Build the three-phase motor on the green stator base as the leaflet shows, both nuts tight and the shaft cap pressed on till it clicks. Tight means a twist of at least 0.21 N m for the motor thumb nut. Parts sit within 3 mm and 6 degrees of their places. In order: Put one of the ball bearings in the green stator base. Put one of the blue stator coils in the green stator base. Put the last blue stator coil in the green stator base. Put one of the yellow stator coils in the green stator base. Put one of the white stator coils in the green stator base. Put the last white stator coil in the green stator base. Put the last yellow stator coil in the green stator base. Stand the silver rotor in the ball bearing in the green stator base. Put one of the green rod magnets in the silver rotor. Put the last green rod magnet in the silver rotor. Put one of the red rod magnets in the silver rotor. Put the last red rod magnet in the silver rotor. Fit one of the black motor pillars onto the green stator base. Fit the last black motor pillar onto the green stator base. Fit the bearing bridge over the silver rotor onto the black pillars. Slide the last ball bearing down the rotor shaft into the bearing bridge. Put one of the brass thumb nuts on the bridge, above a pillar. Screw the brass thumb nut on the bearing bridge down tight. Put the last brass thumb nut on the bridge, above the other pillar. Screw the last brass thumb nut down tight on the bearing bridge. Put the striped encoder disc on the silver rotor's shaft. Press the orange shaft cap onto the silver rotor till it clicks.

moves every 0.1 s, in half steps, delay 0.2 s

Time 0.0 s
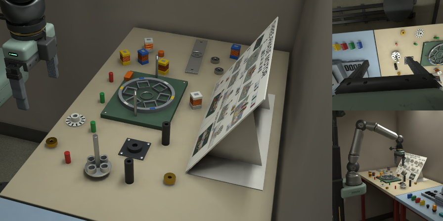C537 R438627427500600500528500596110e375537485

hold
B500503505
B500510518
B500520535
B501528550
B502534559
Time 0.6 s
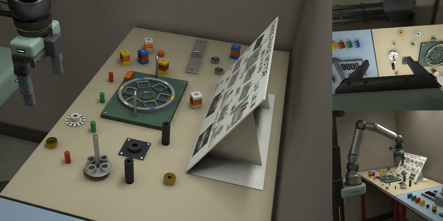C537 R445627440500600500520500598110e377537491

B503536564
B506535563
B507531557
B506525546
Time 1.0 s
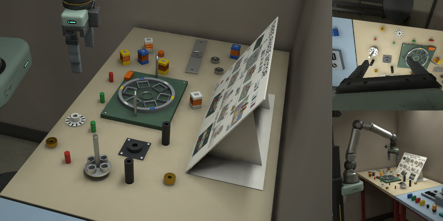C537 R459627471500600500503500600110e384537511

B505517532
B502507515
hold
hold
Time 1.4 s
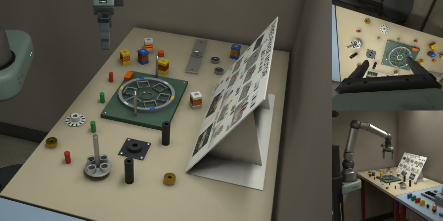C537 R466627490500600499493501600110e387537522

hold
hold
hold
hold
R509506508500502500460
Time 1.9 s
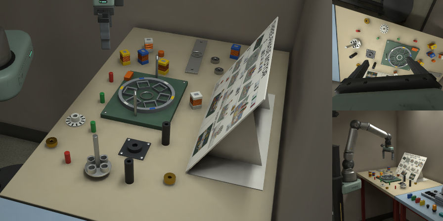C537 R466627489500600500493500600110e387537522

R520514516500504500460
R536526529499510499460
R549536541500518497472
R561544552498524496500
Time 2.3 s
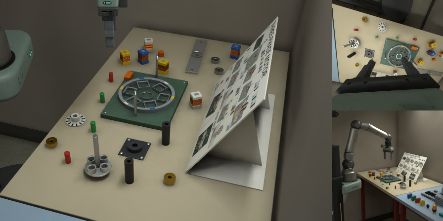C537 R472631494501600499499501600056e391538522

R569548558498528496500
R572550560500530494500
R572550560498532493500
R572550560498532493500
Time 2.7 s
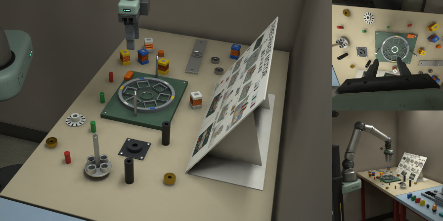C537 R485641505503600498518501598052e404542523

R571548559500530494500
R562544551500524494500
R551536543500518494500
R532526527
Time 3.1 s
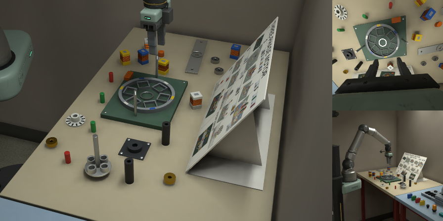C537 R501651518507600496540501592052e418550528

R519518515501502499500
R509508505
R501504501500500500500
hold
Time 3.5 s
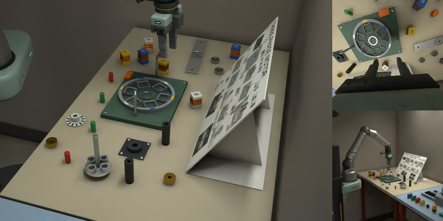C537 R506656522508600496543500590052e423553530

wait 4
R500498497
hold
hold
hold
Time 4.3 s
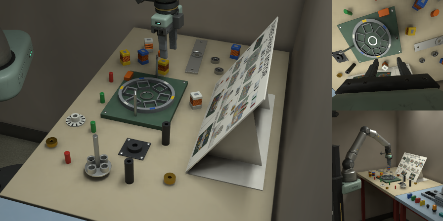C537 R506656521508600496543500590052e423553530

R510506510
R523514519
R542524531500496500500
R559532542500494500500
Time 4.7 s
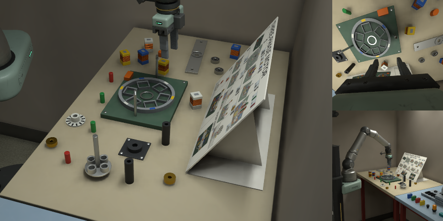C537 R508657524508600496543500590052e425555531

R572540552500492500500
R575544558500490500500
R578542557501490499500
R578542557500490497500
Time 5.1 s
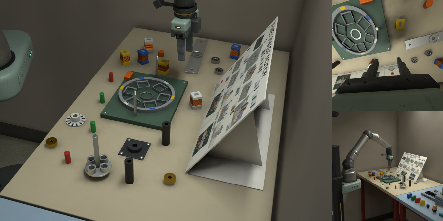C537 R523665534507600497538500593052e438567535

R578544557499490499500
R578544557500490500500
R574544553501492499500
R562544545500494497500
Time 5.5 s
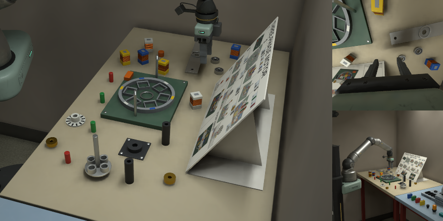C537 R541675547507600497531500595052e451588540

R539538529
R519530512
R507514504
hold
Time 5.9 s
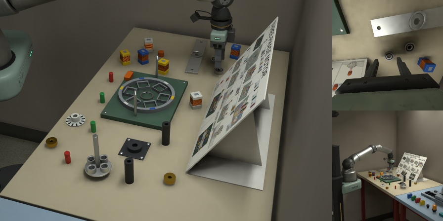C537 R550684554508600497528500596052e458606543

hold
hold
R500508500
R500518503
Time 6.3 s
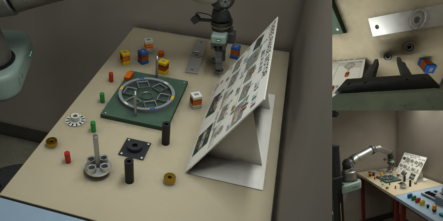C537 R551684554509600497528500596052e458606543

R499522504
R500520503
R500518500
R500514500
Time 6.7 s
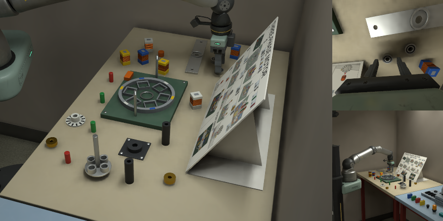C537 R550688555509600497528500596052e458608544

R500508500
R500502500
hold
R500498500500500500460
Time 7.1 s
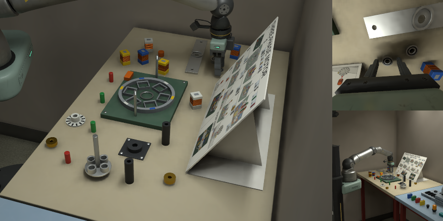C537 R550690555509600497528500596052e459609544

R500500500500500500460
R500500500500500500460
R500500500500500500490
R500500500500500500490
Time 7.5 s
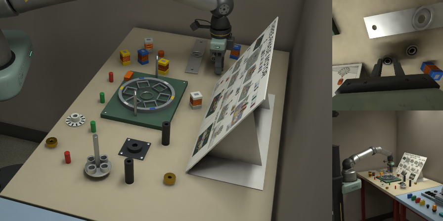C537 R550690555509600497528500596031e459609544

R500500500500500500490
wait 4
R499488499
R494474494
R475462479
R454458464
R435462452
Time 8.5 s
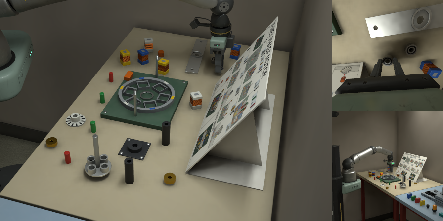C537 R549686554509600497528500596031e457601543

R424476444
R418486438
R418490438
R419490440
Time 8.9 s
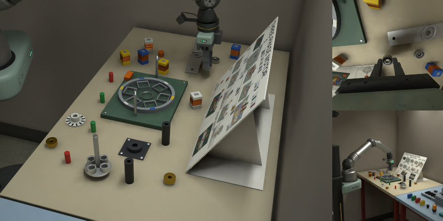C537 R534679542509600497528500596031e447578537

R419490440
R418490438
R419492440
R419494440
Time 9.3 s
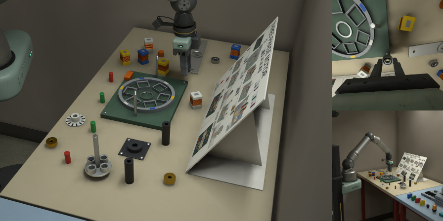C537 R516677529509600497528500596031e436564531

R422498440
R428508445
R437520454
R461526471
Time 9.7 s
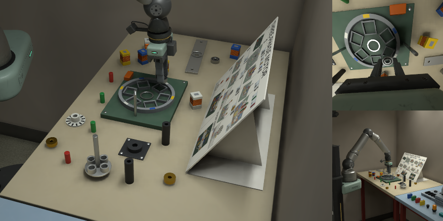C537 R498677516509600497528500596031e426556524

R487526488
R497516497
hold
hold
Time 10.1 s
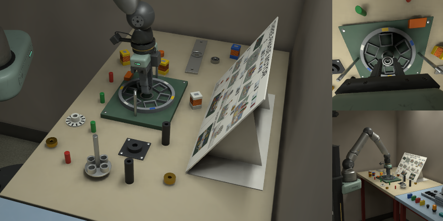C537 R491682510508600497528500596031e426556522

hold
hold
R499506501
R500510503
R500512503
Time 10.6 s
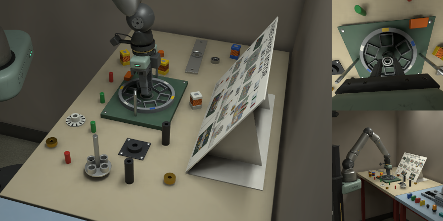C537 R490683510509600497528500596031e427556522

R500512500
R500512500
R500510500
R499508499
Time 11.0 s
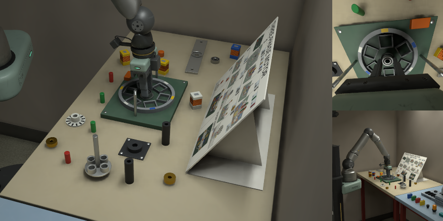C537 R490685511508600497528500596031e428557522

R500506497
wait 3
R500504497
R500502497
R503502497
hold
hold
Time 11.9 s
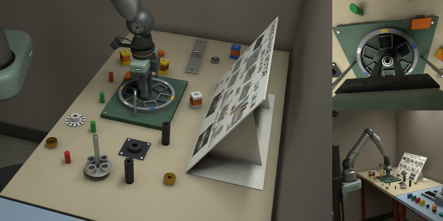C537 R490685511508600498528500596030e428558522

R503502500
hold
R500502500
hold
R499502499
R497502497
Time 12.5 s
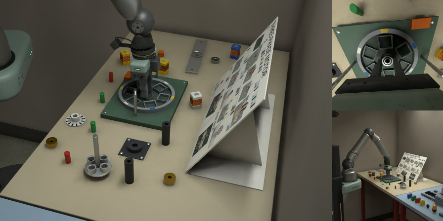C537 R490685511508600497528500596030e428557522

hold
R498502496
R500502494
R501502496
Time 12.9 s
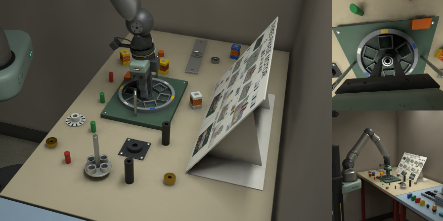C537 R490686511509600498528500596030e428557522

R503502494
R503502497
hold
hold
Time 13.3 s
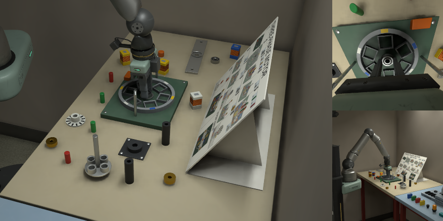C537 R490686511508600498528500596030e429558522

R499502499
hold
hold
hold
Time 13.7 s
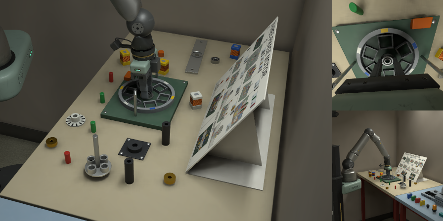C537 R490686511509600497528500596030e428558522

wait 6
R499502499500500500511
hold
hold
hold
R501494501
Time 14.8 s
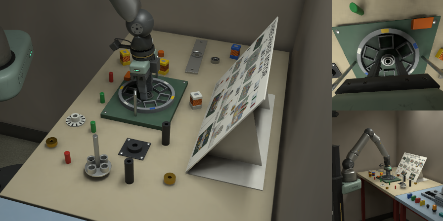C537 R490686511509600497528500596041e429558522

R501482501
R506462506
R517440514500500497500
R535434530497498494500
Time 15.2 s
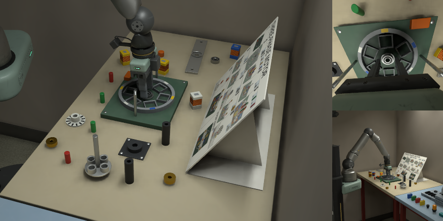C537 R491682511509600497528500596041e426556522

R552442550497498492500
R565460562497500489511
R572474566498500487500
R575486569498500487500
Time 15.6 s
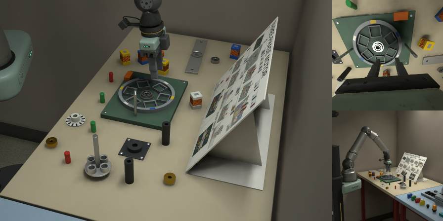C537 R504669523516599495527500596052e424553529

R575494569495500487500
R577498570495498487500
R575502569497498486500
R577506567497500486500
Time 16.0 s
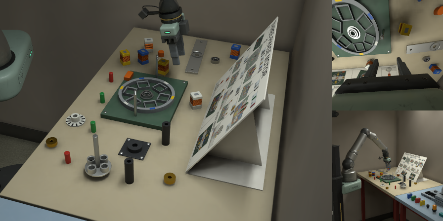C537 R519667537524597493527500596052e430559538

R575508572497500486500
R575508569497498486500
R574506567497498486500
R575506569497498486500
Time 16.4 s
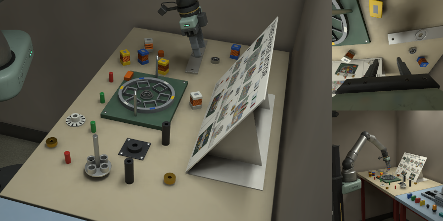C537 R536669552534594491526500596052e438569548

R575508569497500486500
R575508569497500486500
R577508570497498486500
R571510565497498489500
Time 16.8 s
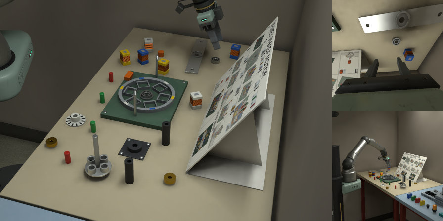C537 R553670567543590488526500597052e445584558

R564514558498500493500
R552516544500500494500
R530522523
R513518510
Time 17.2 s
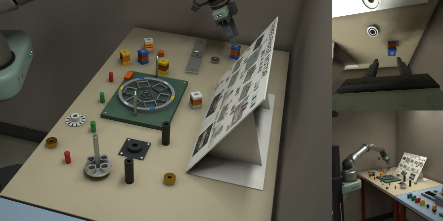C537 R567673580548587487525500597052e453608562

hold
hold
hold
hold
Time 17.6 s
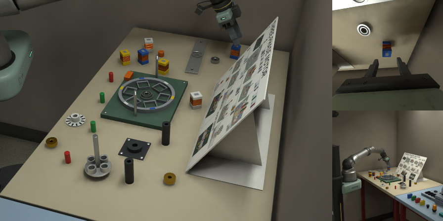C537 R569675581548587487525500597052e454613562

hold
R499508499
R499518499
R500524500500502500500
R500528500
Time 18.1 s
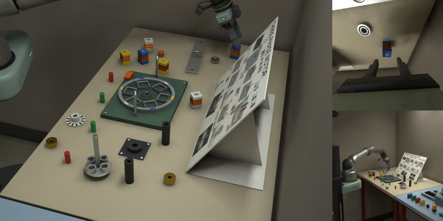C537 R568677581548587487525500597052e454613562

R499524499
R499516499
hold
hold
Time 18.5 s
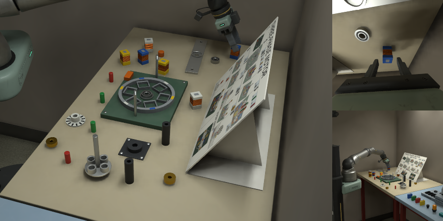C537 R568682581548587487526500597052e455615563

R500500500500500500460
R500500500500500500460
R500500500500500500465
hold
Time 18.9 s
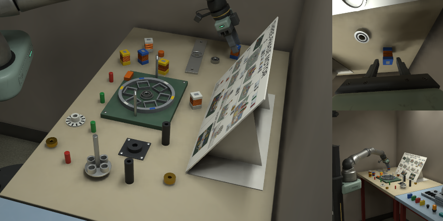C537 R568682581548587487526500597028e455616563

hold
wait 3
R500486500
R496472496
R482454478500496500500
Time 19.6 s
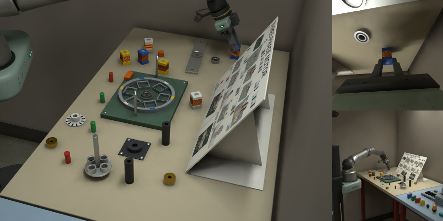C537 R568681581548587487526500597027e455615563

R465448458500494500500
R446456441501492501500
R436474428500488503500
R432486424500486503500
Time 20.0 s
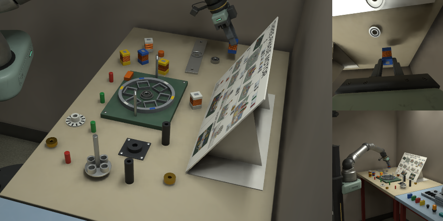C537 R561672573549587489522500598027e449592560

R430494425500486503500
R432498424500486503500
R431500421500486503500
R431500421499486501500
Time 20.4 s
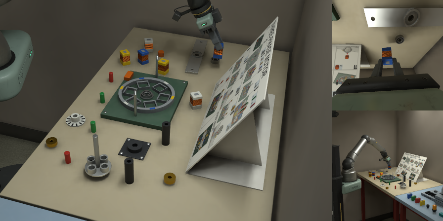C537 R544670554549587496509500600027e440572549

R432500424500486500500
R432500424501486501500
R431500421501486501500
R433500422500486500500
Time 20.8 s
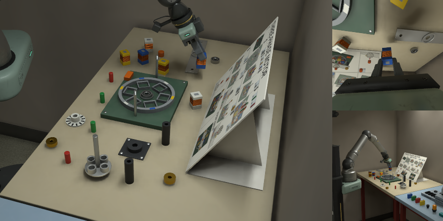C537 R530670538549587500500500600027e432561533

R433500422500486500500
R433500422500486500500
R434498421500486500500
R433498422500486500500
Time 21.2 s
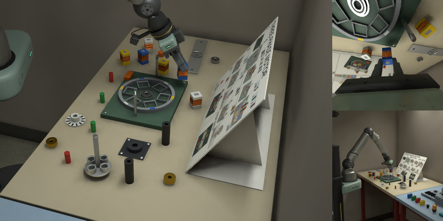C537 R513670519549587506487500599027e422554514

R434500424501486499500
R439504428501490499500
R445510434500494500500
R464516457
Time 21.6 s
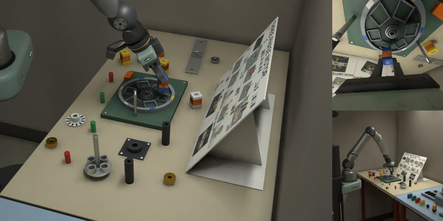C537 R500670504549586510479500598027e410552494

R481520479501498501500
R494514494
R498504496
hold
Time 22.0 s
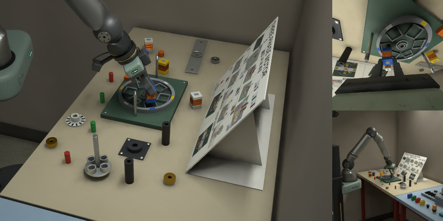C537 R494674498549587512477500597027e407554487

hold
R500504500
R500510500500502497500
R500514500
R500516500500500500500
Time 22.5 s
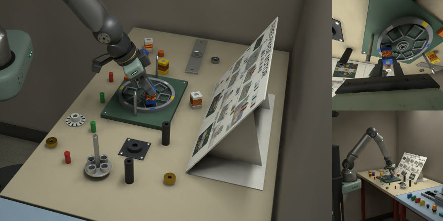C537 R494675498549586511478500597027e407555487

R500516500
R500516500
hold
hold
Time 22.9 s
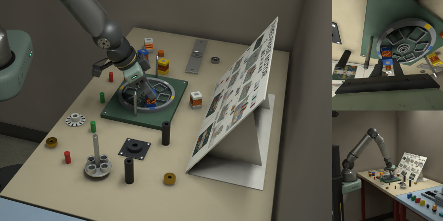C537 R494678498549586512478500597027e410556486

hold
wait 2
R500500500500500500510
hold
hold
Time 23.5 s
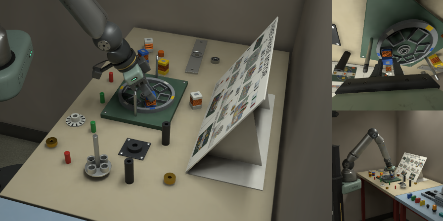C537 R494679498549586511478500597032e410556486

hold
R500494500
R500480500
R499462513499498501500
R495446537496496504500
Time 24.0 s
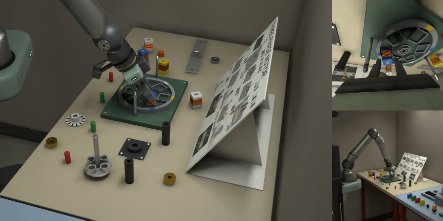C537 R494677498549586511478500598037e409555487

R490446562492492512500
R487458587489486517500
R486472599488482519511
R484478604488482522500e507486568
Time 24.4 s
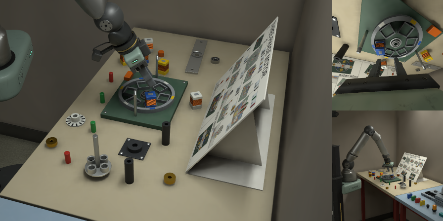C537 R493666508544590510473503596037e406547501

R484480604488482522500
R484482604488482522500
R483486605491480521500
R483492605491480521500
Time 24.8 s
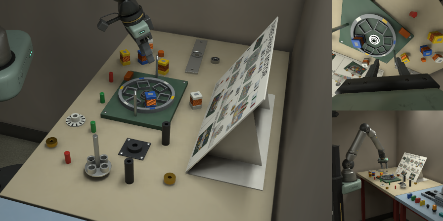C537 R490662532527596506459506591048e408545515

R484506604492482523500
R484522604493482521500
R487542587495482520500
R490562562496486516500
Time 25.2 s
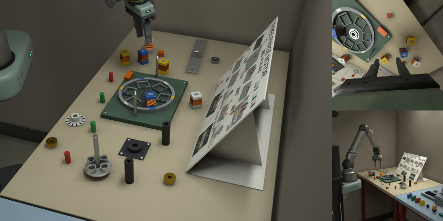C537 R486662558508600502444503583048e417549524

R495564534497492509500
R498548514500496503500
R499528504
R500512500
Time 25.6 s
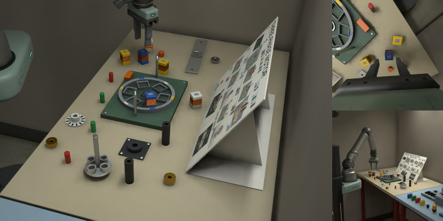C537 R484674567500600500438500578048e428557528

hold
hold
R500506500500502500500
R501512501500506500500
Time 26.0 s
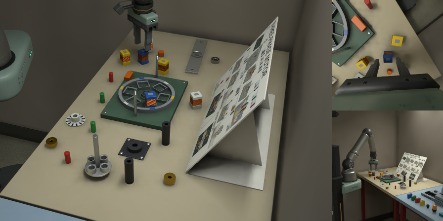C537 R484676568500600500438500578048e429558528

R501518501500508500500e511510500
R500522503500508500500
R500526503
R500528500
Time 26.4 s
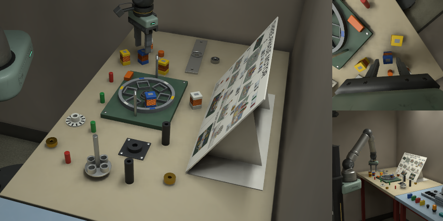C537 R485680568500600500442500581048e431560529

R501522499
R500514500
R499508501
hold
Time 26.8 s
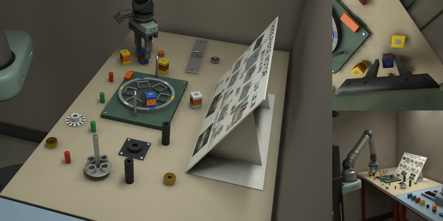C537 R485685568500600500442500581048e433562530

hold
R500500500500500500460
R500500500500500500460
R500500500500500500463
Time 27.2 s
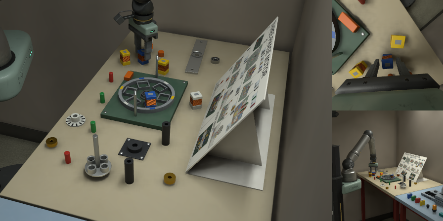C537 R485685568500600500442500581037e434562530

hold
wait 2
R501486499
R500472497500498500500
R500456492500488500500
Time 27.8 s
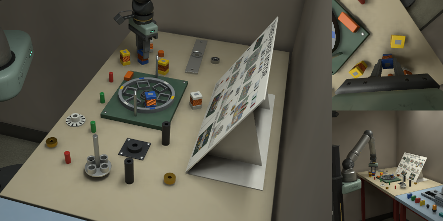C537 R485683568500600500442500581029e433562530

R501448484500478500500
R502446474500472500500
R502452466500466500500
R503458459500464500500
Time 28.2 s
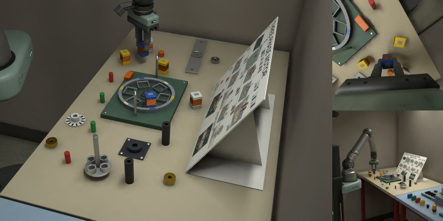C537 R485673564500600500431500572029e427557525

R503464453500464500500
R502470449499464501500
R503474448500466500500
R503478445500466500500
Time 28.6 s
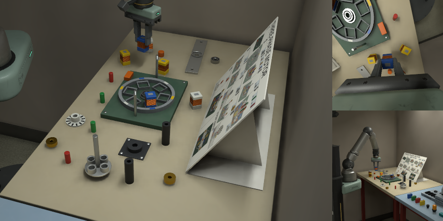C537 R485665554500600500413500550029e422553518

R504480443500464500500
R506484442500464500500e486498459
R504488440500466500500e488502458
R504498440500464500500
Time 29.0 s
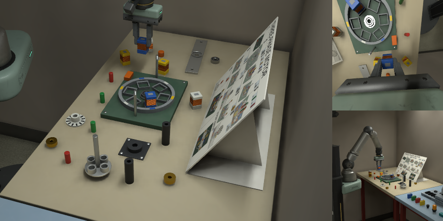C537 R486661542500600500403500524029e418552509

R503508445500464500500
R503524450500466500500
R502538458500466500500
R502550469500470500500
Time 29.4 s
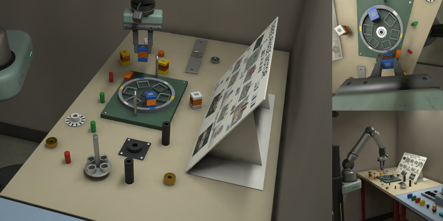C537 R486663529500600500400500497029e417554501

R501556482500478500500
R500548492500488500500
R500532497
R500516500
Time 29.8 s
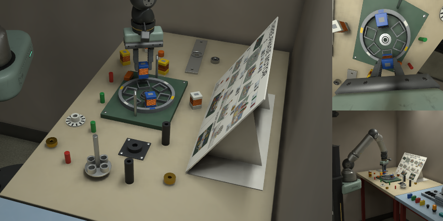C537 R487674524499600500402500479029e422559496

hold
hold
hold
R500504500500498500500
R500510500
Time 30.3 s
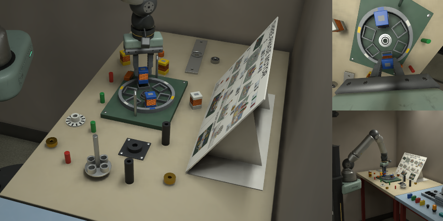C537 R487676524500600500402500479029e423560496

R500514500500498500500
R500514500
R500514500
R499516499
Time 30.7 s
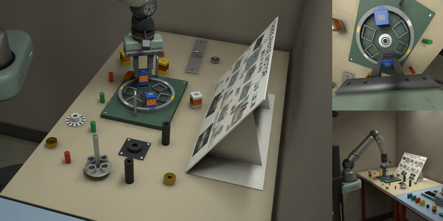C537 R487679524500600500403500478029e424562496

hold
hold
hold
hold
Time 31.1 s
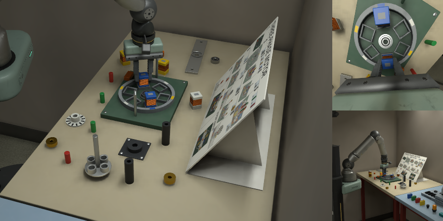C537 R487681524500600500403500478029e425562496

hold
R499502501499500501510
hold
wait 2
R501492499
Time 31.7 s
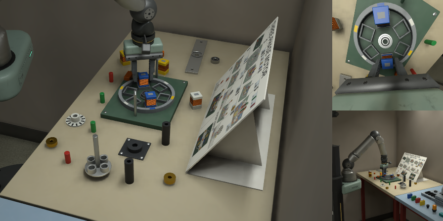C537 R487682524499600500403499478039e426563496

R501480499
R497466506
R492450517500498500500
R483450539500494500500
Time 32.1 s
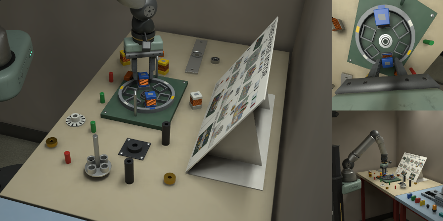C537 R486677525499600500403499478039e423560496

R471464566500488500500
R464482584500484500509
R461494590500484500500e499488530
R460500592500482500500
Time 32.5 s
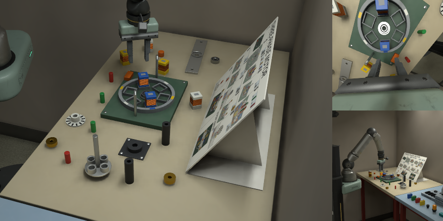C537 R481669538500600500405500470041e419555503

R458504590501482501500
R463512586501486501500
R468526574500488500500
R476532554500492500500
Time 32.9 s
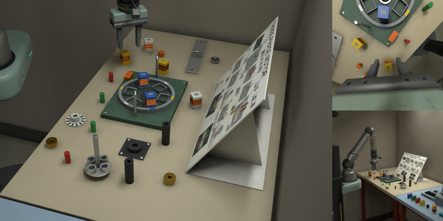C537 R472670558500600500409500458048e421554511

R487530526
R496520507
hold
R500502500
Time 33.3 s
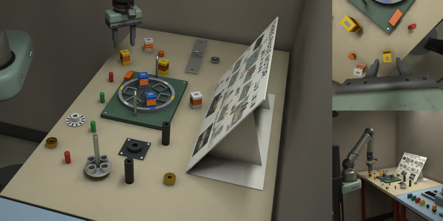C537 R469676566500600500411500455048e426556516

hold
hold
R500510500
R500520500
R501530501
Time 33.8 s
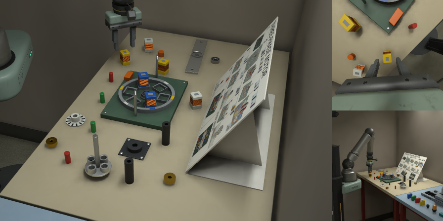C537 R469678566500600500411500455048e426557516

R501534501501502499500
R500528500
R501516499
R500508500
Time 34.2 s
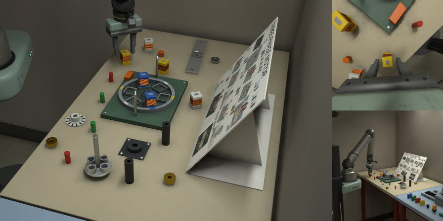C537 R469684566500600500410500456048e430560517

hold
hold
R500500500500500500460
R500500500500500500460
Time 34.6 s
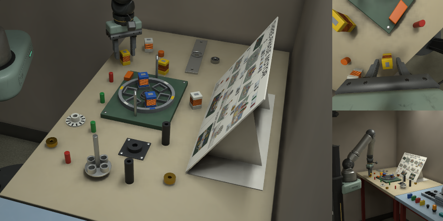C537 R469685566500600500410500455048e431560517

R500500500500500500469
hold
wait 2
R501486499
R501470496500502500500
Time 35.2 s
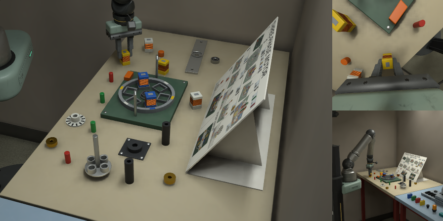C537 R469685566500600500410500456027e431560517

R502454480500510500500
R507444460500520500500
R510446440500530500500
R512454423499536501500
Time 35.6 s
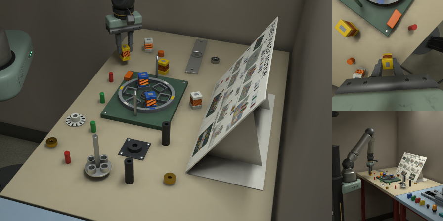C537 R470676561500600500407501463027e424555514

R515462415499536501500
R516468410500536500500
R516476408500538500500e467488468
R515482406500538500500
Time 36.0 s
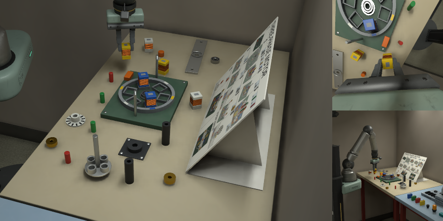C537 R473667543500600500400500490027e413549508

R516496408500536500500
R516510410499534499500
R514532428500530500500
R509548450500522500500
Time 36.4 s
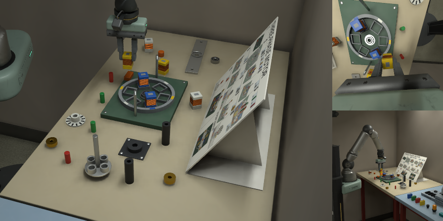C537 R476666522500600500402500519027e409549502

R504548473499512499500
R500536492
R500516500
R500504500
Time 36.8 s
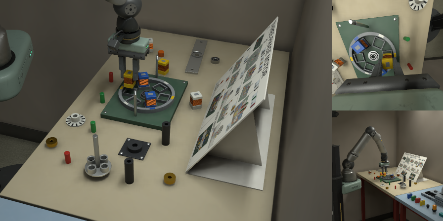C537 R477676515501600500404501529027e414553498

hold
hold
R500506500501500501500
R500512500
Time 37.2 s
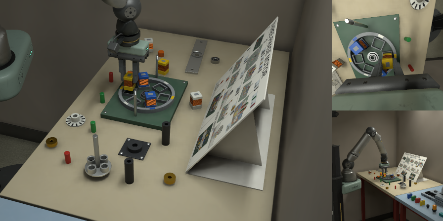C537 R477676515501600500404501529027e415553498

R500514500
R501512501
R501514501
R500516500
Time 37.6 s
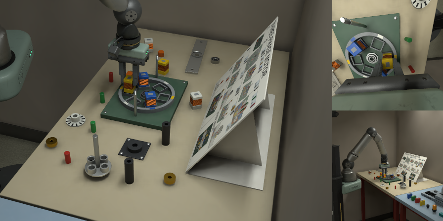C537 R477679515500600501404500529027e417555498

hold
hold
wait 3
R500502500500500500510
hold
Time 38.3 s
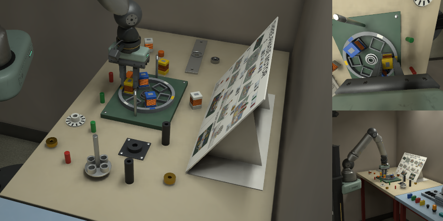C537 R477681515500600501404500529027e418556498

R500500500
hold
R500492500
R500480500
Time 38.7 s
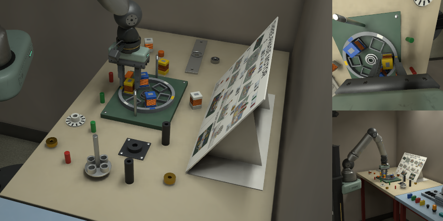C537 R477681515500600501404500529037e418556498

R502464507
R505450524500496500500
R507452551500492500500
R511472582500488500500
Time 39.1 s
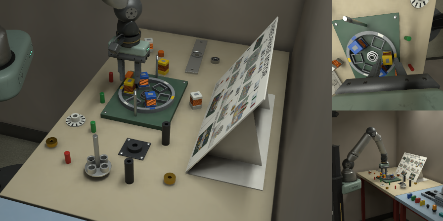C537 R478674517500600501404500528037e414553500

R515490600499484501513e526506530
R517500604499482501500
R515504603500482500500
R514506604500482500500
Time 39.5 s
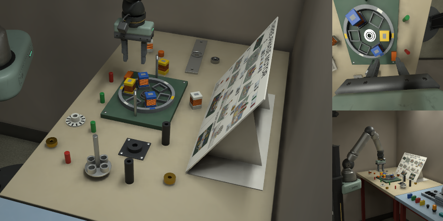C537 R481670540500600500401500515050e419553507

R515506606501482499500
R515506606501482499500
R515504606500482500500
R515506606500482500500
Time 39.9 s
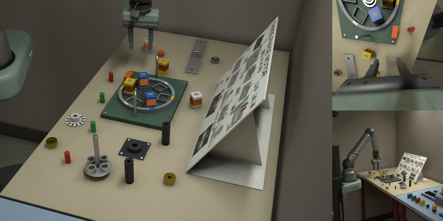C537 R484671561500600500400500503050e428558517

R515508600500484500500
R514512593500488500500
R512518572501492499500e531534535
R507522539
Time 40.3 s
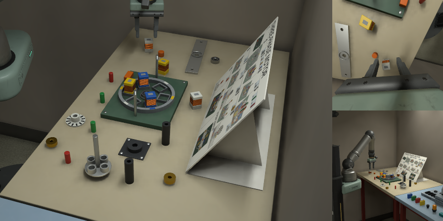C537 R488673584500600500400500491050e436565529

R502516516
R500508506
hold
hold
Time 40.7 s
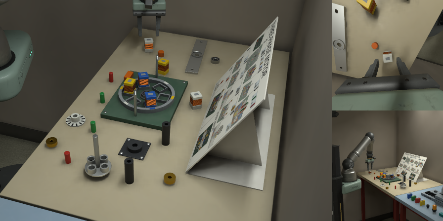C537 R489677589500600500401500489050e440569531

hold
R500510500500498500500
R499520499
R497530500500498500500
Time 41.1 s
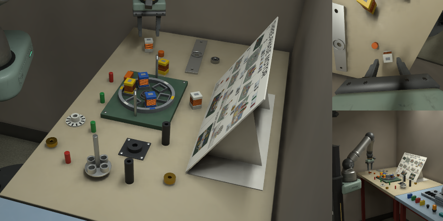C537 R489677589500600500401500489050e440569531

R500534500
R500528500
R500518500
R500510500
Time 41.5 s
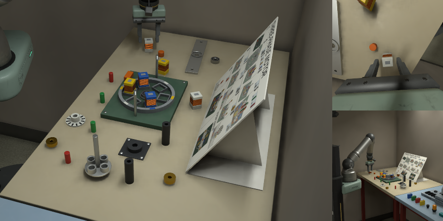C537 R489684589500600500401500488050e442572533

hold
hold
R500500500500500500460
R500500500500500500460
R500500500500500500461
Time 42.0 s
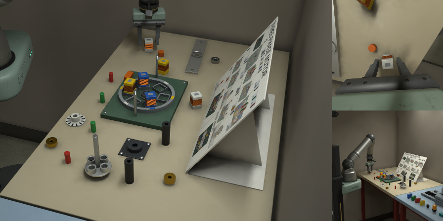C537 R489685589500600500401500488050e443573533

hold
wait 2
R500486500
R500472497
R502452486500506500500
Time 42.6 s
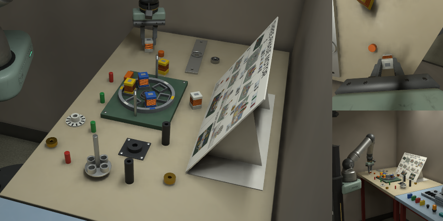C537 R489685589500600500401500488029e442572533

R505436472499512501500
R507428452499520501500
R511432436500526500500
R512440423500530500500
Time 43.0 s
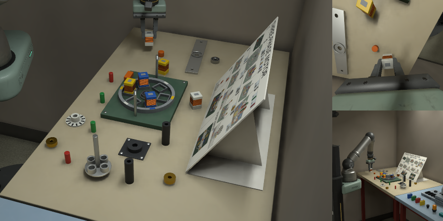C537 R489673585500600500400500494029e436565528

R513446416500532500500
R516452413500530500500
R516456410500530500500
R516460408500530500500e472482463
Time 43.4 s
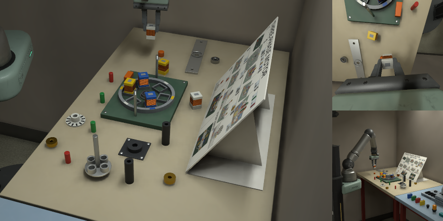C537 R492660567501600500402501518029e427557520

R516464408500530500500
R516474405499532501500
R516486405499532501500
R517508406500530500500
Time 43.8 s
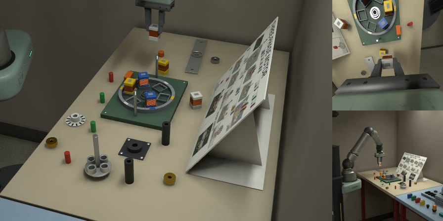C537 R496651543500600500410500543029e421553512

R516532410500530500500
R512558432500530500500
R509578453499528499500
R504584473499522499500
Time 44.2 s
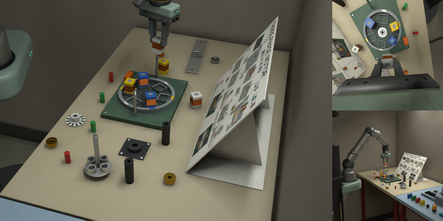C537 R499656526500600500421500561029e422556506

R502576486500514500500
R501554493
R500534497
R499516501
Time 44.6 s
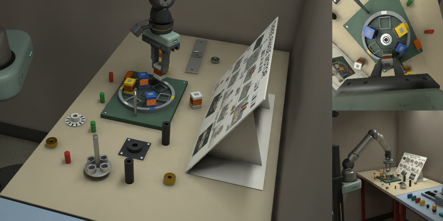C537 R500673520500600500431500572029e429562505

hold
hold
hold
R500504500500502500500
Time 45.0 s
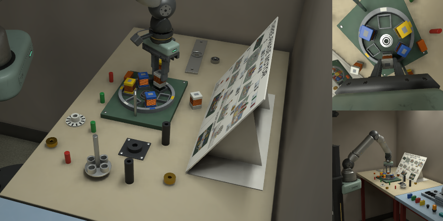C537 R500676520500600500430500572029e430563505

R500512500
R500514500
R500514500e505508491
R500514500
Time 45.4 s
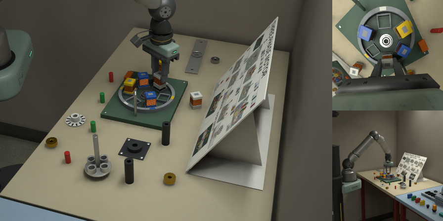C537 R500679520500600500431500572029e431563505

R500514500
R500508500
hold
hold
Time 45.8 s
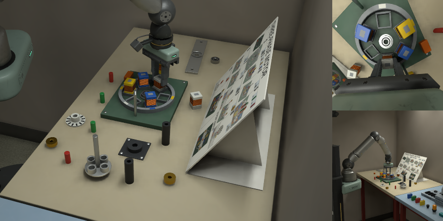C537 R500681520500600500431500572029e432565504

R500502500500500500510
hold
hold
hold
R500492500
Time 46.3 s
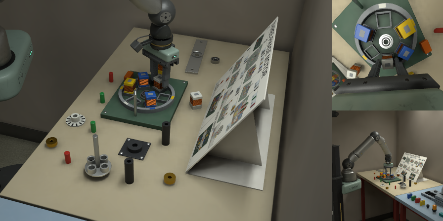C537 R500682520500600500431500572039e432565504

R500478500
R506462497501504499500
R514450491500508500500
R531456482500516500500
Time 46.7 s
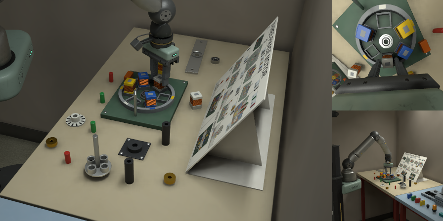C537 R500677520500600500432500573039e430563504

R556474470500528500500
R571494460500534500509
R577506457500536500500
R573512459500534500500
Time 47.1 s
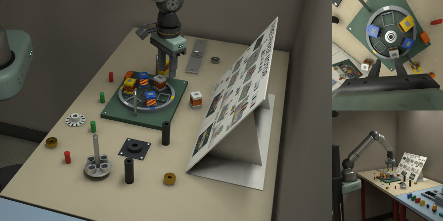C537 R509670515500600500444500583044e433567503

R567516462500530500500
R552520472500522500500
R529524484
R513520493
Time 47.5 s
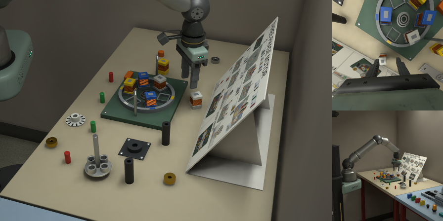C537 R525673506500600500466499594048e443579503

R506508497499500499500
hold
hold
hold
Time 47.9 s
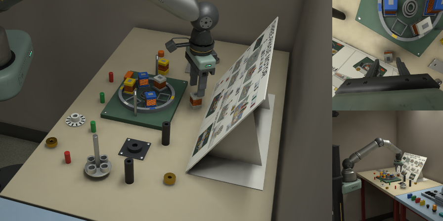C537 R527676504500600500469500595048e445581503

R499512501
R500524503500498500500
R502532504
R501532501
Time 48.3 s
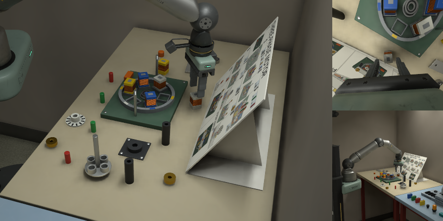C537 R527679505500600500468500595048e445582503

R500528500
R500518500
R499510501
hold
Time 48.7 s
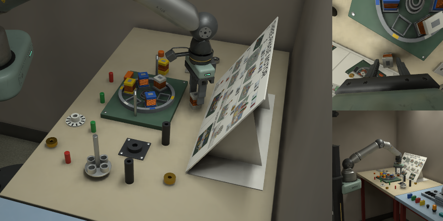C537 R528685505500600500468500595048e447585503

R500500500
R500500500500500500460
R500500500500500500460
R500500500500500500463
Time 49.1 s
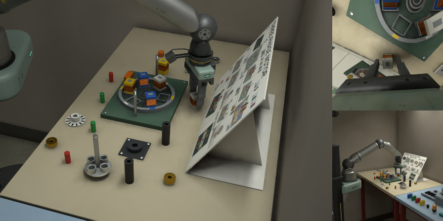C537 R528685505500600500468500595037e447585503

hold
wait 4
R500488500
R499472499500504500500
R491458497500512500500
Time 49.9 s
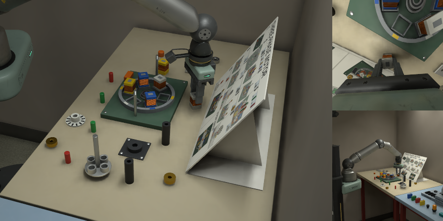C537 R527684505500600500468500595027e447585503

R483450498500520500500
R473448499500528500500e470456499
R465454497500532500500
R456462494501534501500
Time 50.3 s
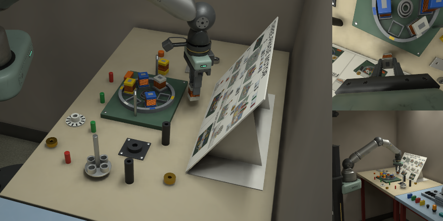C537 R524674505500600500482500598027e442577503

R450468497501534501500
R446474496499534501500
R445480494499534501500
R443484496500534500500
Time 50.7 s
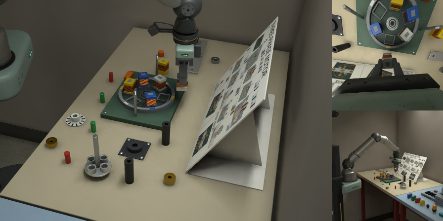C537 R513667504500600500509500600027e433566505

R443486496500534500500
R443488496500534500500
R443492496501536501500
R442496494501536501500
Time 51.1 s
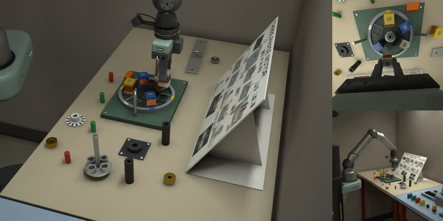C537 R500664503501600500535500594027e424556508

R442502494500534500500
R443514496499534501500
R449524496500532503500
R460538495500528500500
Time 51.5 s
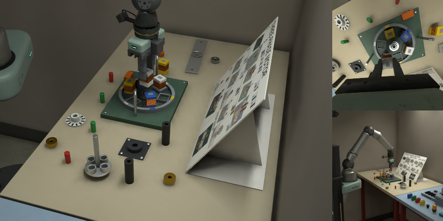C537 R486666502500600500562500579027e416551511

R472548498500522500500
R483542500500512500500
R494530500
R500514500500500500500
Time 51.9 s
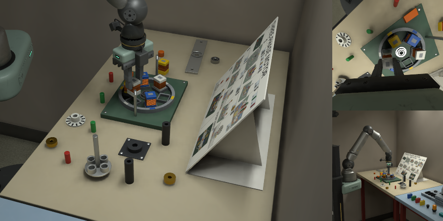C537 R481674501500600500572500570027e417551511

R500506500
hold
hold
R500504500
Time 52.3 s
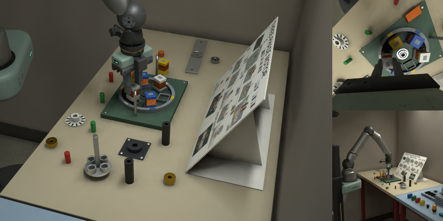C537 R480676501500600500572500569027e419552511

R500510500
R500514500
R500514500
R500514500
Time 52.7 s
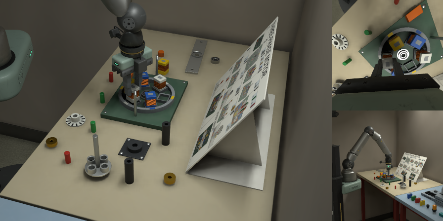C537 R480679501500600500572500570027e420553510

R500516500
hold
hold
R500502500500500500510
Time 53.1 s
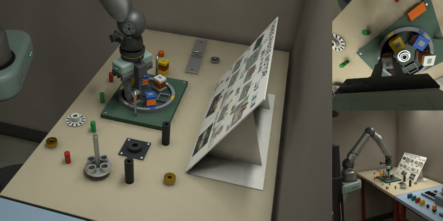C537 R480681502500600500572500570027e422554510

hold
hold
hold
R500498500
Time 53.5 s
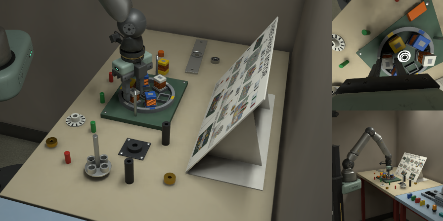C537 R480682502500600500572500569037e422554510

R500486500
R500470500
R502446507500498500500
R508426518500496500500e461472509
R518424542500492500500
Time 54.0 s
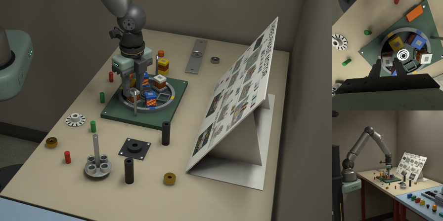C537 R481675502500600500572500570037e418551511

R527434562500490500511
R533448581500488500500
R536460587500486500500
R541472591501486501500
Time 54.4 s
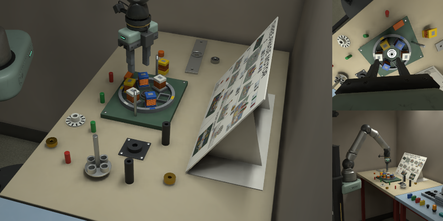C537 R486660515501600500566500575048e413547517

R541482594501488501500
R541494594500488500500
R539508592500488500500
R535534583500488500500
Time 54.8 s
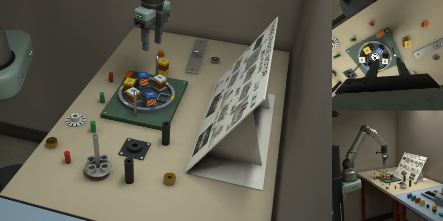C537 R495655536500600500558500581048e419550523

R529560569500488500500
R521576545501490499500
R511580524501492499500
R503560508
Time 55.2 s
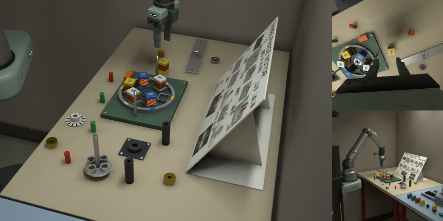C537 R502669551499600500550500586048e430558529

R502538504
R500518500
hold
hold
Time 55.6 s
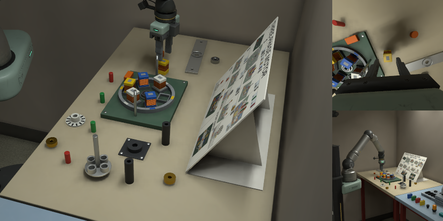C537 R503677552500600500549500587048e434563530

hold
R500510500
R499522501500502500500e508510497
R499530501e514514497
R500534500e514516500
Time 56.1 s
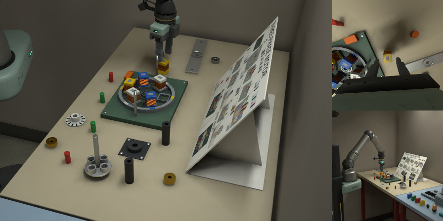C537 R503678552500600500550500587048e435564530

R500528500
R500518500
R500508500
hold
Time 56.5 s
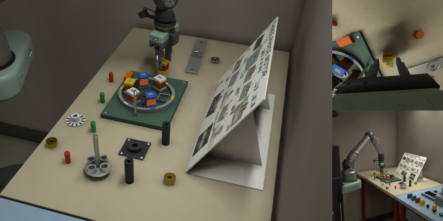C537 R502685552500600500550500587048e438567530

hold
R500500500500500500460
R500500500500500500460
R500500500500500500463
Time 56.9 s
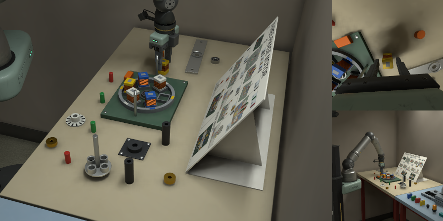C537 R502685552500600500550500587037e438567530

hold
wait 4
R500486500
R499470499500504500500
R500450497500512500500
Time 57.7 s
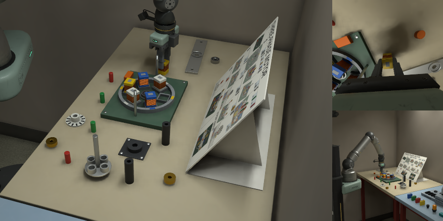C537 R502684552500600500550500587027e438566530

R501436496500520500500
R501430493500528500500
R500432489500534500500
R501436482500538500500
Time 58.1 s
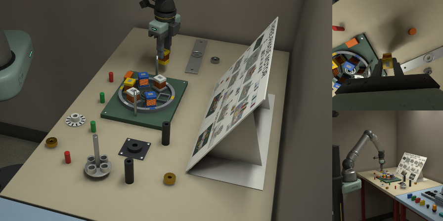C537 R502671551500600500562500578027e431560530

R501438476500536500500
R501444465500536500500
R500450456499536501500
R501464446499536501500
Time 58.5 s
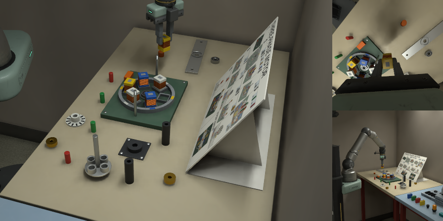C537 R502656544500600500584500554027e425554530

R501478438500536500500
R503490433500536500500
R503502433500538500500
R503512433500536500500
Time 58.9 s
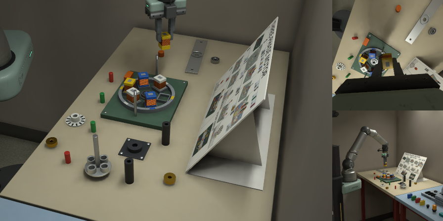C537 R503652532500600500595500532027e422552527

R501518435500536500500e506506476
R500526439500536500500
R501534443500536500500
R502544452500536500500
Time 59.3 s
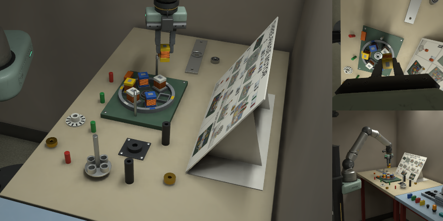C537 R503656517500600501600500504027e424554522

R502552460499536499500
R501560470499530499500
R499564480500522500500
R500552492500512500500
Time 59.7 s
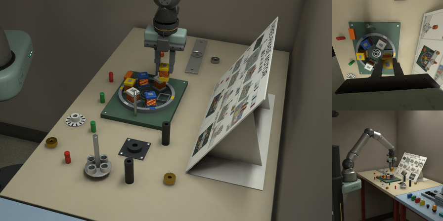C537 R503668508500600500597500477027e429558520

R500534497
R500518500
hold
hold
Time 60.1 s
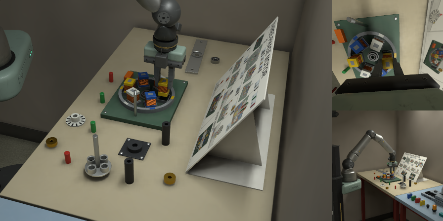C537 R503676507500600500596500472027e433562520

hold
R500504500
R499510499
R499514499
R500514500
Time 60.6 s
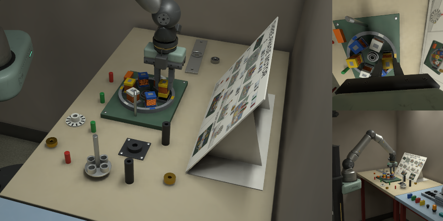C537 R503677507500600500596500472027e433562520

R500516500
R499516499
R499508499
hold
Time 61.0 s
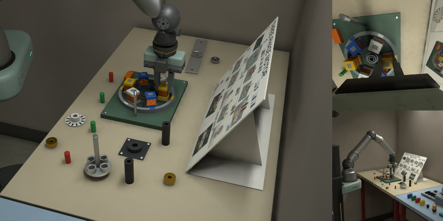C537 R503681507501600500596500472027e435564520

hold
R499502499499500501510
hold
hold
R501500501500500500500
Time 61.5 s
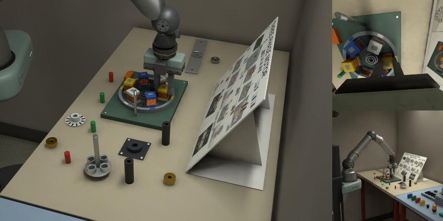C537 R503681507500600500596500472037e435564520

R501492501
R500478500
R497458494
R493434485500496500500
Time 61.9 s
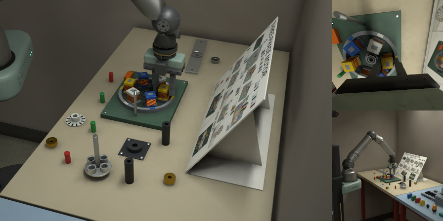C537 R503679507500600500596500472037e434563520

R482426464500490500500
R469434440500484500500
R458450422501480501495
R454464412501478501500
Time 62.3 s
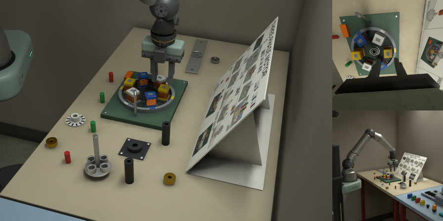C537 R500666501501600500597499477037e425556517

R454476409500478500500
R452484408500478500500e466486457
R450488408500478500500e471492455
R451490406499478501500e474494461
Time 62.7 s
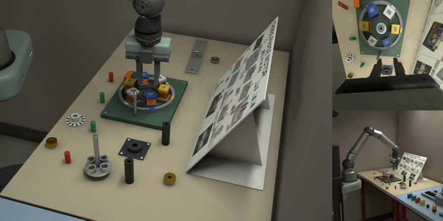C537 R489659482501600500600499494032e417552508

R451490406499478501500
R451492406500478500500
R451492406500478500500
R452490408500478500500
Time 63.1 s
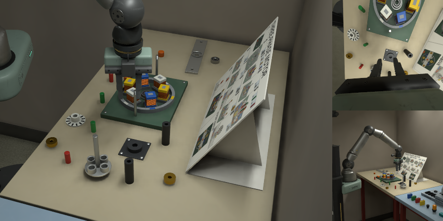C537 R478656461500600500599500511032e411551500

R454494409500480500500
R455498416500486500500
R467506436499492501500
R481516462
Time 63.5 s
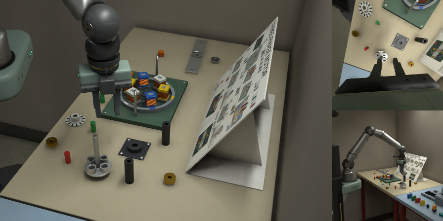C537 R467655440500600501596500527032e407552491

R491516483
hold
hold
hold
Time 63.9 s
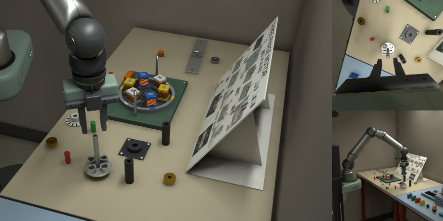C537 R463657433500600500596500529032e407554488

R499512501500498500500
R499524501
R499536501500498500500
R500546503
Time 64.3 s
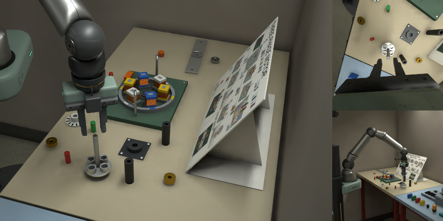C537 R463660433500600500595500530032e408554488

R500548503
R500546500
R500534500
R500522500
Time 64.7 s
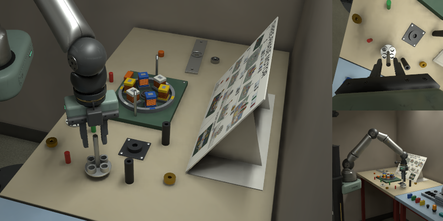C537 R463670433500600500595500531032e411558485

R500510500
hold
hold
R500498500500500500468
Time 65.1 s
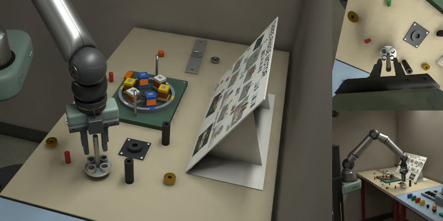C537 R463673433500600500595500531032e412559484

hold
R500500500
hold
hold
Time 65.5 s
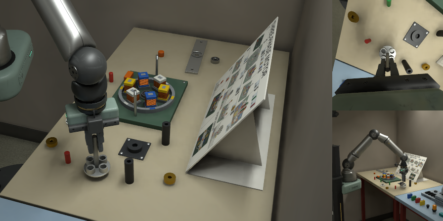C537 R463673433500600500595500531012e412559484

hold
R500486500
R500468503500498500500
R505444515500492500500
R511426529500484500500
R518422550500476500500
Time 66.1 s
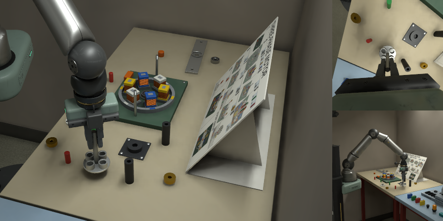C537 R463666435500600500594500533012e410556487

R523428569500468500500
R529440583500464500500
R532450588500464500500e478476537
R533458593500464500500
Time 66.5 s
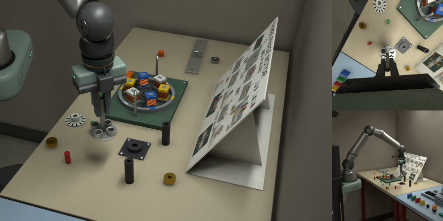C537 R468651449500600500584500554012e405548497

R534464595500464500500
R535470600500464500500
R535476600501464501500
R535480600503464500500
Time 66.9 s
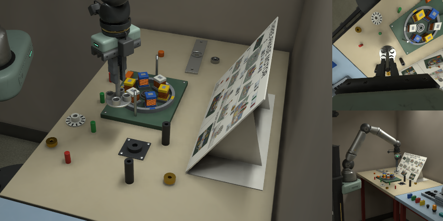C537 R476643471500600499566501575012e402545505

R534488601501464499500
R534502601500464500500
R534516598500464500500
R532542585500464500500
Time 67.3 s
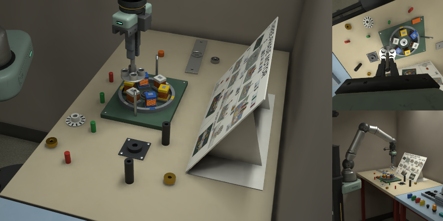C537 R484640493500600500542500591012e404544511

R524564573500466500500
R518578550500474500500
R509580528501482499500
R503562511
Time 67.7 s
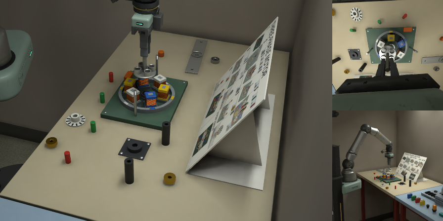C537 R490654509500600499518501598012e413548512

R500538503500498500500
R499518501
hold
hold
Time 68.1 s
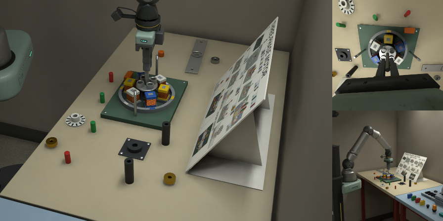C537 R490664511500600500514500599012e418551511

hold
R501504499
R501510499
R500514500e505506489
R499514501e505508489
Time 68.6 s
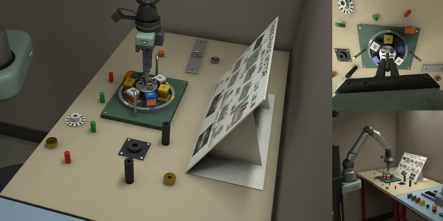C537 R491665511500600499514501599012e418552511

R500516500e507506496
R500516500e510506498
Re506504500
R500502500
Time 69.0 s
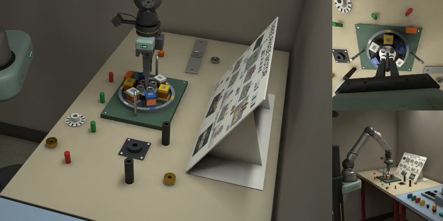C537 R491668511500600499514501599012e420553509

hold
hold
R500500500500500500510
hold
hold
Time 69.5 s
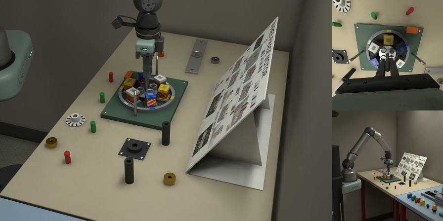C537 R491669511500600500514500599012e420554509

hold
R500492500
R500478500
R500458500
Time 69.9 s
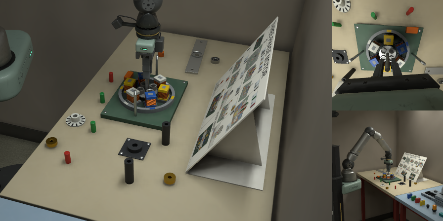C537 R491669511500600500514500599022e420553509

R499434499
R483436498501496499500
R457464495501492499500
R433498492500488497500
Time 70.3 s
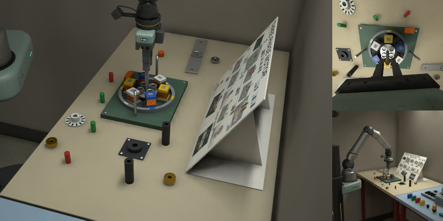C537 R490658511501600500514500599022e413548511

R416524489500484494500
R409544488501482493513
R411556490501480493500
R422564492500482494500
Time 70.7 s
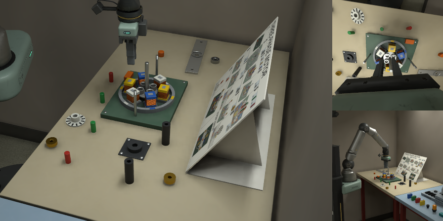C537 R474659509504600500503500600022e401542513

R440570493498484496500
R463564495500490497500
R483548498
R494528500500498500500
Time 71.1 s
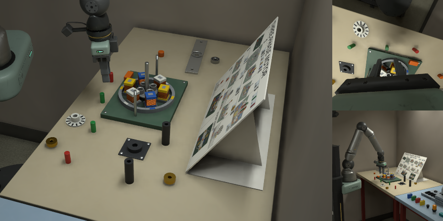C537 R459674507508600501490500600035e401543510

R500512500
R500502500
hold
hold
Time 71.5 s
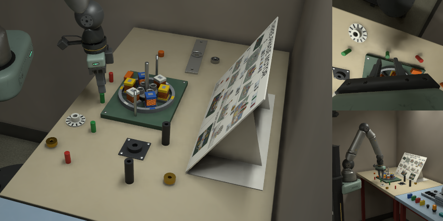C537 R457679507509600501489500599035e403544509

R500508500
R499518499
R497526500
R497528500
R500524500
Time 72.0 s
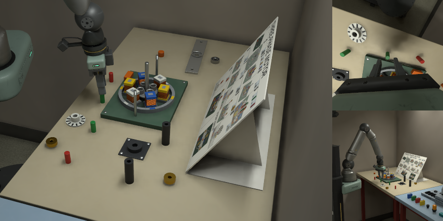C537 R457682507509600501489500599035e406546508

R500516500
hold
R499502499
R500500500500500500466
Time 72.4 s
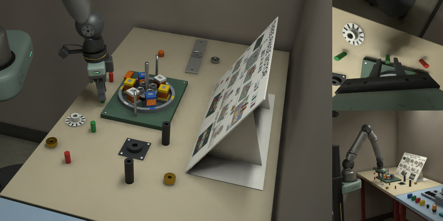C537 R457686507509600501489500599035e410548508

R500500500
hold
hold
hold
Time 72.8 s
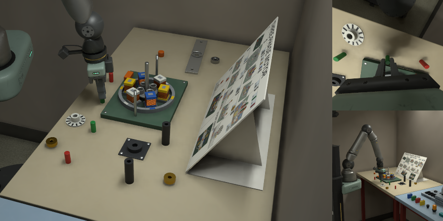C537 R457686507509600501489500599013e410548508

hold
R500486500
R501470501500498500500
R504450501500490500500
R514432500500482500500
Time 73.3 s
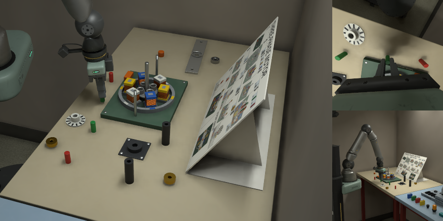C537 R457683507509600501488500599013e407546508

R534422502500476500500
R558426503500472500500
R582452504501470501500
R594482506501470501500e551528466
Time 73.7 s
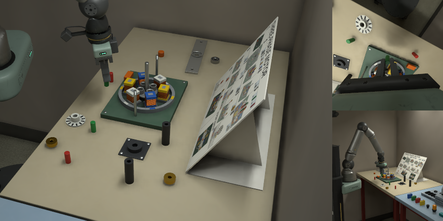C537 R467665508508600503468500595013e398542510

R589508505500476500500
R571522504499482499500
R544530503500488497500
R518528501
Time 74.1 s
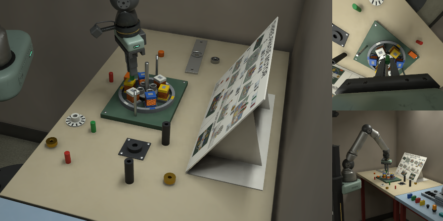C537 R483667508507600504453499588013e411549503

R503516500
hold
hold
R499500499
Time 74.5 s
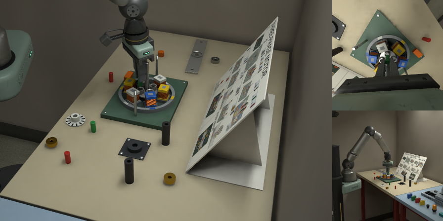C537 R486671509508600505452500588013e414552502

hold
R500506500499500501500
R501510499
R501512499
R500512500
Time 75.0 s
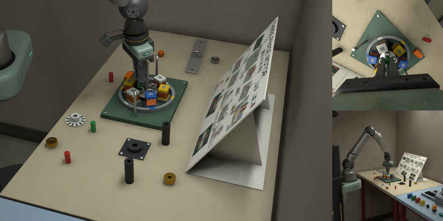C537 R486672508507600504452500588013e415552502

R499514501
R500516500
R500516500
R500514500
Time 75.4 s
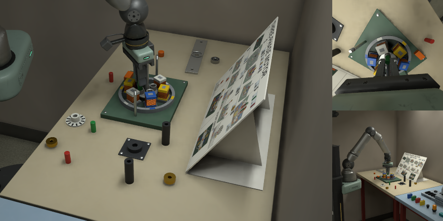C537 R486675508507600504452500587013e417554501

R500508500
hold
hold
R500500500500500500510
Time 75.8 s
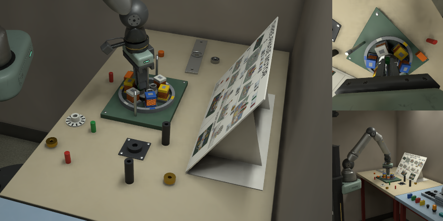C537 R486677508507600504452500588013e418554501

hold
hold
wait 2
R500492500
R499478499
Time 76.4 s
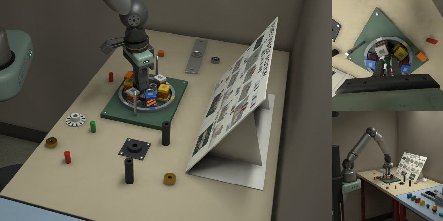C537 R486677508507600504452500588023e418554501

R496456493499502501500
R488438486
R471438467500504503500
R453452445499506504511
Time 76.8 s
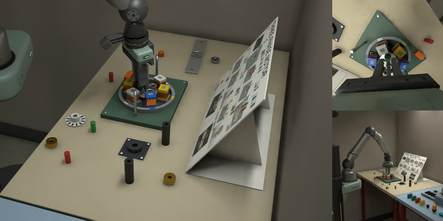C537 R485668507507600503452500588023e412550503

R443472432499506504500
R439490428499508504500
R437506424499508504500
R439514425499506504500
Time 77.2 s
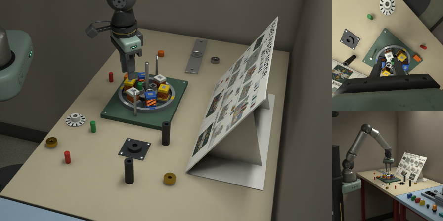C537 R474661495505600502456500590034e401545502

R440528429499506504500
R443542435497506503500
R458556449497506503500
R472564468497504503500e522524460
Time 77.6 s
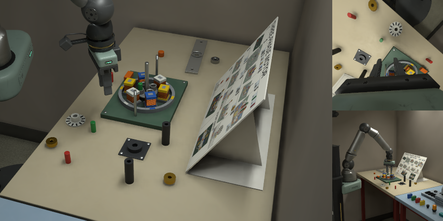C537 R459667477502600501462500592034e397545498

R485556483
R494538494499502501500
R500518500
R501506501500500500500
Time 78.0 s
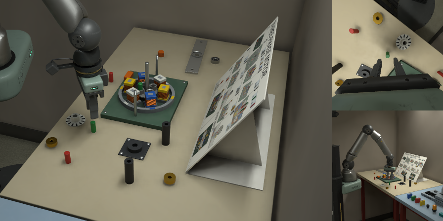C537 R455678472500600500463500593034e401549491

hold
hold
R500508500
R499516499
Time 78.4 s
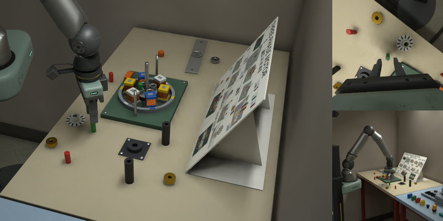C537 R455680473500600500464500593034e402550491

R500524500
R500526500
R500522500
R499516501
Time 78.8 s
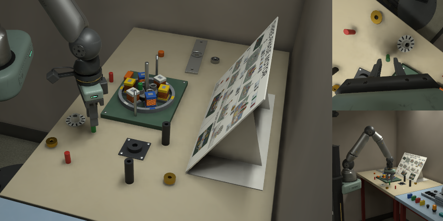C537 R455684473500600500464500593034e405552489

hold
hold
R500500500500500500466
hold
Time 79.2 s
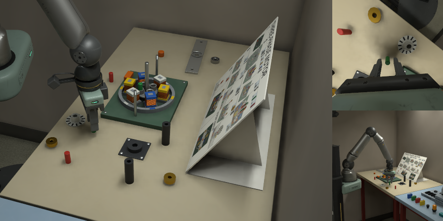C537 R455686473500600500464500593034e406553488

hold
hold
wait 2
R501488499
R501470501
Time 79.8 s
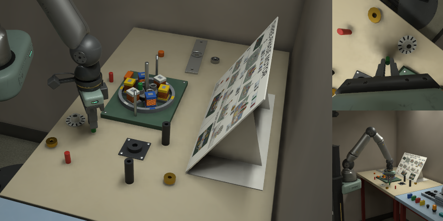C537 R455686473500600500464500593013e406553488

R506446506
R512426514
R522416523
R531414532
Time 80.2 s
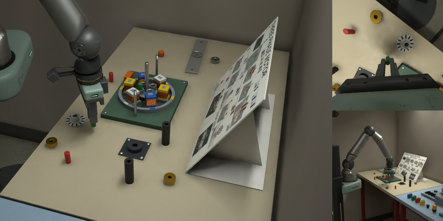C537 R456677474500600500464500593013e400548493

R539416540
R545422546
R551428551
R551432554
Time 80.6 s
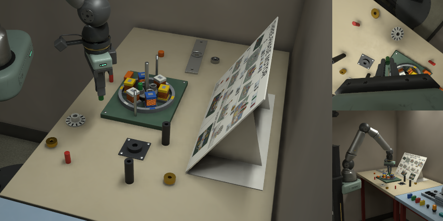C537 R463658481500600500464500593013e395543503

R554436557
R555440558
R560448559
R562460562
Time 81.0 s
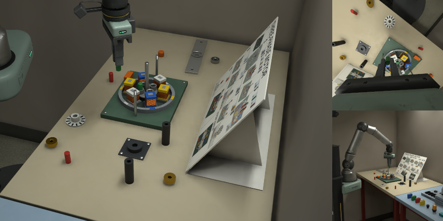C537 R475643493500600500464500593013e397542508

R562490565
R558526561
R544560544e556530487
R529584528
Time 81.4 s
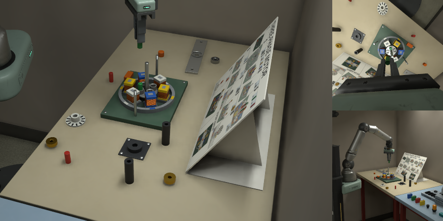C537 R490639509500600500464500593013e407546509

R516590515
R506584508
R500560503
R500536500
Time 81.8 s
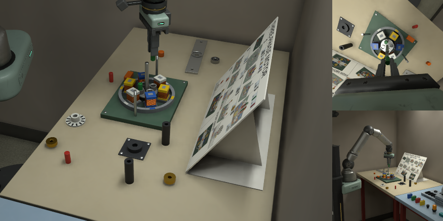C537 R495656513500600500464500593013e418553506

R500516500
hold
hold
R500510500
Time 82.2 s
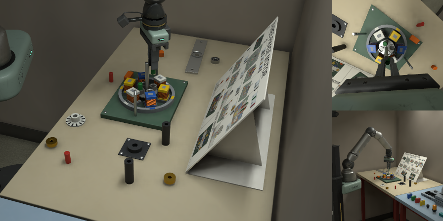C537 R495663513500600500464500593013e420554505

R500524500
R500536500
R500542500
R500534500
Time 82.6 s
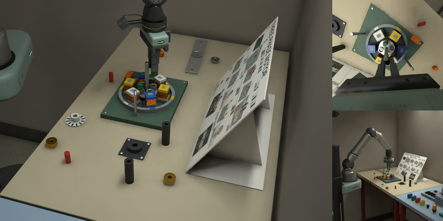C537 R495668513500600500464500593013e422556505

R500522500
R499518501
R500518500
R500518500
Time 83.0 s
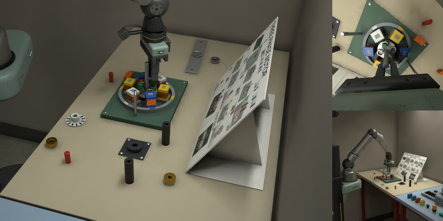C537 R495674513500600500464500593013e425558504

R500516500
R500510500
hold
hold
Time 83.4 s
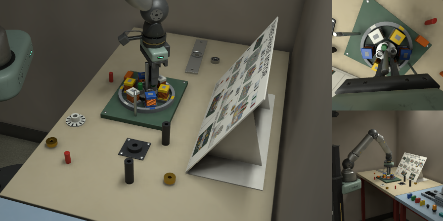C537 R495677513500600500464500593013e427560504

R500502500500500500510
hold
hold
hold
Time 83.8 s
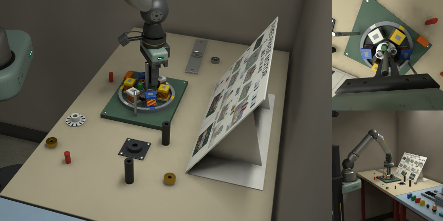C537 R495677513500600500464500593023e427560504

R500490500
R500478500
R500456497500502500500
R498430496500506500500
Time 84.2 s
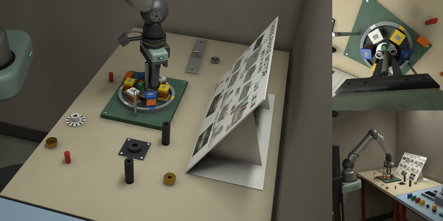C537 R495676513500600500464500593023e425559504

R493410490500514500500
R485402483500522500500e446462507
R477408467501528501511
R463422449501532501500
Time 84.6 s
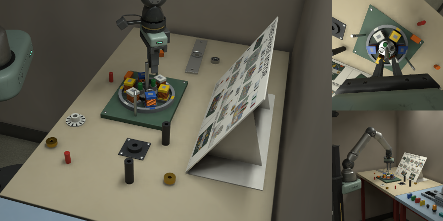C537 R494659512500600500471500596023e415551506

R453448433500532500500
R446478421500530500500
R441504414499530501500
R441522417499530501500
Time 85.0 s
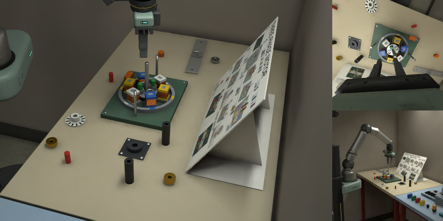C537 R485645499501600500495500600034e403544507

R441534419500532500500
R446544421500532500500
R446548424500530500500
R446550424500530500500
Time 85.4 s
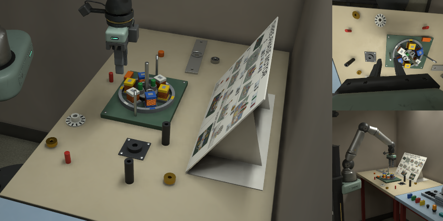C537 R471650481501600500519500598034e398543504

R444548422499530501500
R447550422499532501500
R446550424500532500500
R444548422500530500500
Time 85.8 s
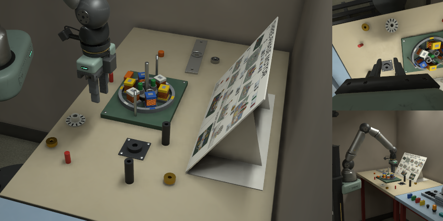C537 R459661464500600500542500591034e398546497

R449548426500524500500e499522452
R454550435500518500500e499524449
R465544450499510499500
R481536474497504500500
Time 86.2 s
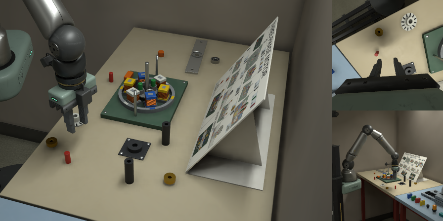C537 R447673447500600501560499580034e398550486

R493522490
R500510497
R499502499500500500500
hold
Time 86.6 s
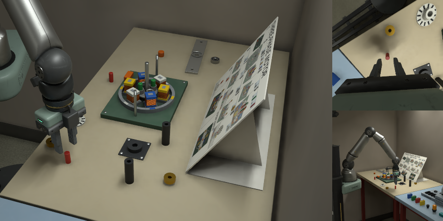C537 R443680442500600500563500578034e399553483

hold
R501506501
R500516500
R500524500
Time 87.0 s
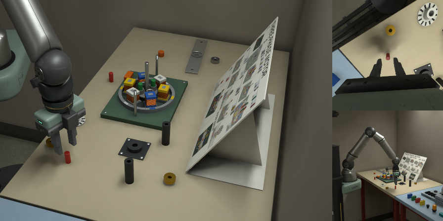C537 R443681442500600500563500578034e399553482

R500528500
R499524501
R500514500
R500506500
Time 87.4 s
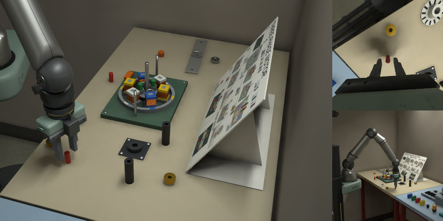C537 R443686442500600500563500578034e402556480

hold
R500500500500500500466
hold
hold
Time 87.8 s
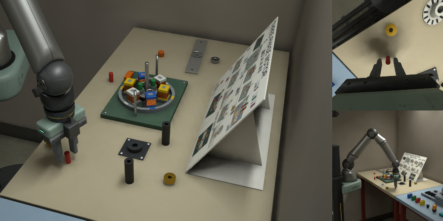C537 R443686442500600500563500578013e402556480

hold
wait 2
R500486503
R502470504
R512448517500504500500
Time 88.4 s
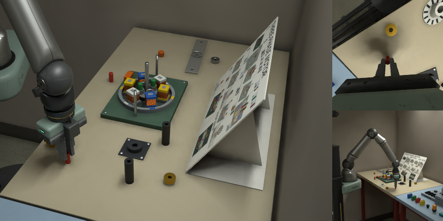C537 R443685442500600500563500578013e401556480

R525430532500508500500
R540430551500510500500
R551438565500512500500
R557450574501514501500
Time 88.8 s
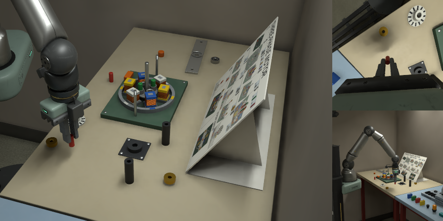C537 R448672449500600500567500575013e399549490

R559458578501514501500
R561464578500514500500
R561466580500514500500
R561470580500514500500
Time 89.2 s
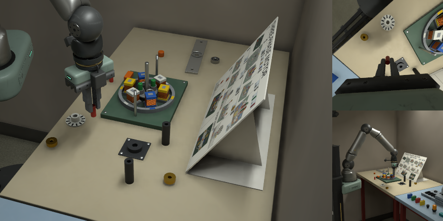C537 R462661466500600500574500567013e401545501

R563472582500514500500
R563474582501514499500e518502522
R563478582501514499500e520506519
R564488583500514500500e532510522
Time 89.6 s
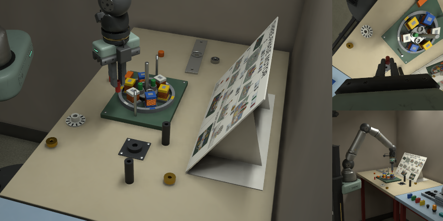C537 R476655484500600500581500558013e405545508

R563500585500514500500
R554522571500510500500
R542542554500506500500
R525544532501504499500
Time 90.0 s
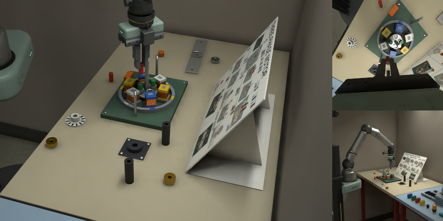C537 R489655502499600500587501550013e414549512

R509534511
R500518500
R500506500
hold
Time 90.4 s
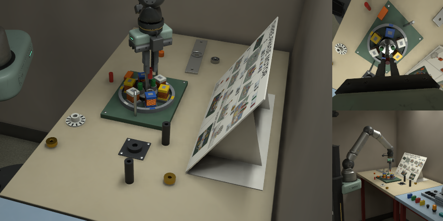C537 R493663506500600500588500548013e419552513

hold
R500510500
R500524500
R500536500
R499542499
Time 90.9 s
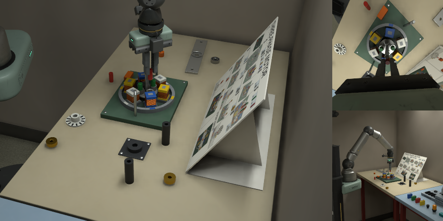C537 R493665506500600500588500548013e421553512

R499534499
R501522499
R500516500
R500518500
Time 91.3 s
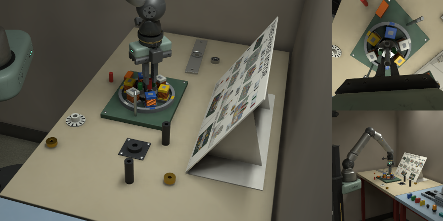C537 R493673506500600500588500548013e424556512

R500518500
R500516500
R500510500
hold
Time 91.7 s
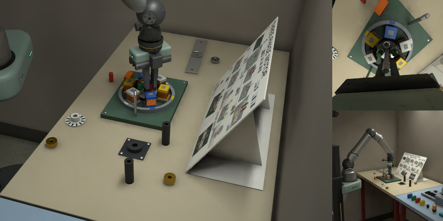C537 R493676506500600500588500548013e426557511

hold
R500502500499500501510
hold
hold
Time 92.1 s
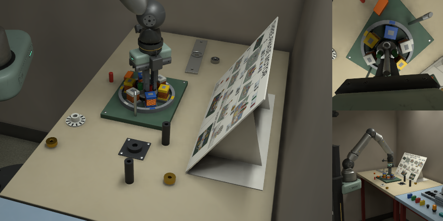C537 R493677506500600500588500548013e426558511

hold
R501492499
R501478499
R499454501
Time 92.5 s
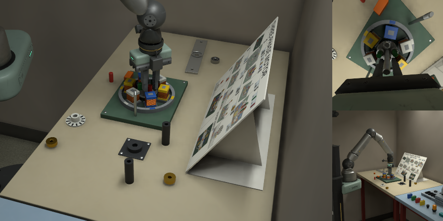C537 R493677506499600500588501548023e426557512

R497428503
R492410509
R483402515
R468412528500500500511e435460516
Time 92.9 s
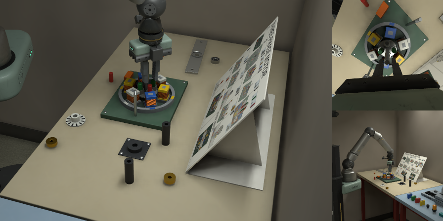C537 R492662506500600500588500548023e418551514

R452432545
R438466557
R430504565
R428532567
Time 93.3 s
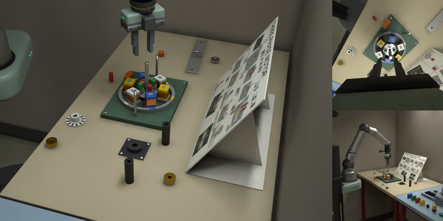C537 R484647514500600500588500548034e404543519

R431548561
R438562554
R448576549
R460584539
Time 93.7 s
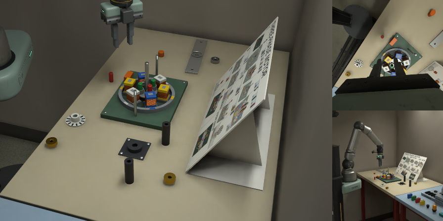C537 R467657530500600500588500548034e398540524

R475586523
R486574512
R493552504
R496528502
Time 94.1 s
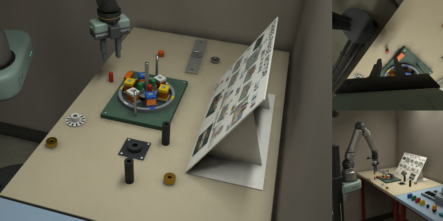C537 R461674536500600500588501548034e408544526

R500510500
hold
hold
R500508500
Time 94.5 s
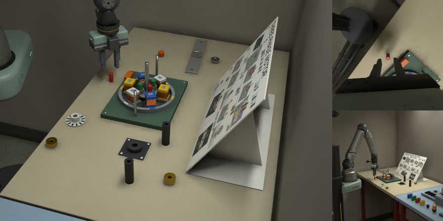C537 R460680536500600500588500548034e411546526

R501518501
R501524501
R500526500
R500522500
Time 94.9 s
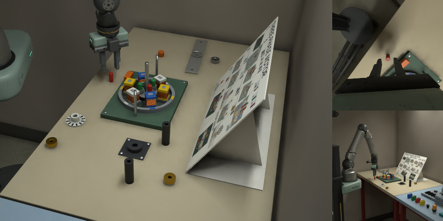C537 R460682536500600500588500548034e414547526

R500516500
hold
R500502500
R500500500500500500466
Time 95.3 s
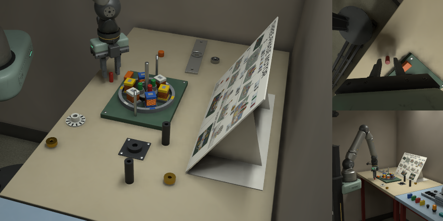C537 R460686536500600500588500548034e417549526

hold
hold
hold
hold
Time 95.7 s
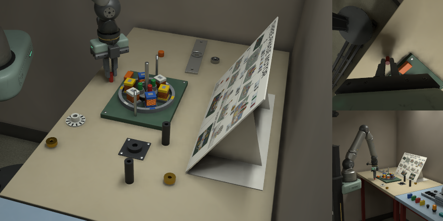C537 R460687536500600500588500548013e417549526

hold
R500486500
R503470500
R511448491
R524430484
R543430469
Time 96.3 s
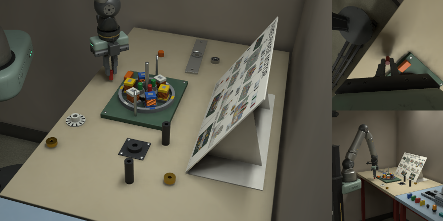C537 R461682536500600500588500548013e412546526

R561444453e494498472
R574464443
R578480441
R576498446
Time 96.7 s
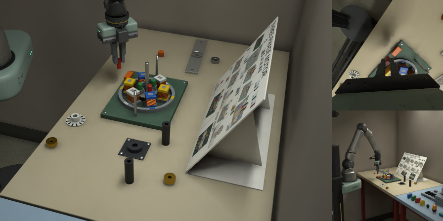C537 R472668527500600500588500548013e410545520

R565512452
R540522469
R517526488
R503516497
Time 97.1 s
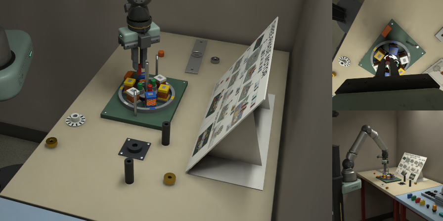C537 R487668516499600500588501548013e419551515

hold
hold
hold
R499506501
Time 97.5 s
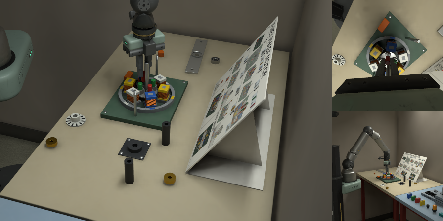C537 R488671515500600500588500548013e420552515

R500510503499500499500
R501512501
R500512500
R499514499
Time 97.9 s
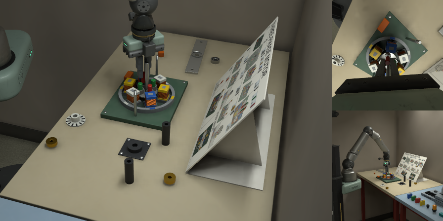C537 R488673516500600499588500548013e421553516

R500516500
R500518500
R500516500
hold
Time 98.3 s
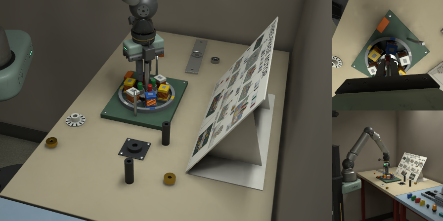C537 R488676516500600499588500548013e423554515

hold
hold
R500502500499500501510
hold
hold
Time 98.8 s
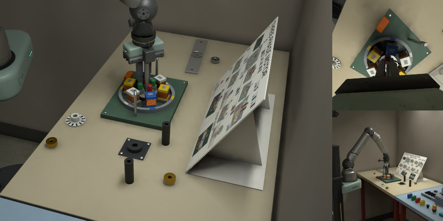C537 R488677516500600499588501548021e424555516

hold
R500492500
R500478500
R501454499501498499500
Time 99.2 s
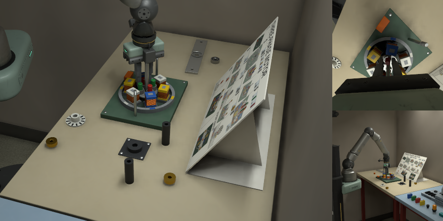C537 R488677516500600499588501548023e423554516

R501428496501494499500
R504408487500490500500
R509402473500486500500
R516414451500484500519
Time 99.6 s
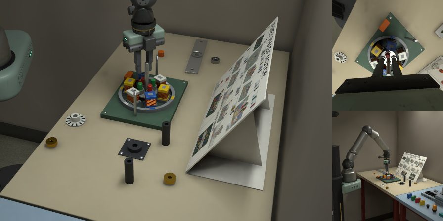C537 R488662514501600499586500552023e415549516

R522434430501484501500
R530466413501484501500
R533500404500484500500e527526451
R533522402499484501500e534536444
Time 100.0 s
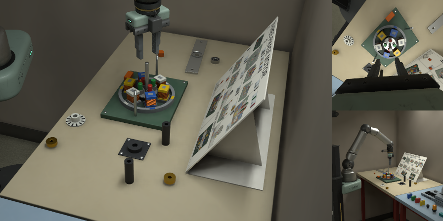C537 R494647497500600500577500563042e412548511

R533534402500484500500
R532542406500482500500
R530548407500484500500
R529556417500486500500
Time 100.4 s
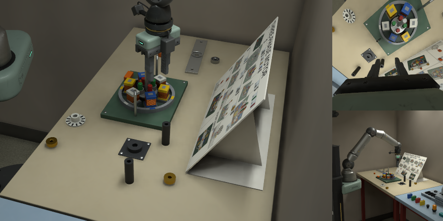C537 R500655475500600500568500573042e420557499

R524564431500488500500
R516560454500492497500
R507546479
R501526496
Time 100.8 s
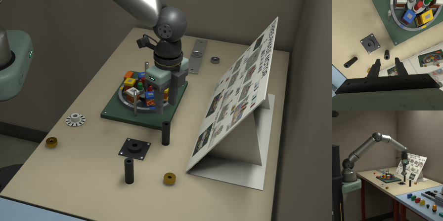C537 R505668462500600501562500578042e428569489

R501512499
hold
hold
hold
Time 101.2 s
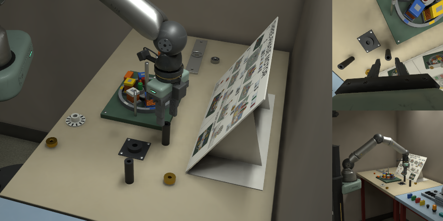C537 R505671461500600500563500578042e429570488

R500510503
R499524504
R500534503
R501536501
R501528501
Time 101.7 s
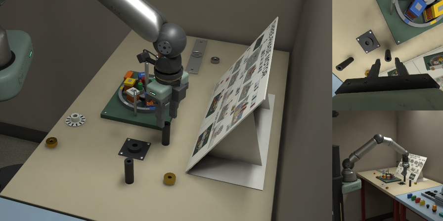C537 R505674462500600500563500578042e430572488

R499518501
R500510500
hold
hold
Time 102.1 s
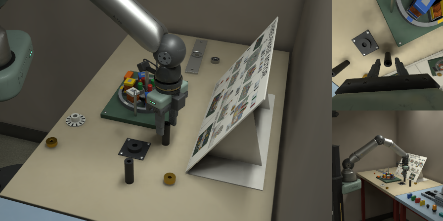C537 R505680462500600500563500578042e432574487

R500498500500500500460
R500500500500500500460
R500500500500500500473
hold
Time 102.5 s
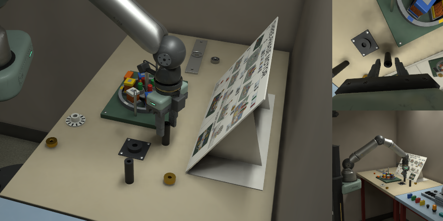C537 R505680462500600500563500578021e432574487

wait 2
R500486500
R499466501
R494440506
R488420513
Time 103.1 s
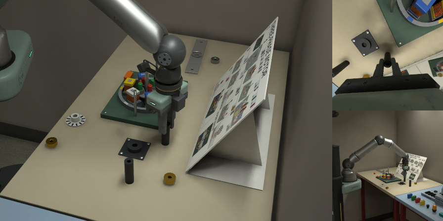C537 R505676462501600500563500578021e431572488

R474412530
R460416545e447438530
R448432558
R438452565
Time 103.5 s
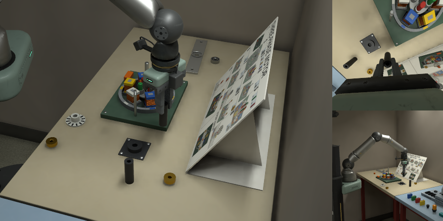C537 R501660467501600500563499578021e421560494

R435466568
R439476564
R460496545
R481510523
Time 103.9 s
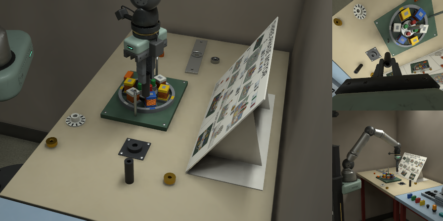C537 R486649483501600500563500578021e408548504

R493510507
hold
hold
hold
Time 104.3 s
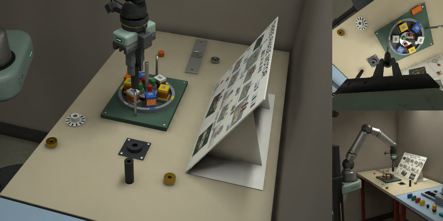C537 R483651486500600500563500578021e407547505

hold
R500506500
R500514500
R500516500
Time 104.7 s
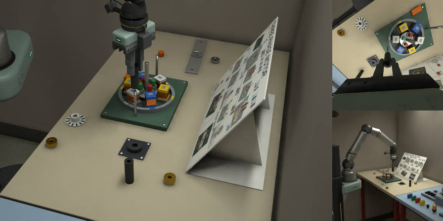C537 R483651486500600500563500578021e407547505

R500514500
R500516500
R500518500
R500518500
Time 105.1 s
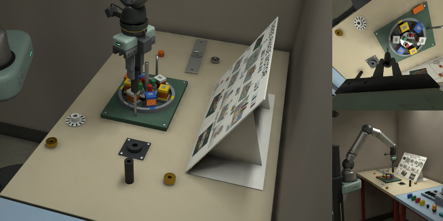C537 R483655486500600500563500578021e409548504

R500514500
hold
hold
hold
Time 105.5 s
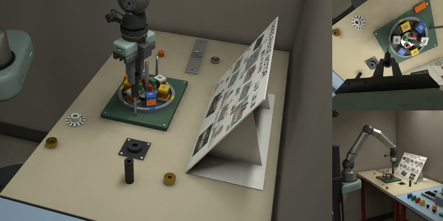C537 R483658486500600500563500578021e410549504

R500512500
R500528500
R500544500
R500552500
R500556500
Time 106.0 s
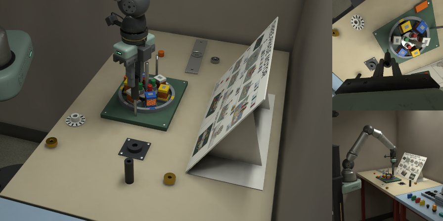C537 R483662486500600500563500578021e413551503

R500554500
R500540500
R500522500
R500508500
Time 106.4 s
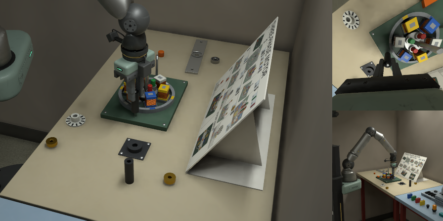C537 R483674486500600500563500578021e418555500

hold
hold
R500500500500500500510
hold
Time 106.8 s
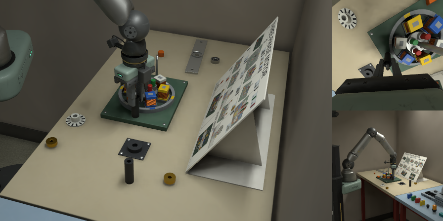C537 R483676486500600500563500578021e419555500

hold
hold
R500494500
R500482500
R500464500
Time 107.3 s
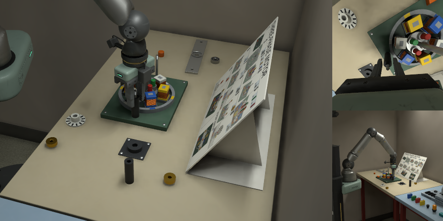C537 R483676486500600500563500578031e418555500

R500446500e472480504
R500444486
R501456465
R501476441501496501500
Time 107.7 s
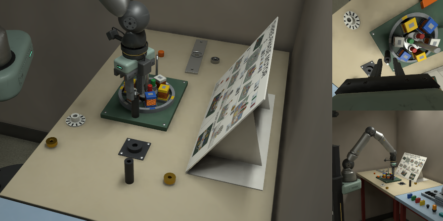C537 R483667486501600500562500578031e413551501

R501490418500494500500
R500500404500494500511
R500504401500492500500
R502504400500492500500
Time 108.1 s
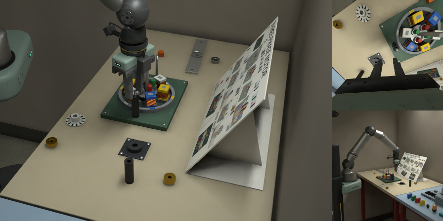C537 R483662468500600501560500580041e412553494

R500502401500494500500
R502506400499494499500
R502508400497494500500
R500516407499494501500e506542448
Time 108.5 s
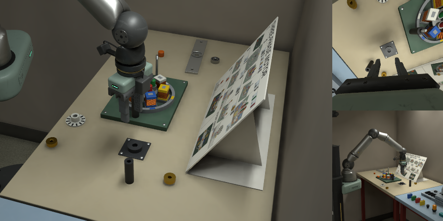C537 R483663446500600501555499583042e414560484

R499528419500494500500
R498532441
R502530472
R501520493
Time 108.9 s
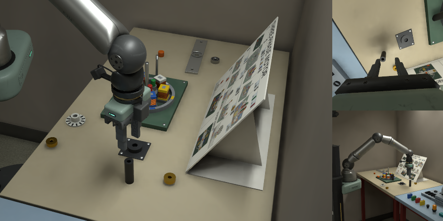C537 R483667429500600501552500585042e416570473

R500510500
R500502500
hold
hold
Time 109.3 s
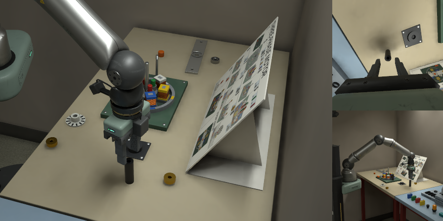C537 R483671427500600500552500586042e416571472

R500510503
R500522503
R500532500
R501536499
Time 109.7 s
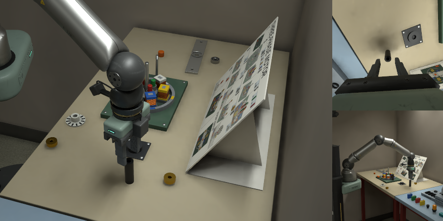C537 R483673427500600500552500585042e417572472

R500530500
R500520500
R500508500
hold
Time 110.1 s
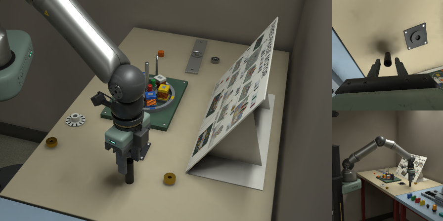C537 R483680427500600500552500585042e419575471

R500500500500500500460
R500500500500500500460
R500500500500500500476
hold
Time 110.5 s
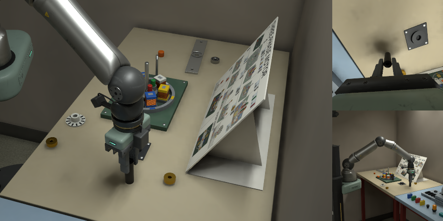C537 R483680427500600500552500585021e419575471

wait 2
R499488501
R500472506
R502450521
R507436542
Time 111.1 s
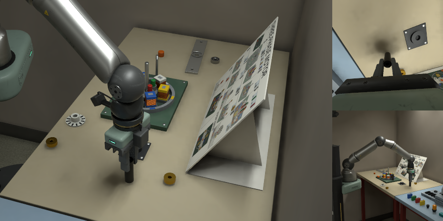C537 R483677427500600500552500585021e418573472

R509436566
R509446580
R512454589
R511460593
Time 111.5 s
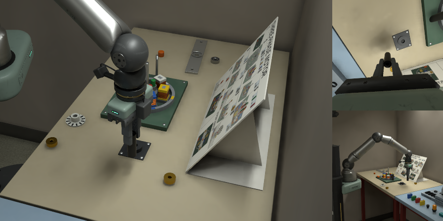C537 R485662443500600500552500585021e415563481

R511464596
R511466596e487470543
R511466596
R511466596
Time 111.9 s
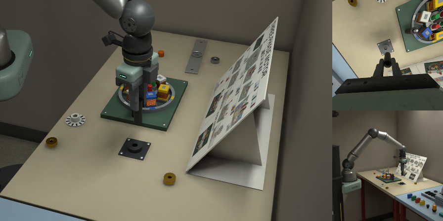C537 R488655462500600500552500585021e413555492

R512466597
R512468594
R512468594
R512468597
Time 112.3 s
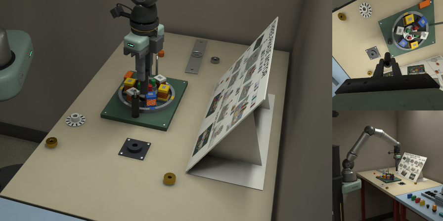C537 R490648484500600500552500585021e411550502

R512468597
R512472597
R511478599
R511484599
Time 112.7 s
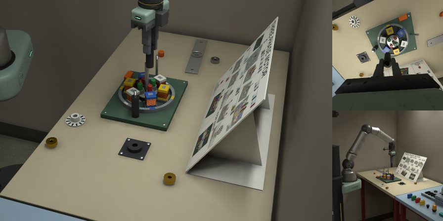C537 R494640508500600500552500585021e410547511

R514496599e515504522
R514512596
R510538576
R506554555
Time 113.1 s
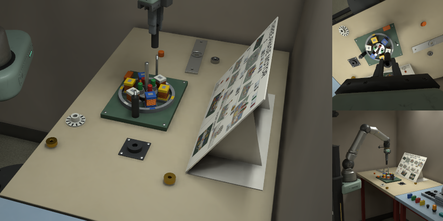C537 R497640528500600500552500585021e413548517

R502550527
R500534508
R500516500
R500506500
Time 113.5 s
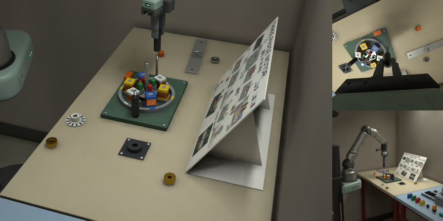C537 R497651535500600500552500585021e418550519

hold
hold
R500504500
R500510500
R500514500
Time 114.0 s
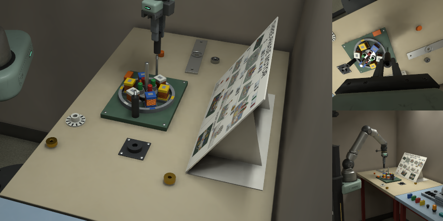C537 R497651535500600500552500585021e419551519

R500516500
R499516501
R500518500
R500516500
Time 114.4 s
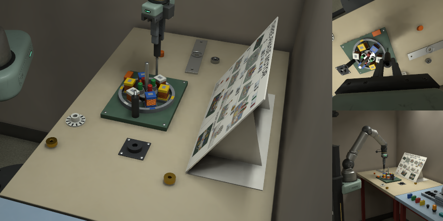C537 R497654535500600500552500586021e420552519

R500514500
hold
hold
hold
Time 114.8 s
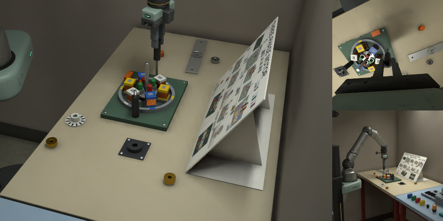C537 R497658535500600500552500585021e421552519

R500512500
R500528500
R500544500
R500554500
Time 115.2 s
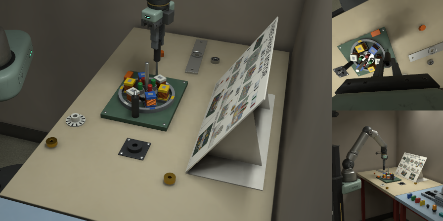C537 R497660535500600500552500585021e423553519

R500556500
R500552500
R500538500
R500524500
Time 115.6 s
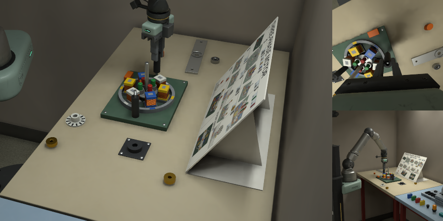C537 R497673535500600500552500586021e428558519

R500510500
hold
hold
R500500500500500500510
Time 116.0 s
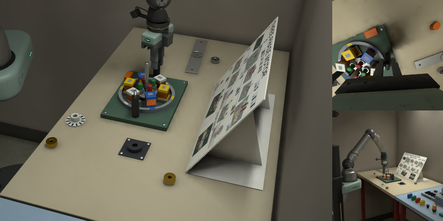C537 R497676535500600500552500585021e430559519

hold
hold
hold
R500494500
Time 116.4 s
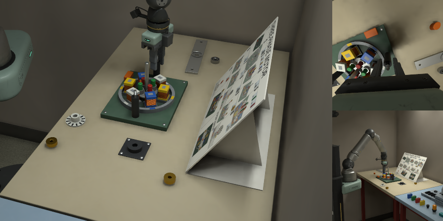C537 R497676535500600500552500585031e430559519

R500482500
R500462500
R500440500e473478494
R506438508500504500500
R518452522500512500500
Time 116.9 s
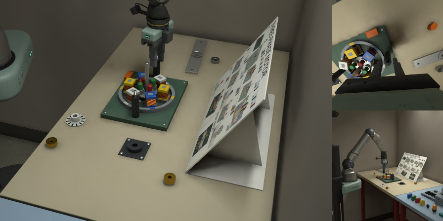C537 R497670536500600500552500586031e426556519

R528470535500520500500
R532486542500530500500
R535500547500534500533
R535506547499534501500
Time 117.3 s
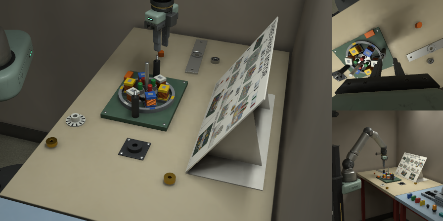C537 R503660542500600500565500576031e427556523

R537508546500536500500
R537510546500536500500
R534512546500534500500
R534512546500534500500
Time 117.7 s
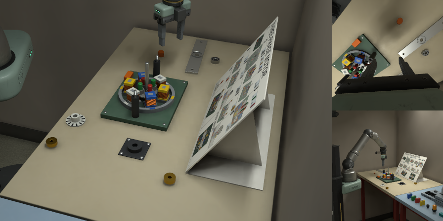C537 R510661551500600500581500559064e434562530

R535510544501534499500
R537512546500534497500
R534516546499534499500
R534518546500536500500
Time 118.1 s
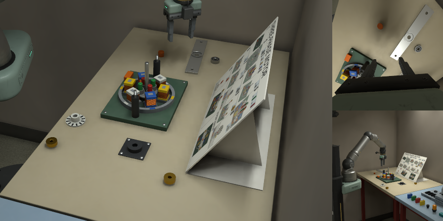C537 R519664563500600500595500532064e440569538

R534522543500536500500
R532524542500534500500
R529530539500534500500
R528536535500534500500
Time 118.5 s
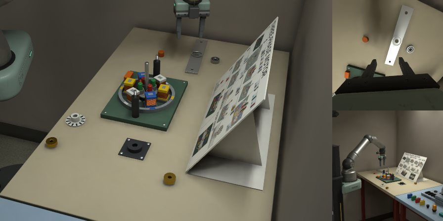C537 R526668571499600500600501508064e446580546

R525544532500532497500
R519552524500526497500
R512550517500516500500
R507540507
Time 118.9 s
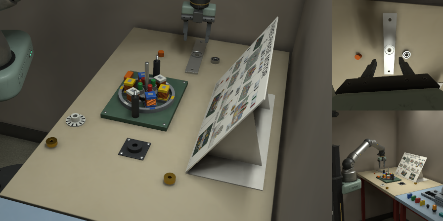C537 R532679579500600500598500480064e450591553

R501524501
R500508500501500499500
hold
hold
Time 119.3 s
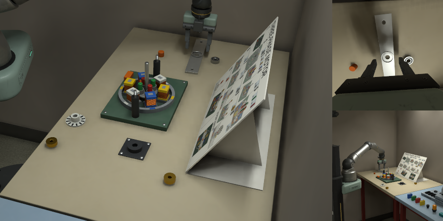C537 R533685580500600500597500478064e452595554

R500500500
R500504500
R500512500
R500522500
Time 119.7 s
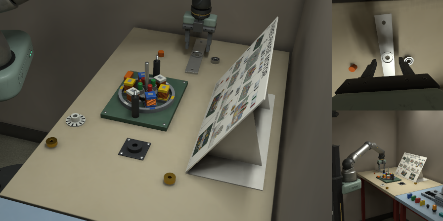C537 R533685580500600500597500478064e452595554

R501528501500498500500e507516496
R500526503e507514496
R500518500
R499510499
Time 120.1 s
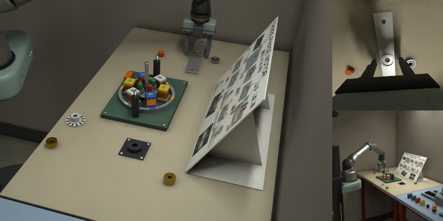C537 R533690581500600500598500478064e453598553

hold
hold
R501500501500500500460
R501500501500500500460
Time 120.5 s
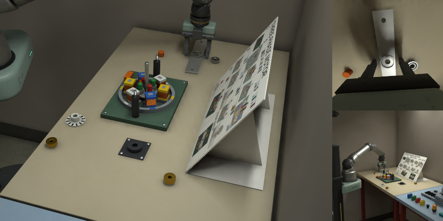C537 R533692581500600500598500478064e454599553

R500500500500500500460
R499500499500500500490
R500500500500500500490
R500500500500500500490
hold
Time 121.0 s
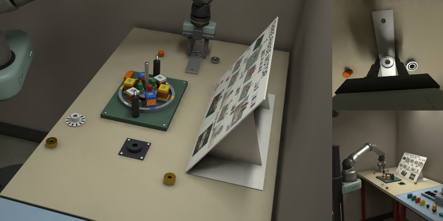C537 R533692581500600500598500478044e454599553

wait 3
R500488500
R499470499
R497442494
R493420487
R484412474500502500500
R476412461
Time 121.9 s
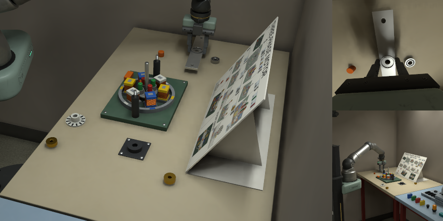C537 R532680579500600500598500478044e451591552

R469420448500502500500
R462432436
R456444428499502501500
R453456422499504501500
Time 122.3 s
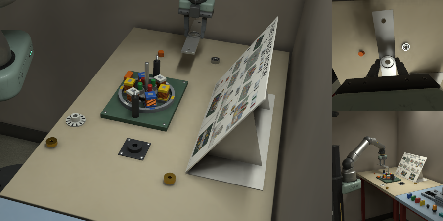C537 R526664570501600500597499477044e442574545

R451466418
R450472414e455450452
R450478414501502501500
R448482415
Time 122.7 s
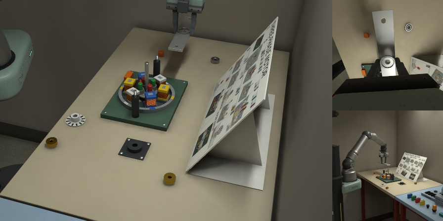C537 R515655552501600500597499475044e432560535

R448482415500502500500
R450482414499504501500
R450484414
R448488415
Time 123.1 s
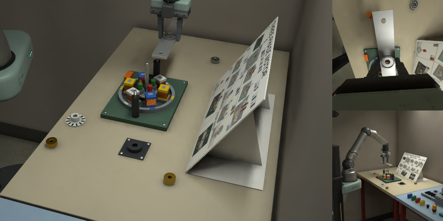C537 R503651533500600500596500474044e421552527

R451500421500502500500
R460514432
R476522458
R490524482
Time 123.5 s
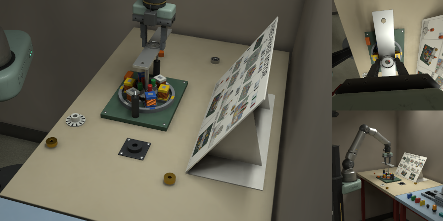C537 R492651515500600500596500472044e413547522

hold
R500504500
hold
hold
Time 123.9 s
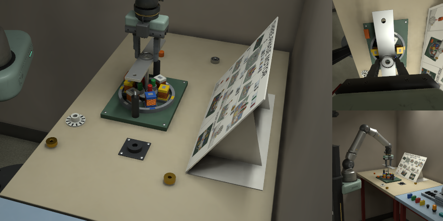C537 R490655511500600500596500472044e414548521

R499504499
R499510499
R501512499
R500514500
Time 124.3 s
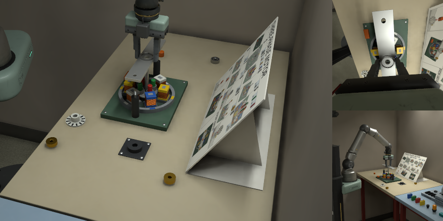C537 R490656511500600500596500472044e415548521

R500522500
R500528500
R500528500
R499524501
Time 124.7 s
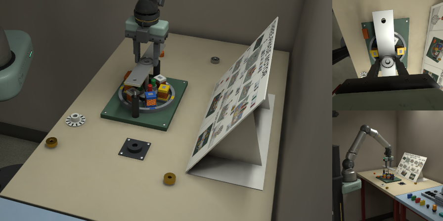C537 R490661511500600500596500472044e417550521

R501518501
R501516501
R500516500
R500514500
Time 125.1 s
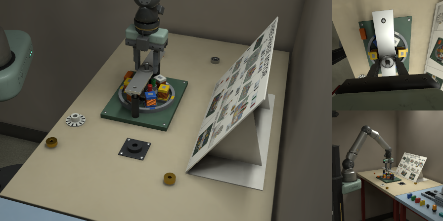C537 R490666511500600500596500472044e420551520

R500510500500498500500
R499506499500496500500
R499502501500500500500
R500502500500504500500
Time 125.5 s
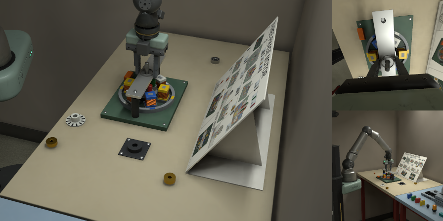C537 R490669511500600500596500473044e421552520

R500504500500502500500
R500502500500496500500
R500502500500498500500
R500502500500502500500
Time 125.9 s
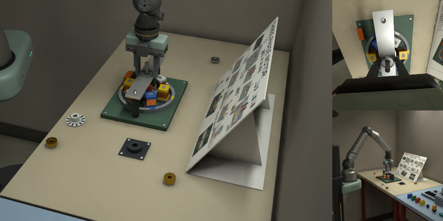C537 R490669511500600500596500472044e421552520

R500504500
R500506500e503502491
hold
hold
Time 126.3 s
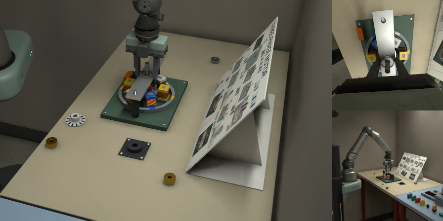C537 R490670511500600500596500472044e422553519

hold
R500502500500500500510
R500502500500500500509
hold
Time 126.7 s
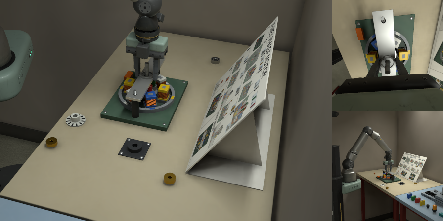C537 R490671511500600500596500472044e422553519

hold
R500496500
R500486500
R500470500
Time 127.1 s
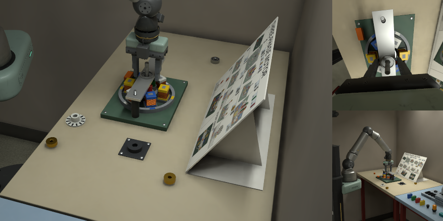C537 R490671511500600500596500472053e422553519

R500448500
R501434501
R510444512500498500500
R525466526500494500500
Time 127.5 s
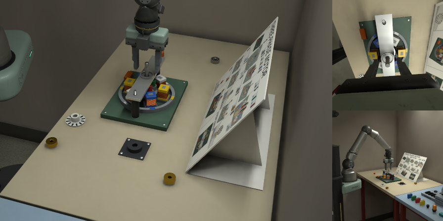C537 R490660511500600500596500472053e417549520

R539490543499484499500
R549506552497474497500
R555516558496468496500
R558520561496466496500
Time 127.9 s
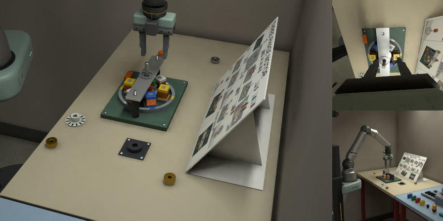C537 R498656520501600499599499484053e420551523

R558520564496466496500
R558518561496464496500
R557518559496464496500
R557520559494464497500
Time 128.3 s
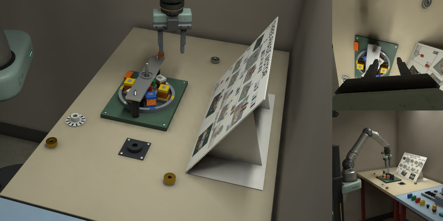C537 R513661535505600496599496515053e430559528

R557520559494464497500
R557518562494466497500
R557518562494466497500
R558520561494464497500
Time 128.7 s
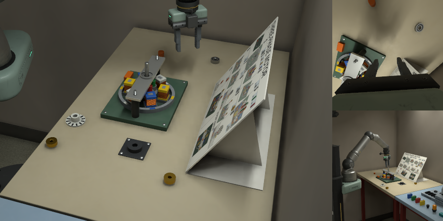C537 R524665547507600494592496538053e440569534

R557522559494464497500
R557524559494464497500
R557530559493464499500
R552536555493466499500
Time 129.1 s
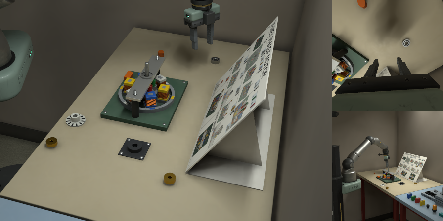C537 R537669560510599491578497562053e449583541

R545546548494474497500
R538550539497482497500
R523546522
R510534510499498499500
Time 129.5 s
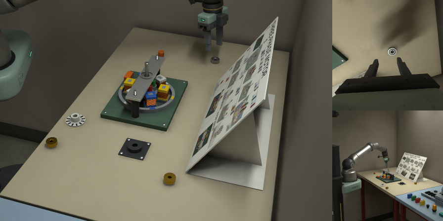C537 R548679571513599489563500577053e456603549

R501516501
hold
R500500500
hold
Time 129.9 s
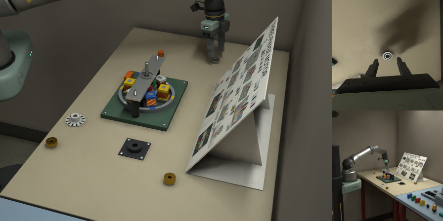C537 R549684572513598489563500578053e457608551

hold
R500504500500496500500
R501508499500492500500
R501512499500486500500
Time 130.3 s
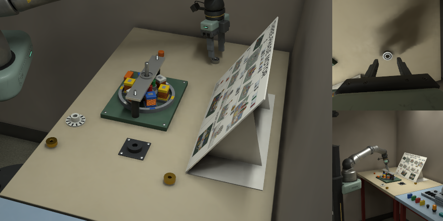C537 R549684572514598489561500579053e457608551

R501514499500482500500
R501516499500486500500
R501516499
R500516500500498500500
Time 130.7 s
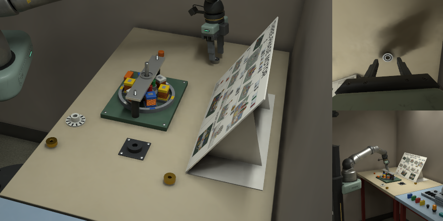C537 R549687572515598491553500585053e457608550

R500514500
R500508500
hold
hold
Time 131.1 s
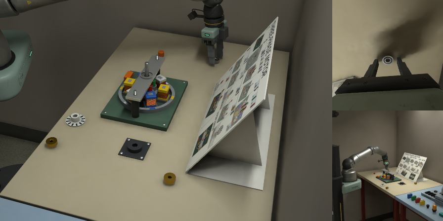C537 R549690572515598491552500585053e458610550

R500500500500500500460
R500500500500500500460
R500500500500500500465
hold
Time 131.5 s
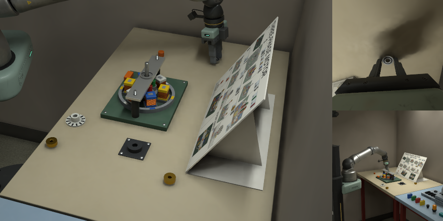C537 R549690572515598491552500585031e458609550

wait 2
R499486499
R494472492
R475458471e486428468
R456452453e475398451
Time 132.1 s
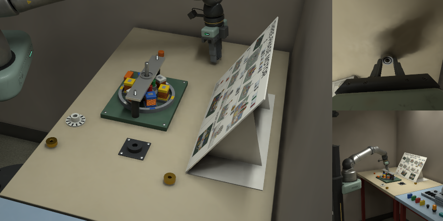C537 R549687571515598491552500586031e457606549

R442448439
R435454432
R433454428
R435454430
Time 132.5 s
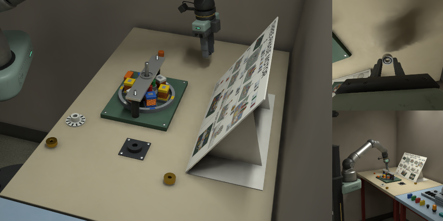C537 R537677558516598491552500586031e449582538

R436456431
R435456430
R435454430
R435454430
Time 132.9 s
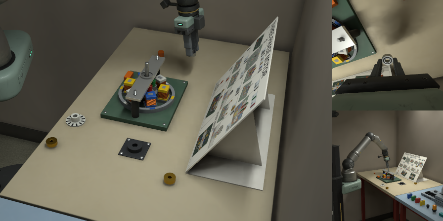C537 R522666543515598491552500586031e436565529

R435456430
R435456430
R435456430
R436460431
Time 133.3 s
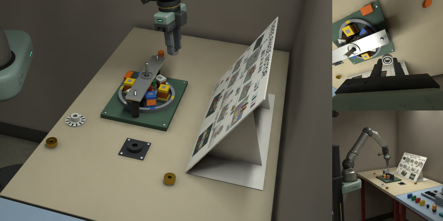C537 R507656527515598491552500586031e421552522

R439474434
R445488439
R465506461
R485520483
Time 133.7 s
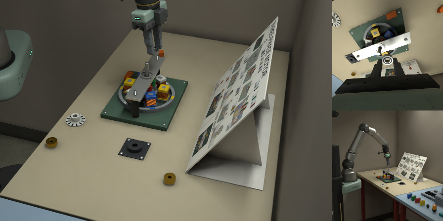C537 R492650511515598491552500585031e407545518

R498516496
R500504500
hold
hold
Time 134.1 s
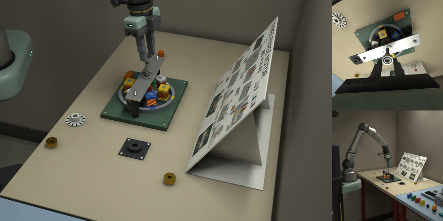C537 R491653510515598491552500585031e407545517

R500506500
R500512500
R500514500
R500514500
R500518500
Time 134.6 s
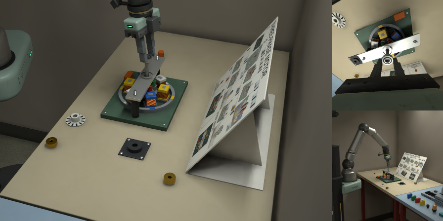C537 R491655510515598491552500585031e408545517

R500526500e514508488
R500534500e520512488
R500538500
R499530501
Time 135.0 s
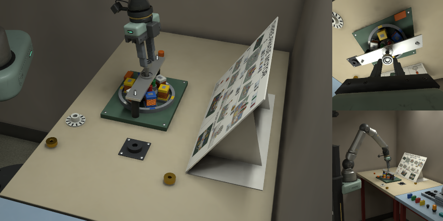C537 R491660510515598491552500585031e412547515

R499520499
R500512500
R500510500
hold
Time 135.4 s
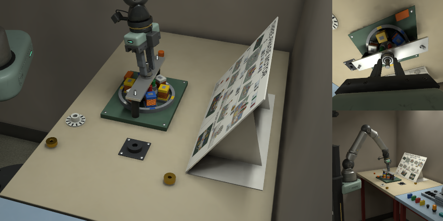C537 R491666510515598491552500586031e414549515

R500502500
hold
hold
R500500500501500501510
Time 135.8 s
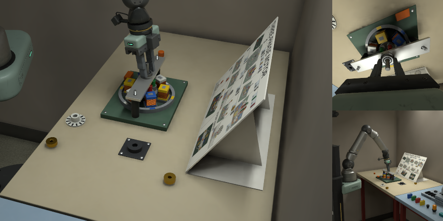C537 R491667510515598491552500585031e415549515

hold
hold
R500500500
R500494500
R500480500
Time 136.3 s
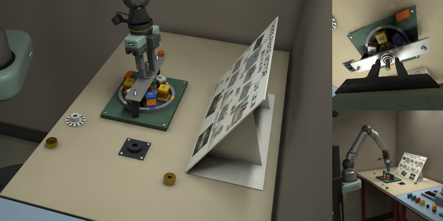C537 R491667510514599491552500585041e415549515

R500460500
R500440497
R502442483499496501500
R507460460499492501500
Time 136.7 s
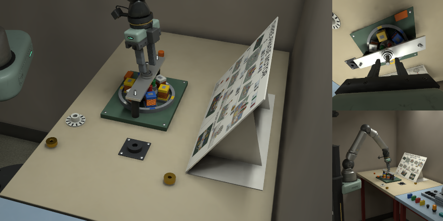C537 R491659510514599491552500585041e410546515

R511486439500484503500
R514508422500474506500
R515522412499468507509
R516528410499468507500
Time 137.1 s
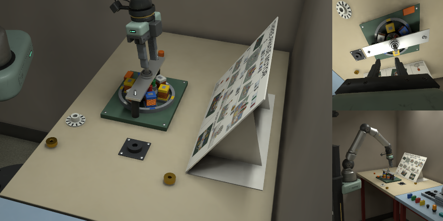C537 R493654497513599492540502591041e410547510

R515530412499466507500
R515532412499466507500
R515532412499466507500
R515532412500466506500e520546433
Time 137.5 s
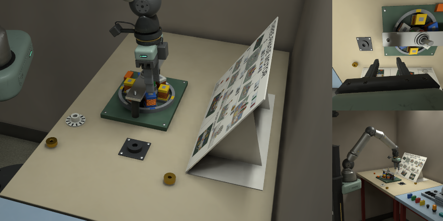C537 R496661477509599495515504599050e416555497

R516532410500464506500
R515532409500464506500
R516532413502466504500
R515532412502466504500
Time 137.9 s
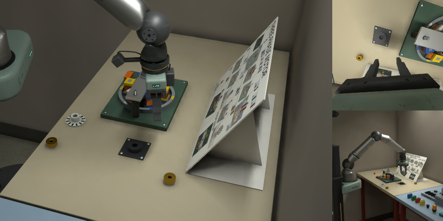C537 R499668457504600497487503599050e421566482

R515532412502466504500
R516532413502466504500
R513532416500470503500
R512534423500480503500
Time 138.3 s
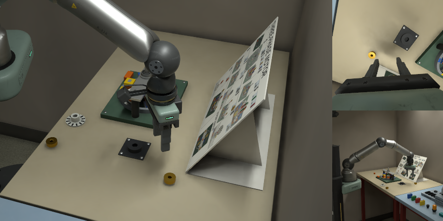C537 R502675437501600500461500592050e425582471

R510534443500488500500
R509530470
R503518489
hold
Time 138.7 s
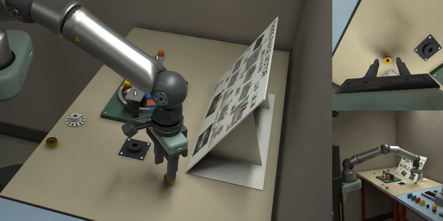C537 R504682425500600501452500587050e429595465

R500502500
hold
hold
hold
R501490501
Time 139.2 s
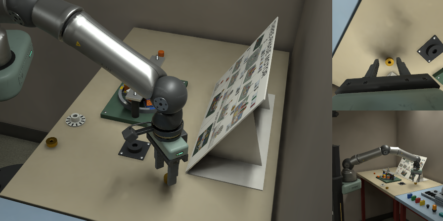C537 R505684424500600500452500588050e429596465

R503482503
R512488511
R517500519
R513512515
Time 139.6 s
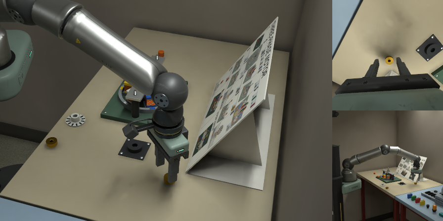C537 R506681425501600500452500588050e429595466

R504518504
R500514500
hold
hold
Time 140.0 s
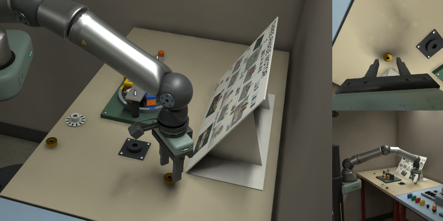C537 R508684427500600500452500588050e431596467

hold
R500508500
R500518500
R500526500
R499526499
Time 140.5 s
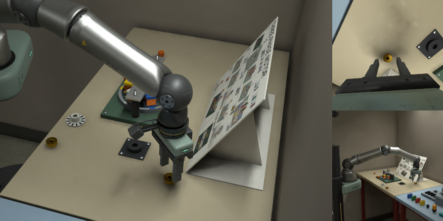C537 R507685427500600500452500588050e431597466

R499522499
R500514500
R501506501
R500502500
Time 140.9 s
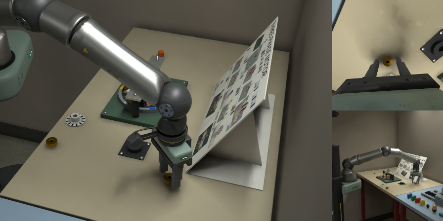C537 R507690427500600500452500588050e432600466

R500500500500500500460
R500500500500500500460
R500500500500500500462
hold
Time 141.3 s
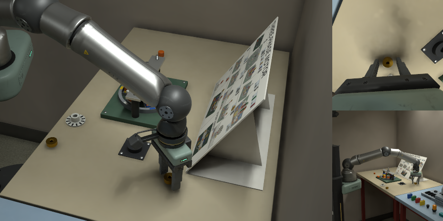C537 R507691427500600500452500588030e432600466

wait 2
R499486501
R497470506500498500500
R492458520500488500500e482464502
R484452537500478500500
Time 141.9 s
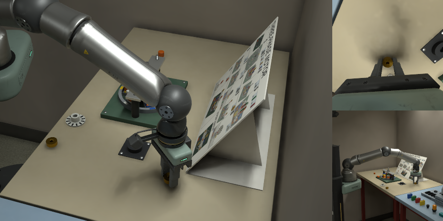C537 R507688428500600500451500587029e431597466

R479452551500472500500
R476460560501466501500
R472468564501464501500
R472470564500464500500
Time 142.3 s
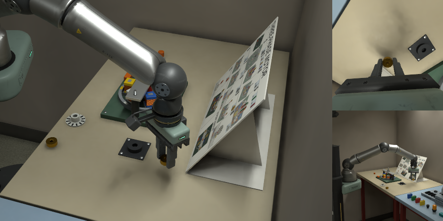C537 R504679437501600500437501577029e425584469

R471470566500462500500
R472472567501462501500
R471472566501464501500
R472472567501464501500
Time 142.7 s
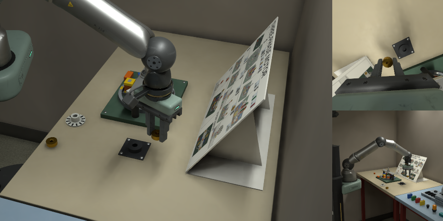C537 R496671454500600500415500553029e418572473

R472472567501464501500e471464516
R473472566500464500500e469466515
R472472564500462500500e471466519
R472474567501464501500
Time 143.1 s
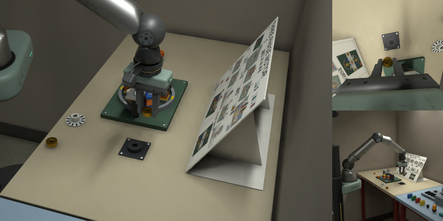C537 R491666467500600500405500530029e411563478

R472478564501472501500
R473484560500478500500
R480496544500488500500
R491510524
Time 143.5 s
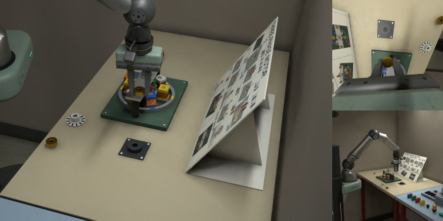C537 R485661481500600500400500506029e406556483

R496510510
hold
hold
hold
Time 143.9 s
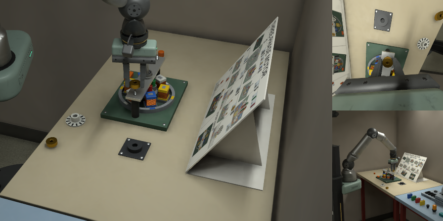C537 R483662486500600500400500502029e406555484

R500506500
R500512500
R500514500
R500514500
R500516500
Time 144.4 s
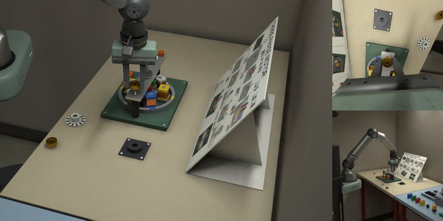C537 R483664486500600500400500502029e407556484

R500516500
hold
hold
R500502500500546500500
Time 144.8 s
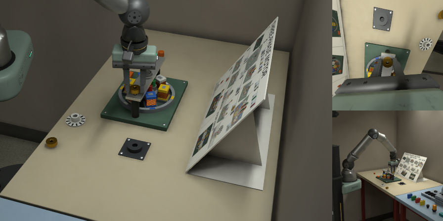C537 R483667487500600500400500503029e408557483

R500502500500592500500
R500502500500606500500
R500502500500606500500
R501502499499606501500e511490529
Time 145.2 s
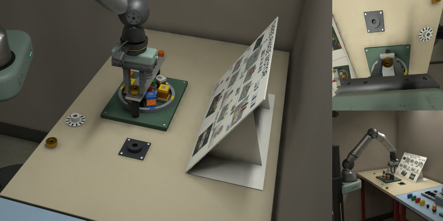C537 R483667487500600501411500546029e410555489

R501502499499606501500
R501502499500608500500
R501502499500608500500
R501502499500608500500
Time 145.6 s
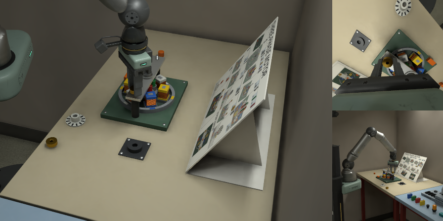C537 R483667487500600500473500596029e412553496

R501502499500606500500
R503502497500606500500
R503502497500606500500e509498522
R503502497499606501500
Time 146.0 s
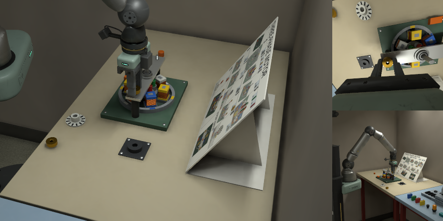C537 R483667487500600500553500585029e414551503

R501502496499608501500
R501502496499608499500
R501502496499606499500
R501502496499606501500
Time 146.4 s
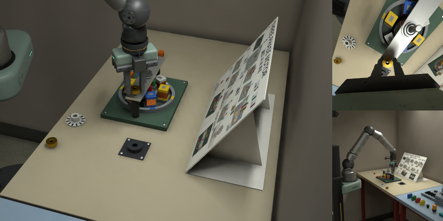C537 R483667487500600500599500517029e416551509

R500502497499608501500e509502522
R500502497497608500500
R500502497497606500500
R500502497499606501500
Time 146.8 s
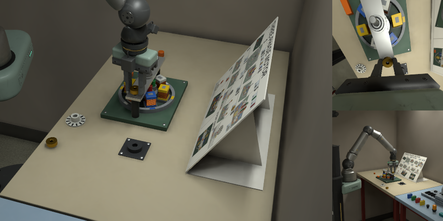C537 R483667487500600500579500439029e419551515

R500502497500608500500
R500502497500608500500
R500502497499600501500
R500502497499560501500
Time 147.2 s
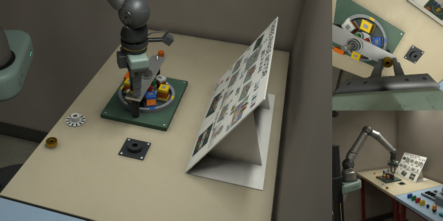C537 R483667487500600501508501400029e421552521

hold
hold
hold
R500502497500500500510
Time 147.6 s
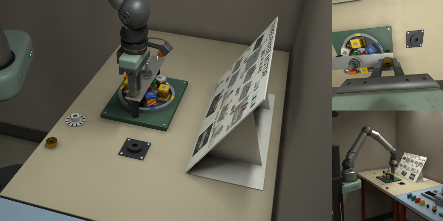C537 R483667487500600500471500404029e422553523

hold
hold
hold
R499500501500476500500
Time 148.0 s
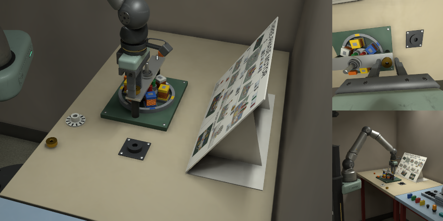C537 R483667486500600501471500404039e422553523

R499500501500434500500e491494478
R500500500500408500500
R501500499500400500500
R500500500500398500500
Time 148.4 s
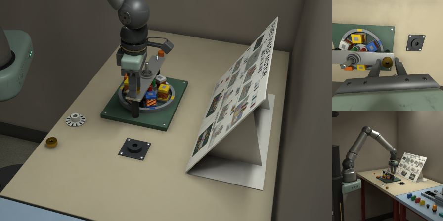C537 R483667486500600500514500401039e421552520

R500500500500398500500
R500500500501400499500
R500500500501400499500
R499500499500400500500e488498469
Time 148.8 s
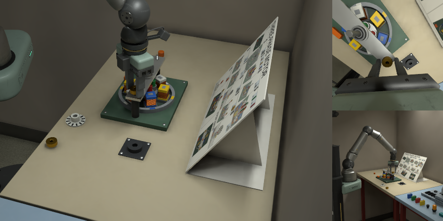C537 R483667486500600500574500433039e419551514

R500500500500400500500
R500500500500400500500
R500500500500400500500
R500500500500398500500
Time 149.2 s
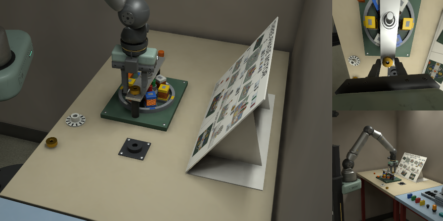C537 R483667486500600500600500504039e416551508

R500500500500400500500
R500500500500400500500
R500500500501400501500
R500500500501400501500e489506465
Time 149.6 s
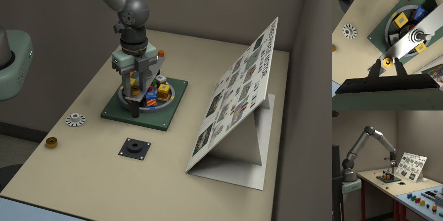C537 R483667486500600499568500574039e414551503

R500500500500398500500
R500500500500398500500
R501500501500400500500
R500500500500400500500
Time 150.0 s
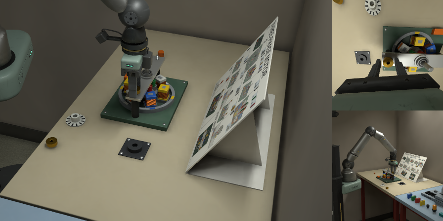C537 R483667486500600500495500600039e412553496

R500500500500400500500
R500500500501400499500
R500500500501400499500e488514461
R499500499500400500500
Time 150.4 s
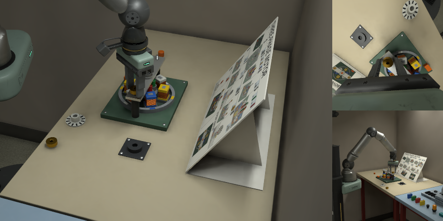C537 R483667486500600500426500568039e410555490

R500502500500398500500
R501500501500398500500
R500500500500400500500
R500500500500400500500
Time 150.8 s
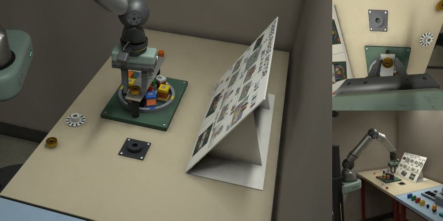C537 R483667486500600500400500495039e408558481

R499500499500400500500e491524461
R500502500500400500500
R500502500500400500500
R500500500500422500500
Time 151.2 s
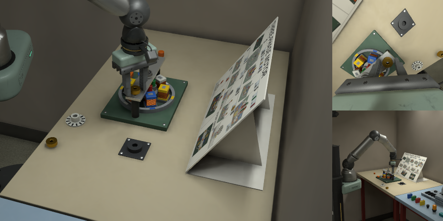C537 R483667486500600500432500426039e406563473

R500500500500464500500
R500500500
hold
hold
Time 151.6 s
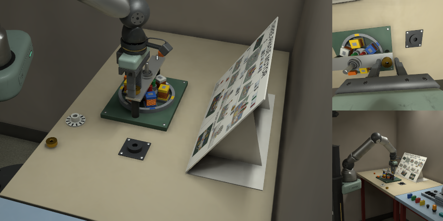C537 R483667486500600500472499404039e405565470

R500500500500500500461
hold
R500500497500500500500
hold
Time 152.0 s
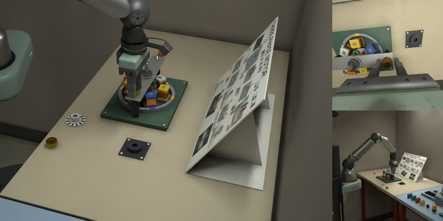C537 R483667487500600500472500404029e405565470

R500500497500524500500
R500500497500566500500
R500500497500594500500e506478528
R500500497500602500500
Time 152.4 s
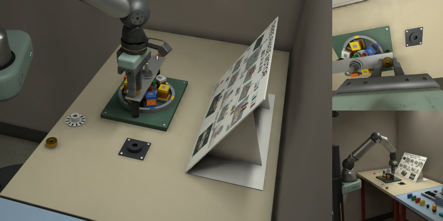C537 R483667487500600500450500413029e406564472

R500500497500604500500
R500500497499604501500
R500500497499604501500
R500500497499604501500
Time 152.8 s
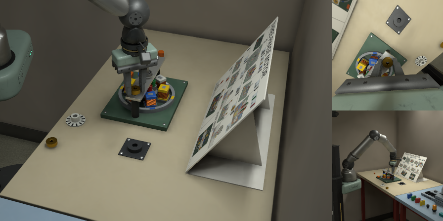C537 R483667487500600501403500474029e408559480

R500500497499602501500e508486532
R501500499499602501500
R501500499499604501500
R501500499499604501500
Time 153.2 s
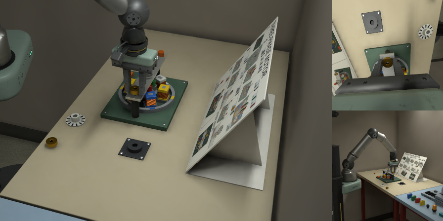C537 R483667487500600501414500550029e410555488

R501500499500602500500
R501500499500602500500
R501500499499604501500
R501500499499604501500e509496525
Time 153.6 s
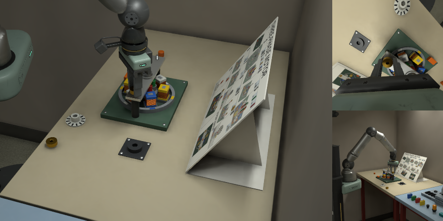C537 R483667487500600500475500597029e412553495

R501500499500602500500
R501500499499602499500
R501500499499602499500
R501500496500602500500
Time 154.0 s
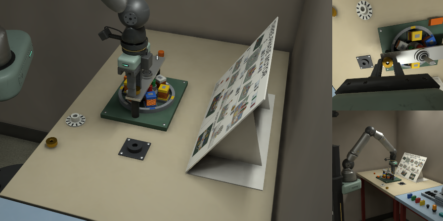C537 R483667487500600500552500586029e414552501

R501500496499602501500
R500500497497602500500
R500500497497602500500
R500500497500602500500e508500521
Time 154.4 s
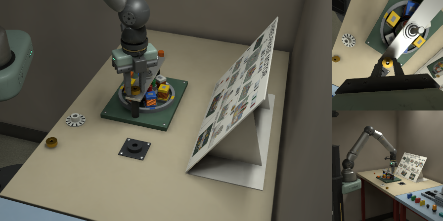C537 R483667487500600500597500524029e416551508

R500500497500602500500
R500500497499602501500
R500500497499602501500
R500500497499602501500
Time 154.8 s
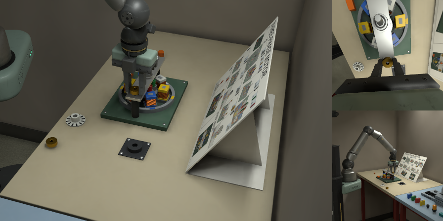C537 R483667487500600500585500447029e418551513

R500500497499602501500
R500500497500602500500e509504522
R500500497500602500500
R500500497499600501500
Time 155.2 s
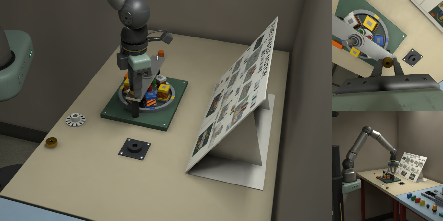C537 R483667487500600500522500402029e421552519

R500500497499578501500
R500500497500536500500
hold
hold
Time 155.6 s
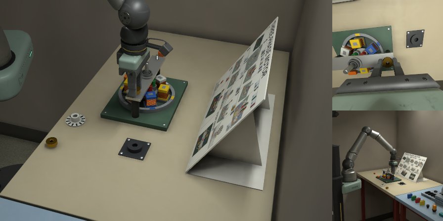C537 R483667487500600501468500405029e422553524

R500500497500500500510
hold
hold
hold
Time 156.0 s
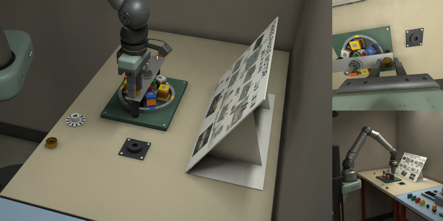C537 R483667486500600500467500406039e422553524

R499500501500492500500
R499500501500456500500
R500500500500416500500
R500500500500402500500
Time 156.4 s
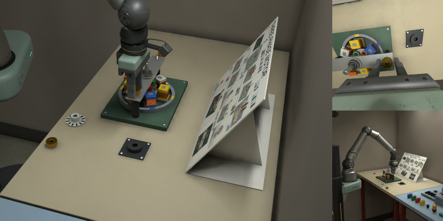C537 R483667486500600500491500400039e422553523

R500500500500400500500
R500500500500400500500
R500500500500400500500
R501500501501398499500
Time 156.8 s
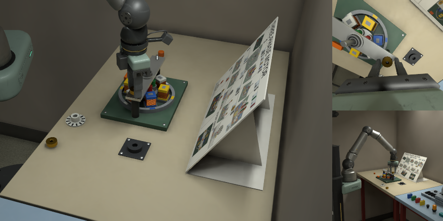C537 R483667486499600500556500417039e420552517

R500500500501398499500
R500500500500400500500
R500500500500400500500
R500500500500400500500e489500468
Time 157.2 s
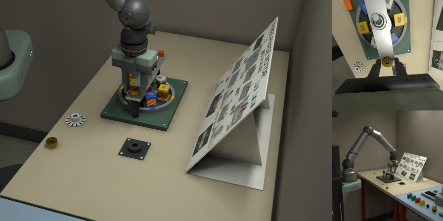C537 R483667486500600500600500491039e418551512

R500500500500400500500
R500500500500400500500
R500500500500400500500
R500500500501400501500
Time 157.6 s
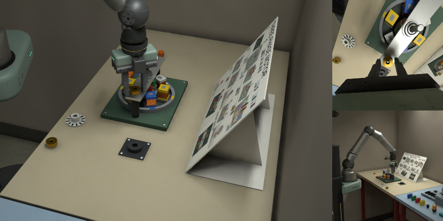C537 R483667486500600499583500556039e415551506

R500500500501400501500
R500500500500400500500
R500500500500398500500
R500502500500398500500e489508465
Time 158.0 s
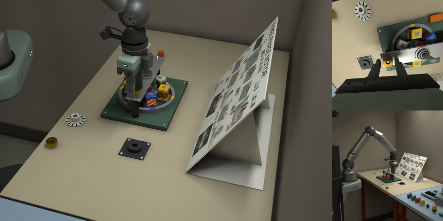C537 R483667486500600500519500598039e414552500

R500502500500400500500
R500500500500400500500
R501500501500400500500
R500500500500400500500
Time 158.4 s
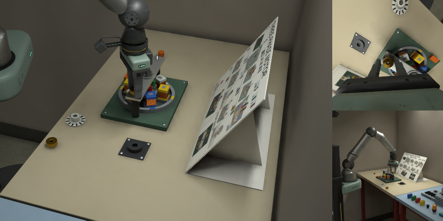C537 R483667486500600500444500583039e411554493

R499500499501400499500
R499500499501400501500
R500500500500398500500
R501500501500398500500e491518461
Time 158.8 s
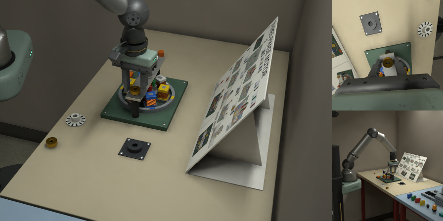C537 R483667486500600500402500519039e409556486

R500500500500400500500
R501500499501400499500
R499500501500400500500
R500502500500400500500
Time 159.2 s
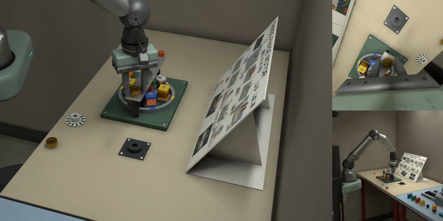C537 R483667486500600500417500444039e407560478

R500500500500406500500
R499500499500442500500
hold
R501500501
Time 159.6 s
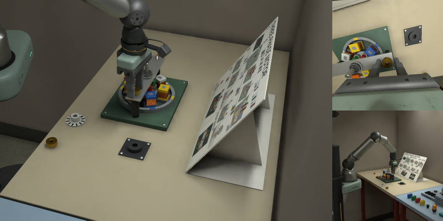C537 R483667486500600500467500406039e406564472

hold
hold
hold
R500500500500500500461
hold
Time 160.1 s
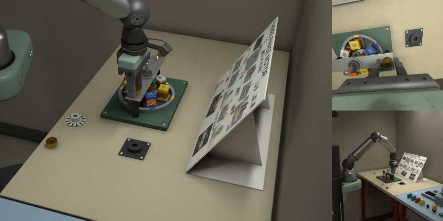C537 R483667486500600500467500405039e406564472

hold
hold
R500500497500524500500
R500500497500566500500e503488517
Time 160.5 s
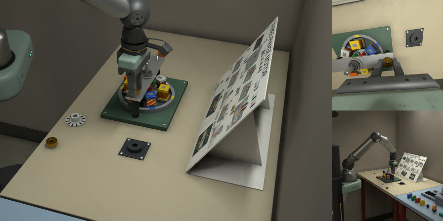C537 R483667487500600500465500406029e406564472

R500500497500594500500
R500500497500600500500
R500500497500602500500
R500500497500604500500
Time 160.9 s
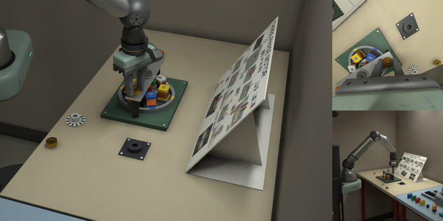C537 R483667487500600501413500450029e407561477

R500500497499604501500
R500500497499602501500
R501500499499602501500
R501500499499604501500e509488531
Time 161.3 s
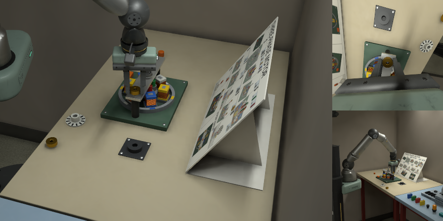C537 R483667487500600501401500517029e409556486

R501500499499604501500
R501500499500602500500
R501500499500602500500
R501500499499604501500
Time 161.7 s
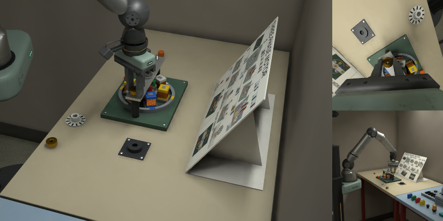C537 R483668487500600501450500587029e411554493

R501500499499604501500
R501500499500602500500
R501500499499602499500
R501500499499602499500e506496522
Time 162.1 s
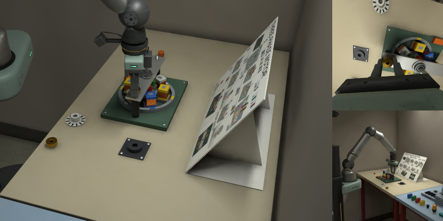C537 R483668487500600500517500599029e414552500

R500500497500604500500
R500500497500602500500
R500500497499600501500
R500500497499602501500
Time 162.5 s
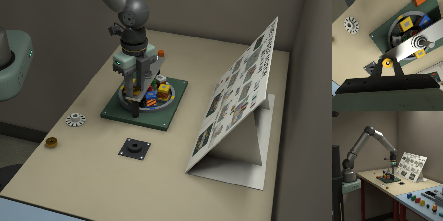C537 R483668487500600500582500557029e415551505

R500500497499602501500
R500500497499600501500
R500500497499602501500
R500500497499602501500
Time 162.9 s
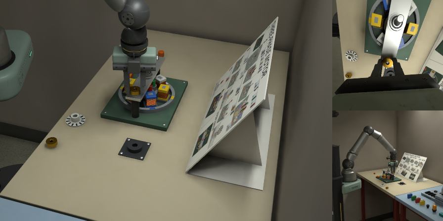C537 R483668487500600500598500482029e418551512

R500500497499600501500
R500500497499602501500e508502521
R500500497499602501500
R500500497500602500500
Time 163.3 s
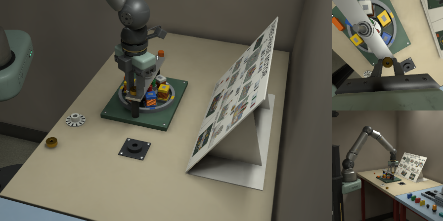C537 R483668487500600500548500412029e420552517

R500500497499602501500
R500500497499602501500
R500500497500578500500
R500500497499536499500
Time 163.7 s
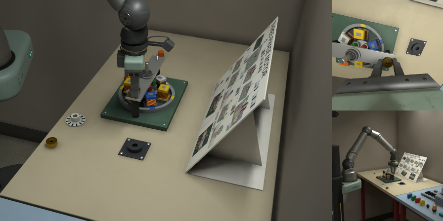C537 R483668487500600501481501402029e423553523

hold
hold
R500500497499498501510
hold
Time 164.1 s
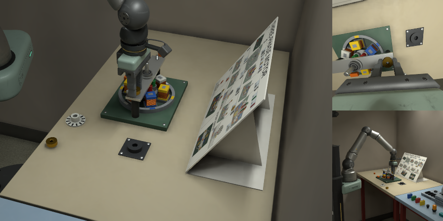C537 R483668487500600500466501406029e423553525

hold
R499502501500500500500
R499502501500492500500
R500500500500456500500
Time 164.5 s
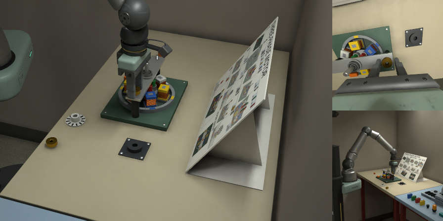C537 R483668486500600500466500406039e423553525

R500498500500418500500
R500500500500402500500
R500500500500400500500
R500500500501400499500
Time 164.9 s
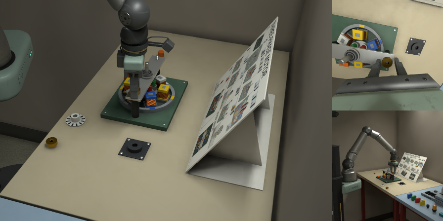C537 R483668486500600500528500404039e422552521

R500500500501398499500
R500500500500398500500
R500500500500400500500
R500500500500400500500
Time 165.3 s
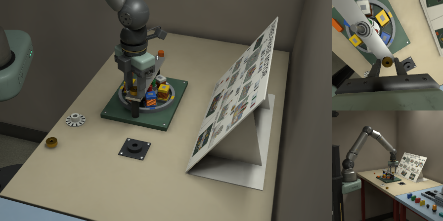C537 R483668486500600500583500444039e419552515

R500500500500400500500
R500500500500400500500
R500500500500400500500
R500500500500400500500
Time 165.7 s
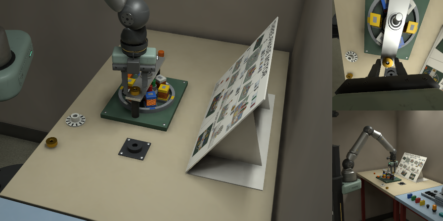C537 R483668486500600500596500528039e417551510

R500500500501400501500e491502466
R500500500501398501500
R501500499500398500500
R501500501500400500500
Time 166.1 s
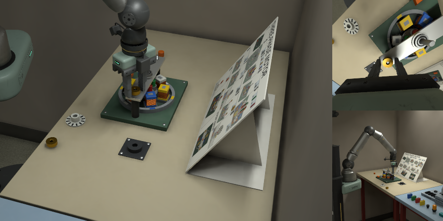C537 R483668486500600500557500582039e415552503

R500500500500400500500
R499500499500400500500
R499500501500398500500
R500500500500398500500e489510465
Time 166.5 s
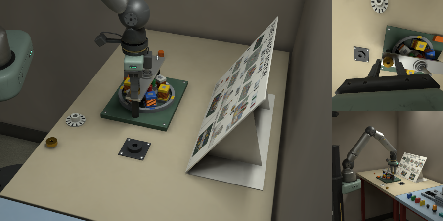C537 R483668486500600500482500598039e413553498

R500500500500400500500
R500500500500400500500
R500500500501400501500
R500500500501400501500
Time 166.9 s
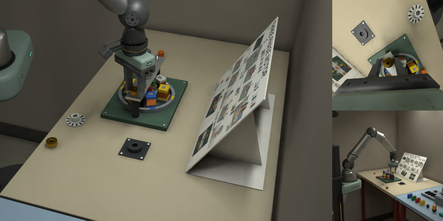C537 R483668486500600500418500557039e411554491

R500500500501400499500
R500500500501400499500
R500502500500400500500
R500502500500400500500e491520461
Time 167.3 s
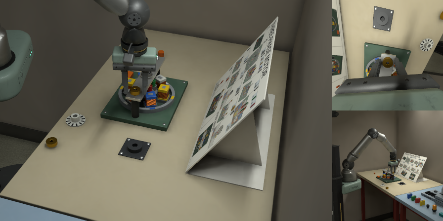C537 R483668486500600500402500482039e409557484

R500500500500398500500
R499500499500400500500
R501500501500408500500
R500500500500442500500
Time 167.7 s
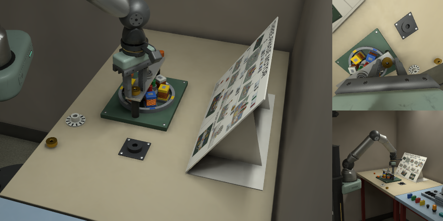C537 R483668486500600500443500418039e407562475

hold
hold
hold
R500500500500500500461
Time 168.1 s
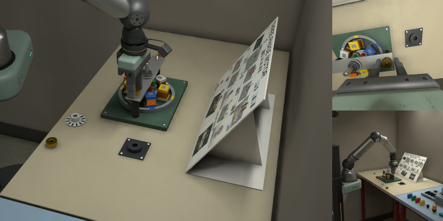C537 R483668486500600500466500406039e406563473

hold
R500500500
hold
R499500499500508500500
R499500499500544500500
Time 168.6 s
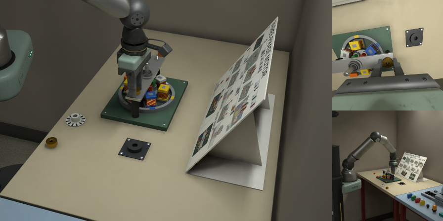C537 R483668487500600500466500406029e406563473

R499500499500582500500
R499500499500600500500
R499500499500604500500e508482530
R499500499500602500500
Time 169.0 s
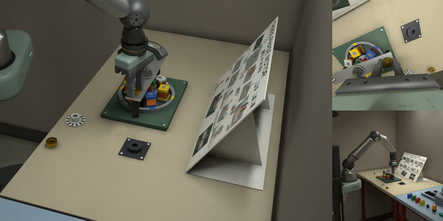C537 R483668487500600500430500428029e407560479

R499500499500600500500
R500500500499602501500
R500500500499602501500
R501500499500600500500
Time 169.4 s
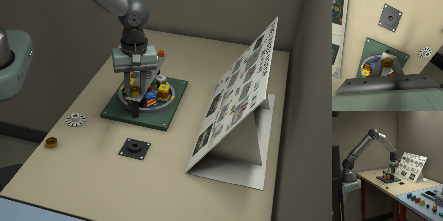C537 R483668486500600500400500499029e409556486

R501500499500602500500
R501500499500602500500
R501500499500602500500
R501500499499600501500
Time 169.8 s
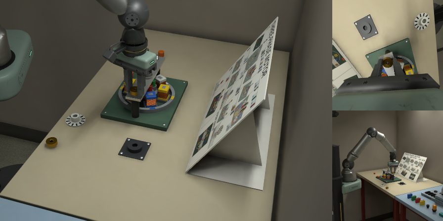C537 R483668487501600500437500577029e412553494

R501500499499600501500e508498524
R501500499500602500500
R501500499500602500500
R503500497500600500500
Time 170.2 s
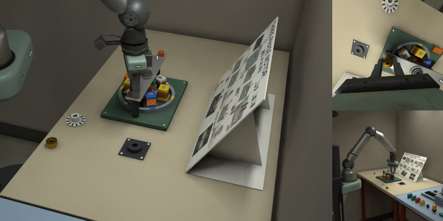C537 R483668487500600500500500600029e414552500

R503500497500600500500
R503500497499602499500
R501500496499602499500
R500500497500602500500
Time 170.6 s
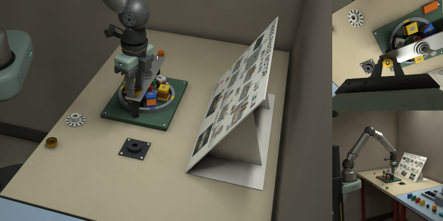C537 R483668487500600500577500563029e416552506

R499500499499600501500
R500500500499600501500
R500500500499602501500
R501500499499602501500e510502521
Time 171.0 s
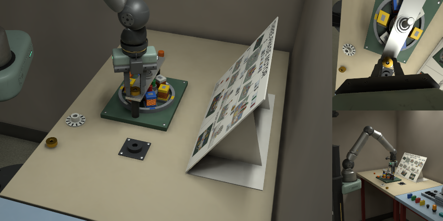C537 R483668486500600500600500500028e418552512

R501500499500600500500
R501500499500600500500
R501500499499600501500
R501500499499602501500
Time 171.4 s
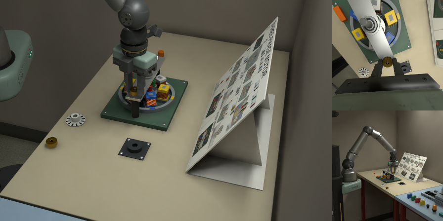C537 R483668486500600500570500429028e420552518

R501500499500602500500
R501500499500600500500
R501500499500594500500
R503500497500558500500
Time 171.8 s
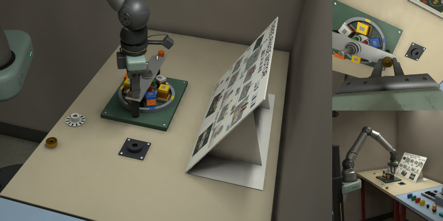C537 R483668487500600500499500400028e423553524

hold
hold
hold
R503500497500500500511
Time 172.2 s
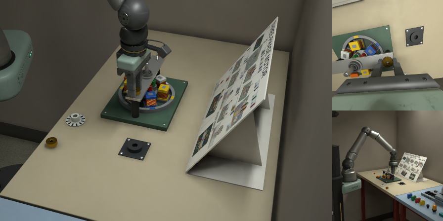C537 R483668487500600500464500407028e424554526

hold
hold
hold
R499502501500474500500
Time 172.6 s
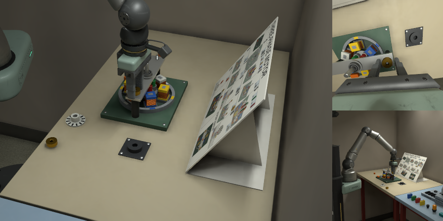C537 R483668486500600500463500407039e424554526

R499502501500434500500
R500500500500408500500
R500500500500400500500
R500500500500398500500
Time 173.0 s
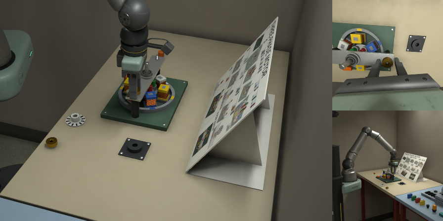C537 R483668486500600500506500400039e423553523

R500500500500400500500
R500500500501400499500
R500500500501398499500
R499500499500398500500
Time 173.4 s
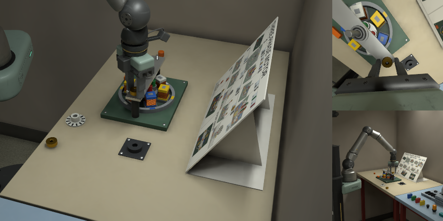C537 R483668486500600500575500434039e420552517

R500500500500400500500
R500498500500400500500
R500498500500400500500
R500500500500400500500e489500468
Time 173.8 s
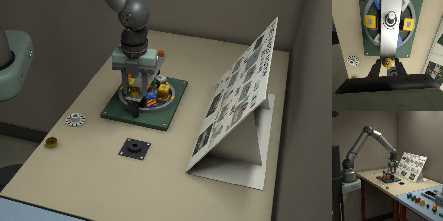C537 R483668486500600500600500507039e418552512

R500500500500400500500
R500500500500400500500
R500500500500398500500
R500500500501400501500
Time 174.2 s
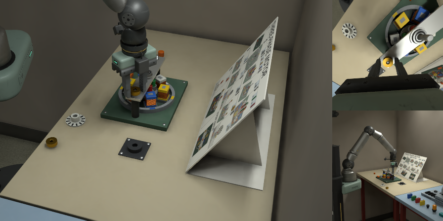C537 R483668486500600499558500581039e416552506

R500500500501400501500
R500502500500400500500
R500502500500400500500
R500500500500398500500
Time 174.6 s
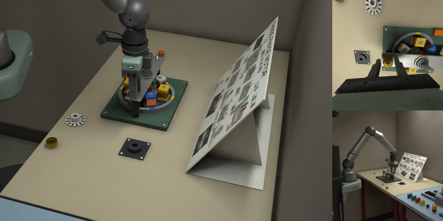C537 R483668486500600500494500600039e414552500

R500498500501398499500e488508464
R500500500501400499500
R500502500500400500500
R500500503500400500500
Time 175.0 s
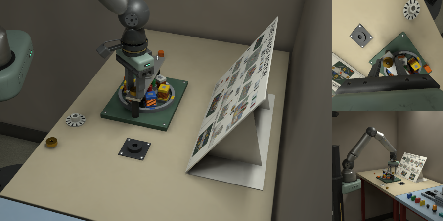C537 R483668486500600500419500558039e411554492

R500498500500400500500
R500500497500398500500
R500502500500398500500
R500500500500400500500e491518461
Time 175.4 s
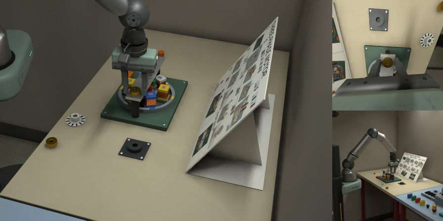C537 R483668486500600500400500493039e410556486

R500500500500400500500
R500500500501400499500
R499500501500400500500
R500500500500422500500
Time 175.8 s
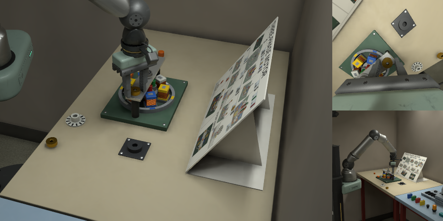C537 R483668486500600500442500419039e407560477

R500500500500464500500
R500500500
hold
hold
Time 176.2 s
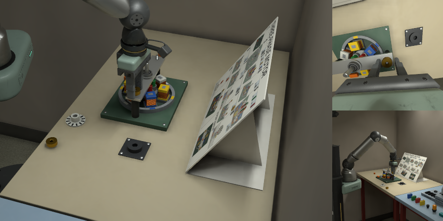C537 R483668486500600500465500406039e406563474

R500500500500500500461
hold
hold
hold
R500500497500526500500
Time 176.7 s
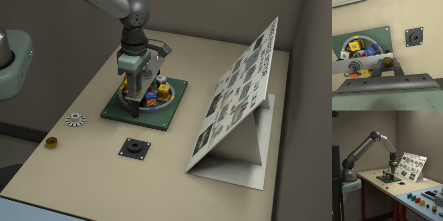C537 R483668487500600500465500406028e407563474

R500500497500568500500
R500500497500596500500
R500500497500604500500
R500500497500606500500
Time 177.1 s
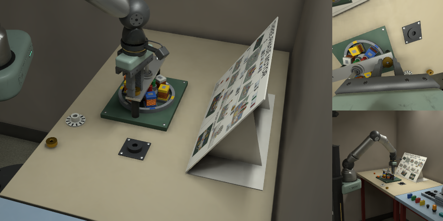C537 R483668487500600500428500431028e408560479

R500500497500606500500e508486532
R500500497500606500500
R500500497499606501500
R500500497499608501500
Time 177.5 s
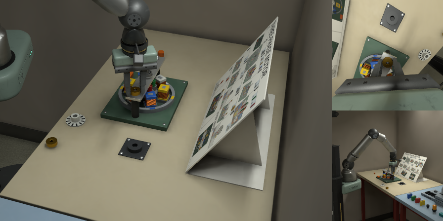C537 R483668487500600501400500494028e410556486

R501500499499608501500
R501500499499606501500
R501500499500606500500
R501500499500608500500
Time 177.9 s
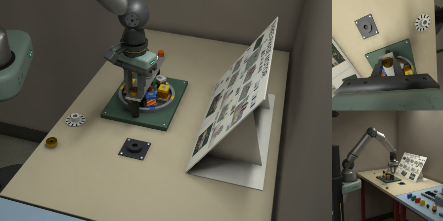C537 R483668486500600500427500568029e412554494

R501500499500608500500e509494525
R503500497500608500500
R500500497500608500500
R501500499500582500500
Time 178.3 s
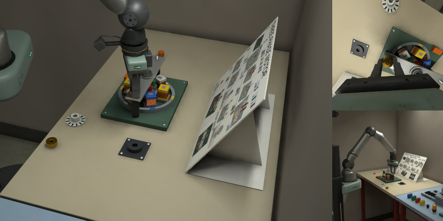C537 R483668487500600500499500600030e414552501

R500500497500540500500
hold
hold
R500500497499502501510
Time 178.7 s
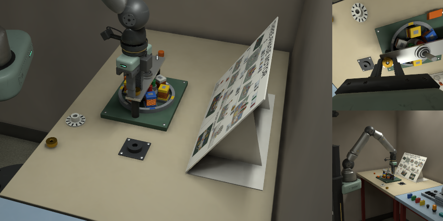C537 R483668487501600500545500589029e415552504

hold
R500500500500500500500
hold
R499498501
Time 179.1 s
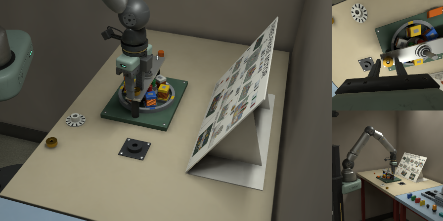C537 R483668486500600500546500589039e415552504

R500488500
R499476499
R489462495500496500500
R474456487500492500500
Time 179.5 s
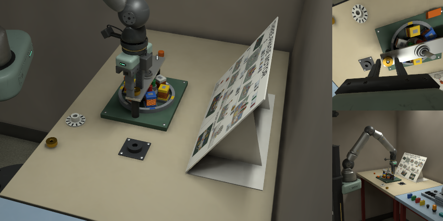C537 R483665486500600500546500589039e414551504

R453474474500484500500
R435498463500474500511
R424518458500470500500
R420528457500468500500
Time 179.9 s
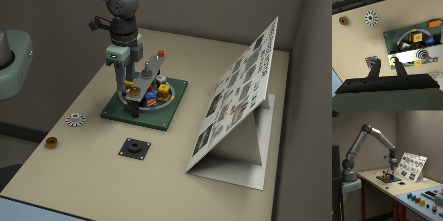C537 R473660481501600500534500594039e405546505

R420534454501466501500
R421538455500466503500
R421540455499468501500
R421540458500468500500
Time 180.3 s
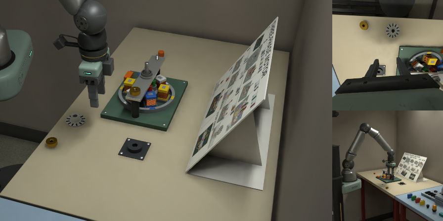C537 R453669470500600500506500600050e398545500

R421538458500466500500e471504464
R425538459500468500500
R434538462500476500500
R445538470500484500500
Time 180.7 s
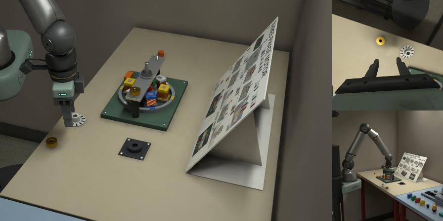C537 R437676462500600500483500599050e392545493

R467532482
R486524492499498501500
R494514497
hold
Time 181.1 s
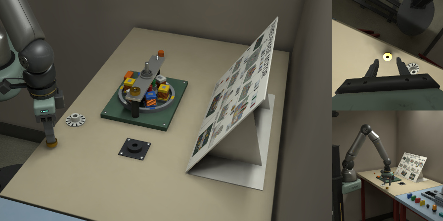C537 R429683457500600500476500597050e391548487

R500500500
hold
hold
hold
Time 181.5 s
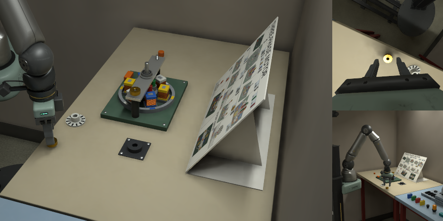C537 R429684457500600500476500597050e392548487

R503508500
R503518500
R503524500
R501526501
R500522500
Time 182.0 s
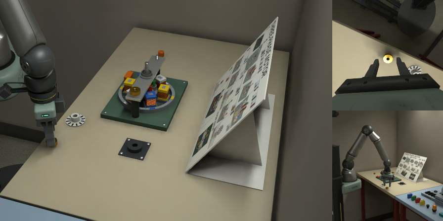C537 R429687457500600500476500597050e394550484

R499514501
R500506500
hold
hold
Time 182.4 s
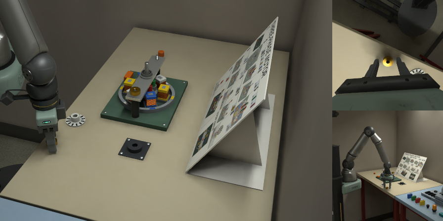C537 R430691457500600500476500597050e396552483

R500500500500500500460
R500500500500500500460
R500500500500500500461
hold
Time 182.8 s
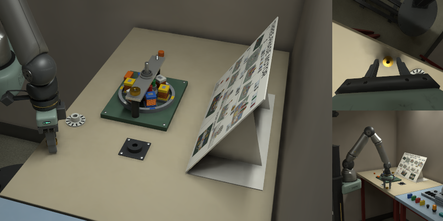C537 R430691457500600500476500597029e396552482

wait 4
R500486500
R502468504500498500500
R512448517500492500500
R525434529500484500500
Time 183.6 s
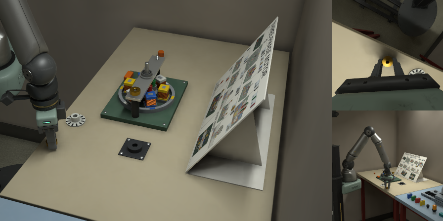C537 R430689457500600500476500597029e394550485

R538434544500474500500
R547444555500468500500
R552454561500464500500
R557460565503462500500
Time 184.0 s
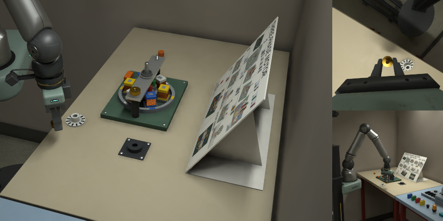C537 R436675465500600499461501592029e390544496

R557466568503462500500
R558470569500462500500
R558472569500462500500
R558476569500464500500
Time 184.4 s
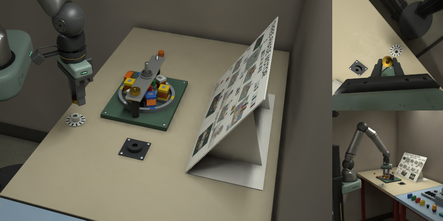C537 R449666480500600500436500577029e391542502

R558476569501464499500
R558474569501464499500
R558474569500464500500
R558476569500462500500
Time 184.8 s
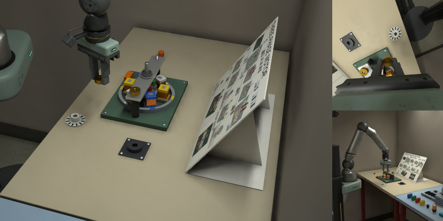C537 R462661495500600500417500556029e396542505

R558476569500462500500
R558476569500462500500e535516495
R560480571500464500500
R560484571501464499500
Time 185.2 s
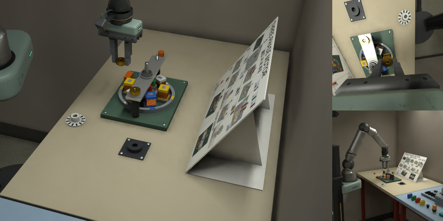C537 R476655511500600499404500529029e403545505

R561492572501464499500
R558502569500466500500
R553524564500472500500
R542542551501482499500
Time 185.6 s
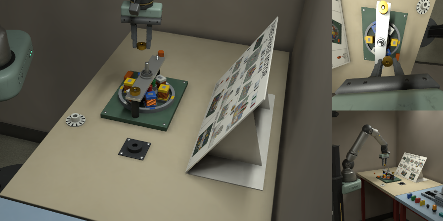C537 R489652527500600500400500501029e415551506

R525544529501492499500
R510534510
R500518500
hold
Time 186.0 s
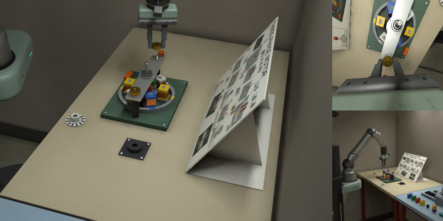C537 R497660536500600500401500489029e425557507

hold
hold
R501506501
R501512501
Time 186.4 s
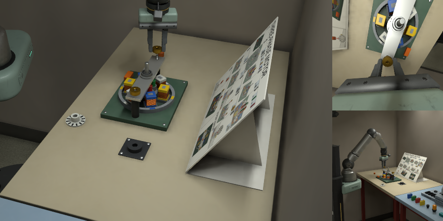C537 R497662536500600500401500489029e425558506

R500514500
R499514499
R500514500
R500514500
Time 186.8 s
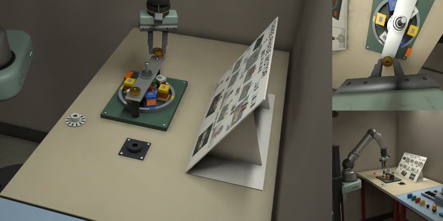C537 R497664536500600500401500489029e426559506

R500510500
hold
hold
R501502499500500500510
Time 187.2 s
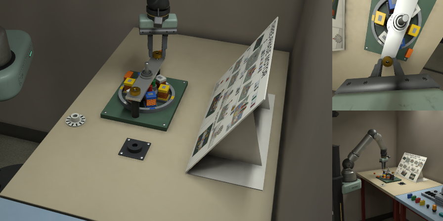C537 R497667536500600500401500489029e427559506

hold
hold
hold
hold
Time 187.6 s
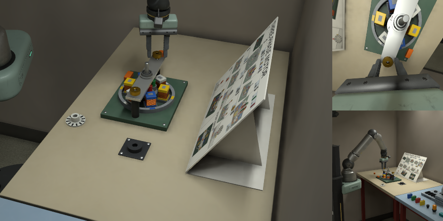C537 R497667536500600500401500489039e427560506

hold
R499498499
R498498496
hold
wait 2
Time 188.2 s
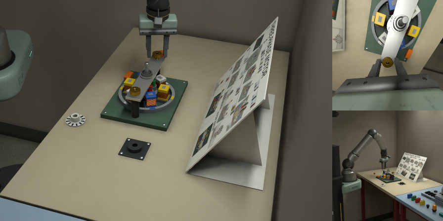C537 R497667535500600500401500489039e427559506

R500500500500456500500
R500500500500412500500
R501500499500400500500
R500500500500400500500
R500500500500398500500e506524459
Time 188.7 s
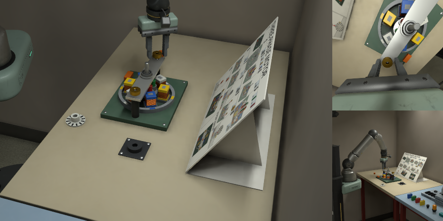C537 R497667535500600500414500449039e427562501

R500500500500398500500
R500500500500400500500
R500500500500408500500
R500502500501444501500
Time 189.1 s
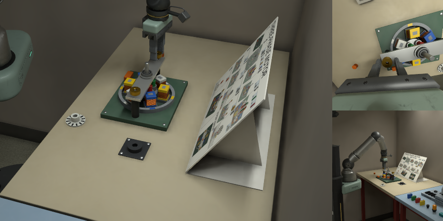C537 R497667535500600499476500403039e429567493

R500500500501482501500
hold
R500500500
R500502500500500500461
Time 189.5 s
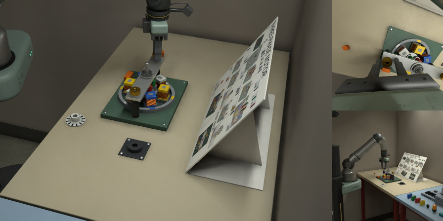C537 R497667535500600500511500401039e429569491

hold
R500500497
hold
R500500497499508499500
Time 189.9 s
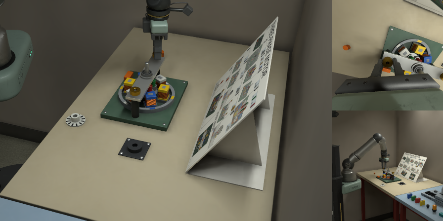C537 R497667536500600500511500401029e429569491

R500500497499544499500
R500500497500582500500
R500500497500600500500
R500500497499604501500
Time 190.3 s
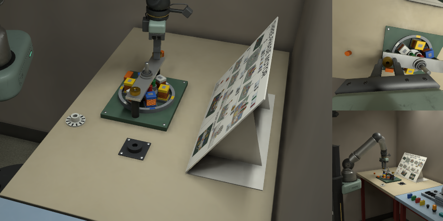C537 R497667536500600500479500402029e428566494

R500500497499602501500
R500500497497602500500e494482530
R500500497497602500500
R500500497499602501500
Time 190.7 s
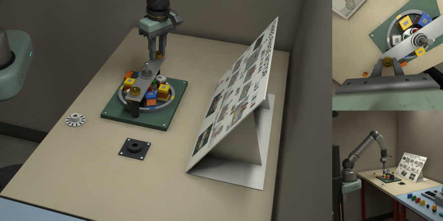C537 R497667536500600500416500447029e427562501

R500500497499602501500
R500500497499602501500
R500500497499604501500
R500500497499602501500
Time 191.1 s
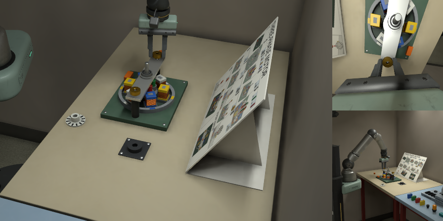C537 R497667536500600500402500522029e426558509

R500500497499602501500
R500500497499602501500
R500500497500602500500
R500500497500602500500
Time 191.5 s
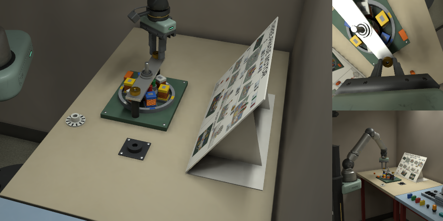C537 R497667536500600500455500589029e426556517

R500500497499602501500
R500500497499602501500e499496524
R500500497500602500500
R500500497500602500500
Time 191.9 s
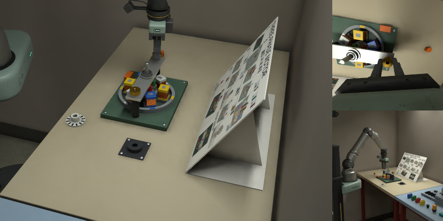C537 R497667536500600500522500597029e425555523

R500500497499602501500
R500500497499602501500
R500500497499602501500
R500500497497602500500
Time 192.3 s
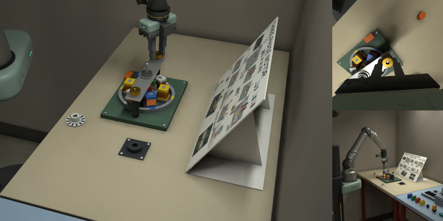C537 R497667536500600501585500553029e425554530

R500500497497602500500
R500500497500600500500
R500500497500600500500
R500500497499602501500
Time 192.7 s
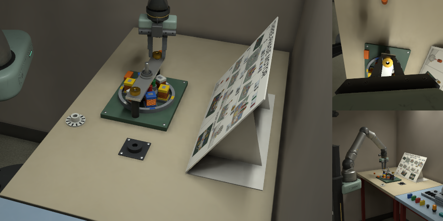C537 R497667536500600501597500477029e424554536

R500500497499602501500e501504525
R500500497499602501500
R500500497499602501500
R500500497499594501500
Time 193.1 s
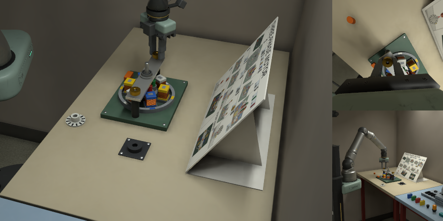C537 R497667536500600500552500415029e424555543

R500500497500558500500
hold
hold
R500500497500500500510
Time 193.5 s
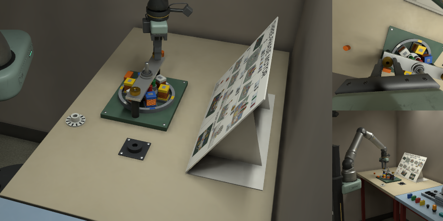C537 R497667536500600500509500400029e424556547

hold
hold
hold
R500500500500492500500
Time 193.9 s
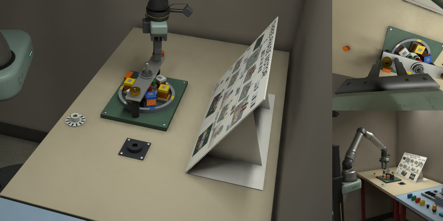C537 R497667535500600500509500400039e424556547

R500500500500456500500
R500500500500418500500
R500500500500402500500
R500500500500400500500
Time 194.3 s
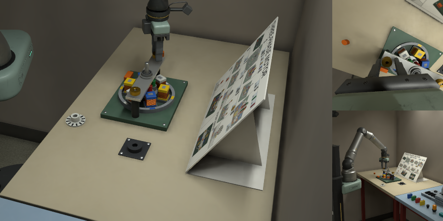C537 R497667535500600500541500409039e424555544

R500500500500398500500
R500500500500398500500
R500500500500400500500
R500500500501400499500e501498465
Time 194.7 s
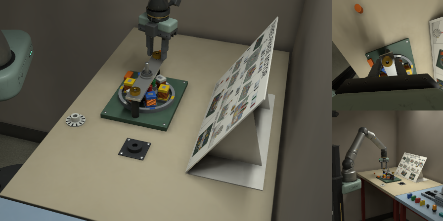C537 R497667535500600500594500465039e424555538

R500500500501400499500
R500500500500400500500
R500500503499398501500
R500500500501400501500
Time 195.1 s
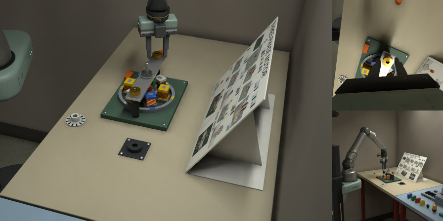C537 R497667535501600500591500541039e424554531

R499500499501400501500
R500500500500400500500
R501500501500400500500
R500500500500398500500e503506465
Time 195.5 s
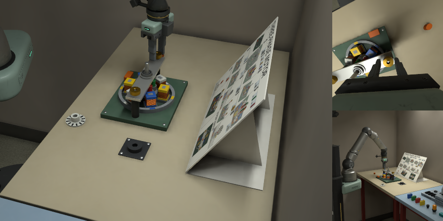C537 R497667535500600500535500594039e425555525

R499500499500400500500
R499500499500400500500
R500502500500400500500
R500502500500400500500
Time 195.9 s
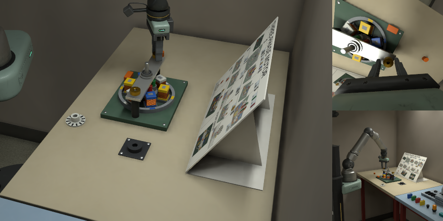C537 R497667535500600500459500591039e425556518

R500500500501400501500
R500498500501400501500
R500500500500398500500
R500500500501398499500e505514463
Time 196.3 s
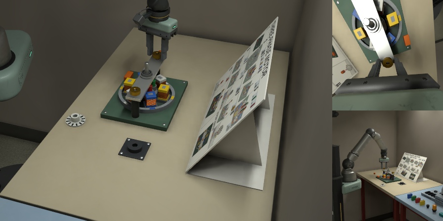C537 R497667535499600500406499535039e426558511

R500500500500400500500
R500502500500400500500
R500500503500400500500
R499500499500400500500
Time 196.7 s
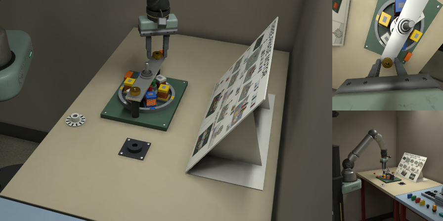C537 R497667535500600500409500459039e427561503

R500500500501400499500e506522459
R500500500500398500500
R501500499500400500500
R500500500501406501500
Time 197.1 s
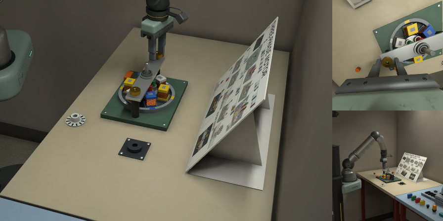C537 R497667535500600500465500406039e428565495

R500502500501442501500
R500502500500482500500
hold
hold
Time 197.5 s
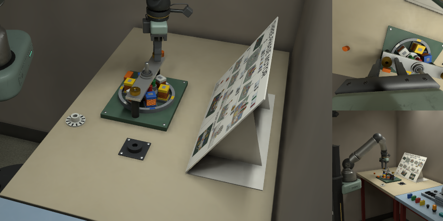C537 R497667535500600500510500400039e429569490

R500500500500500500461
hold
hold
hold
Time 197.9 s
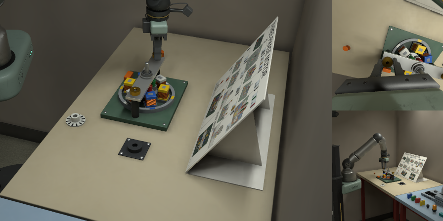C537 R497667536500600500510500400029e429569491

R500500497500508500500
R500500497500544500500
R500500497500584500500
R500500497500600500500
R500500497499604501500
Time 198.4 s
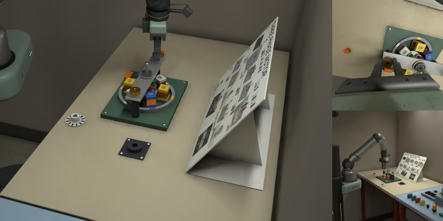C537 R497667536500600500487500401029e429566494

R500500497499604501500e495482531
R500500497497604500500
R500500497497604500500
R500500497499604501500
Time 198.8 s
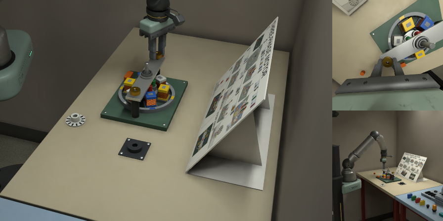C537 R497667536500600500415500448029e427562501

R500500497499602501500
R500500497499602501500
R500500497499604501500
R500500497499604501500
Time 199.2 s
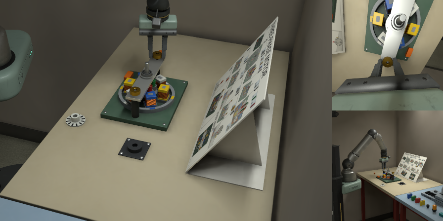C537 R497667536500600500403500524029e426558509

R498500496499602501500
R498500496499602501500e498494526
R500500497499602501500
R500500497500602500500
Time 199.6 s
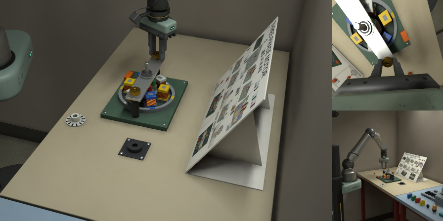C537 R497667536500600500440500580029e426556516

R500500497500602500500
R500500497499602501500
R500500497499602501500
R500500497500602500500
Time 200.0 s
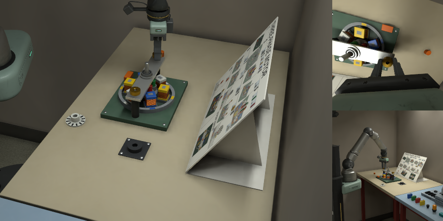C537 R497667536500600500515500599029e425555523

R500500497500602500500
R500500497499602501500
R500500497499602501500
R500500497500602500500
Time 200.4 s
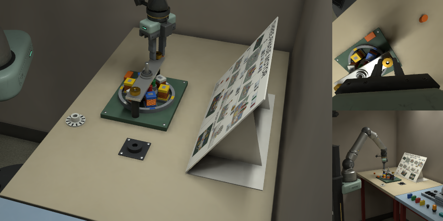C537 R497667536500600500586500550029e425554530

R500500497497602500500e496500524
R500500497497602500500
R500500497500600500500
R500500497500602500500
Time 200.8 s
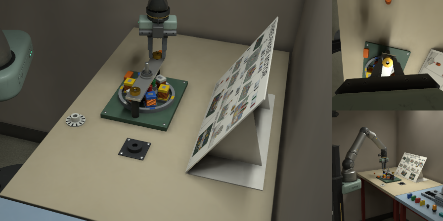C537 R497667536500600500599500483029e424555536

R500500497499602501500
R500500497499602501500
R500500497499602501500
R500500497499594501500
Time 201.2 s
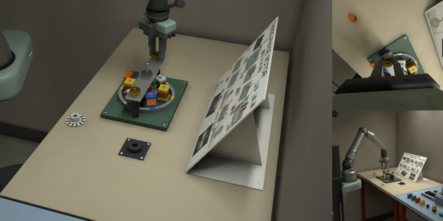C537 R497667536500600500549500413029e424555543

R500500497500558500500
hold
hold
R500500497499500501510
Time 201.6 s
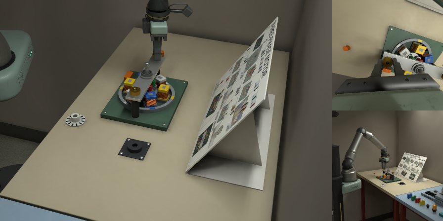C537 R497667536500600501506501400029e424556547

hold
hold
hold
R501500501500492500500
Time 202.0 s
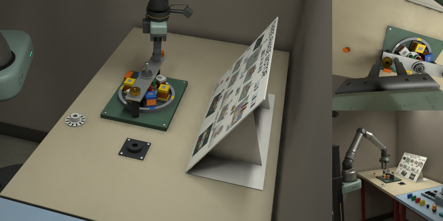C537 R497667535499600500506500400039e424557547

R501500501501456499500
R500500500501418499500
R499500499500402500500
R500500500500398500500
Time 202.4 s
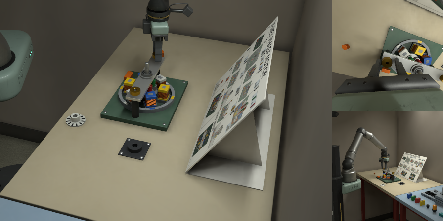C537 R497667535500600500529500404039e424556544

R500500500500400500500
R500500500500400500500
R500500500500398500500
R500500500500398500500
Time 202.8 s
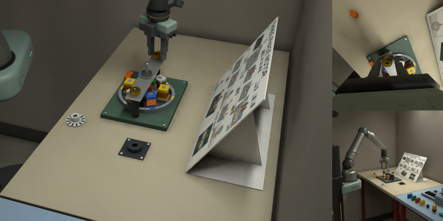C537 R497667535500600500588500453039e424555538

R500500500500400500500
R500500500500400500500
R499500499501400501500
R500500500501400501500
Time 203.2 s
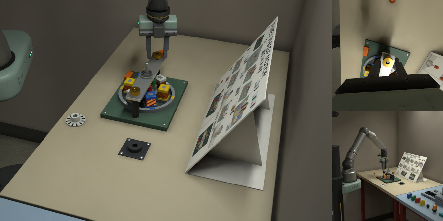C537 R497667535500600499596500529039e425554532

R500500500500400500500
R500500500500398500500
R500500500500400500500
R500500500500400500500
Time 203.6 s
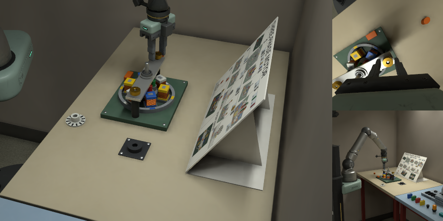C537 R497667535500600500547500588039e425555526

R500500500501398501500
R500500500501398501500e505506460
R500500500500400500500
R500500500500400500500
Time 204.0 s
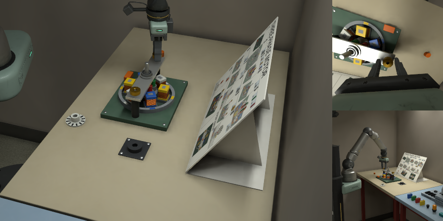C537 R497667535500600500470500596039e426556519

R500502500500400500500
R500500500501400499500
R500500500500400500500
R500500500500400500500
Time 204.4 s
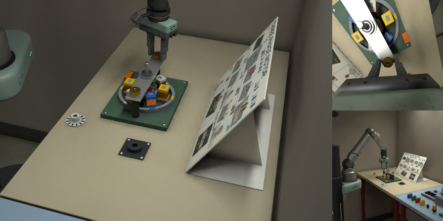C537 R497667535500600500412500547039e426557512

R500500500500398500500
R499500499500398500500
R500502500500400500500e506520459
R500500500500400500500
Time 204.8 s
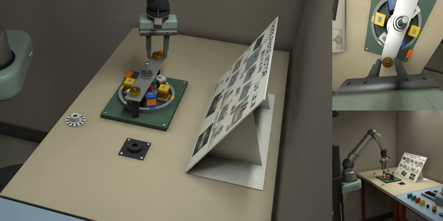C537 R497667535500600500404500471039e427560505

R500500500500400500500
R501500501501400501500
R500500500501398501500
R500500500500406500500
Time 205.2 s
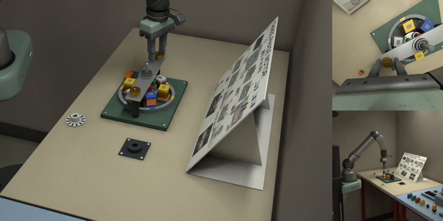C537 R497667535500600500453500412039e428565496

R500500500500444500500
R500502500500482500500
hold
hold
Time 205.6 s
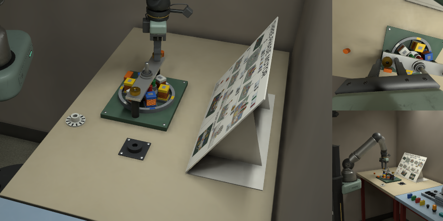C537 R497667535500600500506500400039e429568492

R500500500500500500461
hold
hold
R500500497500502500500
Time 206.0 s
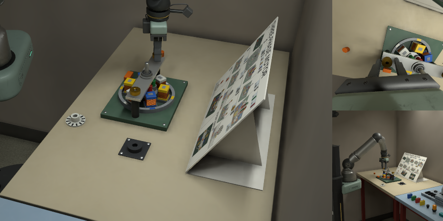C537 R497667536500600500507500400029e429568492

R500500497500508500500
R500500497500544500500
R500500497500584500500
R500500497500600500500
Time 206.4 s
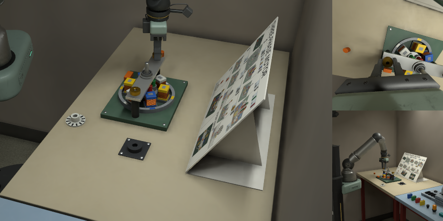C537 R497667536500600500492500400029e429567494

R500500497500602500500
R500500497499602501500
R500500497499604501500e495484531
R500500497497604500500
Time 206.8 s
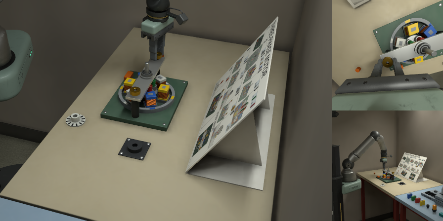C537 R497667536500600501425500434029e428562501

R500500497497602500500
R500500497499602501500
R500500497499604501500
R500500497499604501500
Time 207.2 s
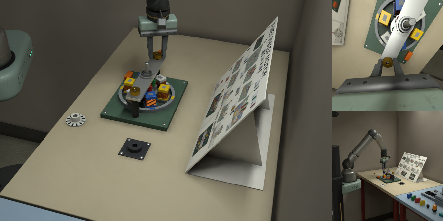C537 R497667536500600500400500497029e427559509

R500500497499602501500
R500500497500602500500
R500500497500602500500
R500500497499602501500
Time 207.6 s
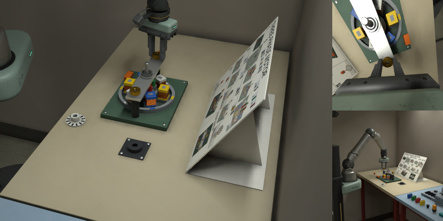C537 R497667536500600500435500576029e426556516

R500500497499602501500e498496526
R500500497499602501500
R500500497500602500500
R500500497500602500500
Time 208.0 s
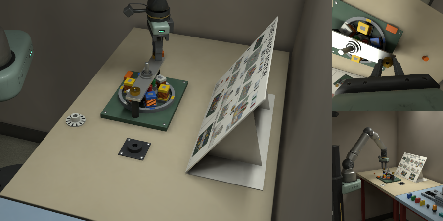C537 R497668536500600500499500600029e425555523

R500500497499602501500
R500500497499602501500
R500500497497602500500
R500500497497600500500
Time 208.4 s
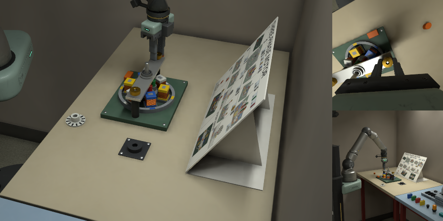C537 R497668536500600501570500571029e425555530

R500500497499600501500
R500500497500602500500
R500500497499602501500
R500500497499602501500
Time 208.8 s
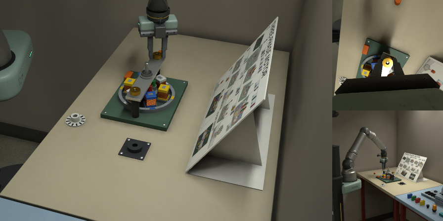C537 R497668536500600501600500501029e425555536

R500500497497602500500e499502524
R500500497497602500500
R500500497500602500500
R500500497500602500500
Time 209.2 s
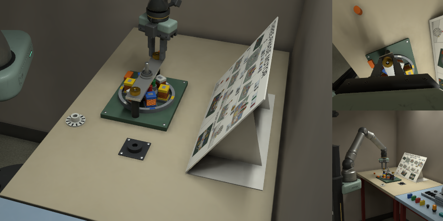C537 R497668536500600500564500423029e424555542

R500500497499594501500
R500500497499558501500
hold
hold
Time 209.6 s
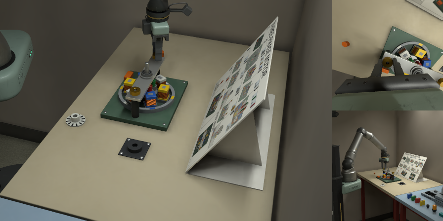C537 R497668536500600500505500400029e424557548

hold
R500500497499500499510
hold
hold
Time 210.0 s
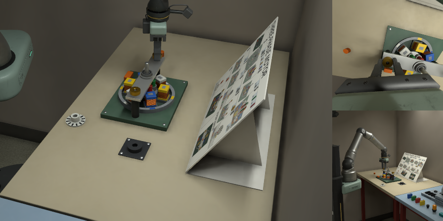C537 R497668535500600500503500400039e424557548

hold
R500500500500476500500
R500500500500434500500
R500500500500406500500
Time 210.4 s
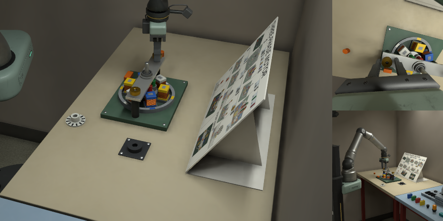C537 R497668535500600500511500401039e424556548

R500500500500400500500
R500500500500400500500
R500500500500398500500
R500500500500398500500
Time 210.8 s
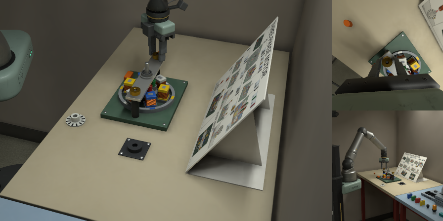C537 R497668535500600500576500435039e424555541

R500500500500400500500
R500500500500400500500
R500500500501400501500
R500500500501400501500
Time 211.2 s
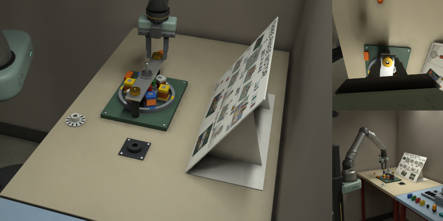C537 R497668535500600500598500517039e425555535

R500500500500400500500
R500500500500398500500e502500466
R500500500500398500500
R500500500500400500500
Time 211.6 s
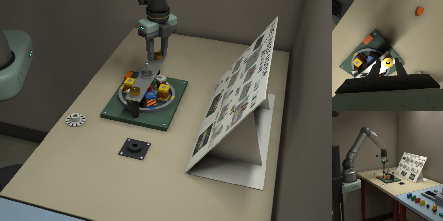C537 R497668535500600500565500576039e425555528

R499500501500400500500
R500500500500400500500
R501500499500400500500
R500500500500400500500
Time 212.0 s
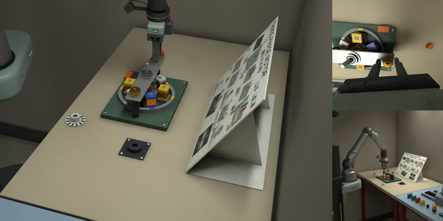C537 R497668535500600500492500600039e425555522

R499500499500400500500
R500500500501398501500e503510462
R500500500501398501500
R500500500500400500500
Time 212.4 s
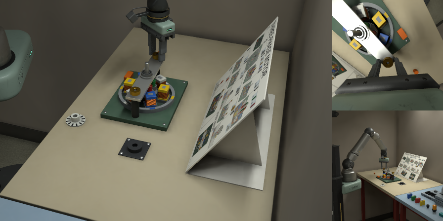C537 R497668535500600500424500565039e426557515

R499500501500400500500
R500500500500400500500
R501500499501400499500
R500502500500400500500e505518460
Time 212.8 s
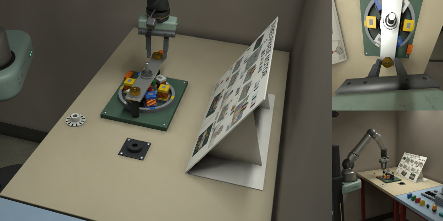C537 R497667535500600500400500492039e427559508

R500502500500400500500
R500500500500400500500
R500498500500400500500
R500500500500400500500
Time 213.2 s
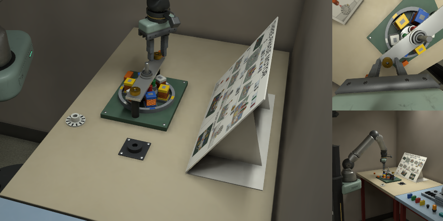C537 R497668535500600500443500418039e428563499

R500502500500398500500
R500500500501422501500
R500500500501464501500
R500500500
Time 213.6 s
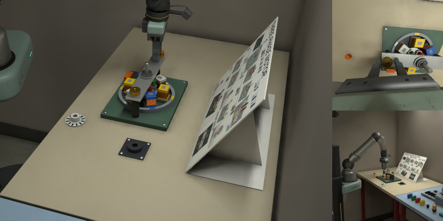C537 R497668535500600500500500400039e429568493

hold
hold
R500500500500502500461
hold
hold
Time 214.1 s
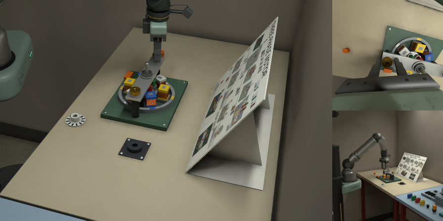C537 R497668536500600500504500400029e429568492

hold
R500500497500524500500
R500500497500564500500
R500500497499592499500
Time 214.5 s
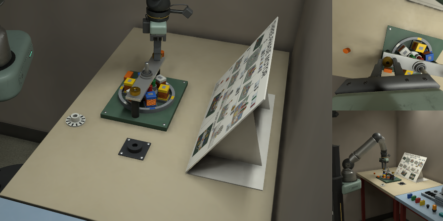C537 R497668536500600500496500400029e429567493

R500500497499602499500e495478531
R500500497499604501500
R500500497499604501500
R500500497497602500500
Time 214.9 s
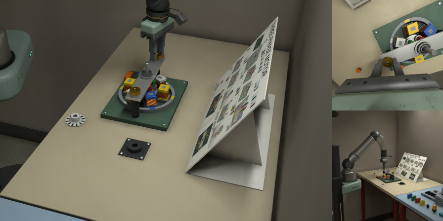C537 R497668536500600501430500429029e428563500

R500500497497602500500
R500500497499602501500
R500500497499602501500
R500500497499602501500
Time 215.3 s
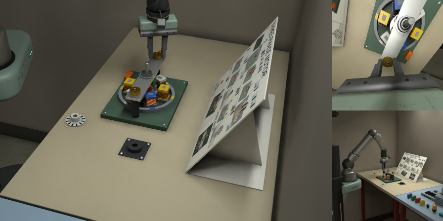C537 R497668536500600500400500499029e427559508

R500500497499602501500
R500500497499602501500
R500500497499604501500
R500500497500602500500
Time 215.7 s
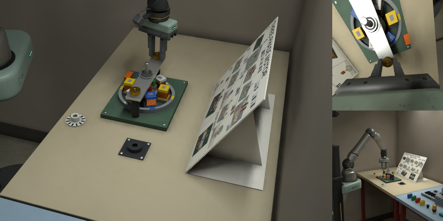C537 R497668536500600500429500570029e426557516

R500500497500602500500e496496524
R500500497499602501500
R500500497499602501500
R500500497500602500500
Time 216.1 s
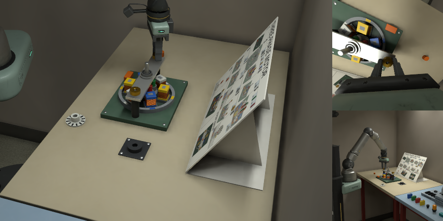C537 R497668536500600500500500600029e426555522

R500500497500602500500
R500500497499600501500
R500500497499600501500
R500500497497602500500
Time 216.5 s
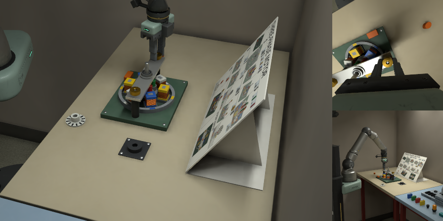C537 R497668536500600501577500564029e425555529

R500500497497602500500
R500500497499602501500
R500500497500600500500
R500500497499600501500e499502524
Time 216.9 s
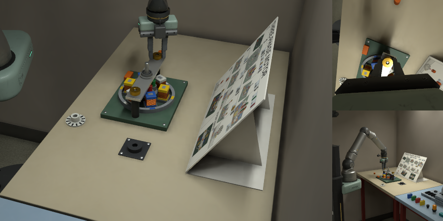C537 R497668536500600501600500490029e425555536

R500502497499602501500
R500502497497602500500
R500502497497600500500
R500502497500600500500
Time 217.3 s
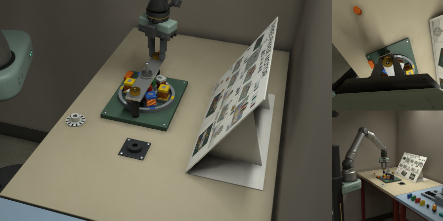C537 R497668536500600500571500429029e425555542

R500502497500602500500
R500500497499578501500
R500500497499536501500
hold
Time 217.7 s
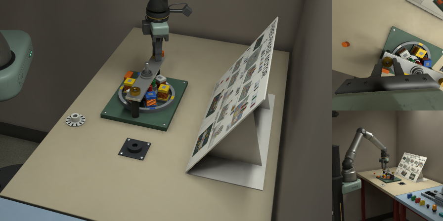C537 R497668536500600501507501400029e424557548

hold
R500500497499500499510
hold
hold
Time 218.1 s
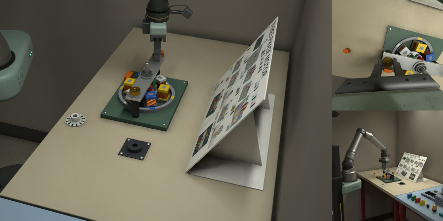C537 R497668535500600500503500400039e424557549

hold
R500500500500492500500
R500500500500456500500
R500500500500420500500
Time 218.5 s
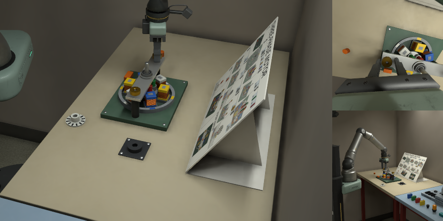C537 R497668535500600500511500401039e424557549

R500500500500406500500
R500500500500402500500
R500500500500402500500
R500500500500402500500
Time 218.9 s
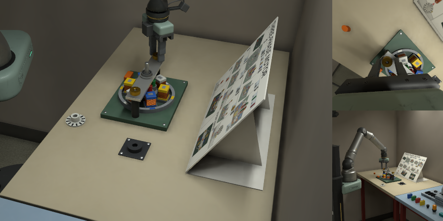C537 R497668535500600500568500426039e424556543

R500500500500402500500
R500500500501402501500
R500500500501402501500
R500500500500404500500
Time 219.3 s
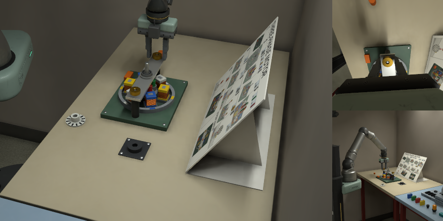C537 R497668535500600500600500503039e425555537

R500500500500404500500
R500500500500402500500
R500500500500402500500
R500500500500402500500
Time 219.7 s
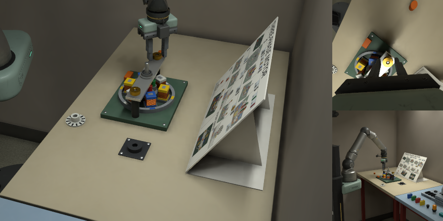C537 R497668535500600500577500564039e425555531

R500500500500402500500
R500500500500404500500
R500500500500402500500
R500500500501402501500
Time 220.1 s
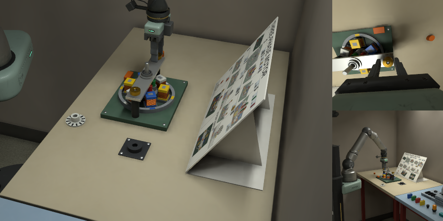C537 R497668535500600500512500599039e425555525

R500500500501402501500e505506463
R500500500500402500500
R499502499500404500500
R500502500500410500500
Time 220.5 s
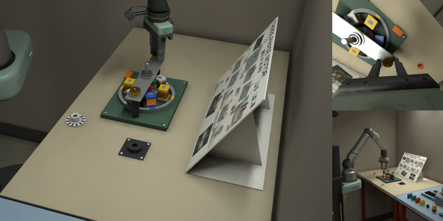C537 R497668535500600500440500580039e426556518

R501500499500444500500
hold
hold
hold
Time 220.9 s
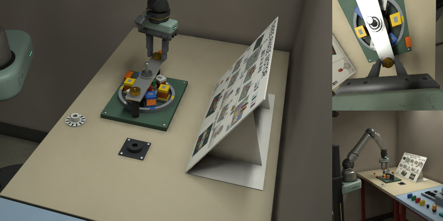C537 R497668535500600500412500547039e426557514

R500500500500500500461
hold
hold
hold
R500500500500508500500
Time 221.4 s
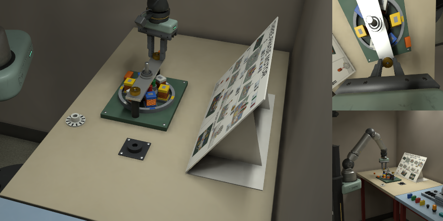C537 R497668535500600500412500547029e426557514

R500500500500544500500
R500500500500582500500
R503500500500598500500
R503500500500600500500
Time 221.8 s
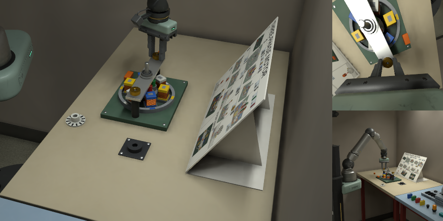C537 R497668535500600500432500573029e426556517

R501500499499602499500
R500500497499604499500
R501500499500602500500
R503500497500602500500e499500521
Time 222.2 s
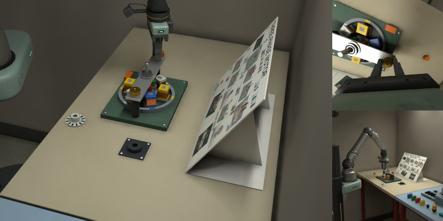C537 R497668536500600500502500600029e425555524

R500500497500602500500
R499500499500594500500
R499500499499558501500
R500500497500522500500
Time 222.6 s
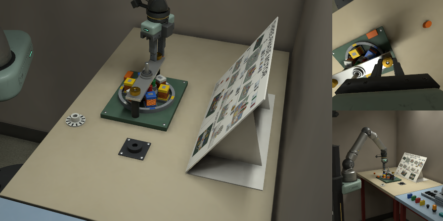C537 R497668536500600500570500572030e425555530

hold
hold
R499500499500518500500
R499500499500532500500
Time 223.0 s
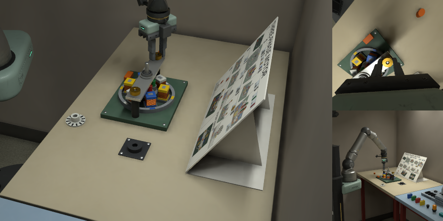C537 R497668536500600500576500565029e425555530

R499500499499522501500
hold
hold
R499500499500500500510
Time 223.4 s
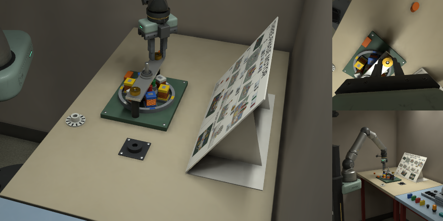C537 R497668535500600500586500552029e425555532

hold
hold
hold
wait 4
R500498500
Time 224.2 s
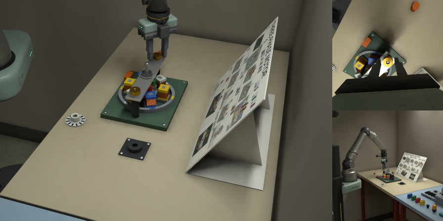C537 R497668535500600500586500552039e425555532

R500484500
R497470497
R481460485500496500500
R465456467500492500500
R445476448500486500500
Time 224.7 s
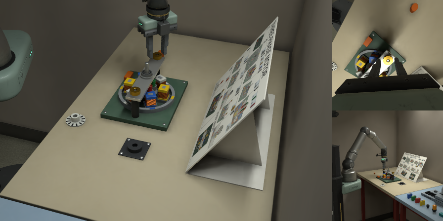C537 R496663535500600500585500552039e421552531

R428504434500482500505
R422520428500480500500
R422528428500480500500
R423534430500480503500
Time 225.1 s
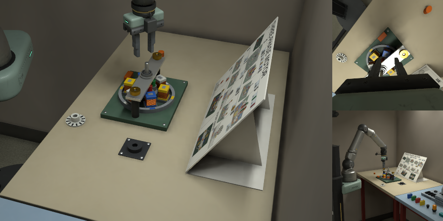C537 R483660522501600500579499562044e410545525

R423536430500480503500
R425534428500478500500
R425534428500478500500
R423534430500480500500
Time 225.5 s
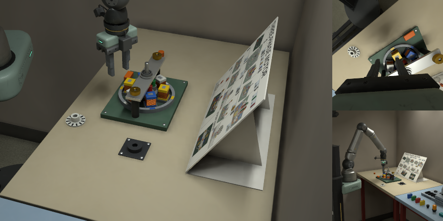C537 R465668506500600500568500574044e404543519

R425536431499480501500
R428536434499484501500
R439538442500488500500
R459534461
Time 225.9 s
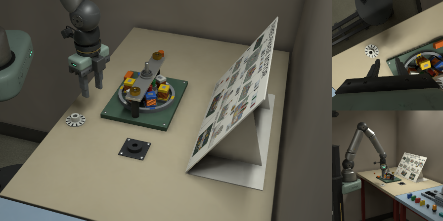C537 R446677489500600500554500584044e401543511

R480528481
R493516493
hold
hold
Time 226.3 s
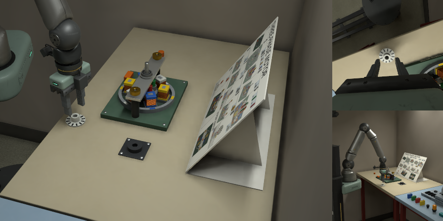C537 R440683484500600501552499585044e403545506

hold
R500508500
R500518500
R500526500
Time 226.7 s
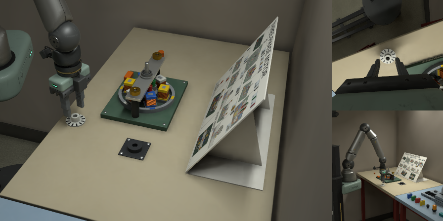C537 R440683484500600500552500585044e404545506

R500528500
R500524500
R500516500
hold
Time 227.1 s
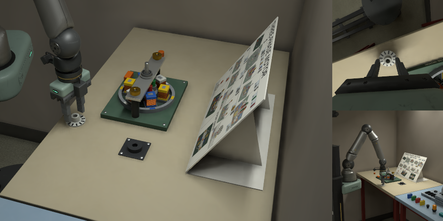C537 R440689484500600500552500585044e408548503

hold
R500500500500500500460
R500500500500500500460
R500500500500500500471
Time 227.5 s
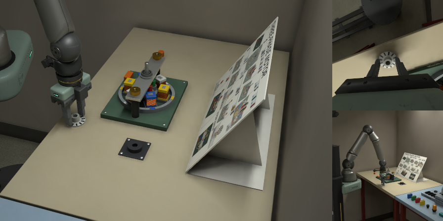C537 R440690484500600500552500585043e409549503

hold
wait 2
R500486500
R504466501
R513438507
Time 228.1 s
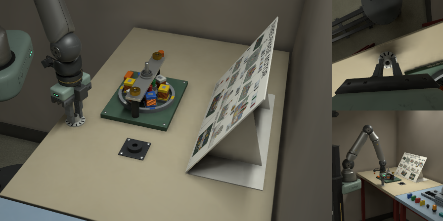C537 R440690484500600500552500585023e408548503

R523418514
R542414523
R557420532
R572430541
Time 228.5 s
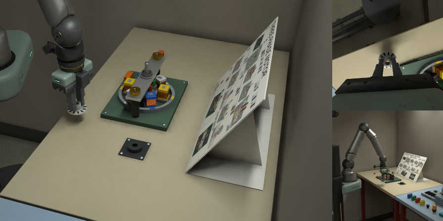C537 R444675486500600500552500585023e398542512

R579440545
R586450546
R589456549
R589460551
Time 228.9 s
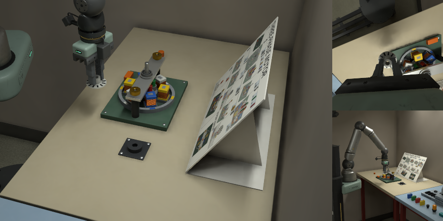C537 R461660495500600500552500585023e398541518

R589464551e540516502
R586474549
R577490540
R550510528
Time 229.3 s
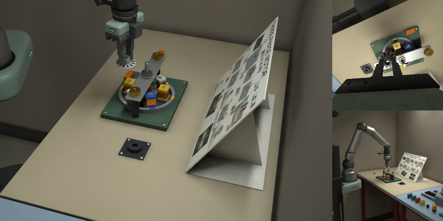C537 R481651506500600500552500585023e407544519

R522522512
R506516503
hold
hold
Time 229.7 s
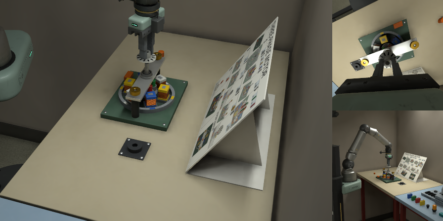C537 R490653511500600500552500585023e413548519

hold
R500506500
R499512499
R499516499
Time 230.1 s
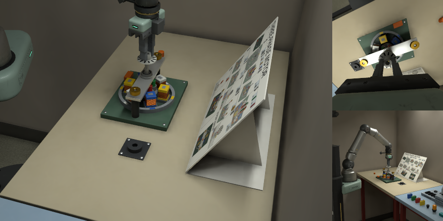C537 R490654511500600500552500585023e414548519

R500518500
R501528499
R500538500
R500534500
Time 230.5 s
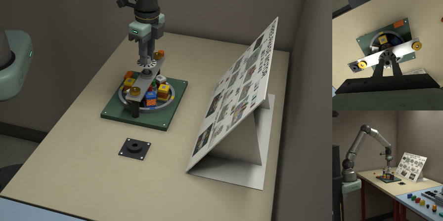C537 R490659511500600500552500585023e416549518

R500524500
R500512500
hold
hold
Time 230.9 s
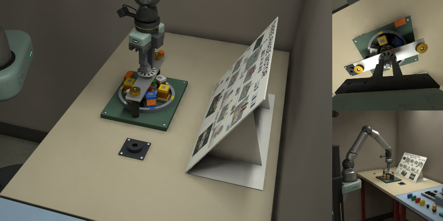C537 R490664511500600500552500585023e418551518

R500500500501500501511
hold
hold
R500500500
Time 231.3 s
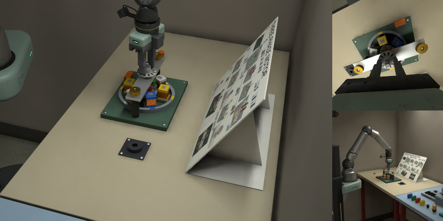C537 R490664511499600501552499585034e419551518

R500494500
R500482500
R500464503
R502448510500498500500
R505452532500496500500
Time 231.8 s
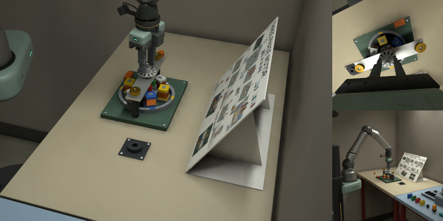C537 R490659511500600501552499585034e417550518

R509472563500492500500
R511496587500488500500
R511512596500486500500
R514522599500484500509
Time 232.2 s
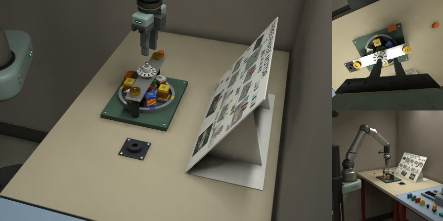C537 R492653524500600501547499588034e415548523

R515524600499484499500
R514526599499484499500
R512526597500484500500
R511528596500484500500
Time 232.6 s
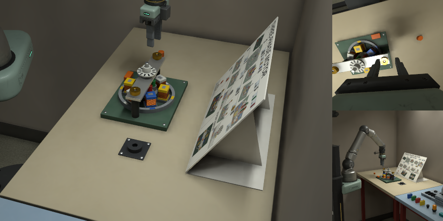C537 R495659546500600500536500593043e420551531

R512534594500484500500
R512542592500484500500
R512550586501484499500
R509558575501486499500
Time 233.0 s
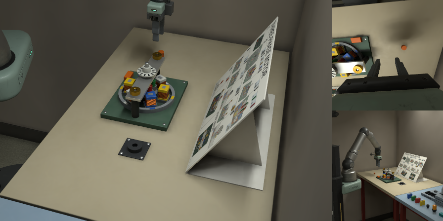C537 R498667567499600500524501597043e428558540

R507568556500490500500
R505562535500494500500
R502544516
R500524503
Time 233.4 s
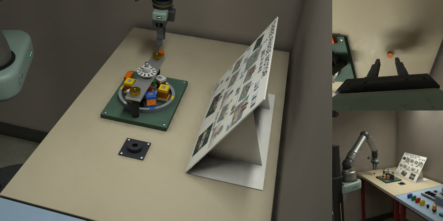C537 R500680580499600500516500599043e436567547

hold
hold
R500500500
hold
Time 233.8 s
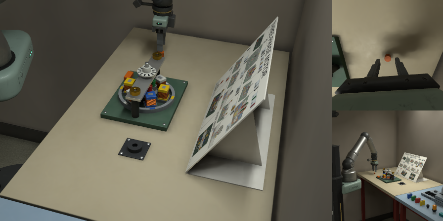C537 R500684581500600500516500599043e437569548

hold
R501508499e507504493
R501518499
R501528499
R500530500
R500524500
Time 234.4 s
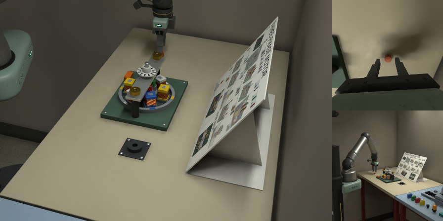C537 R500687580500600500516500599043e439571547

R500516500
hold
R500502500
R500500500500500500460
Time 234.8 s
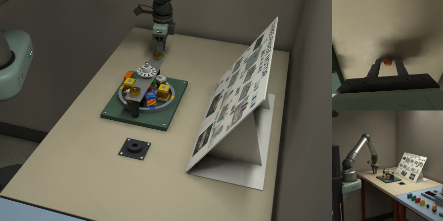C537 R500691580500600500515500599043e441573548

R500500500500500500460
R500500500500500500475
hold
hold
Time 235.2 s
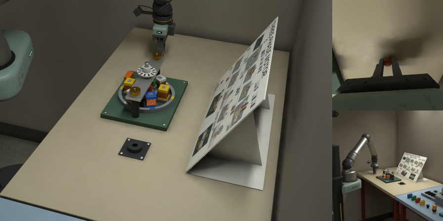C537 R500691580500600500515500599021e441573548

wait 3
R500486500
R499466499
R497438489
R498418476
R495412456
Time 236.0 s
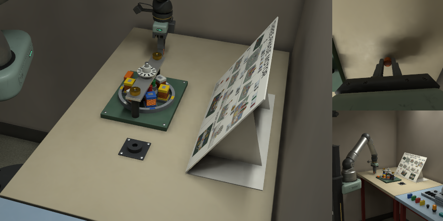C537 R500684579500600500516500599021e437568547

R491418437
R489430421
R489444410
R488458403
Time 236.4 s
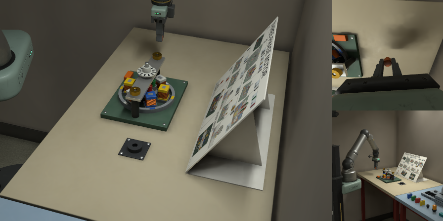C537 R499667569500600500515500599021e428557538

R485468397
R486474396
R487476394
R486478393
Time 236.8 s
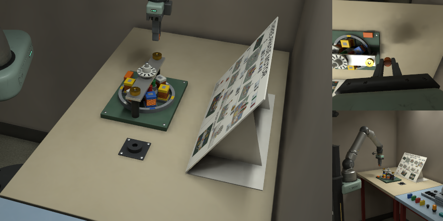C537 R495657543500600500515500599021e420551528

R485480394
R488484400
R489490410
R493502438
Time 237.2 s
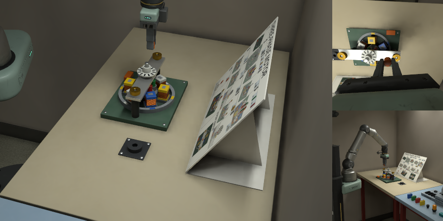C537 R492653523500600500515500599021e414548520

R495514468
R498512487
R500504497
hold
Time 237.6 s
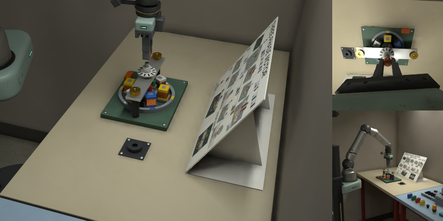C537 R490654511500600500515500599021e414548517

hold
hold
R500506500
R501512501
R501514501
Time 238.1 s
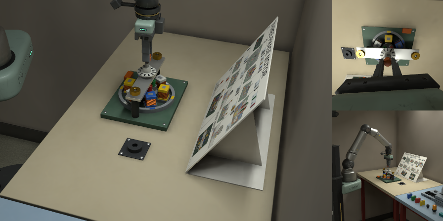C537 R490655511500600500515500599021e414548517

R500514500
R500516500
R500516500
R500516500
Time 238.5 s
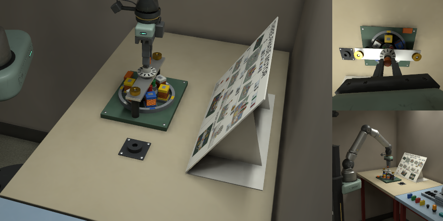C537 R490657511500600500515500599021e415549517

hold
hold
hold
R501506499
R501510499
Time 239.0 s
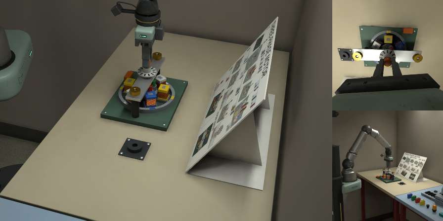C537 R490659511500600500515500599021e416549517

R500514500
R499518499
hold
hold
R500510500
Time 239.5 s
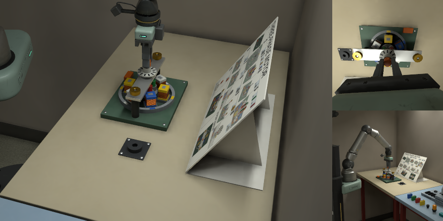C537 R490659511500600500515500599021e416549517

R500504500
R499498499
R499496499
R500494500
hold
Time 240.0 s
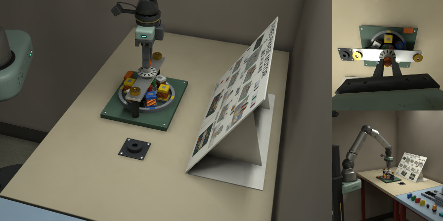C537 R490659511500600500515500599021e416549517

hold
hold
R500502500
R500506500
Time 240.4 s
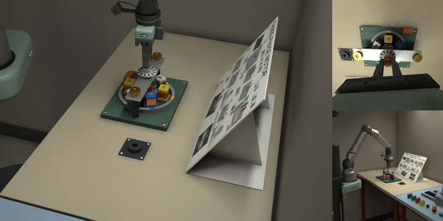C537 R490659511500600500516500599021e416549517

hold
hold
R499502499501500501510
hold
hold
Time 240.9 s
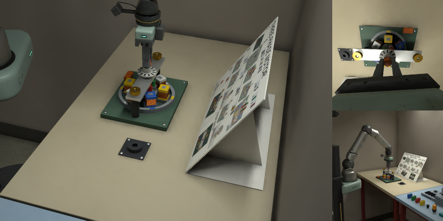C537 R490659511500600500515500599023e416549516

hold
R501498501
R500488500
R500472500
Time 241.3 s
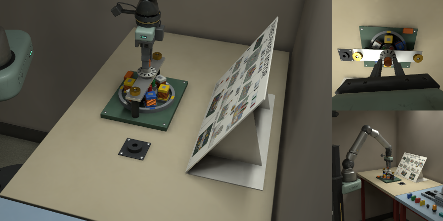C537 R490659511499600500516500599031e416549516

R497446500
R490426502
R472418504
R452420507
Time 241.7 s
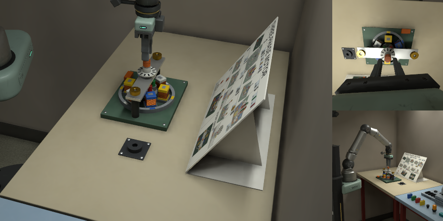C537 R489648511499600500516500599031e411546518

R438430507
R438444507
R452464507
R470480505
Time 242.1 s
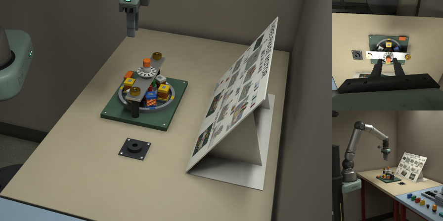C537 R477632513500600500515500599031e394539522

R487490502
hold
hold
hold
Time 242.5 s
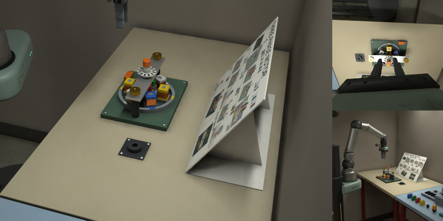C537 R473630513499600500516500599031e390538523

hold
hold
hold
hold
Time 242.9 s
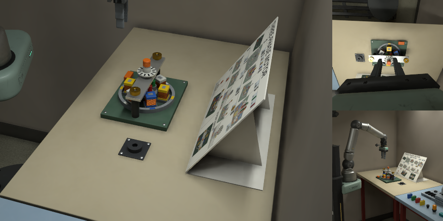C537 R473630513499600500516500599031e390538523

hold
hold
hold
hold
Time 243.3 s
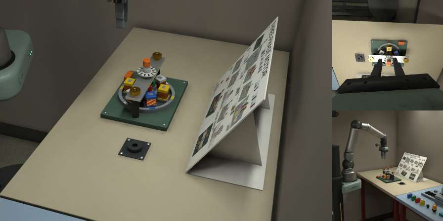C537 R473630513499600500516500599031e390538523

done
